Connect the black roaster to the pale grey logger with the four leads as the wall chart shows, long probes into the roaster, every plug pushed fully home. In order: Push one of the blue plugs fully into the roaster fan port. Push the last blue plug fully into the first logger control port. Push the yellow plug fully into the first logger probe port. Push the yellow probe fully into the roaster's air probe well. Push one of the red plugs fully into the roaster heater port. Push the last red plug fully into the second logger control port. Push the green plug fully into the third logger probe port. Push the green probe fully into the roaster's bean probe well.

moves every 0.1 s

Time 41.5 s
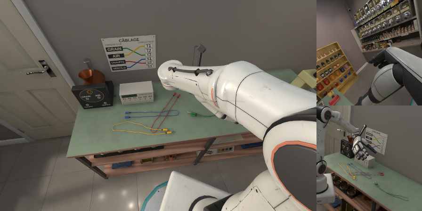C552 R582595335584545530541482411136t521485675i530648677m506649678r482650673l460647646e543529258 E522552

R501500499
Ri499500500m500498500
Ri497500500m500473498r500485502l500497502
Ri494500500m501437479r501441491l502469509
Ri493500499m502423446r502416458l509424494
Rm503445439r503429424l510414454
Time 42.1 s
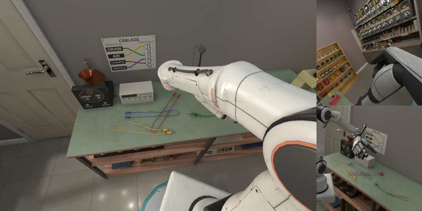C552 R582596335584545530541482411110t521484675i524647677m507585654r483589661l464609655e543529258 E522552

Rm502477457r501468434l507445436
Rr501494465l501486451
Rm500498491l501501481
Ri499501500m500500493r501500497l501501491
R502502498498500502500t500506501i500496500
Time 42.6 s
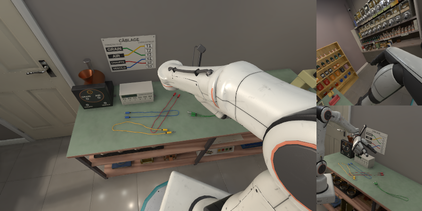C552 R582596335584545529541482411097t521484675i521644678m509562606r486556594l470555587e543529258 E522552

R503505497493501505500t500511501i500490500
R505509496490501509500t500513501i500488500
R505512495488501511500t500513500i500489500
R505513495487501512500t500512500i500488500
R504513495486500513500t500512500i500488500
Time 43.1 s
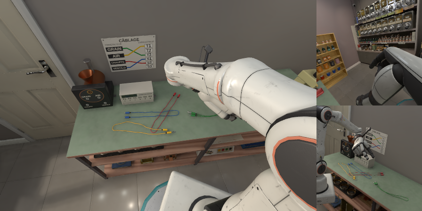C552 R584603332575565516544471415067t522505676i522624678m509562605r486557593l470555585e544529258 E522552

R504513494487500513500t500513500i500489500
R503512494488500513500t500512500i500488495
R501512494488499513500t500510499i500488488
R500512495489499514500t500509494i501488481
R500512495489499515500t500510487i502489484
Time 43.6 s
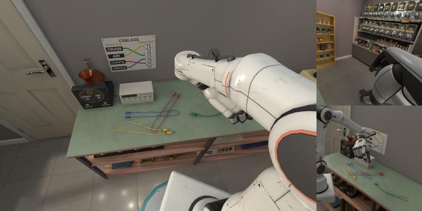C552 R583611329555583500553464423039t522523673i522603662m509562605r486557593l470555585e545529259 E522552

R500511495489498515500t501509485i502490491
R499510495490497515500t500503491i502490497
R498509495491497515500t501506490i501494499
R497509496491497515500t501510493i500495500
R497509496492497515500t502511495i500495500
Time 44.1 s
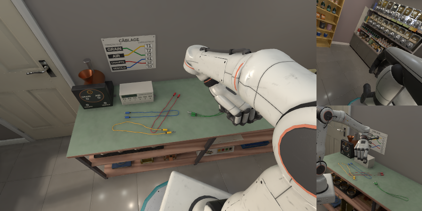C552 R581617326530594485567467433020t523536655i524592657m509562605r486557593l470555585e546529259 E522552

R496509496492496516500t501508498
R496507497493496516500
R495506498494495516500
R495506498494495516500t500501500
R494505498495495516500
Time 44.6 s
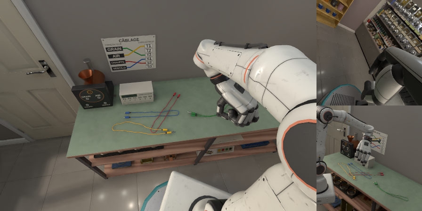C552 R576622324503596473580482443012t524542654i525589657m509562605r486557593l470555585e548529259 E522552

R494505499495494517500t500502500
R494503499496494517500t500499500
R494503500497494516500t501503499i501495498m500500499r500501499l500501498
R494502501498493516500t500503500i500499500m500500501r500501500l500501500
R494501501499493516500t501504499i501497499m500500499l500500499
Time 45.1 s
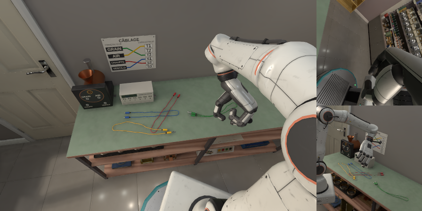C552 R571624324477591465589505454008t524545654i525587656m509561605r486557593l470556584e549529260 E522552

R494500502500493516500t500501501i500502501m500500501r500500501l500500501
R494499502500492516500
R495499503500492516500
R495498503501492516500l501500500
R496497504503492516500
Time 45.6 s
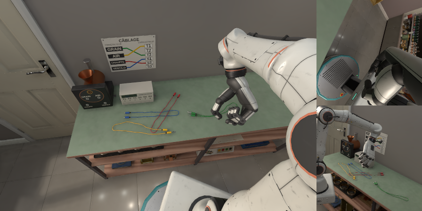C552 R567623325458581460589530466008t524545655i525588657m509561605r486557594l469556585e551529260 E522552

R496496504503491515500
R496495505504491515500
R496495505505491515500
R498494505506491515500
R499493506506491514500
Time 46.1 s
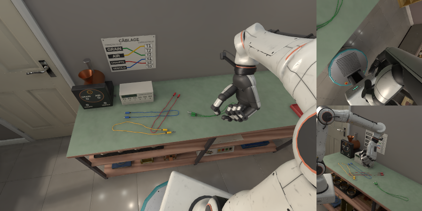C552 R564620329442568456580559487008t524545655i525588657m509561605r486557594l470556585e552529259 E522552

R499493507507490513500
R500493507507490512500
R500492507508490512500
R501491507509490512500
R502491507510490511500
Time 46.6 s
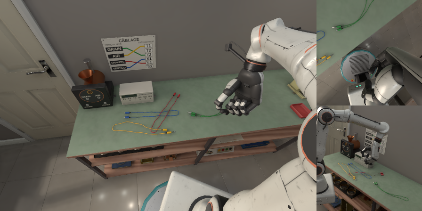C552 R563616332436561452565575509008t524545655i525588657m509561605r486557594l470556585e554529259 E522552

R504491507510490511500
R504490508511490510500
R505490508511490509500
R505490507512490509500
R507490508513490508500
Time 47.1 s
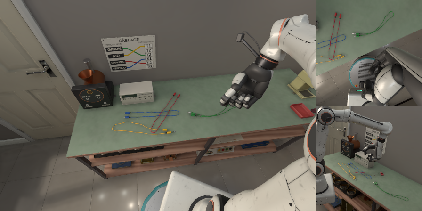C552 R566610338435558451543581539008t524545655i525588657m509561605r486557594l470556585e555529259 E522552

R508489508513491507500
R509489508513491506500
R509489508514490505500
R510489508515490505500
R510488508514491504500
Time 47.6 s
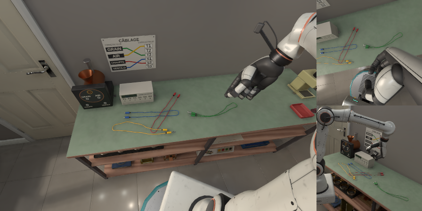C552 R570605343438563454526573563008t524545655i525588657m509561605r486557594l470556585e556529258 E522552

R512488508515491503500
R513489508515491502500
R514488509515491502500
R514488509515491501500
R515488508516492500500
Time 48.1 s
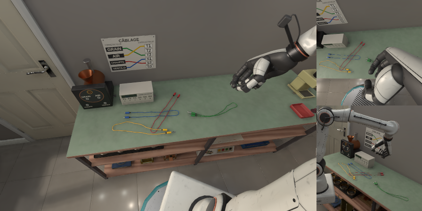C552 R578599349444574463508550586008t524545655i525588657m509561605r486557594l470556585e558530257 E522552

R516488507516492499500
R516487507516492498500
R514489507513494498500
R512491505511495498500
R507495503507497499500
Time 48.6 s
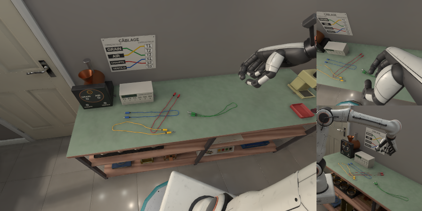C552 R586594354450583475497527596008t524545655i525588657m509561605r486557594l470556585e559530257 E522552

hold
hold
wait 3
R500499498
hold
hold
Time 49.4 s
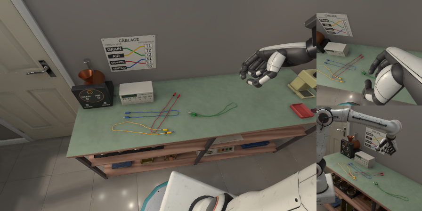C552 R587594354450583476497526597008t524545655i525588657m509561605r486557594l470556585e559529256 E522552

hold
B500501500
B498506500
B495514500
B491524500
B488534500
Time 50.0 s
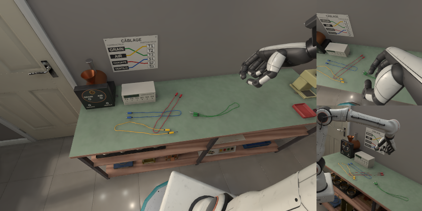C552 R586594354450583476497526597008t524545655i525588657m509561605r486557594l470556585e557530256 E522552

R497499499500500499500 B485542500
B483549500
B481555500
B479559500
B478562500
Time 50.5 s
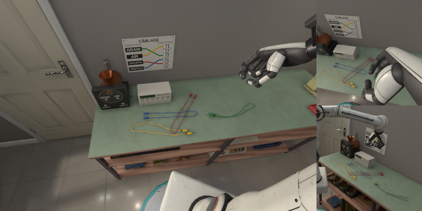C552 R587594354450583476497526597008t524545655i525588657m509561605r486557594l470556585e559529256 E522552

B478564500
B478565500
B478562500
B479559500
B481554500
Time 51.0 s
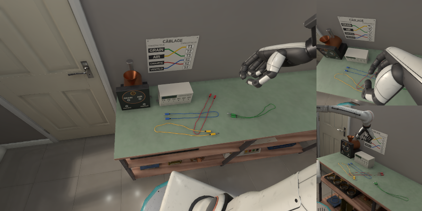C552 R587594354451584476498526597008t524545655i525588657m509561605r486557594l470556585e556529256 E522552

B483549500
B486541500
B488533500
B491524500
B494515500
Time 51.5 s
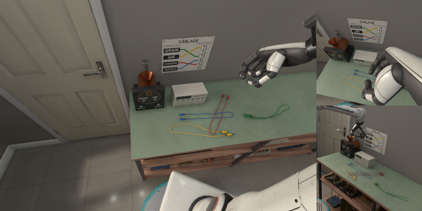C552 R587594354451584476498526597008t524545655i525588657m509561605r486557594l470556585e559529256 E522552

hold
hold
B500500500
R500501499
R499504499e500504500
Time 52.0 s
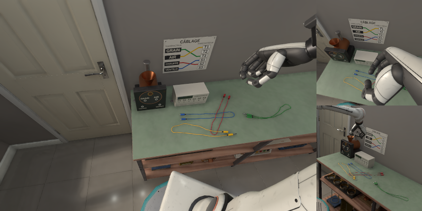C552 R587594354451584476497526597008t524545655i525588657m509561605r486557594l470556585e559529256 E522552

R499508499e500510500
R500513499e500515500
R500516499e500518500
R500520499e500520500
R500524499e500521500
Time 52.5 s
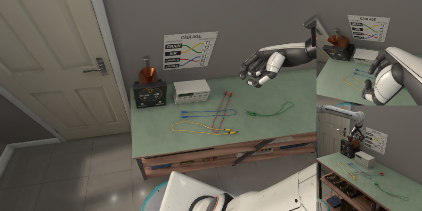C552 R587594354451584476498526597008t524545655i525588657m509561605r486557594l470556585e559531256 E522552

R500525499e500521500
R500523499e500520500
R500521499e500520500
R500518500e500520500
R500518500e500520500
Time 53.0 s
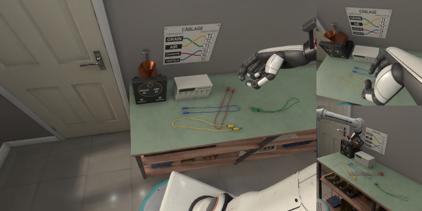C552 R587596354450584476497526597008t524545655i525588657m509561605r486557594l470556585e559529256 E522552

R499518499e499520499
R499520499e499520499
R500519499e500520500
R500519499e500520500
R500519499e500520500
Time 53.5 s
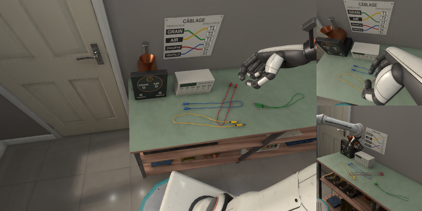C552 R586596354450584476497526597008t524545655i525588657m509561605r486557594l470556585e559529256 E522552

R500519499e500520500
R500519499e500520500
R500520499e500520500
R500519499e500520500
R500520499e500521500
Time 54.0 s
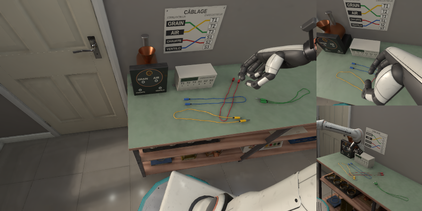C552 R586596354450584476497526597008t524545655i525588657m509561605r486557594l470556585e559529256 E522552

R500520499e500521500
R500519499e500520500
R500519500e500520500
R500519500e500520500
R500519499e500520500
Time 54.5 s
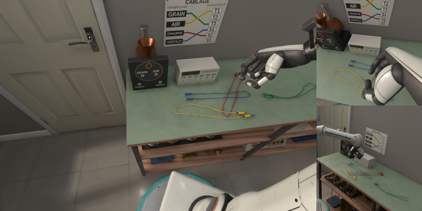C552 R587596354450584476498526597008t524545655i525588657m509561605r486557594l470556585e559529256 E522552

R500520499e500520500
R500519499e500520500
R500519499e500520500
R500516499e499520499
R500513499e499520499
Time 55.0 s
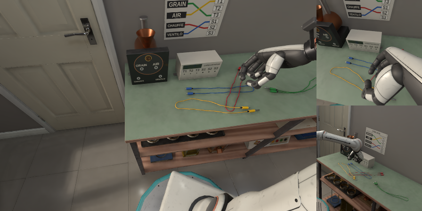C552 R587595354450584476498526597008t524545655i525588657m509561605r486557594l470556585e559529256 E522552

R499509500e500515500
R499504500
hold
hold
hold
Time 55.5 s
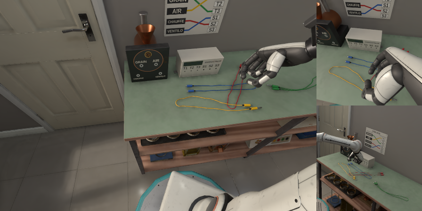C552 R586594354451584476498526597008t524545655i525588657m509561605r486557594l470556585e559529256 E522552

hold
R500500499 E497500
E480500
E453500
E431500
E427500
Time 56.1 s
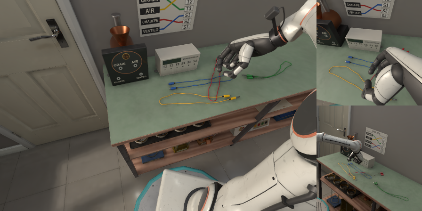C552 R561594368456584467479526594008t524545655i525588657m509561605r486557594l470556585e553529267 E510552

E446500
hold
hold
hold
hold
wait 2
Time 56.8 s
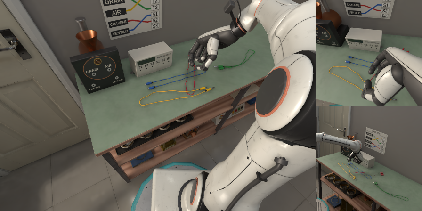C552 R540594375461584461465526590008t524545655i525588657m509561605r486557594l470556585e547529274 E502552

R489503502501500500500
R477507506
R469514509504500501500
R466520510507500503500
R464523509509500504500
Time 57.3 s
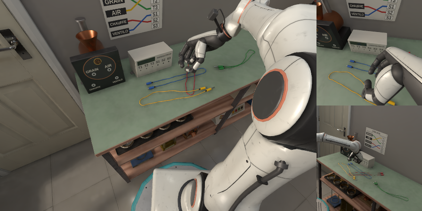C552 R528600379460585465464521591008t524545655i525588657m509562605r486557594l470556585e545529273 E502552

R464524510510501503500
R465525510510501503500
R466526509510501504500
R468528507509501504500
R472528505507501503500
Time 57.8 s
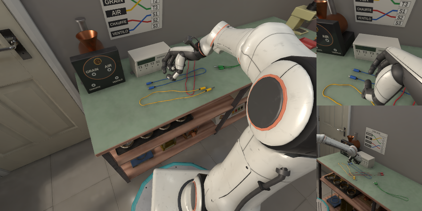C552 R508614385455586478463504593008t524545655i525588657m509562605r486557594l470556585e543529272 E502552

R479524502
R487519499503501501500
R494510498
R499503498501501500500
hold
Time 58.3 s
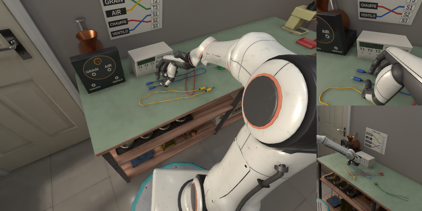C552 R502623386453587482464500593008t524545655i525588657m509562605r486557594l470556585e542529273 E502552

hold
hold
hold
R493501497502500501500
R486503494505499502500
R483504491508498503500
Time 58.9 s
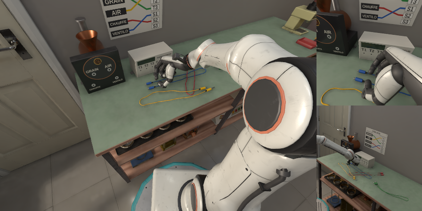C552 R499623385452587485463496593008t524545655i525588657m509562605r486557594l470556585e542529272 E502552

R484505491510498504500
R487508492509499504500
R492510493506500503500
R496510495503500502500
R498509497
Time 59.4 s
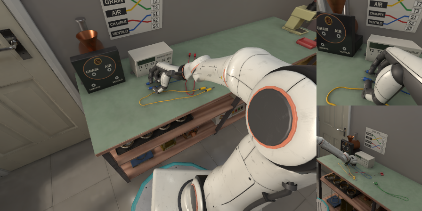C552 R492628382448585495462482591008t524545655i525588657m509562605r486557594l470556585e541528269 E502552

R499505499
R500501499500500500500
hold
hold
R500500500
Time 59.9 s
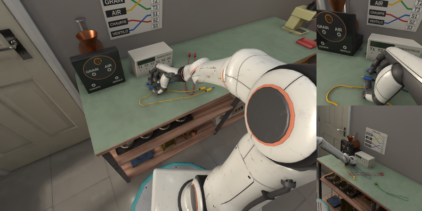C552 R492629382448585495462482591008t524545655i525588657m509562605r486557594l470556585e541528269 E502552

R500501500
R500503500
R501503499
R501503499
R500504500
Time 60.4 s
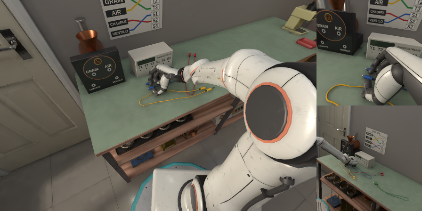C552 R492631382448585495462482591008t525546654i525588657m509562605r486557594l470556585e541529270 E502552

R500499500
hold
hold
Rt499499500
hold
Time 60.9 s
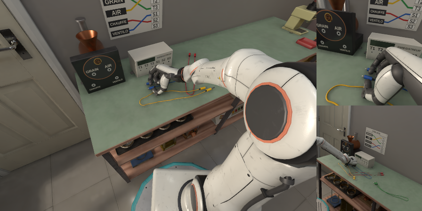C552 R492630382448585495462482591008t525546655i525588657m509562605r486557594l470556585e541529270 E502552

hold
R502500496498500500500t499499500
R503501493496500499500
R503501493494500497500t499499501
R503501493493500497500
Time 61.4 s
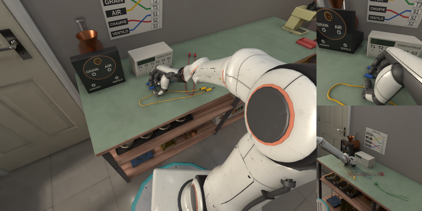C552 R493631380449586492462486592008t524546654i525588657m509562605r486557594l470556585e541528269 E502552

R503501493492500497500
R503501493493500497500t499499501i499499500
R502502497495500497500
R500502500t500499500
hold
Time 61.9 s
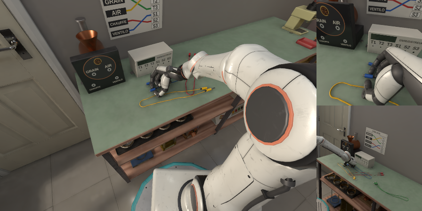C552 R494631377454587481462500593008t524545655i525588657m509561605r486557594l470556585e541529270 E502552

hold
hold
R500501500t499502500i500498500
R500500501t500503499i500497499m500500499r500500499l500500499
R499500502t500506498i501494497m500500496r500500496l500500496
Rt501509497i502491496m500500495l501500496
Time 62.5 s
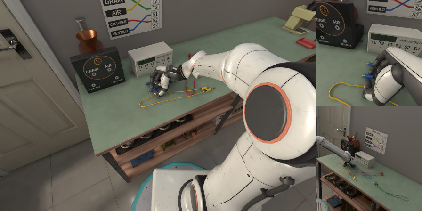C552 R494632377454587481462500593006t524546654i525586656m509561604r486557593l470556584e541529270 E502552

Rm500500495r500500496l501501496
Rt501506499m500500495r500500496l501501496
Rt500502500i500498500m500500496r500500496
Rt500500501i500500501m500500496r500501496l501501497
Rt500501500i500499501m500500496r500501496l500501497
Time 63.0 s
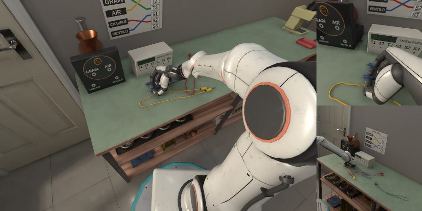C552 R494632378454587482462499593000t525552653i526581655m509561596r486557586l470557577e541529270 E502552

R500497500i500498500m500500496r500501496l500501497
R499485500i500498500m500501497r499501497
R497472499499501500500t500502500i500498500m500502498r499502498l500501499
R495470499498505500500t499503499i500497499l500501499
R492477498497510499500t500504499m500501499r500502498l500501499
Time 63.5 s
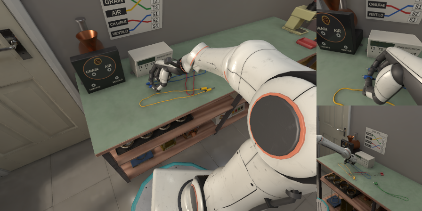C552 R493623378453586482465501594000t525552654i526580656m509563591r486559581l469559574e541528265 E502552

R490486498496512498500t500505498i501495498
R490492498495512498500
R490495498495512499500t500506498i501494498
R490496498496512499500t501507497i501493497
R490497498496512499500i501492496
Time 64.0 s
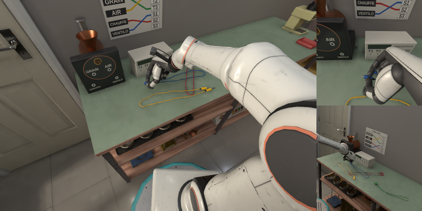C552 R487618377452586485488510599000t525553654i526580656m509563591r486560580l469559573e541528258 E502552

R491498498496512499500t501508497i502491496
R491498498496511500500m500501499
R491498498496511500500
R491498498496511500500
R490498498496511500500
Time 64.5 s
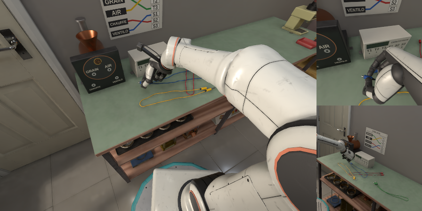C552 R482618376450586489509518598000t525553655i527579657m509564590r486560580l469559573e542528255 E502552

R490499498496511500500
R490499498496512501500
R490499498496512501500
R489499497495513501500
R488499497494514501500
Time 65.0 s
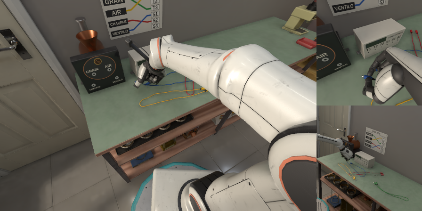C552 R476617375447584494531526592000t525553655i527579657m509564590r486560580l469559573e542528255 E502552

R488499498494515502500
R487499498495516503500
R487500497495516503500
R486499497494517503500
R486499497494517503500
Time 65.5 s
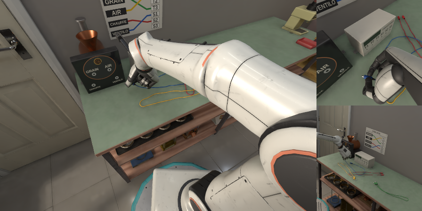C552 R468617375442582503556537575000t525553655i527579657m509564590r486560580l469559573e541528259 E502552

R485500498495517504500
R485500498495516505500
R485501498495516505500
R485501499495517505500
R483503501496517505500
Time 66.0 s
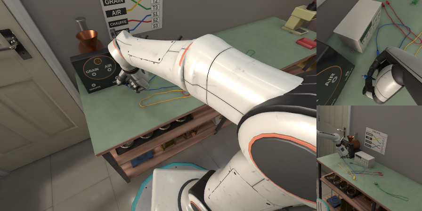C552 R460617375439577515573548550000t525553655i527579657m509564590r486560580l469559573e537528264 E502552

R482505503497515505500
R483508507498510504500
R487510511499505502500
R493507508
Rt501510495m500500499r499501499l500500499
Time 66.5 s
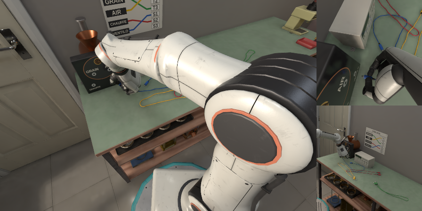C552 R452621379438575523577553535000t525553655i527579657m509564590r486560580l469559573e530529271 E502552

hold
Rt500507497i500494497
Rt500504498i500496498
Rm500500501
hold
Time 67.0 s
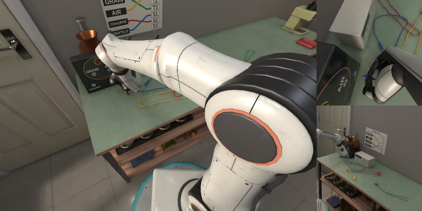C552 R452621379438575523577553536000t525553655i526580657m509564589r485561580l468559572e530529271 E502552

R501499500l501500501
hold
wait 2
R498499507498500500500
R494499514497500499500
R494499514
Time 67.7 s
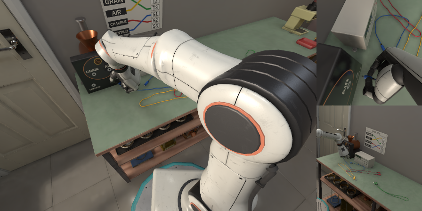C552 R450621382438576521577553534000t525553655i526580657m509564590r485561580l469559573e528530275 E502552

R496499509t500505498i501495498
R498498506l501500500
R499498504
hold
R500499501
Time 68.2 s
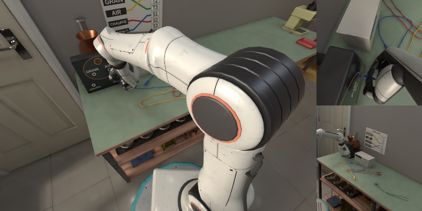C552 R449621385439576521578553534000t523553655i526580657m509564590r485561580l469559573e526531277 E502552

Rt502506498i501494497
Rt502507497i501493496
Rt502508497i502492496
Rt503513494i503487493m500499501
R500500502501499500500t503518491i503483490
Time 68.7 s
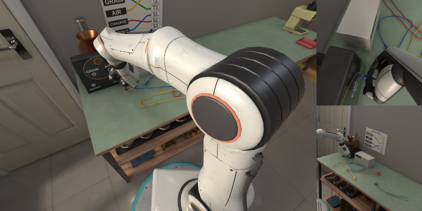C552 R449621385439576521578553534000t524553655i527580657m509564590r485561580l469559573e526531278 E502552

Ri503482489m500500499
hold
hold
R498499504l500500499
R496498507
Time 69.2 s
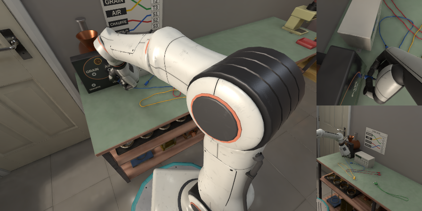C552 R448621386438576521577553535000t523554655i526580657m509564589r485561580l469559573e526531278 E502552

R496498508
R496498508
hold
hold
hold
R499499503
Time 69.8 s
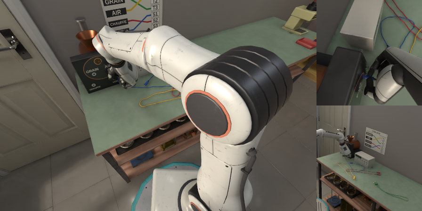C552 R447621388439576521577553535000t521554654i526580657m509564589r485561580l468559572e524532280 E502552

R500499501
R501499500t504510494i502489493m500499504r500499502l501499502
R502499499t503497498i500503497m500499508r501497509l502497508
Rt503487502i499512499m500498508r501498508l501498508
R502499499t502485503i498514500m500499512r500498510l501498509
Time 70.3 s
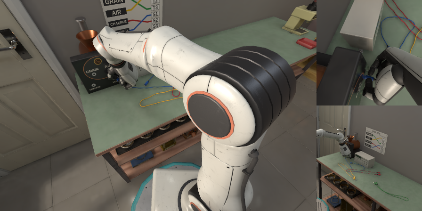C552 R448621387438576521577553535006t524547654i525587655m509562597r486558588l469557580e525532279 E502552

Rt500488502r500499507l501499506
R503497499t500496500m500500507r500498504
R510488499t500500498r500500502
R518478499500498500500t500501499
R526473497501494498500i500499500
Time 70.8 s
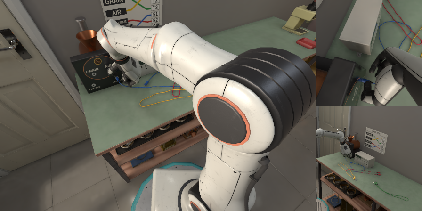C552 R453615387438576520576552537017t524540654i524594656m509561606r486557594l470556585e528531276 E502552

R530475495503489496500
R530481495504485494500
R528487496505484494500
R525493497505484494500
R523495498506485495500
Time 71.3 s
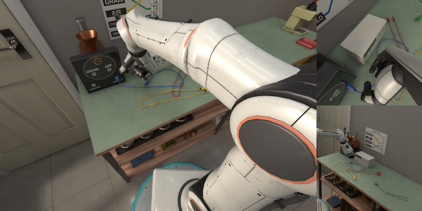C552 R468608384442581509567541562016t524540655i524594656m509561606r486557594l470556585e536528266 E502552

R523496499506485495500
R523497500506485495500
R522499501507485496500
R521500501507485497500
R520500502507485497500
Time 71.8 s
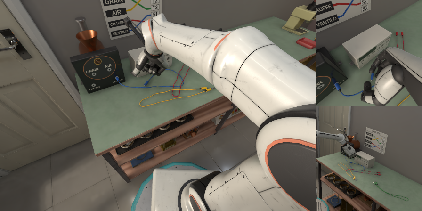C552 R480607385446584503548528584016t524540655i524593656m509561606r486557594l470556585e541528259 E502552

R519501502507485497500
R518503502507486497500
R516502503506488498500
R514503504506489499500
R513504504506489499500
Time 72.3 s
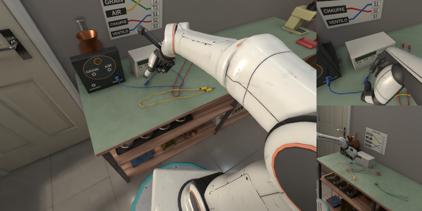C552 R488609386449586500526515595016t524540655i524593656m509561606r486557594l470556585e542528256 E502552

R512505504505490499500
R511505504505490500500
R510506505505491500500
R509507505505492500500
R508508505504492500500
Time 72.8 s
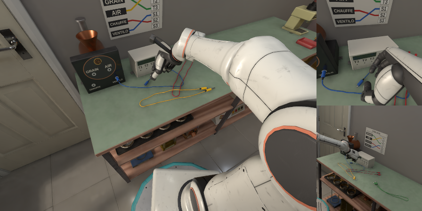C552 R494613389450587498508507599016t524540655i524593656m509561606r486557594l470556585e541528258 E502552

R508510506504492500500
R507511507504492501500
R505514507504492501500
R501517506503495500500
R498519504
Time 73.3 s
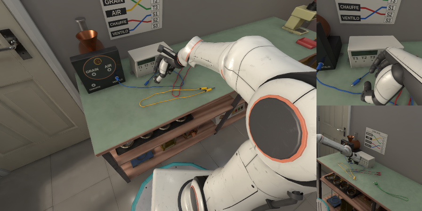C552 R495621393450587497495501600016t524540655i524593656m509561606r486557594l470556585e541528266 E502552

R498511501
R500504499
R501499499501500501500
hold
R500499499500500500500
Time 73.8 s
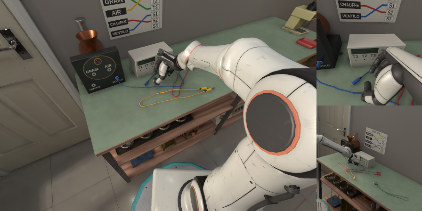C552 R495623393450586497495500600016t524540655i524593656m509561606r486557594l470556585e540528268 E502552

hold
hold
R493500498501499500500
R485502496501498500500
R480504494503497500500
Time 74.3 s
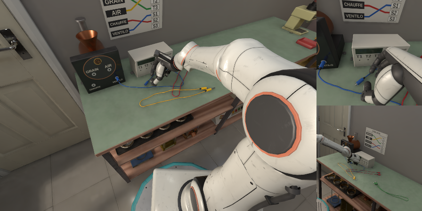C552 R491624392450587497493499600016t524540655i524593656m509561606r486557594l470556585e540528268 E502552

R479507493504497500500
R483511494503497500500
R489514496502498501500
R494513498
R499510498500499500500
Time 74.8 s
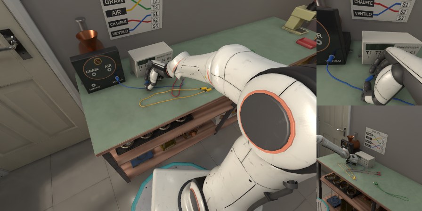C552 R484630390450587499489495599016t524540655i524593656m509561606r486557594l470556585e539529269 E502552

R504505500498493500500
R509501500497487500500t500502500i500498500
R512500499497483499500i500498499m500500499
R513500498497482499500t501506498i501494498m500500496r500500497l500500497
R512500498498482500500t501511496i502489496m500499495r500500496l501500496
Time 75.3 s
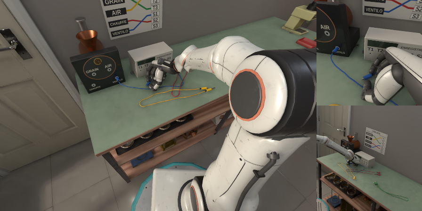C552 R489631389454587482463500593010t525544654i525590655m509561603r486557592l470556583e540530278 E502552

R511500498499482501500t502516494i503485494m500500495r500500496
R510499497500483501500t501514495i502487494m500500495r500500496l501501496
R509499496500486500500t500508498i501492498m500500495r500500496
R505500497499492500500t500504500i500495500m500500496r500501496l501501497
R501501498499497500500t499488506i498511507m500500504r500500503l500499503
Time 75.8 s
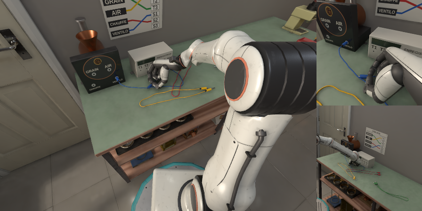C552 R493631387459587472442500582000t526557650i527576651m509561596r486557586l471557578e541533288 E502552

Ri497514507
Ri497516507
R500503498i498512505m499500503r500500503l500500503
R500500499i500503501m499500503r500500503
Ri500501501m500500503l500500503
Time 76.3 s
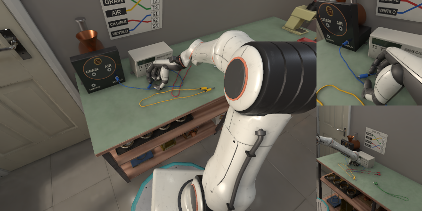C552 R493631387459587471442500582010t525545655i525592658m509561603r486557593l470556584e541533288 E502552

R500499499i500499500m500501503
Ri500498500
hold
Ri500497499
hold
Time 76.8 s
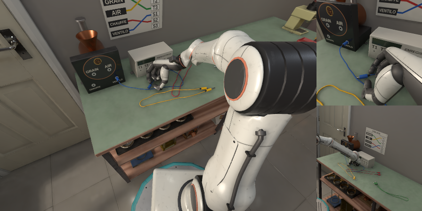C552 R493631387459587471442500582009t525545655i525590658m509562605r486557593l470555585e541533288 E502552

hold
hold
R498500499500496500500
R495501498500493500500
R492501497500490501500
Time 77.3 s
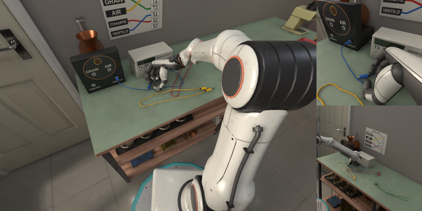C552 R492631386461587469438500578008t525545655i525589657m509562605r486557593l470555585e541534290 E502552

R490501495500489501500
R493501497500493500500
R497501498t499500500
hold
Rt499500500
R499500499
R496500498
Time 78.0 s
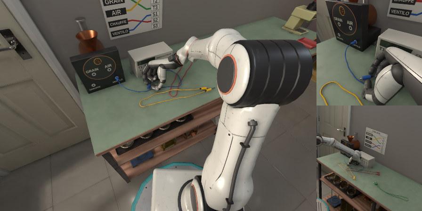C552 R489632385464587465430500572008t524545654i525588656m509562605r486557593l470555585e541535293 E502552

R493500497t500502500i500497500
R494500498t500504500i500495500
hold
R500500499t500504500i500495500
Ri501495500
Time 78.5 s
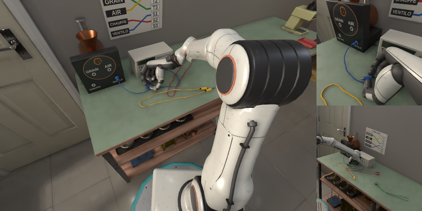C552 R487631385465587465430500571003t524548654i525584657m509562605r486557593l470555585e540535293 E502552

Rt500503500i501495500
Rt500503500i500500499
Rt500501499i500498498l500500499
Rt501505498i501494497m500500497r499501497l500500497
Rt501507496i502491496m500499495r500500496l501501496
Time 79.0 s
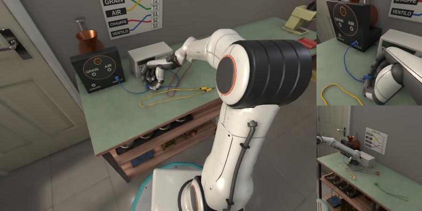C552 R487632385464587465430500572000t525550654i526580656m509562605r486557593l470556584e540535293 E502552

R500499499t501508497i502492497r500500496l501501496
Rt500505498i500495498m500500495r500500496l501501496
Rt500503499i500498499m500500495r500500496l501501497
Ri500497499r500501496l501501497
Rm500500496r500501496l500501497
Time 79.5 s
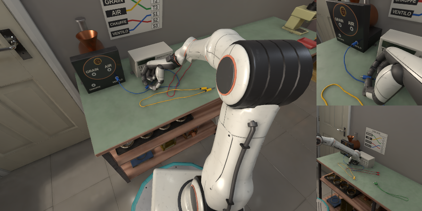C552 R487632384464587465430500572000t525551654i527578656m509561596r486557586l470557578e540535293 E502552

R501497499m500500496r500501496l500501497
R503484497
R505471495500502500500t500504499m500501497r499501497l500501497
R511467490499508499500i500496499r499502498
R516472485497514497500m500502498
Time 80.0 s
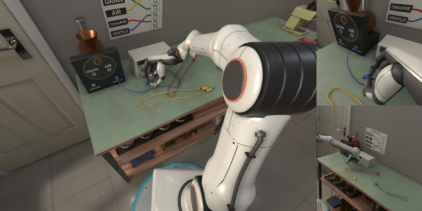C552 R489622382463587467434501575000t525551654i526578656m509562591r486559581l469559573e541532285 E502552

R517480485496517497500t500505498i501495498m500502498r500502499
R516488488495517497500t500506497i501495497
R515493490495517497500t500507497i501494497r500501499
R514494491495517497500t501508496i501493496
R514494493495518497500t501509496i502492496
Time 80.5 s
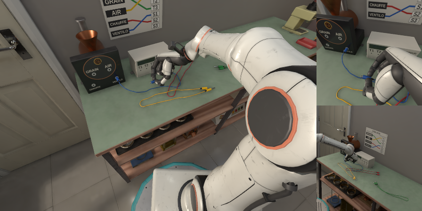C552 R497615377457586472462511592000t525551654i526578656m509564589r486561580l469559573e541528267 E502552

R513495494495518497500
R512496496495517498500i502491496
R511497497495517498500t501509496
R511497498495517498500
R510498499495517499500
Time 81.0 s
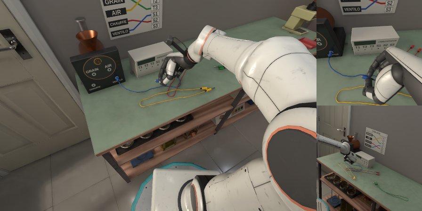C552 R504614375451585480496521598000t525551655i527578657m509564589r486561580l469559573e541528256 E502552

R510498500495517499500
R509499501494518499500
R509499502494518500500
R508499503495517501500
R507499504495517501500
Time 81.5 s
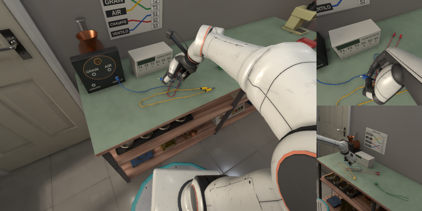C552 R508613377445583489528531591000t525551655i527578657m509564589r486561580l469559573e541528251 E502552

R506500506495517501500
R505501508495518501500
R504501508495518502500
R503501510495518502500
R503502512495518502500
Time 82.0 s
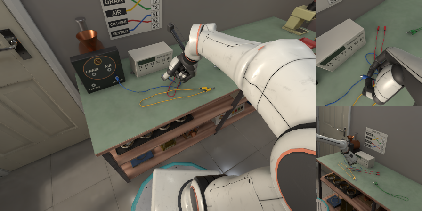C552 R510613382440580500555540573000t525551655i527578657m509564589r486561580l469559573e541528253 E502552

R501503514496517503500
R500504516497517504500
R498505521496518504500
R496506525496518503500
R493509530497517503500
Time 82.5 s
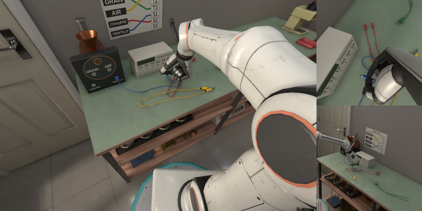C552 R509616393438577515573549548000t525551655i527578657m509564589r486561580l469559573e540528264 E502552

R491511533498516504500
R491513531499510503500
R491512524
R495507512
R499501503
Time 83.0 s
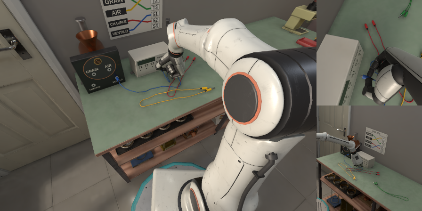C552 R505622407438575522577553535000t525551655i527578657m509564589r486561580l469559573e538530279 E502552

hold
R501498499501501500500t501506497i501494496m500500499r499501499l500500499
R501499499t500504499i500496498
Rm500499500
R500499500500499500500m500500501l501500501
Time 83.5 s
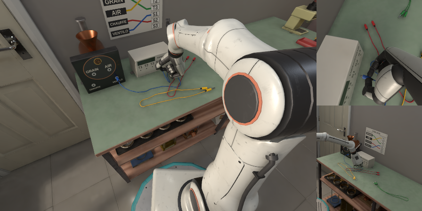C552 R505622407438575523577553535000t525551655i526578657m509564589r485561579l469559572e538530278 E502552

R499500505500496500500r500500501
R497500510500494500500
R497499510499496500500
R497499508
R498499505
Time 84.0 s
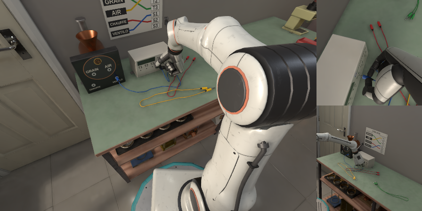C552 R503622411437575519575553539000t525551655i526578657m509564590r486561580l469559573e537532283 E502552

R498499503i501496497
R499499501
Rt501504498
hold
Ri501495498
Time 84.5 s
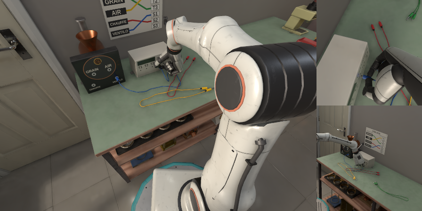C552 R503622412437575519575553539000t524551655i526578656m509564590r486561580l469559573e537532284 E502552

Rt501505498i501494497m500500501
R500499501t502509496i502491495m500499501r500499500l501500501
R499498502500501500500t502514494i502487493
Rt503515493i503485492r500500499l501500500
R499499501500501500500t503517492i503484490m500501499l500500499
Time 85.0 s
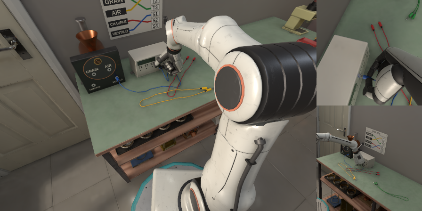C552 R503622413437575519576553538000t524552655i527578657m509563591r486560581l469559573e537532285 E502552

Rt503517491i503482489
Ri500482488
Rm500500499
R499500501t505516492i503483489r500501499
R499501503
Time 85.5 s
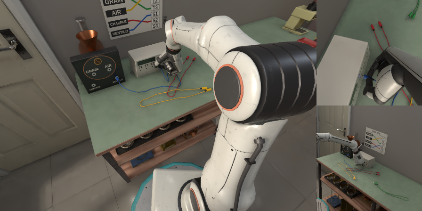C552 R502622413437576520576553538000t523552655i526578657m509564589r486561580l469559572e536532285 E502552

R498501505t505517492
R498500506i504483489
R497500506
R497499507
Rt505517491i504483490
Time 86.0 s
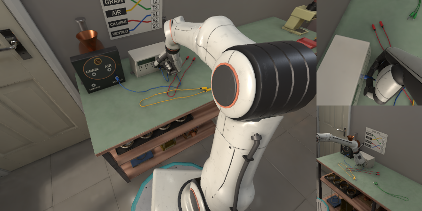C552 R502622415437575520576553538000t523552655i526578657m509564589r486561579l469559572e536533287 E502552

hold
R498500503
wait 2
R498500504
R497499505
hold
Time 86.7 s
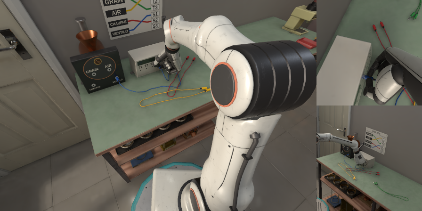C552 R501622416437575520576553538000t522552654i526578657m509564589r486561579l469559572e536533287 E502552

hold
R497499504499502499500
R497499504498503499500
R498500505501498500500
R499500506503493502500
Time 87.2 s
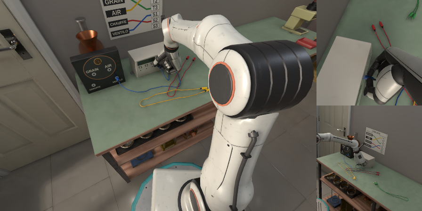C552 R501622416438576520577553537000t521552654i526578657m509564589r486561579l469559572e535533288 E502552

R498500505502496501500
R497500504499502499500
R497499504499503499500
hold
R498500504
hold
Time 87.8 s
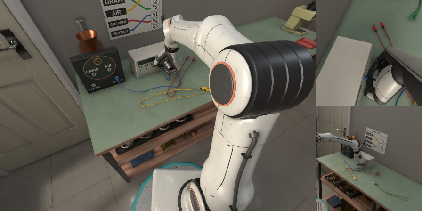C552 R501622416438576520576553538000t521552654i526578657m509564589r486561579l469559572e536533288 E502552

hold
R499500502
R500500501t504513494i502487493
R501501500t501505498i501495498
R502501498t500499500i500501500
Rt500499500
Rt500498500i500503500
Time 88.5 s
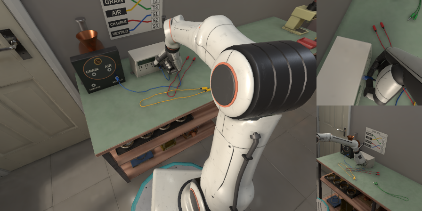C552 R502622415438576520576553538000t521550654i526579657m509564589r486561579l469559572e536533287 E502552

Rt500498500i500503500
R502499498t500494501i499508500m500499503r500499502l500499502
R510489498t502492502i499508500m500499508r500500505
R518478497500502500500t503493500m500497511r500499506l501497507
R521476493501508498500t502499500m500498510r500495507l501499504
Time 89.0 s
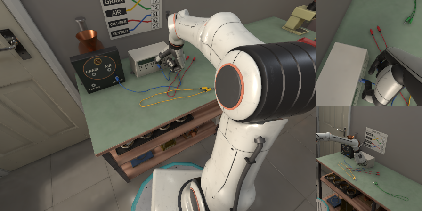C552 R507617415439576522577552536012t523542655i525588657m509561598r486560585l469557577e537532285 E502552

R520484488502514496500t501503499m500500508r500496506l502497505
R517492485502517495500m500500503r500498506l501498504
R514496485501517494500m500501503r500501505l501498504
R512498486501517494500r500500503
R512499485501518494500r500500502l500501502
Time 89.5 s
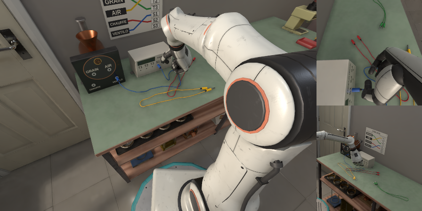C552 R516613408456580541589544511009t524545654i525588657m509562605r486557593l470554583e537530276 E502552

R512500485501518494500
R511501486500517494500l500501502
R511502485499517494500
R511501486499518494500
R511501486499518494500
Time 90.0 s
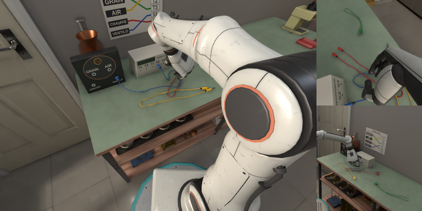C552 R524613401480583552592534481009t524545654i525588657m509562605r486557594l470555585e536529274 E502552

R511502486499518494500
R511502486499517494500
R511501487498518494500
R511501487497518495500
R511502487497517495500
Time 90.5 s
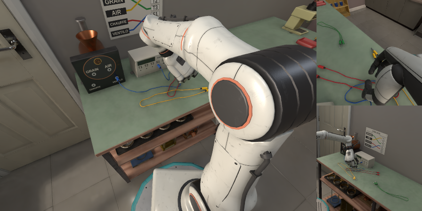C552 R531614394506585552584524451009t524545654i525588657m509562605r486557594l470555585e533531279 E502552

R511502487497517494500
R510502488497518495500
R510503488497518495500
R512503488496518495500
R512503488495518496500
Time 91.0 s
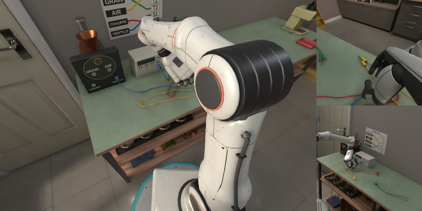C552 R538615387529587541565514425009t524545654i525588657m509562605r486557594l470555585e530534288 E502552

R513503488495518496500
R513504488496518496500
R513505488495518496500
R514506488495517496500
R516508489495516497500
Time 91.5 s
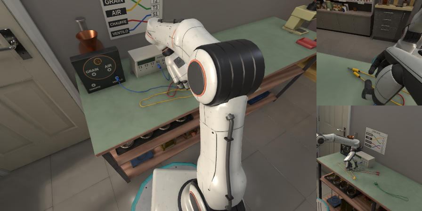C552 R546618380545587521538503408009t524545654i525588657m509562605r486557594l470555585e529538298 E502552

R516512491497512498500
R514515494498506499500
R508510497
R503503498
hold
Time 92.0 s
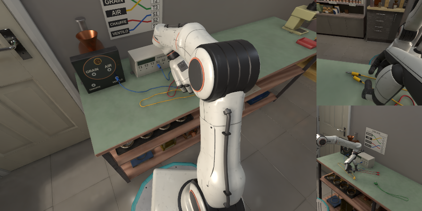C552 R551623377548587515530500405009t524545654i525588657m509562605r486557594l470555585e530540302 E502552

hold
R509502504498500499500
R517505508495500498500
R519512509492499498500
R515516507493499498500
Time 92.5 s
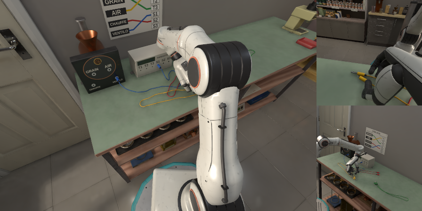C552 R557626380550587508531491405009t524545654i525588657m509562605r486557594l470555585e531544308 E502552

R509516504496499498500
R504512502
R501506503503500501500
R501502507506500502500
R501501509507500502500
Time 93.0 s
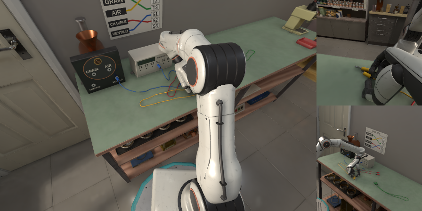C552 R559631383550586510531494405008t524546654i525588657m509562605r486557594l470555585e531546311 E502552

R501501510506500502500
R501500511504499502500t500499501
R501500510503499502500
R501501505i499499499
R501501500501500500500
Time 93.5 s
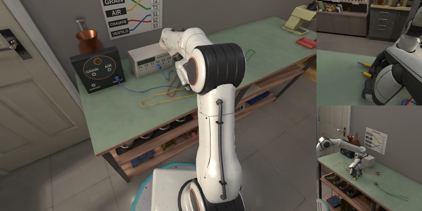C552 R559631388547587515531500405008t524546654i525588656m509562605r486557594l470555585e532547312 E502552

R501501498t500499501
hold
hold
Ri500500501
hold
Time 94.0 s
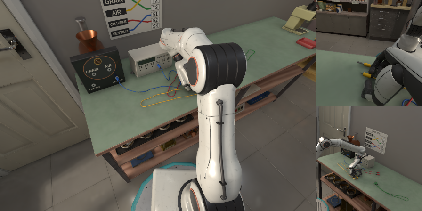C552 R559631388548587516531500405008t524545655i525588656m509562605r486557594l470555585e532546312 E502552

R503501499t500501500i500499500
R507501498t500504498i500496498m500500499r500500498l501500498
R507500497t501508497i501493497m500499495r500500496l501501496
R504500498t501509497i502492497r500500496
Ri501494498m500500495r500500496l501501496
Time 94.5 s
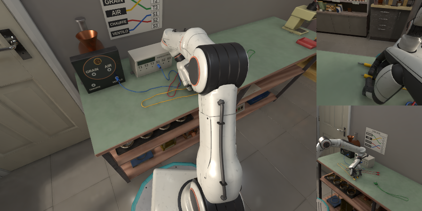C552 R561632388548587516531500405000t525553652i526581654m509561600r486557590l470556581e532546311 E502552

Rm500500495r500500496l501501497
Rt500500501i500499501r500500496l501501497
Rm500500496r500501496l500501497
Rt499501501m500500496r500501496l500500497
R500493499i500498500m500501496r499501496l500501497
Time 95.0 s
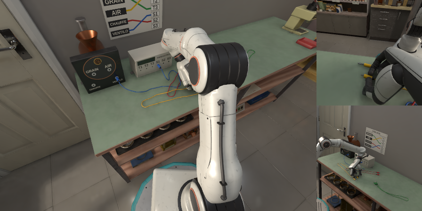C552 R561631388548587516531500405000t525553653i526581655m509561593r486558584l470557576e532546311 E502552

R499479498t500502500m500501497r499501497l500501497
R495469496501497501500t500503499i500497499m500502498r499502498
R488467494503490502500t500504499m500502498r500502498
R483472492504485502500t501505498i501496498l500501499
R481479492505484502500t501504499i501497499r500502498
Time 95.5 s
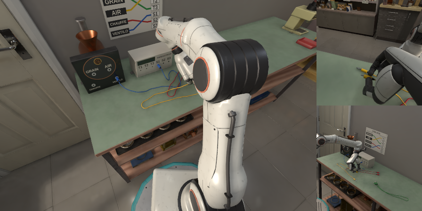C552 R556618386543587525543504410000t525553654i526581656m509564590r486560581l469559573e532539300 E502552

R480487493505484503500t501504498i501496498m500500499
R479491493505483503500t501505498i501495498
R479492494504483504500t501506497i501494497
R478493495504483505500t501507497i501493497
R478494495504482505500t501508496i501493496
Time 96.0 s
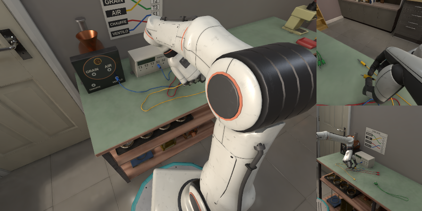C552 R542613384524586545571516431000t525553654i526581656m509564589r486561580l469560573e533531282 E502552

R478495495503482505500i501492496
R478496496503483505500
R478496497503483505500
R477496498503483506500i501493497
R478497499502483506500i502492496
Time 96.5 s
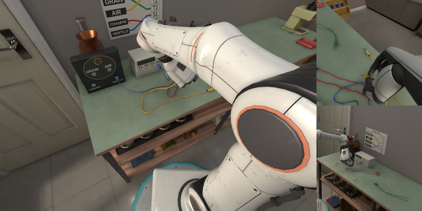C552 R528611383500584554587527459000t525553654i526581656m509564589r486561580l469560573e537528268 E502552

R478498499501483506500
R478499499501483506500
R477499500501482506500i501492496
R477500501501482506500
R477501502501483507500
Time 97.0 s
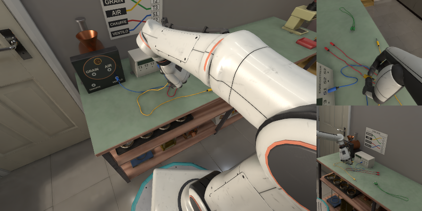C552 R514611384474582551593536489000t525553654i526580656m509564589r486561580l469560573e541528259 E502552

R477501503500483507500
R477502504500483506500
R476504505499483506500
R475505507499482506500
R474507509499482506500
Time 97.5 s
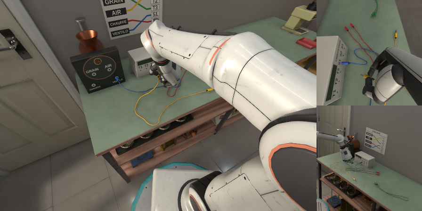C552 R498613386451578538587546518000t525553654i526580656m509564589r486561580l469560573e541528258 E502552

R472510511498483506500
R468514515498483506500
R470515518499486505500
R478515517
R488511512500498501500
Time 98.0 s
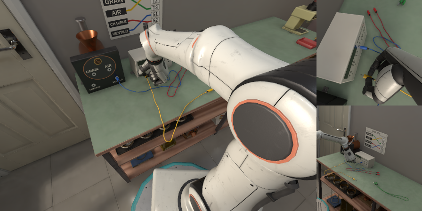C552 R483621393438575523577553535000t525553654i526580656m509564589r486561580l469560573e537529269 E502552

R495506506
hold
Rt501507497i501493497
Rt500504498i500496498l500500499
R500499502499498500500i500497499
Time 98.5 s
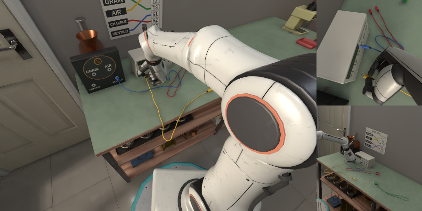C552 R482622394438575522577553536000t525553654i526580656m509564589r486561579l469560572e536529272 E502552

R496500509497494499500l501500500
R494500513497492498500m500500501r500500501
R495500511498495499500l501499501
R497499507
R499499504
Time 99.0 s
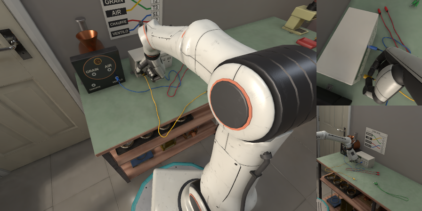C552 R479622399438577514575553540000t525553654i526581656m509564590r486561580l469559573e533531279 E502552

R499499502
Ri501496498
Rt501503499
R501499500
hold
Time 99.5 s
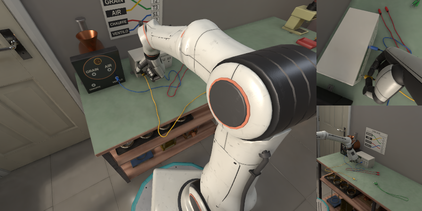C552 R479622399438577515575553540000t525553654i526581656m509564590r486561580l469559573e533531279 E502552

R500499500t501505497i501495497
R499499501499502500500t501508496i501493496
R499499501
R500499501500501499500t502510496i502491496r499500499
Rt502511495i502489495m500500499l500501500
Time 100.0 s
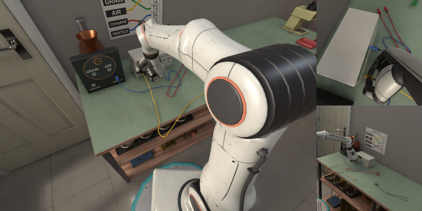C552 R479622400439577515576553538000t524553654i526580656m509564590r486561580l469559573e532531280 E502552

Rt502513494i502488494
Rt503515493i503486492r500501499
R500499499t503515492i503486492
R501499497t502513493i502487493l501500500
R502499495t502511494i501489493l501500499
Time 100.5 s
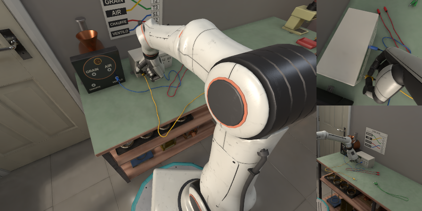C552 R479622399439578516576552538000t525554654i526580656m509564589r486561580l469560573e532531280 E502552

R503499495t502507496i501493496m500500499
R503499496t502504498i501496498
R502499498499500500500t501504498
R501499499
Rm500500501
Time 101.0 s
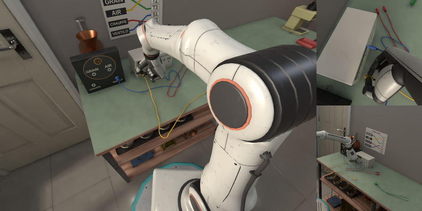C552 R480622398439578515576553538000t525553655i526580656m509564589r486561579l469560572e533531279 E502552

Rl500500501
hold
R500501500
R499501501
R498500503
R498499503
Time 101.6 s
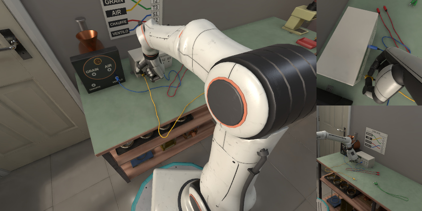C552 R479623399439578515576553537000t525553655i526580656m509564589r486561579l468560572e532531280 E502552

R499499503m500500501r500500501l501499501
R499499503
hold
Rl501500500
hold
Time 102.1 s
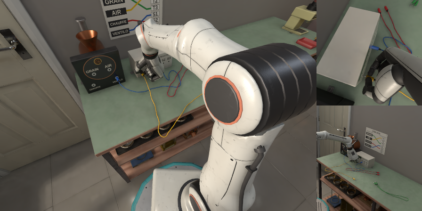C552 R478623400439578515576553537000t525553655i526581656m509564590r486561580l469559573e532531281 E502552

hold
R500499500
R500499501t501507496i501493496
R500499501t501508496
Ri501492496m500500499r500500499
Rl500500499
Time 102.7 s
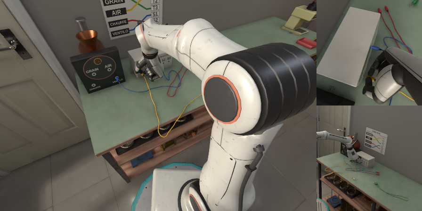C552 R478623401439578515576553537000t525553654i526580656m509564590r486561580l469559573e532531282 E502552

Rt502510495i502491495
Rt502512494i502489494
R501499498
R502499496
R503499495t501508497i501493497m500500499r499501499l501501499
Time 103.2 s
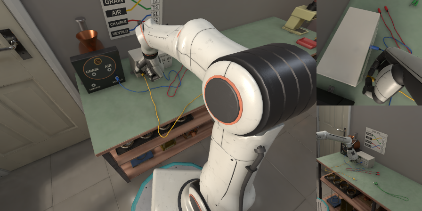C552 R478623400439578515576553538000t525554654i526580656m509564589r486561580l469559572e532531281 E502552

R503499495t501505498i501495498
hold
hold
Ri501496498m500500501l500500501
Rt500504498
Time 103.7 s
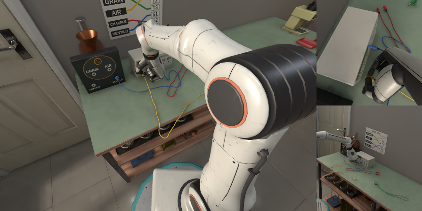C552 R479623399439578515576553538000t526554655i526580657m509564588r485562579l469560572e532531280 E502552

hold
R501496500500499500500r500500501
R500493501l501499501
R499494503m500500501
R498497504r500499500
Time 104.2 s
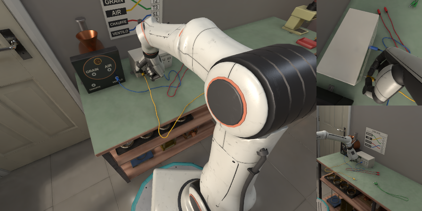C552 R479621400439578514576553538000t525553655i526581657m509564589r485561580l468559573e532531280 E502552

R498499504
R499499503
hold
hold
hold
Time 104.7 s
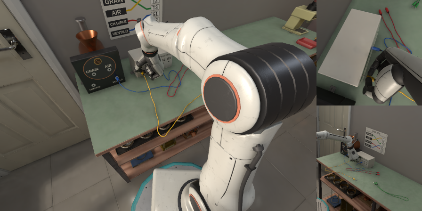C552 R478621401439578514576553538000t525554655i526581657m509564590r486561580l468559573e532532282 E502552

R499499502t501506497i501494497
R498500504t501508496i501492496
R498500505t502510495i502490495
R498499505t502509495i502491495m500500499r500501499l501500499
R497498505t502511494i502489494
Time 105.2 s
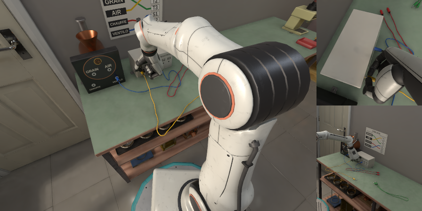C552 R477621403439578514576553538000t525554654i526581657m509564590r486561580l469559573e531532284 E502552

R497498505t502512494i502488493
Rt503514493i502486492
Rt504515492i503484491
Rt505517491i504483490
Rl500501500
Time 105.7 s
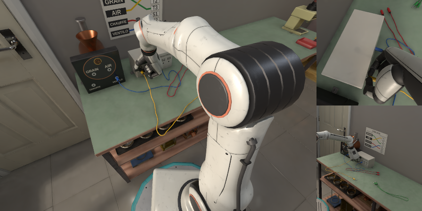C552 R477621404439578514576553538000t524554654i526581657m509564589r486561580l469559572e530532285 E502552

Rt503513494i502487493
R497495505t499504498i497495497l501500500
R498496504t498499500i496501500l500499500
R500498500t499498500i499501500
R501498498t500497500i499502500
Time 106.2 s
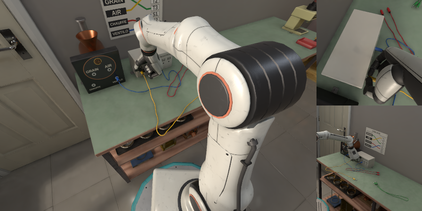C552 R477621404439578515576553538000t524553654i526582657m509564589r486561579l468559572e531532284 E502552

Rt500497500i499503500l501500500
R502500497t500497500i499504500
R503501493501503501500t500497500i500502500m500499502r500499501l501500501
R505501487502505502500i500501500m500499508r500497505l501498505
R507501484503506501500t501498500m500499508r500495507
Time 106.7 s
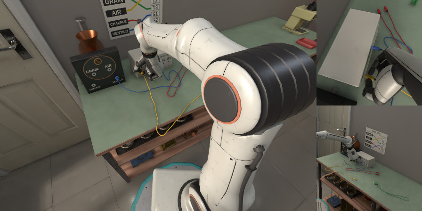C552 R478622401438577518577553536004t524549654i525586657m509563592r486560581l469558574e532531280 E502552

R507501484502506501500m499500509r500498508l501498508
R504501489501504501500m499499508r500499505l501499505
Rm500499507r500499504l500500504
Rr500500503l501500502
Rt500503501i500497500m500500503r500500504l501499504
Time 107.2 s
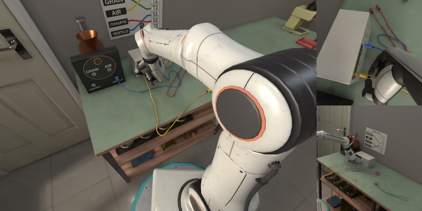C552 R479622397439575523578553533004t524548654i525586657m509561604r486556590l469556582e534530275 E502552

R501499500t500505501i500495500l501499503
Rr500500502
Rt500504500i501495500m500501500
Rt500503500i501495500
Rt500503500i501494500
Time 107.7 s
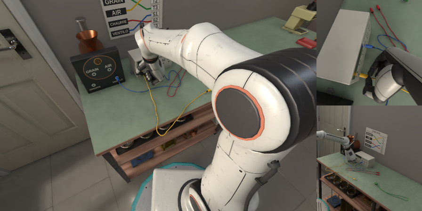C552 R479622397439576523578553533000t524553655i526581657m509561605r486557594l470555585e534530276 E502552

Rt500499499i500499499
Rt500503497i500496497m500500499r500501499l500500499
Rm500500497r500501497l500501497
R500499500t501505498i501496498m500500496r500501496
Ri501495498m500500495r500500496l501501496
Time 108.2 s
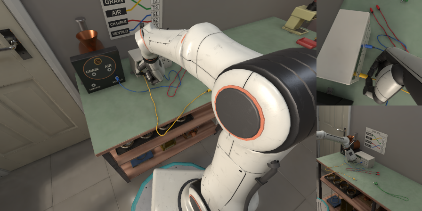C552 R479622397439576523578553532000t524553654i526579656m509562603r486558591l469556583e534530276 E502552

Rt501506498m500500495r500500496l501501496
Ri501494497m500500496r500500496
R499499502t501507497i501493497m500500496r500501496l500501497
R498499504
R497499506t502508496i502492496
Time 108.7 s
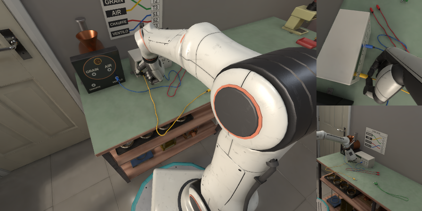C552 R479622397439576523578553532000t523554655i526579657m509562596r486558585l470558577e533530276 E502552

R497498507
R496498508t503509496i502491496
R495499508t502510496
Rt502510495i501490495
hold
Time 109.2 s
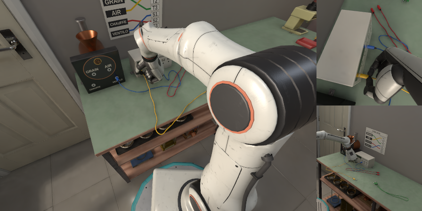C552 R479622399439576523578554532000t522554654i526579656m509562595r486558585l469558577e532530278 E502552

Rt503511495i502488495m500501499r499501499l500500499
hold
Rt504512494i503487494m500501498r499501498
R497499503
R498499501t503510495i502490495l501500499
R499499500t500504498i500496498m500500501r500500501l501500500
R501499499t499500500i499500500r500500501l500500501
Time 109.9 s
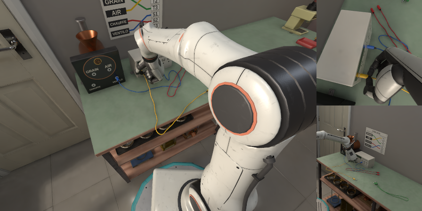C552 R479622399439575523578554532000t523554654i527579656m509563593r485559583l469558575e533530277 E502552

R501499498t499498500i499501500l500500501
Rt499498500i499502500
Rt499497500i499503500
R502498499t500494500i499507500m500499502r500499501l501499501
R510489499t501493500i499507500m500498505r500498504l501498504
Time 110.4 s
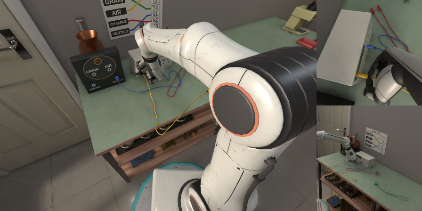C552 R479622398439576523578553533001t522551654i525583656m509563595r486559584l469558577e533530277 E502552

R520479498500502499500t502495500m500499507r500497505l501498505
R528478494501507497500m499500507r500498504l501499506
R532483491502513495500m499500503r500500503l501500502
R531490488502516494500t501500500m500500503r500500503l501500503
R529496487502517493500m500500503
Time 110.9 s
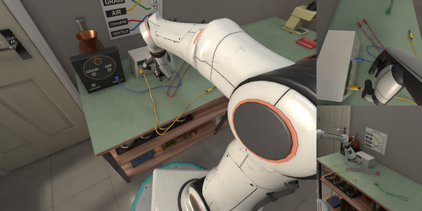C552 R494613396448578534585548520008t524545654i525588656m509561603r486556591l470556583e537528269 E502552

R528499487502517493500r500500503
R527500487501517493500r500501502
R527501487500517493500
R527501488500517493500
R528501488500517492500
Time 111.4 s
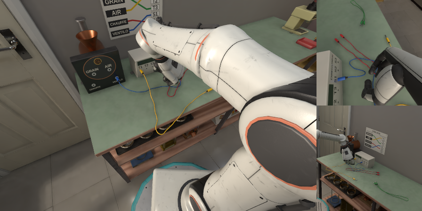C552 R510613390471582549593537493008t524546654i525588657m509561605r486557594l470555585e538528264 E502552

R527502487499517492500
R526502487499517493500
R526502488498517493500
R526502489498518493500
R525503489498518493500
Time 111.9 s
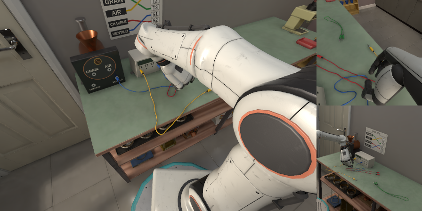C552 R524614384495585553591526467008t524546654i525588657m509561605r486557594l470555585e537528267 E502552

R525502489497517493500
R526502489496517493500
R526503489496517493500
R527504490496517493500
R527504490496518494500
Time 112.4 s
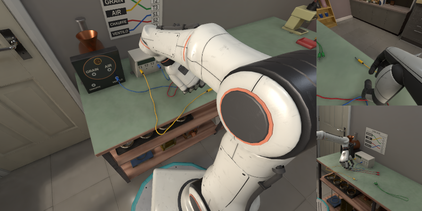C552 R540616377523587544576512437008t524546654i525588657m509561605r486557594l470555585e534530275 E502552

R528505490496518494500
R529507490495517494500
R530510491495515495500
R526513495497510497500
R519515498499505498500
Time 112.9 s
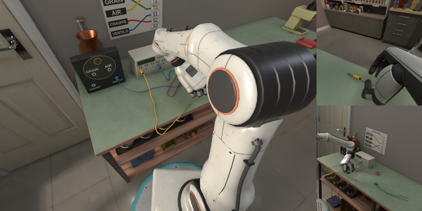C552 R555619372539587529557502418008t524546654i525588657m509561605r486557594l470555585e534532285 E502552

R510509499
hold
R500499499500500500500
hold
hold
R501499500
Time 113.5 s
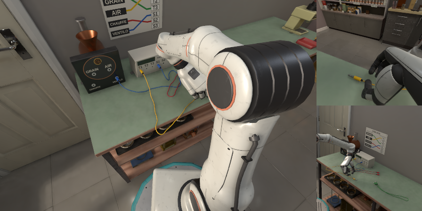C552 R559623372541587528555500417008t524546654i525588657m509561605r486557594l470555585e534533286 E502552

R504500502500501500500
R511501505
R516504508500502500500
R518508510500504500500
R515512509500504500500
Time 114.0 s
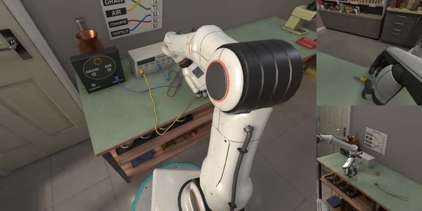C552 R566626376543587525551500414008t524546654i525588657m509561605r486557594l470555585e535534291 E502552

R511515505500503499500
R506514502
R502512500
R501507499
hold
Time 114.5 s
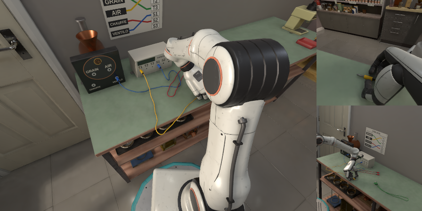C552 R568632377544586525550500413008t525546654i525588656m509561605r486557594l470555585e535536295 E502552

hold
Rt500504501i501496501
hold
R500500499i500495500
Rt499503500i500495500
Rt499503500i500495500
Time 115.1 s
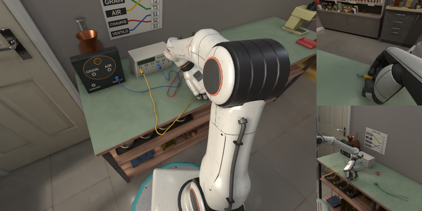C552 R568631377544586525550500413002t525550655i525583657m509561605r486557594l470555585e535536295 E502552

R501501499i501495500
Rt499503500i500495500
Rt500501498i501497498m500500499r500500499l500500499
R501500499t500505497i501495496m500500496r500500496l500500497
Rt501508496i502492495m500500495l501500496
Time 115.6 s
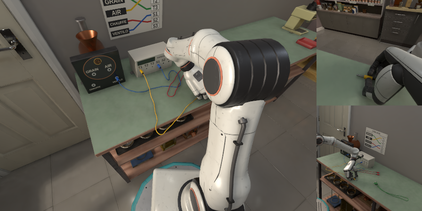C552 R568632377544586525550500413000t525551654i526579656m509562604r486557592l470556583e535536295 E502552

Rt501506497i501495497m500500495r500500496l501501496
Rt500504499i500497499m500500495r500500496l501501496
Rt500503499m500500496r500501496
Rm500500496r500501496l501501497
R500500499m500500496r500501496l500501497
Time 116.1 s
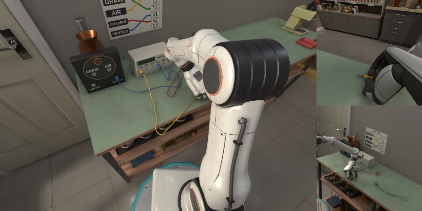C552 R568632377544586525550500413000t525552654i526579656m509562596r486557586l470557578e535536295 E502552

R499492499m500500496r500501496l500501497
R496479499
R488470498501496501500m500501497r499502498l500501498
R476469496503491502500m500502498r499502498l500501498
R466474495504486503500m500502498
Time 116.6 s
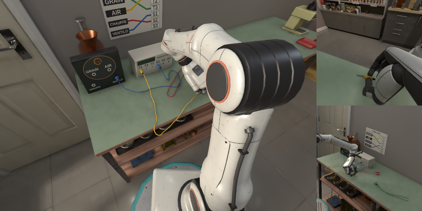C552 R562621377541587529555502417000t525552654i526579656m509563591r486559581l469559574e535533288 E502552

R462481495505484504500t501504498r500502498
R461488495505484505500t501505498i501495498
R461491494504484505500t501506498m500500499
R459491494504483506500t501507497i501494497
R459492495504483506500i501493496l500501499
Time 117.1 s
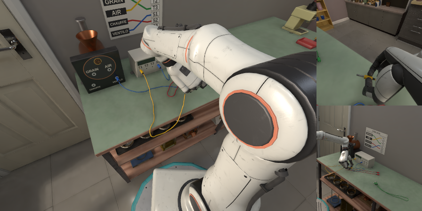C552 R539614375522586546577514438000t525552654i526579656m509564589r486561580l469559573e536529271 E502552

R459492495503483506500t501508497
R460493495502484506500i501492496
R459492495502483507500t501509497
R460493496502483507500
R460493496502483507500
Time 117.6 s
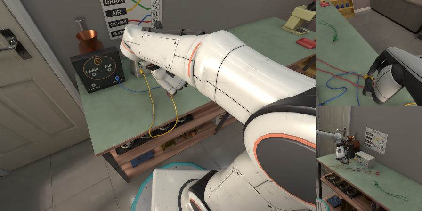C552 R515610373497585553591525465000t525552654i526579656m509564589r486561579l469560572e539528262 E502552

R460493496501483507500
R461493496501483507500
R461493497501483508500
R461494497500483508500
R461494498500483507500
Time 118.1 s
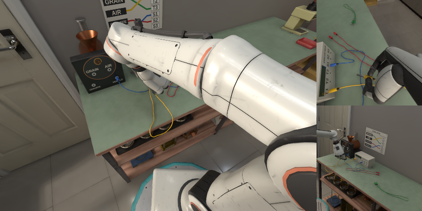C552 R494607371474582551593535492000t525553655i526579656m509564589r486561579l469560572e542528257 E502552

R461493498499483507500
R460493498499482508500
R459494499499483508500
R458495500499483507500
R457497501498483507500
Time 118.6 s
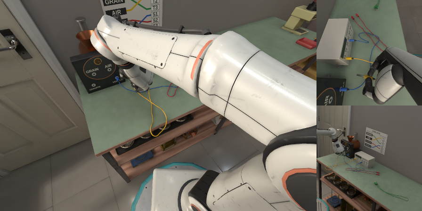C552 R468604369448578536586547522000t525553655i526579656m509564589r486561579l469560572e541528258 E502552

R456498504497483507500
R462502507498487505500
R472506510
R484506509500498502500
R494503505
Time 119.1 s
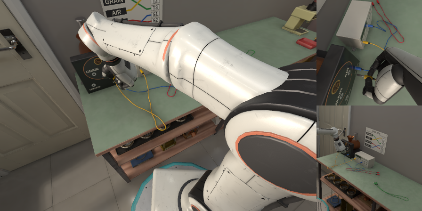C552 R450605371439575523578552535000t525553655i526579656m509564589r486561579l469560572e534528266 E502552

hold
R502499500t502507496i501493497
Rt502504498i501496499
Ri500497499
R500500501t500503498l501499501
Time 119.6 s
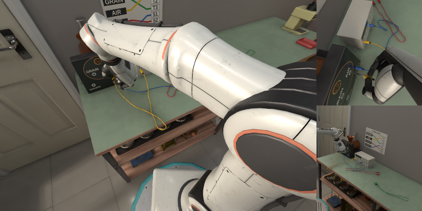C552 R449606372438575523577553535000t526552654i526579657m509564589r486561579l469560572e534528266 E502552

R497500508499499499500m500500501
R494500515498499499500r499500501
R495500514
R497500509t501505498i501496498
R498498506t501504498r500500499
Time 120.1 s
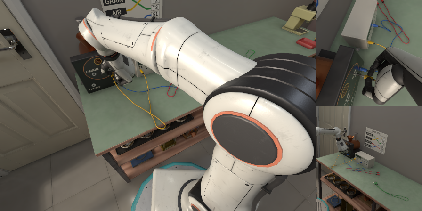C552 R447606377438576521577553535000t525552654i526579657m509564590r485561580l469559573e530529271 E502552

R499499504
hold
R500499500
hold
hold
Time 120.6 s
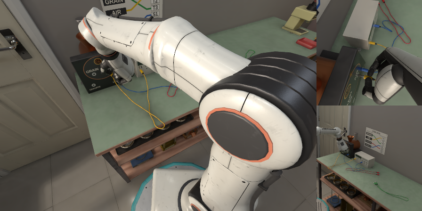C552 R446606379438576521577553535000t526552654i526579657m509564590r486561580l469559573e529530272 E502552

R500499502
R499499504500499500500t501506497i501494497m500500501r500500501
R498499505t501508497i501493497
R498499506i501493496m500500499r500501500
R497499506t501509496i501491496r500501499
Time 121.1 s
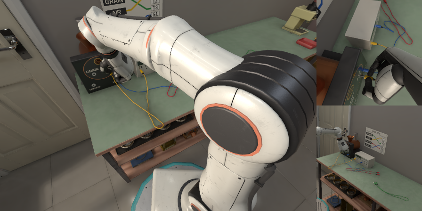C552 R445606381438576520577553536000t525552654i526579657m509564590r486561581l469559573e528530274 E502552

R497499506t502511495i502490495l500500499
R497499506t502510495r500500499l500501499
R497499506t502511495
R497499507t503512494i502488493
R497499507t504514493i503486492l501500500
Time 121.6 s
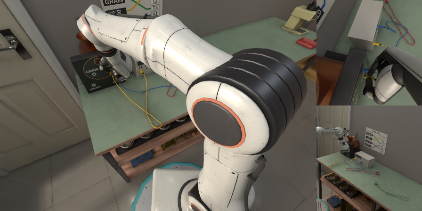C552 R443606384438576520577553536000t524553654i526579657m509564589r486561580l468560572e526531277 E502552

R497499507t504516492i503485491
R497499507t505518491i504483490
hold
R499499503
hold
hold
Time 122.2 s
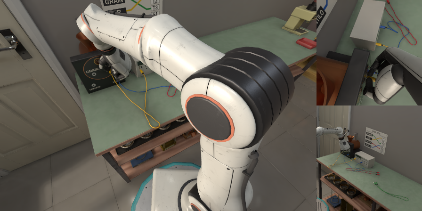C552 R442606386438576520577553536000t523553654i526579657m509564589r486561580l469560572e524532278 E502552

R500499501t503509496i502491496
Rt499500500i500499500
R501499500t500499500i500501500
R501499499t500498500i500502500
Rt500497500i499503500
R501499498t500497500i499503500
R504500493500501500500t500497500i499504500
R506501487500503500500i500504500m500499505r500499502l500499502
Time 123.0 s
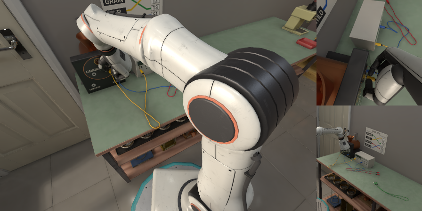C552 R443606384438576521577553535003t523549654i525583657m509564589r486561580l469560572e525531277 E502552

R507502484500504500500t501499500m500498510r500499506l501497507
R506502484500503500500i500501500m500497511r500495507l501498505
R505501490m500500509r500498508l501498508
Rm500501506r500500505l501499506
Rm500500503r500501505l501499505
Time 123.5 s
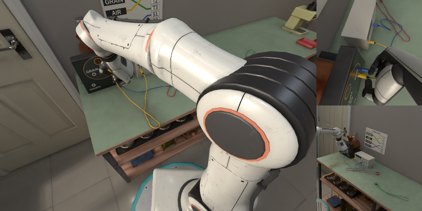C552 R445607379439576524578553532005t524548654i525586657m509562603r486558589l469556582e528530273 E502552

R500499500t500503501i500497500m500500503r500499504l501499503
Rt500505501i500495500
Ri500494500
Rt500504500i501494500
Rt500504499i501494499
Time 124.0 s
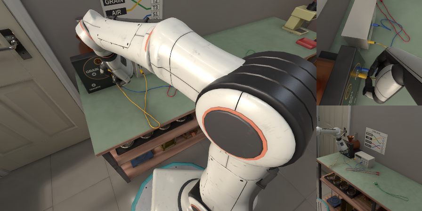C552 R445607379439576523578553532000t524553655i526580657m509561605r486557593l470555585e528530273 E502552

Ri501494499
Rt500499499i500499499
Rt501506496i501493496m500500498r500501499l500501498
Rt502513493i502487492m500499495r500500496l501500496
Rt503518491i504483490l501501496
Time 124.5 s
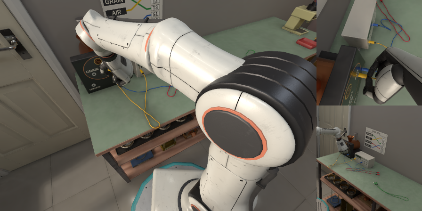C552 R445607379439576523578553532000t524554654i526576656m509561602r486557591l470555582e528530273 E502552

Rm500500495r500500496l501501496
Rm500500495r500500496l501501496
Rt503518491r500500496
R501498500m500500496r499501496l500501497
Rm500500496r499501496l500501497
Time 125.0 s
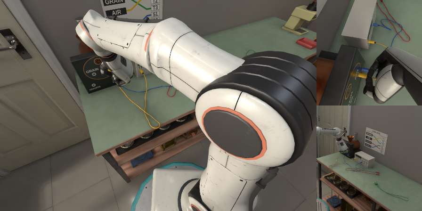C552 R445608379439576523578553532000t524555655i526575656m510561595r486557585l470557577e528530273 E502552

R500498502
R499498504i503484491m500501496r500501497l500501497
R498498506
R497498508
R496498508m499502498r499502498l500501499
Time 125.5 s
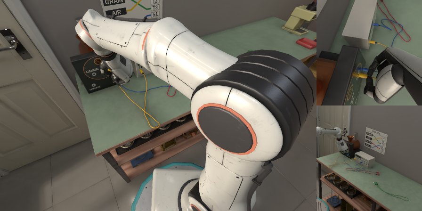C552 R444608380439576523579553531000t523555654i528576656m510562591r486558581l469558573e527530274 E502552

R495497510
R495497510
Rr500502499
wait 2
R497497507
R499498504
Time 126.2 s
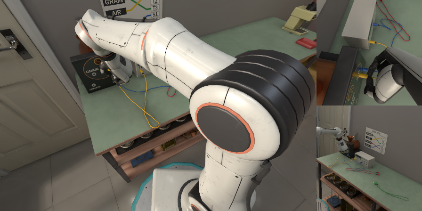C552 R444608380439576524579553531000t522556654i528576656m509564589r486561579l469559572e526531275 E502552

R501498502t504511494i501489493m500499503r500499502l501499502
R502498500t503499499i499502498m500499508r500499506l501498503
R502498499t502491501i498511500m500498514r500495510l501497510
Rt502490502i498513501m500499512r500497511
Rt501490501i498511502
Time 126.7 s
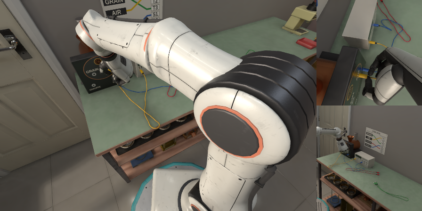C552 R445608380439576524578553532004t525548655i526585656m509562602r486557589l470556581e528530273 E502552

R503498499500500500500t500496500i499504501m500500503r500500503l500500503
R511488499t500500499i499500500r500500502
R521477500
R532471500500502498500l501499501
R539471499500503496500
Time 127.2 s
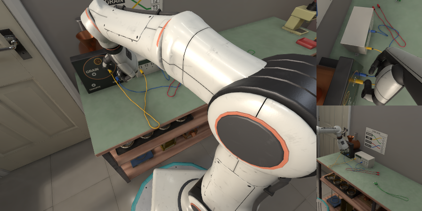C552 R453600380440576524579552531009t525545654i525589657m509562605r486557594l469556584e532529270 E502552

R544475501499504494500
R547480503499506493500
R548484507499507492500
R549487510499507491500
R548491513499506491500
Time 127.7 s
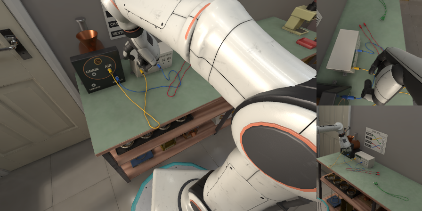C552 R479589383452583529588543522009t525545654i525589657m509562605r486557594l470555585e537528266 E502552

R548494515499506491500
R548496517499507491500
R547498519498508491500
R546501521498508491500
R546503523498507491500
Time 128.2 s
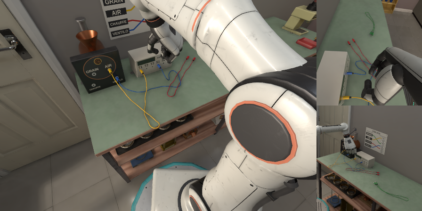C552 R502588391467589531594531511009t525545654i525589657m509562605r486557594l470555585e536529271 E502552

R544505525498507491500
R543507527497507491500
R540511529497507491500
R538514531498507492500
R535517534498507492500
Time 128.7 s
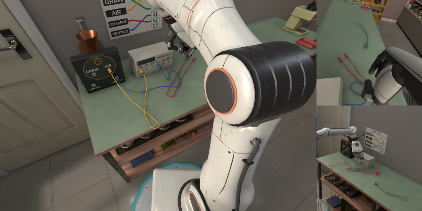C552 R528593407486595528599515497009t525545654i525589657m509562605r486557594l470555585e533533286 E502552

R531519535498507492500
R527523537498506493500
R523526539498505494500
R518528539498504495500
R514529538499503496500
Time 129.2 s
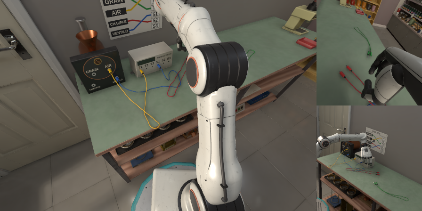C552 R543606428500597522599503486009t525545654i525589657m509562605r486557594l470555585e530547312 E502552

R509529537500502497500
R504529535501501498500
R499524527
R497516518
R498506509
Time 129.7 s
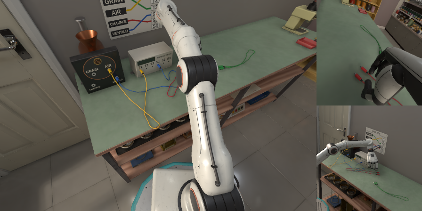C552 R545620443504598521599500483009t525545654i525589657m509562605r486557594l470555585e528565329 E502552

R499501503501500500500
hold
hold
R500499499
hold
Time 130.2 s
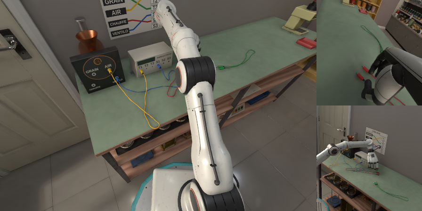C552 R545621444504597522599500483009t525545654i525589657m509562605r486557594l470555585e528566329 E502552

R502500502502498499500
R505503506504496496500
R506506507507494494500
R504508506508492493500
R503509505508492493500
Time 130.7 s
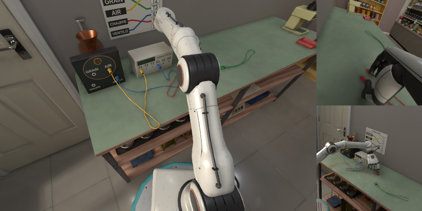C552 R547623448509595531599493492009t525545654i525589657m509562605r486557594l470555585e528560325 E502552

R502514504507494494500
R501516502505496496500
R500515501
R498509500501500502500
R496504499500500505500
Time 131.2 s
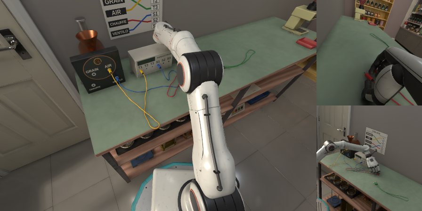C552 R547631450512592538599488498009t525545654i525589657m509562605r486557594l470555585e528557323 E502552

R494501499500500508500
R494501499500500508500
R496500499500500507500
R499501499
R502501499500500502500i500499500
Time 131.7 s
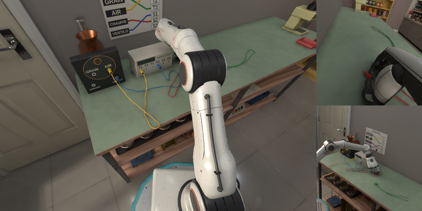C552 R544632450501593538600500498008t525546654i525589656m509562605r486557594l470555585e529556322 E502552

hold
hold
hold
Ri500499501
R502501501t500501500i500499500
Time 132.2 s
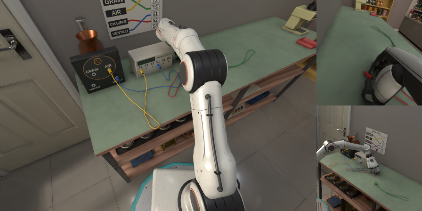C552 R544632450500593538600501498008t525546654i525588656m509562605r486557594l470555585e530556322 E502552

R504501504t500505498i501495498m500500497r500501497l500501497
R504500504t500509497i501493497m500500495r500500496l501500496
R503500501i501493497r500500496l501501496
Rm500500495r500500496l501501496
Rt500501500i500498500m500500496r500500496l501501496
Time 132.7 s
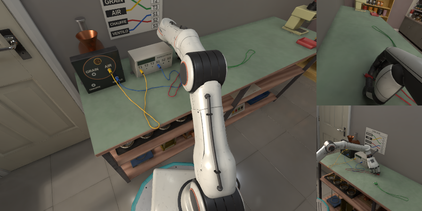C552 R545632451500593538600501498000t525552652i526582654m509561600r486557590l470556581e530557323 E502552

Rt500499501i500500501m500500496r500501496
Rt500500501i500499501m500500496r500501496l500501497
Rt500501500i500498500m500500496r500501496l500501497
R502490495t500502500m500501496r499501496l500501497
R504477489m500501497l500501497
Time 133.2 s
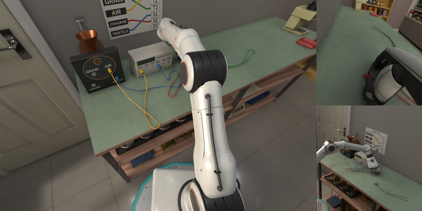C552 R545631450501593538600500497000t524552653i526581655m509562593r486558583l470558575e530556322 E502552

R507467478t500503500i500498500m500502498r499502498
R509466467500499500500l500501499
R509469459500498501500i501497499m500501499r500502499
R506474455499497501500t501504498i501496498m500500499r500502499
R502479453499497501500t501505498i501495498l500500499
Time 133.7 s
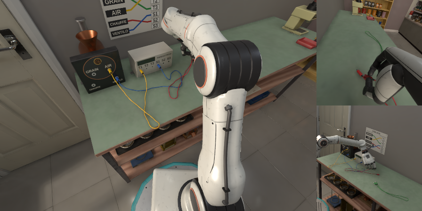C552 R549615433498592539600501501000t524553654i526581656m509564590r486560581l469559573e534540303 E502552

R499481451499497501500t501506497i501494497m500500499r500501499
R494484451499497502500t501507497
R488487451498497502500
R483490452498496502500t501508497i501492497
R479491454498496502500
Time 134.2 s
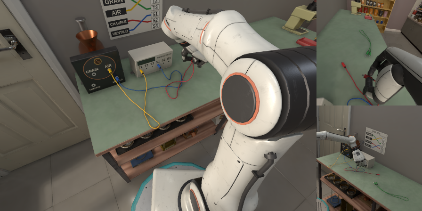C552 R544607407493592538600504507000t524553654i526580656m509564589r486561580l469559572e537530276 E502552

R476492455498496502500t501509496
R472494457498496502500
R469495459498496502500
R467496460498496502500
R465496462498496502500
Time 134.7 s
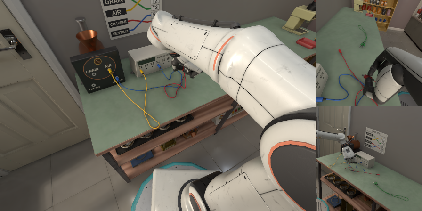C552 R529604384488592537599507514000t524553654i526580657m509564589r486561580l469559572e542528256 E502552

R463497464498496502500
R461497466498496503500
R461498468498495503500
R460499469498495503500
R458498471498496503500
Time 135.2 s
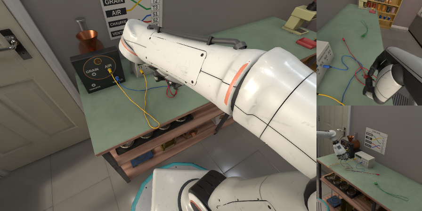C552 R508603365483592535597510522000t524553654i526580657m509564589r486561580l469559572e548529249 E502552

R456499473498496502500
R455499474498495502500
R453500475498495503500
R454500478498495503500
R453501480498495503500
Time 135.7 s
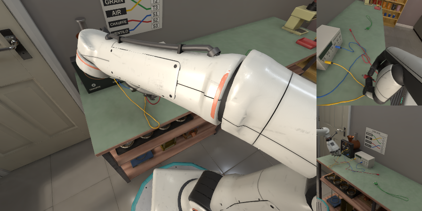C552 R483602351478592532595513528000t524553654i526580657m509564589r486561580l469559572e548528253 E502552

R452502482498495503500
R450504485499495503500
R450505488499495503500
R450508493498495503500
R450511498498495503500
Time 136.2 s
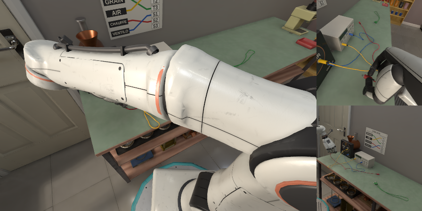C552 R457605344473592528592516535000t524553654i526580657m509564589r486561580l469559572e536528261 E502552

R452516506499495503500
R455520514499495503500
R461523522499496503500
R468525528
R477523528500498502500
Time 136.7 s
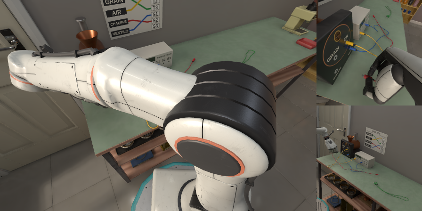C552 R435616352469592525589519540000t524553654i526580657m509564589r486561580l469559572e516532272 E502552

R485518523
R493510515
R498504506
hold
Rt501506497i501494497r499501499
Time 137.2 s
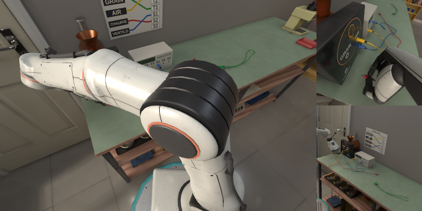C552 R431622359468592524589520542000t524553654i526580657m509564589r486561580l469559572e511535275 E502552

R500499500t501505498i501496498
R494498510499499500500
R487497524499497500500m500500501r500500501l501500501
R486498526498496500500
R490498519499497500500t501506497i501495497
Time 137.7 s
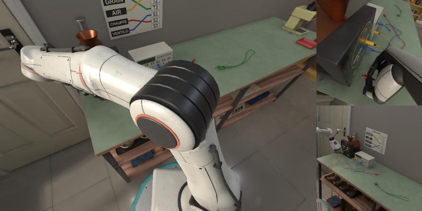C552 R427621365468592522587520544000t524553654i526580657m509564590r485561580l469559572e507538280 E502552

R494498513t501507497i501494497m500500499r500500499
R496498509l500500499
R497499506t501504498i500496498
R498499504l501500500
R499499502m500500501
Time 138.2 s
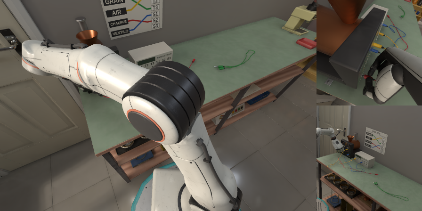C552 R423621371467592521587521545000t524553654i526580657m509564589r486561579l468559572e504540283 E502552

Rt501505498i501495498
Rt501504498i501496498
hold
hold
R500499501500501500500t501506497i501494497r500500501l500500501
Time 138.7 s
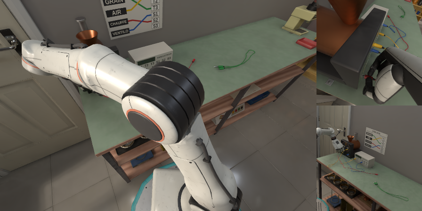C552 R423621371467592521587521545000t524553654i526580657m509564590r486561580l469559572e504540283 E502552

R499499502499502500500t501508497i501492496
Rt502510496i502491495r499500500
Rt502511495i502489494m500500499r500500499l501500500
Rt503513494i503487493l501500499
Rt503514493i503485492
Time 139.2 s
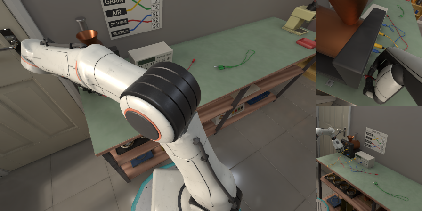C552 R423621371468592521587521544000t524554654i526580657m509564589r486561580l469559573e503541284 E502552

R500499501t503517491i503483490
R498499503t503517491
R498499505
R497499506
R497499507
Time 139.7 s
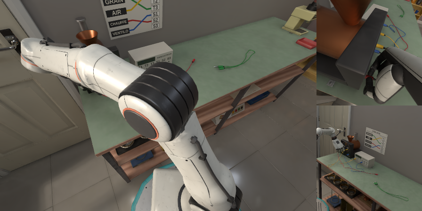C552 R422621373468592521588521543000t523554654i526580657m509564589r486561580l469559572e501542285 E502552

R498499505
R499498503
R499498503501500500500
hold
hold
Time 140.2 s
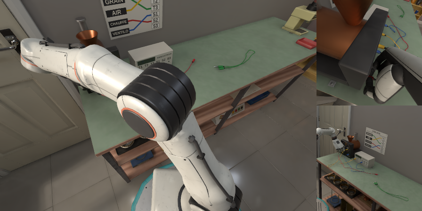C552 R422621373468592521588521543000t523555654i526580657m509564589r486561580l469559572e501542285 E502552

R500498502
R501498501t504512494i503487493
R502498500t501504498i501495498
R502498500t500499500i500501500
R502498500i499502500
Rt499498500i499503500
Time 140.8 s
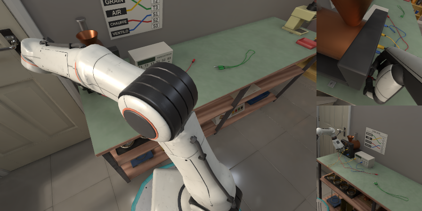C552 R422621373468592522588521544000t523553654i526581657m509564589r486561580l469559572e502542284 E502552

Rt500498500i499503500
R502500497t500494500i499505500m500499503r500499502l500499502
R509498487t501494500i500505500m500499508r500498506
R516494475t501495500m500497510r500498505l501497507
R524491465500500500500m500499510r500498509l501498505
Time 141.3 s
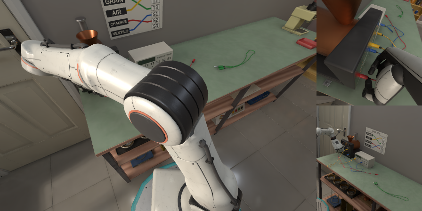C552 R426620368467592521588521544007t524547654i525588657m509562596r486559585l469557575e506538281 E502552

R530491461m500500508l502497505
R535491462500501499500r500499507l501498504
R538491466500503499500m500501503r500500503
R544491473500505498500r500500503l500500502
R548492482501506498500l500501502
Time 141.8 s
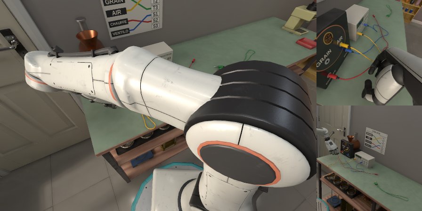C552 R445616350468592524589520541008t524546654i525588657m509562605r486557593l470554582e526530267 E502552

R549494493501508498500
R550494501501509498500l500501502
R551495508502509497500
R550496513502509497500
R549497517502509497500
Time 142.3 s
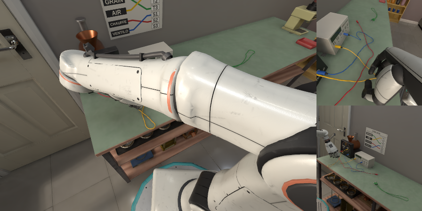C552 R472613351474591532594517528008t524546654i525588657m509562605r486557594l469556585e540528259 E502552

R548497520502509497500
R548497522502510497500
R546498524503510497500
R545498527503510497500
R545499528503510497500
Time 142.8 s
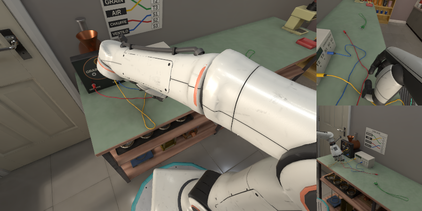C552 R497612363483591539598513513008t524546654i525588657m509562605r486557594l469556585e543528256 E502552

R543499529503510497500
R542500531503510496500
R541500533502509496500
R539501534502509497500
R538501535503510497500
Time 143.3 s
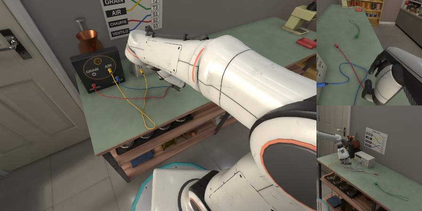C552 R519612380494590543600509497008t524546654i525588657m509562605r486557594l469556585e539528262 E502552

R537502537503510497500
R535503539503509496500
R533504540503509496500
R531504542503508497500
R529505543502508497500
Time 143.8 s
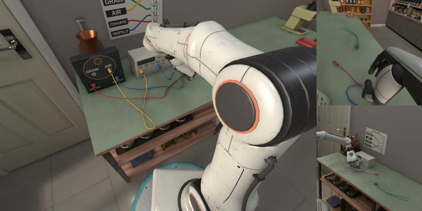C552 R538614401505588547598504481008t524546654i525588657m509562605r486557594l469556585e534531279 E502552

R527507544502508497500
R525508545502507497500
R522510545502506498500
R520513544502505498500
R515514535
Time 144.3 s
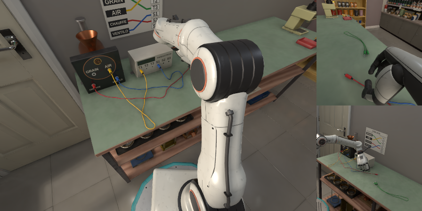C552 R550620425514588546595501469008t524546654i525588657m509562605r486557594l469556585e531541304 E502552

R510513523
R505507512
hold
hold
hold
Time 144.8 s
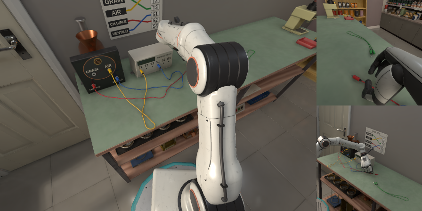C552 R553623432515587547595500469008t524546654i525588657m509562605r486557594l469556585e531545309 E502552

R503501508
R506502515
R508506519501500500500
R508508519
R506512515
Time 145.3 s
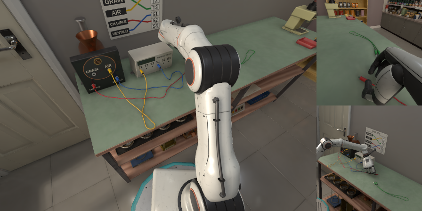C552 R556626439515587548595500469008t524546654i525588657m509562605r486557594l469556585e531550316 E502552

R504514510
R503514504
R502510501
R501504499
R500502499i499500500
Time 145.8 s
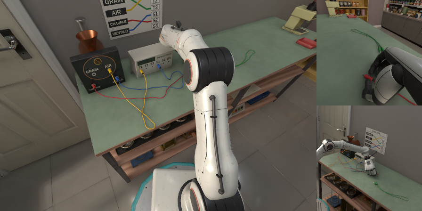C552 R557632442515586548595501469008t524546654i526588656m509562605r486557594l469556585e531553319 E502552

Rt500499501
hold
Rt500502501i500498501
Rt500504501i500496501
R500501499
Rt500504500i501495500
R500501499i501495500
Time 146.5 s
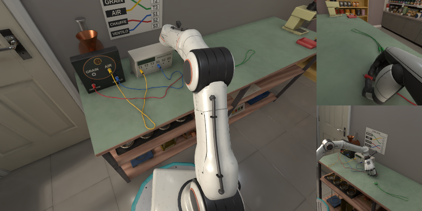C552 R557631442515586548595501469001t525550655i526583657m509562605r486557594l469556585e531553319 E502552

R501500499t499503500i500495500
R501500499t499499500i500499500
Rt500501498i500498498r500500499l501500499
Rt500505497i501495497m500500496r500500496l501501496
Rt501508497i502492496
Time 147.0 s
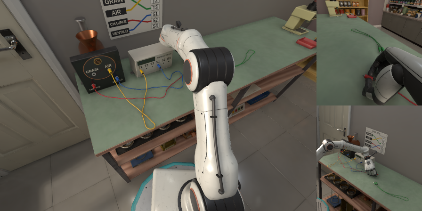C552 R557632442515586548595501469000t525551653i526580656m509562603r486557592l470556582e531553319 E502552

Rt500506498i501495498m500500495r500500496l501501496
Rt500503499i500497499m500500495r500500496l501501497
Rt500502500r500500496l501501497
R501500499m500500496r500500496l500501497
Rm500500496r499501496l500500497
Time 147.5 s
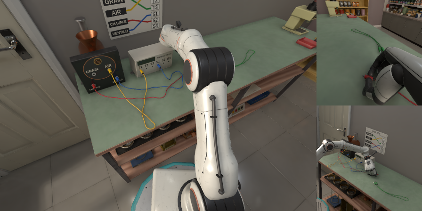C552 R557632442515586548595501469000t525551654i526579656m509562596r486557586l470558577e531553319 E502552

R500501499m500500496r499501496l500501497
Rt501504498i501496498m500500496r500501496l500501497
Rt501505498i501495498m500501496r500501497l500501497
Rt501506498r500502498
Ri501494497m500501498r499502498
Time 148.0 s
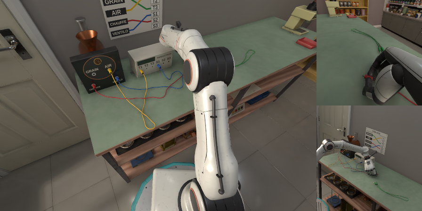C552 R557632442515586548595501469000t525552653i526579656m510563590r486559581l469559573e531553319 E502552

Rt501507497i501493496
R500497499r499502499
R500485498t500508498i501492497
R499471495500499500500t500506498i501494497r500501499
R495463485501495503500i501494498
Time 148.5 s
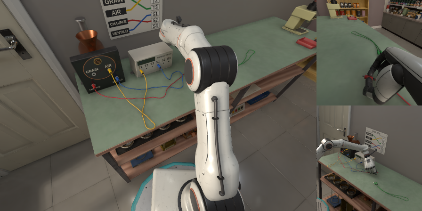C552 R556624441514586548596501471000t524552654i526579656m510564589r486561580l469559572e531551317 E502552

R490464476501491507500t501502499i500497499
R487471471501488509500t501503499
R483480469501486510500t501504498i501495497
R481488469501485511500t501505498i501494497
R480491470500485511500t501506497
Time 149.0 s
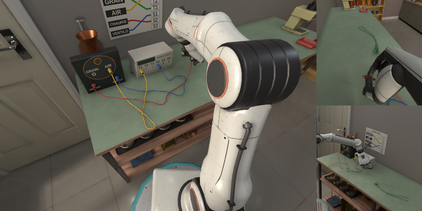C552 R546613425486585551598519495000t524552654i526579656m510564589r486561580l469559572e536535292 E502552

R479494472499485511500t501507497i501493496
R478496475498486511500t502508497i502492496
R477498476497485512500
R477501479496485511500t502509497
R475504482496485511500i501492496
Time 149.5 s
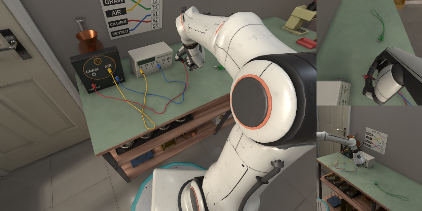C552 R533612413460582541592536518000t525552654i527579656m510564589r486561580l469559572e539530276 E502552

R472508486496485511500
R470515492496485511500
R468520499496486509500
R474520506497491506500
R482517510498496503500
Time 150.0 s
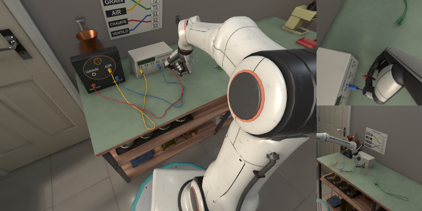C552 R516620410439576524578552535000t525553654i526579656m510564589r486561580l469559572e539530278 E502552

R491510507
Rt502507497i501493496
Rt502508497i501492496
Rt502505498i501495498l500501500
R500499501t501503498i500496498
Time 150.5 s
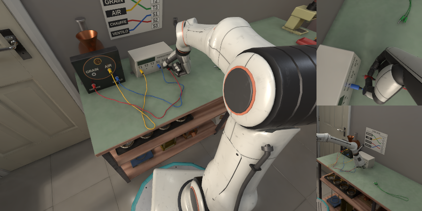C552 R513622411438575523577553535000t525552654i526579657m510564589r486561580l469560572e539531281 E502552

R496498508500498500500
R492497514500496500500i501496498m500500501l501499501
R493499513500496500500r500500501
R495499509t501505498
R497499505t501504499m500500499r500501500
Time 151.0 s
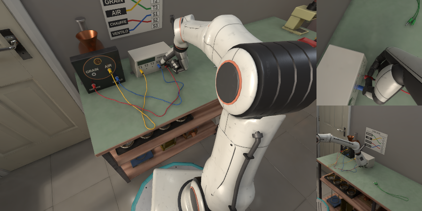C552 R510622417437576519576553539000t525552654i526579657m510564590r486561580l469559573e538533287 E502552

R498498504r500500499
Rm499500500
Rm500500501
Rt501505498i501495498
Rt501506497i501494497m500500499
Rt501508496i501493496m500500499
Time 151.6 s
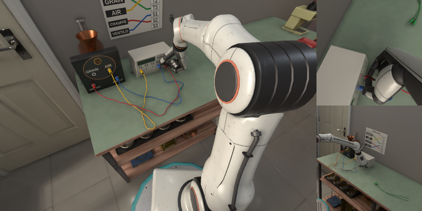C552 R510622418437575520576553539000t525552655i526579657m509564590r486561580l469559573e538533288 E502552

R500499500500501500500t502512494i502488493m500500501r499500500
R499499501499502500500t502514494m500500501
Rt502510495i502491495m500501500r500501499l500501499
Rt502511495i502490494r500501499
Rt503513494i503488493m500500499
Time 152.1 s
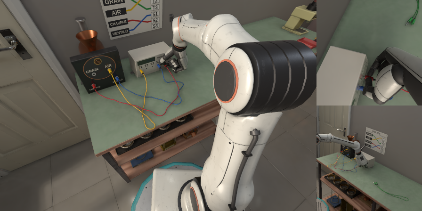C552 R510622418438576520576553537000t525552655i526579657m509564590r486561580l468560572e538533289 E502552

Rt503515493i503486492
Rt503517491i503484490
R499499502t503517491i502483490
R497499504
R496499506
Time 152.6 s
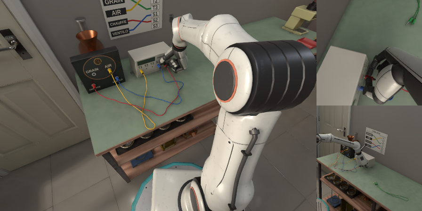C552 R509622419438576520576553537000t524553654i530579657m509564589r486561579l468560572e537534289 E502552

R496498507i499482489
R497498505
hold
hold
hold
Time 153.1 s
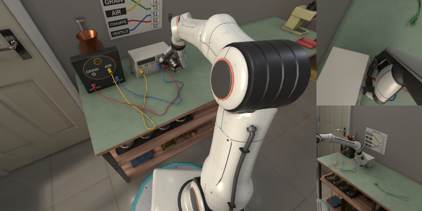C552 R509622420438576520576553537000t524553654i528579657m509564589r486561579l468560572e537534291 E502552

R499499501t503511495i500488493
R499499500t501503499i500497499
R500499499t500499500i500501500
R501500497t500498500i501502500
Rt500497500i501503500
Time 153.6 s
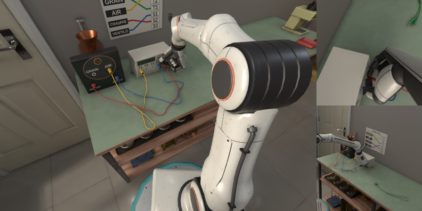C552 R509622420438576520576553537000t524552655i528580657m509564589r486561579l468560572e537534290 E502552

R501500497t500497500i500503500
R503500494500502499500t500496500i499505500m500499504r500499502l500499502
R504501489500504499500t500498500i498504500m500498509r500500505l501496504
R505501485500504500500i498502500m500497511r500499507l501497508
R506502485500504500500i498500499m500499510r500495507l501499505
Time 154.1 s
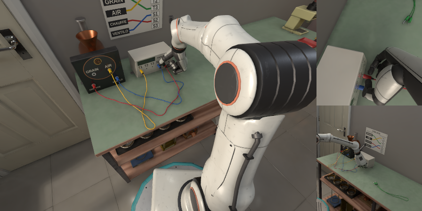C552 R510623417439576522578552534005t524548655i527586657m509562595r486561583l469557575e537532286 E502552

R504500491m499500507r500496506l501500503
Rr500498505l501500502
Rm500501502r500501505l501500502
Rt500503500i500497500m500501502l501499505
Rt500505500i500495500
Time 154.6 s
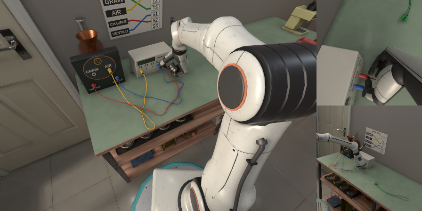C552 R511623414440576524579552532005t524548655i525586656m509562604r486557592l469556581e538532284 E502552

Rr500500501
Rt500504500i500495500
Rt501503500i501495500
Rt501503500i501495500
Rt500504500i501495500
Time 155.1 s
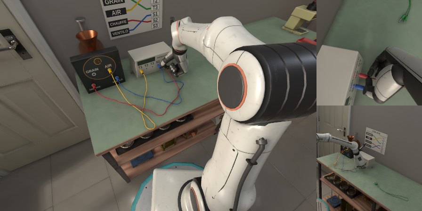C552 R511623414440576524579552532000t524554655i526579657m509562605r486557594l470555585e538532284 E502552

Rt500502498i500497498r500500499
Rt501509495i501491494m500500496r500500496l500501497
Rt502515491i503485490l501500496
Rt503518490i504484489m500500495r500500496l501501496
Rt503519490i504482489m500500495r500500496l501501496
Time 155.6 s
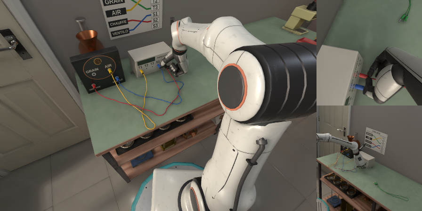C552 R511623414440576524579552532000t524554655i526578657m509562601r486557590l470556581e538532284 E502552

Rr500500496
Rm500500496r500501496l501501497
R500499500m500500496r500501496l500501497
R500500502
R499499504m500500496r499501496l500501497
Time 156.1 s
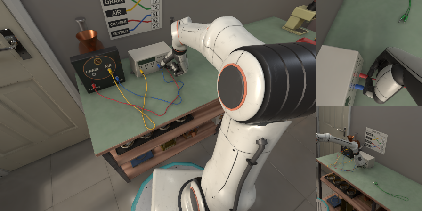C552 R511623414440576524579552532000t524554655i526578657m509562595r486558584l470558576e538532285 E502552

R497499506t503518490m500500496l500501497
R496498507
R496498508m500501497r500502498l500501498
R495498510
R495498509500500500500
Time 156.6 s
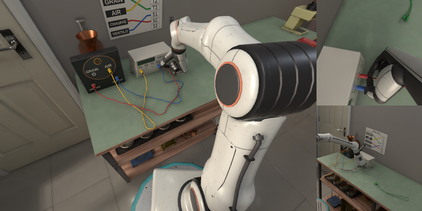C552 R510624416440576524579553532000t521555654i526576655m509563589r486560580l469560572e537533287 E502552

hold
hold
R497498504
R498498502i503484492m500501500r499501499
R500499500t505511494i502490495m500500503r500500502l501499502
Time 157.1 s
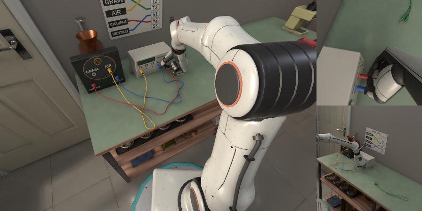C552 R510623416440576524579553531000t521555654i526576655m509563589r486560580l469560572e537532286 E502552

R501499498t504499499i500502499m500498510r500499505l501498505
Rt502491500i498511501m500500511r500499509l502495509
R500499499t502490500i498512501m500499512r500498506l501497509
Rt501490502i498511502r500499503
R502498499t500496500i499503500r500500503l500501504
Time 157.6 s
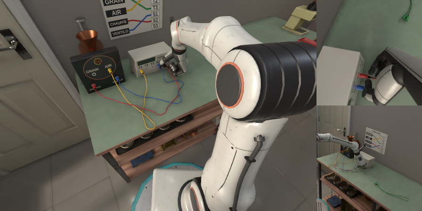C552 R511623415440576524579552532009t524545655i525588656m509562604r486558588l470555582e537532286 E502552

R511489499t500499500r500500503l500500502
R521479500500499500500t500501500i500499500r500500503
R532477502501493498500r500499502
R539483504503488496500t500501500r500499502
R542489505504485495500r500499502
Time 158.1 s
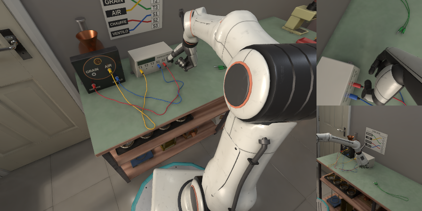C552 R523615416440577520577549540009t524545655i525589657m509562605r486558592l469555585e541532284 E502552

R539494504504485495500
R538498504504485495500
R537499504505485495500
R536499503505485495500
R535499503506486496500
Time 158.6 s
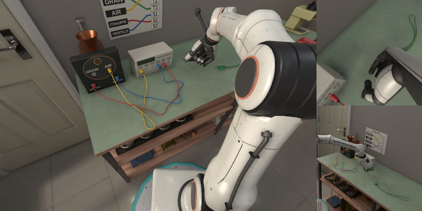C552 R542614418442581509567540562009t524545655i525589657m509562605r486557594l469555585e546533287 E502552

R534499503506486496500
R533500503505486496500
R532500503505487497500
R533500503506487497500
R532501503506487498500
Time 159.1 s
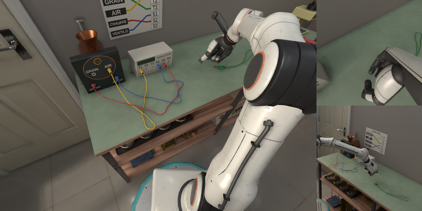C552 R562615420447585502547528583009t524545655i525589657m509562605r486557594l469555585e552535292 E502552

R532500503506486498500
R533500503506486498500
R534500503506486499500
R535501503507485499500
R535501504507484499500
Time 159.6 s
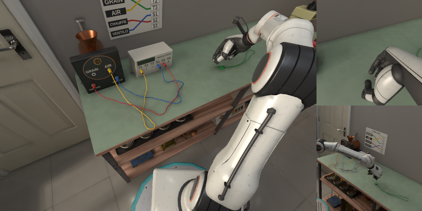C552 R580616422449586497523517596009t524545655i525589657m509562605r486557594l469555585e563541300 E502552

R536502504507484500500
R536503503507484500500
R533503503507485501500
R530503503506486501500
R528506503505488501500
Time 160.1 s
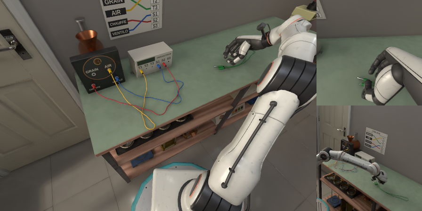C552 R597617424451587493496506600009t524545655i525589657m509562605r486557594l469555585e578556311 E502552

R523508502504490501500
R515512500503493501500
R508513500
R503508499501499501500
hold
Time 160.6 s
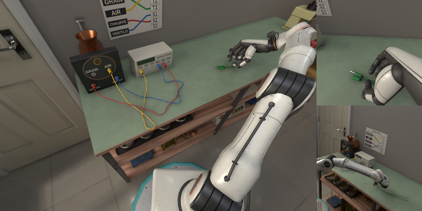C552 R607623425451586491482500598009t524545655i525589657m509562605r486557594l469555585e586567316 E502552

R499500499
hold
hold
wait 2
R498499499
hold
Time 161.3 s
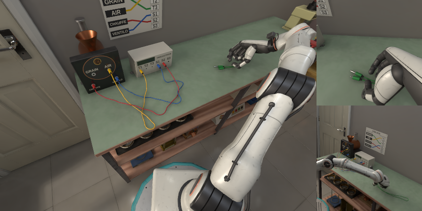C552 R607623425450586492482500598009t524545655i525589657m509562605r486557594l469555585e586567316 E502552

hold
hold
R492499497500499500500
R484500495501498500500
R479501493503496500500
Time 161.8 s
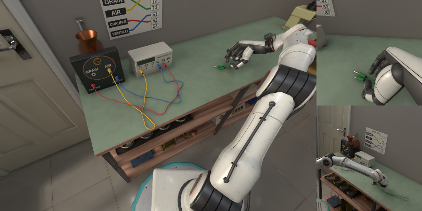C552 R602623424450586491480498598009t524545655i525589657m509562605r486557594l469555585e584564315 E502552

R478502492504494501500
R477503492505492501500
R478505493505490501500
R482509493504492501500
R487512495502496501500
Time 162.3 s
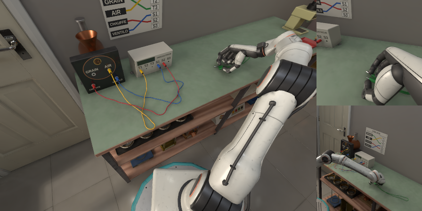C552 R591627420451587492467490594009t524545655i525589657m509562605r486557594l469555585e580559313 E502552

R493511497
R497510498
R501505495499500500500
R503500492
R504499491499500500500
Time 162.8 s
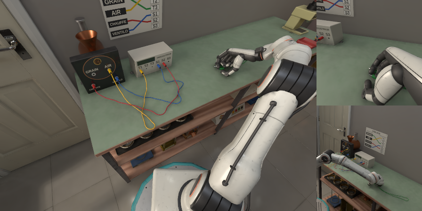C552 R591631417450586491466490594009t524545655i525589657m509562605r486557594l469555585e580558312 E502552

R503500491498500499500
R502500494
hold
Ri500499500
hold
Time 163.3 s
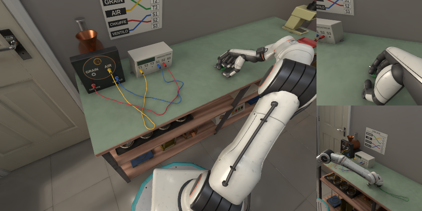C552 R592631416451587490466492594009t524545655i525589657m509562605r486557594l469555585e580557311 E502552

hold
hold
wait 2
R500498504503500501500
R502498508506500503500
R508498507507500503500
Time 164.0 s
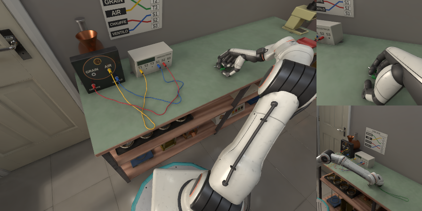C552 R592631418450586493466488593009t524545655i525588657m509562605r486557594l469555585e581558312 E502552

R514498505506500502500
R515499499500500500500
R513500494494500498500
R510500491493500497500
R507501489493500497500
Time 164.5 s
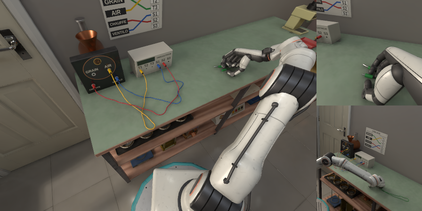C552 R599631417450586491466490594008t524545655i525588657m509562605r486557594l469555585e585562313 E502552

R505501487493500497500
R503502488493500497500
R501502493495500498500
R499500499
R498500501
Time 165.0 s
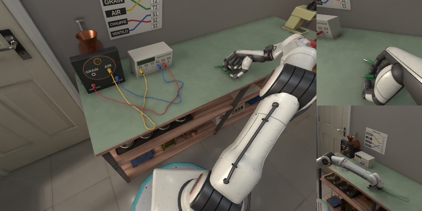C552 R601631413453587483466500594008t524545655i525588657m509562605r486557594l469555585e584562313 E502552

hold
hold
hold
R500500501500496500500
R503500505500489500500
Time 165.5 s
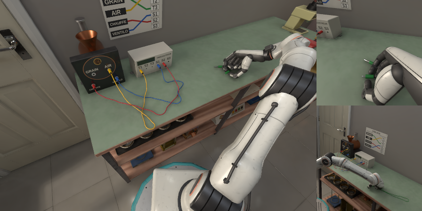C552 R601631413454587483465500594008t524545655i525588657m509562605r486557594l469555585e585564314 E502552

R503500505500488500500t500505500i501495500
R501500502
Ri500495500
R500500499t499503500i500495500
Ri500495500
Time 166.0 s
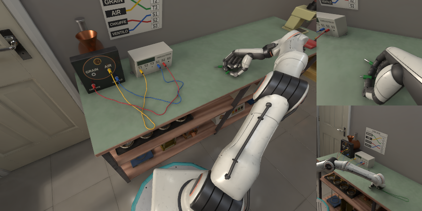C552 R602632414456587477454500589001t525550655i526583657m509562605r486557594l469555585e588572319 E502552

Rt499503500i500495500
Rt499500499i500499499
Rt500503498i501496497m500500498r500500497l501501498
Rt501507496i502493495m500500495r500500496l501501496
Rt501508497r500500496
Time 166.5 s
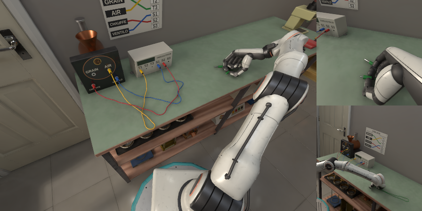C552 R602632414456587477454500589000t525551654i526579656m509562603r486557591l470556582e588572319 E502552

Rt500508497i501493497m500500495r500500496l501501496
Rt500505498i500496499m500500496r500500496l501501497
Rt500503499i500498500m500500496r500501496l501501497
Rm500500496r500501496l500501497
Rm500500496r500501496l500501497
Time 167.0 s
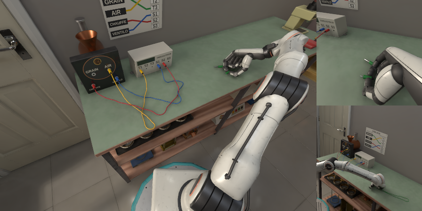C552 R602632414456587477454500589000t525551654i526579656m509562595r486558585l470558577e588572319 E502552

R496493498498500500500m500500496r499501496l500501497
R491481496496501500500m500501497l500501497
R486474494492503499500t500504498i501496498m500501497r499502498
R483476493487505497500m500502498
R481482493483506496500t500505498i501495498r500502498l500500499
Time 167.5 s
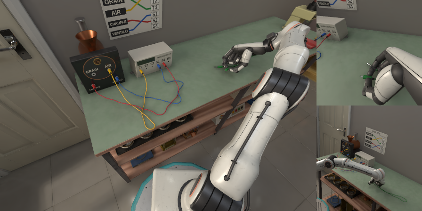C552 R597623412456584469459512590000t525551654i527579656m510563590r486559581l469559573e584568318 E502552

R482486494483506496500t500506498i500494498
R482488493483507495500t500507497i500493497m500500499
R482489493483507494500t501508497i501493497
R481490493485507493500t501509496i501492496
R481492493485508492500
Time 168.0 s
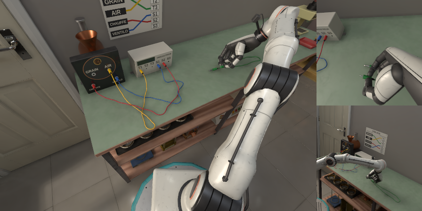C552 R589617408458577451472540587000t525552654i526578657m510564589r486560580l469559572e577566321 E502552

R481492492486508492500i502491496
R481492492487508491500t501509496
R481492491487509489500
R481493492488509488500
R480494492489509488500
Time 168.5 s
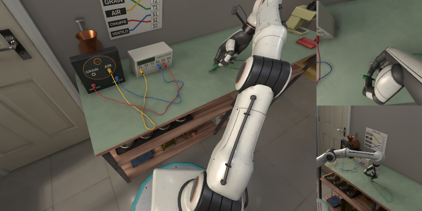C552 R578613402461569439499566575000t525552655i527578657m510564589r486560580l469559572e568560320 E502552

R480494492491509487500
R480493491492509486500
R480494491493509486500
R479494491495509485500
R480495491496509485500
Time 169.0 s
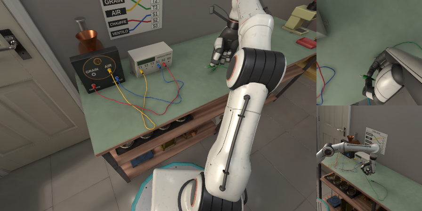C552 R568610398467570436530572563000t525552655i527578657m510564589r486560580l469559572e557551316 E502552

R479494490498510485500
R479495490499509484500
R478494491501509484500
R478496491502509484500
R478496490504508484500
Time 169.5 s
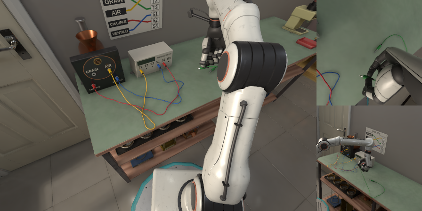C552 R558608394476577441558560554000t525552655i527578657m510564589r486560580l469559572e546543307 E502552

R478496491506508484500
R478496491507507485500
R478496491509507486500
R478497491511506487500
R478497491512506488500
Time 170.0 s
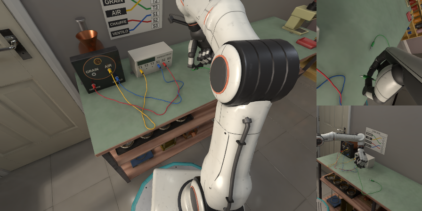C552 R547607390492589455580533550000t525552655i527578657m510564589r486560580l469559572e538535294 E502552

R477498491513505488500
R478498492514505489500
R478499492515504491500
R479500493516503493500
R479500494517502494500t502508496i501493496r499501499
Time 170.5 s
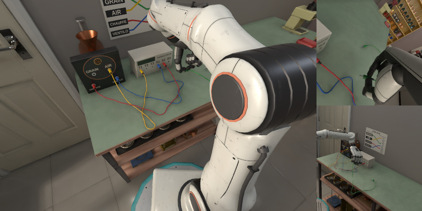C552 R535607387509598484588499547000t525552655i527578657m510564589r486560580l469559572e534531280 E502552

R479500494517501495500t502506498i500496498
R479501495518500496500t501505498i500497498r500501500
R480502497518500498500m500500501
R480503498518499500500
R480504499518498501500
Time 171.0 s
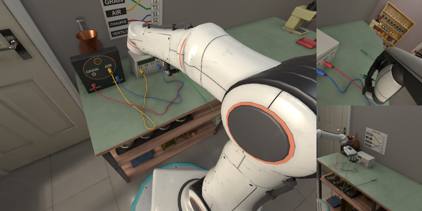C552 R524608387516597518588478543000t526552655i526578657m510564589r486561580l469559572e535529269 E502552

R480505501518497502500
R480506503518496503500
R479507505517496505500
R478509509517495506500t501506497i501495498
R476513515514495506500t501504498i501496499
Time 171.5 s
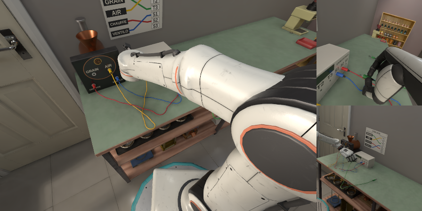C552 R511612392508586550586469540000t526552655i526578657m510564590r486561580l469559572e536528265 E502552

R472519522509496505500t501505497i501495498
R475521524t501506497
R483520521501500501500t501507497i501494497m500500499
R490513514t501508496i501493496
R497505506t501509496i501492496
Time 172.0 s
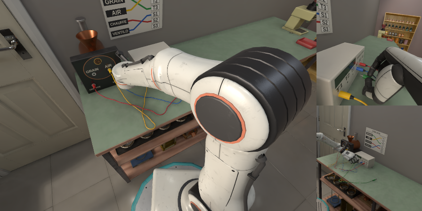C552 R500622403503582557586469540000t526552655i526578657m510564589r486561580l469559572e527531278 E502552

hold
Rt501507497i501494497r499500499
R501499499t501504498i501496498
Rm500500501
Rr500500501
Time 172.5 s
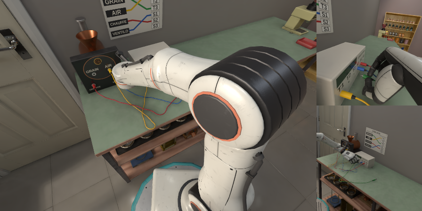C552 R499622403502582557586469540000t526552655i526578657m510564589r485561579l469559572e527531278 E502552

R502499500
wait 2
R501499499
hold
R500499500500499500500
R498499506496498497500
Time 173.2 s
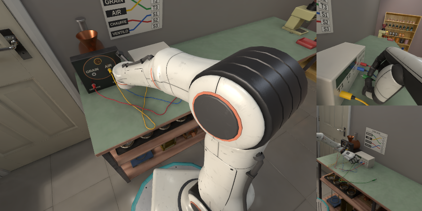C552 R499622403502582557586469541000t526552655i526578657m510564590r485561580l469559573e527531278 E502552

R495498511492497495500
R495498511493497497500
R496498508
R498499505t500505498
R498499503
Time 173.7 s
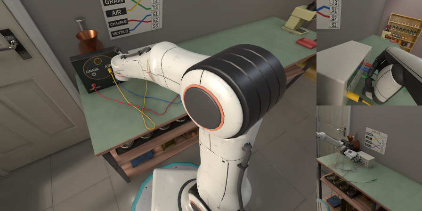C552 R497622408504587549583469547000t526552655i526578657m510564590r486561580l469559573e524533282 E502552

Rl501500501
R500499500
hold
hold
R499499500501502500500t501507497i501494497m500500501
R498500501501504500500t501508496i501492496
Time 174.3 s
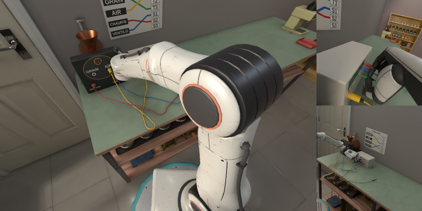C552 R497622408504586550583469546000t525552655i526578657m510564590r485561581l469559573e524533283 E502552

R499500501t501509495m499500500r500500499l500500499
Rt502511495i502490495m500500499
Rt502513494i502488494
Rt502515493i503486493
Rt502517491i503484491
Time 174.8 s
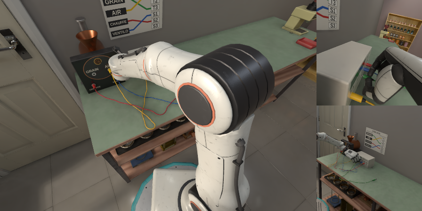C552 R496622409506586550585469543000t525552655i526578657m510564589r486561580l468559572e523534284 E502552

R499499502t503518491i504483490
R498499504
R498498505r500501499
R498499505
R497499506
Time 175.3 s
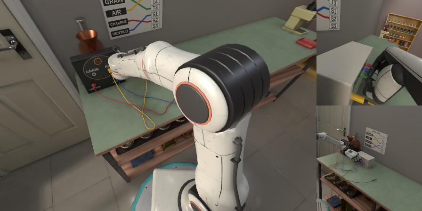C552 R496622410506586550585469543000t524552655i526578657m510564589r486561579l468559572e522534285 E502552

R497499506
R498499504
hold
hold
R499499502500498500500
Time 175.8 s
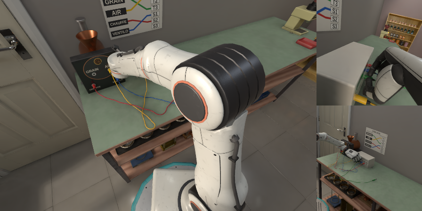C552 R495622411506586550585469543000t524553655i526578657m510564589r486562579l468559572e521534286 E502552

R500499503500497500500
R500499503499496500500
hold
R499499502500498500500
hold
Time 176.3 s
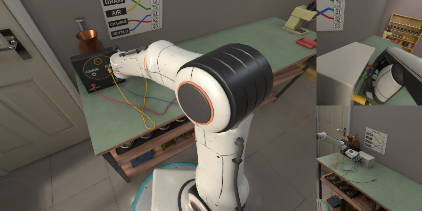C552 R495621412504587550582469547000t524552655i526578657m510564589r486562579l468559572e523534284 E502552

hold
R498500504
R497500505
hold
R498500505
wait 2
R499499503t504517491
R500499501t503513493i503487492
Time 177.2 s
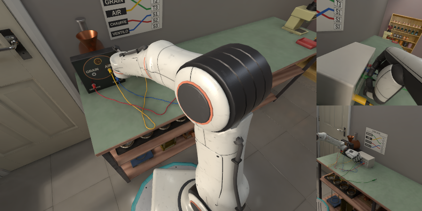C552 R495621412504586550582469547000t523553655i526578657m510564589r486562579l468559572e523534285 E502552

R502499500t501505498i501495498
R503499499t500499500i500501500
hold
R502500499t499498500i499503500
Rt499498500i499503500
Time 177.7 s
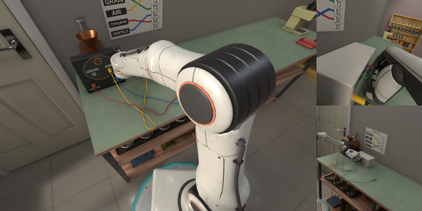C552 R495621411503586550582469548000t524551655i526580657m510564589r486562579l468559572e523534284 E502552

R502498498t500494500i499507500m500499502r500499502l500499502
R503487494t500494500m500499508r500500505
R506475490t501496500m499499508r500499506l501498507
R521475491499501502500t501501500m499500509r500495507l501499505
R538482495498502504500t501501500i500501500m499499508r500497508l502497505
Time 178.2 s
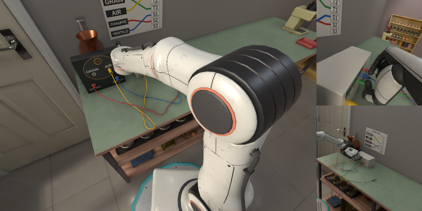C552 R500614408503587550583470547008t524545655i525587657m509562598r486559586l469557578e528531278 E502552

R549491498499503506500i500501499m500500507l502498504
R551497500499503506500m500500503r500501504l501498504
R551501501499503505500m500501502r500500503
R552501502499503505500l500500502
R551502502500503505500l500501502
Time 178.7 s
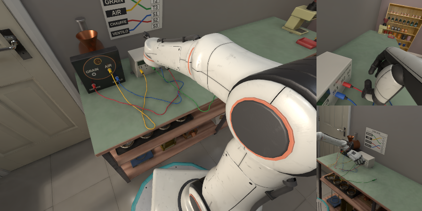C552 R523612409496588548587480545008t524546655i525588657m509562604r486557593l470554583e537529269 E502552

R551502502500504504500m500500501
R552503501500504504500
R552502502500503505500
R552502502500504505500
R551503502499504504500
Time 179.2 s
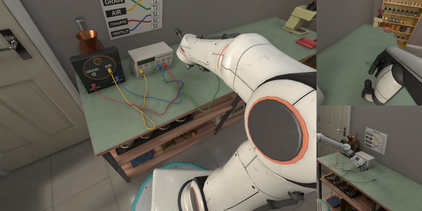C552 R553614410489588547591490539008t524546655i525588657m509562605r486557594l469555585e540528266 E502552

R551505503500503504500
R551506504500503505500
R550508504500504505500
R546510506500504504500
R532514507
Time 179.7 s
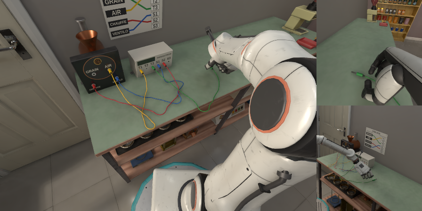C552 R579618413483587547594500535008t524546655i525588657m509562605r486557594l469555585e544529272 E502552

R518515507
R507510504
hold
hold
hold
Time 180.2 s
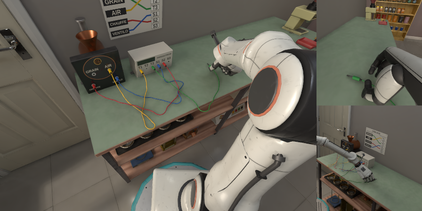C552 R584623415483587547594500534008t524546655i525588657m509562605r486557594l469555585e545530276 E502552

hold
hold
hold
R499499500
hold
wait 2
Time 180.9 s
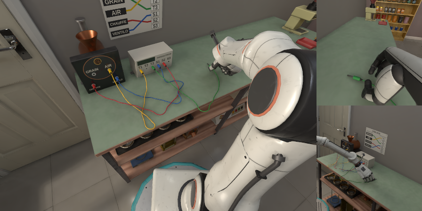C552 R584623415483587547594499534008t524546655i525588657m509562605r486557594l469555585e545530276 E502552

R498501507
R496503515500500501500
R495507519
R495510519
R495514514
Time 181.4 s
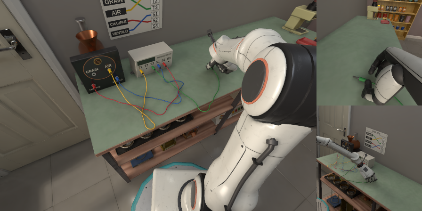C552 R582625421483587547594501534008t524546655i525588657m509562605r486557594l469555585e546532284 E502552

R497515508501501500500
R499513503
R500510501
R500505499
Rt500499500
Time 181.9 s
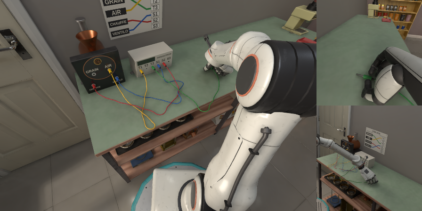C552 R581632425483586548594500533008t525546654i525588656m509562605r486557594l469555585e546533288 E502552

hold
R500502499
Rt499502501i500498501
Rt499504501i500496501
R500501499
R500501499t499504500i500495500
Rt499503500i500495500
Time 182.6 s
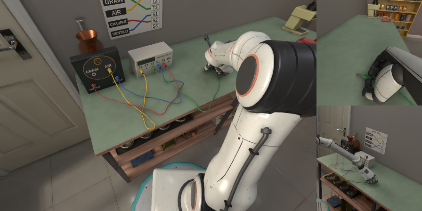C552 R581632425483586548594500533003t525549655i525585657m509562605r486557594l469555585e546533288 E502552

Ri501495500
Rt500503500i501495500
R500500499t500499499i500499499
Rt500502498i500497498m500500498r500500498l501500499
Rt500506497i501494496m500499495r500500496l501501496
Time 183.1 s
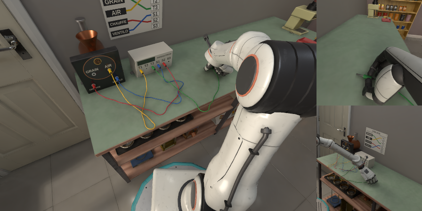C552 R581632425483586548594500533000t525550654i526580657m509562605r486557594l469555585e546533288 E502552

R500500499t500506498i501495497r500500496
Rt500504499i500497499m500500495r500500496l501501496
R501500499m500500495r500500496l501501496
Rt500503499r500500496
Rt500504499i501496498m500500496r500501496l500501497
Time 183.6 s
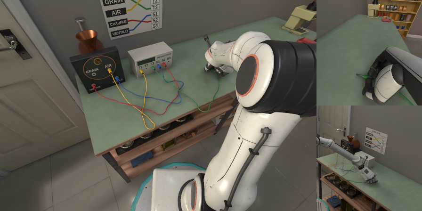C552 R581632425483586548594500533000t525552654i526579656m509561597r486557587l470557578e546533288 E502552

R500501499t500505498m500500496r500501496l500501497
Rt500506498i501494497m500500496r499501496l500501497
Rm500501496r499501496l500501497
Rt500507497i501493496l500501497
R499497499t501508497m500502498r500502498
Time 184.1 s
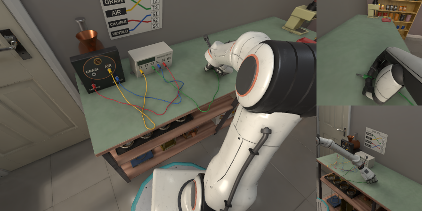C552 R581632425483586548594500533000t525552654i526579656m509562591r486559581l469559573e546533288 E502552

R495486496i502492496m500502498
R489473492t501507497i501493497r500502499
R481464485t501506498i501494498
R473463479t501505498i501495498
R468465476499499501500t501506498i501494497
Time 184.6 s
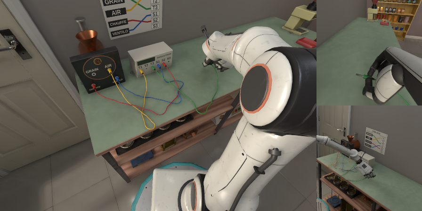C552 R573618419484586548594500533000t525552654i526579657m509564589r486561580l469559572e543530277 E502552

R465469474t501507497i501493496
R463473473t501508497i501492496
R461475472499498502500
R460480471t501509496i502491496
R459482470498498502500
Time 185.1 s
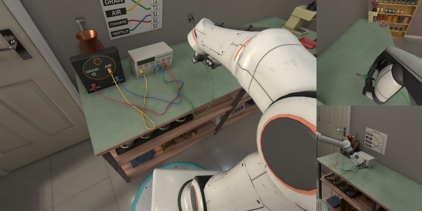C552 R553604404482586547594501534000t525552654i526579656m509564589r486561580l469559572e541528258 E502552

R459485471
R457487470498498502500
R457489470
R457491471498498502500
R457493471498498502500
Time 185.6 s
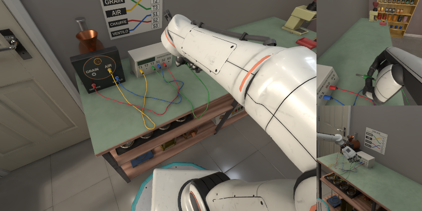C552 R530597388480586546593503535000t525552654i527579657m509564589r486561580l469559572e545529246 E502552

R456493472498498502500
R455495472498498502500
R455496472498498503500
R455497473
R454497474498498502500
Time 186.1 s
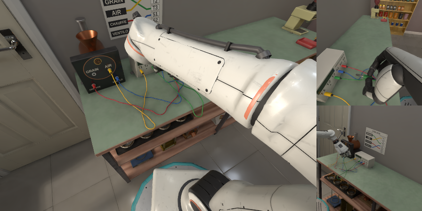C552 R506594373477586545593506537000t525552654i527579657m509564589r486561580l469559572e551529244 E502552

R453498475498498502500
R453498475498498502500
R453499477498498503500
R451500478
R451501479498498502500
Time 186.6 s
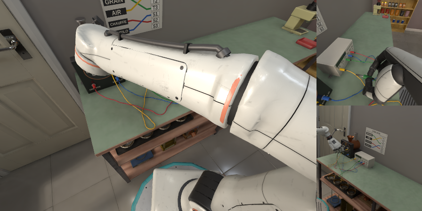C552 R483594361474586543592508538000t525552654i527579657m509564589r486561580l469559572e549528252 E502552

R451502482498497502500
R449503485
R449505489499498503500
R450509497498498503500
R450513504498498503500
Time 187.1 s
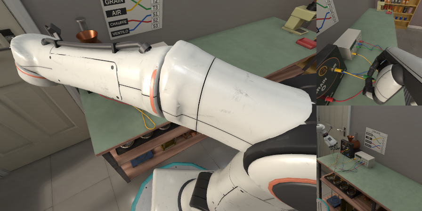C552 R453596353471587541591511540000t525552654i527579657m509564589r486561580l469559572e534528262 E502552

R455517515
R462520522500498502500
R474519524500498502500
R484514520
R492507512t503509496i501492496
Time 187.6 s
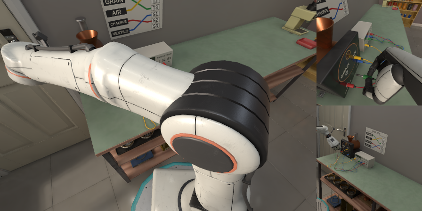C552 R435606362469587539590513542000t525552654i527579657m509564589r486561580l469559572e517532272 E502552

hold
hold
Rt501506497i500495497r499501499
Rt501504499i500497499
hold
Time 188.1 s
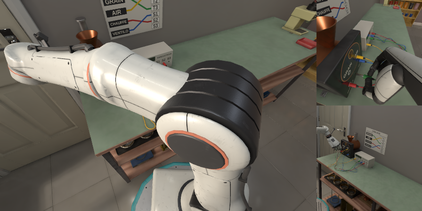C552 R434607363468586539590514542000t525552654i526579657m509564589r485561579l469559572e516533272 E502552

R501499501m500500501r500500501l500500501
R498499507497498499500t501504498i501496498
R494499514495496498500
R493499515496497498500
R495500510
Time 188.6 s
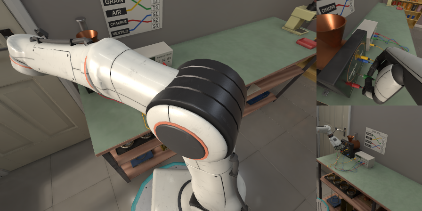C552 R432607368469589533588514545000t526552655i526579657m509564590r486561581l468559573e513534275 E502552

R497499506l501500500
R499498503
R500499501
hold
hold
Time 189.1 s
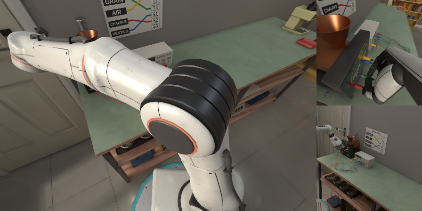C552 R431607370469589533588514545000t526552655i526579657m509564590r486561581l469559573e511535277 E502552

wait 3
R501499500
hold
hold
R500499502
R499499504t501506498i501494497m500499501
R498499505500501500500t501508497i501492496
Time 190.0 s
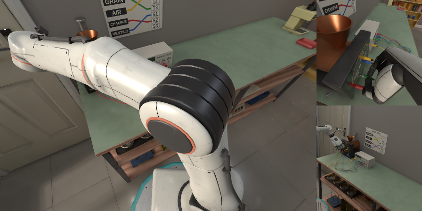C552 R431607370469589533588514545000t526552655i526579657m509564590r486561581l469559573e511535277 E502552

R497499505t501508496m500500499r500500499
R497498506t502509496i502491496
R497499506t502511495i502489495
R497499506t502513494i502488494
R497499506t502515493i502486492l500500499
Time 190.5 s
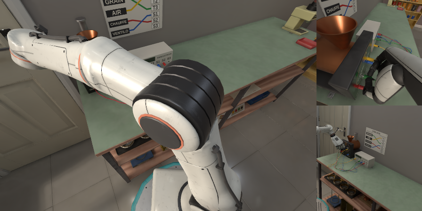C552 R429607373470589533589514544000t524553655i526579657m509564589r486561580l469559573e508537279 E502552

R497499507t503516492i503484491
R497499508t505517491i504483490
R496500508
R497499507
Rr500501499
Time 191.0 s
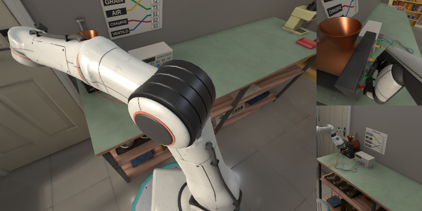C552 R427607376470589533589514544000t523553654i526579657m509564589r486561580l468559572e506538281 E502552

R498500504
hold
Rt504517491
hold
R498499506
R498499507
hold
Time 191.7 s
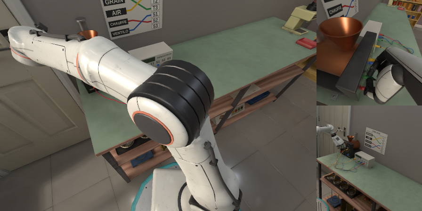C552 R427606376470589533589514543000t522553654i526579657m509564589r486561579l468559572e506538281 E502552

hold
R500499504
R501499502t504513494i503486492
R502499501t501505498i501495498
R503499499t500499500i500501500
Rt500499500
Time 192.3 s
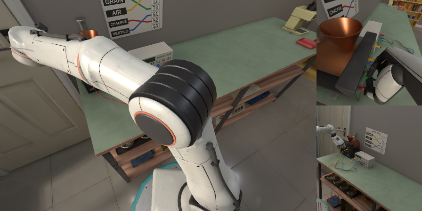C552 R428606376469589534589514544000t522552654i526579657m509564589r486561579l468559572e507538280 E502552

Rt500498500i500503500
Rt500498500i500503500
R502498499t500494501i499507500m500499503r500499502l500499502
R504488497t502492501i499507500m500499508
R507475494t502493500m500497510r500497508l501499506
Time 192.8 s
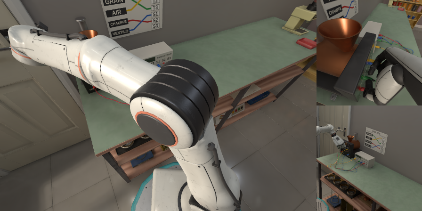C552 R429605375470589534589514544007t522546655i525586657m509563592r486561581l468558573e508537280 E502552

R510465488t502499499m500499510r500498505l502496506
R512461481i500500499m500500508r500498509l502498508
R514464473t501502500r500499507
R514467467m500500503r500499506l500501504
R514471466l500500503
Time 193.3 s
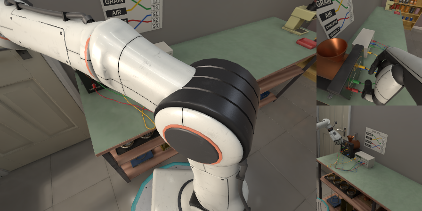C552 R434588366469589534589514544009t524545654i525588656m509562604r486558592l470556582e517532272 E502552

R515474468
R513479474r500500501
R510486481
R506493490
hold
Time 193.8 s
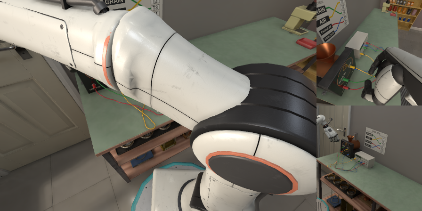C552 R440576352469589534589514544008t524545655i525588656m509561605r486557594l469556585e525530267 E502552

hold
hold
hold
hold
hold
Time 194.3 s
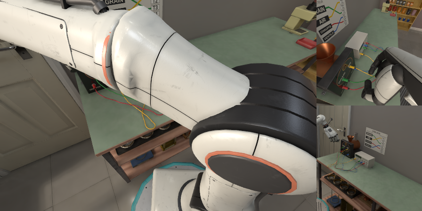C552 R440576352469589534589514544008t524545655i525588656m509561605r486557594l469556585e525530267 E502552

hold
hold
hold
hold
hold
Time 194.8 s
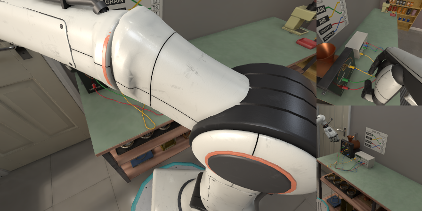C552 R440576352469589534589514544008t524545655i525588656m509561605r486557594l469556585e525530267 E502552

done
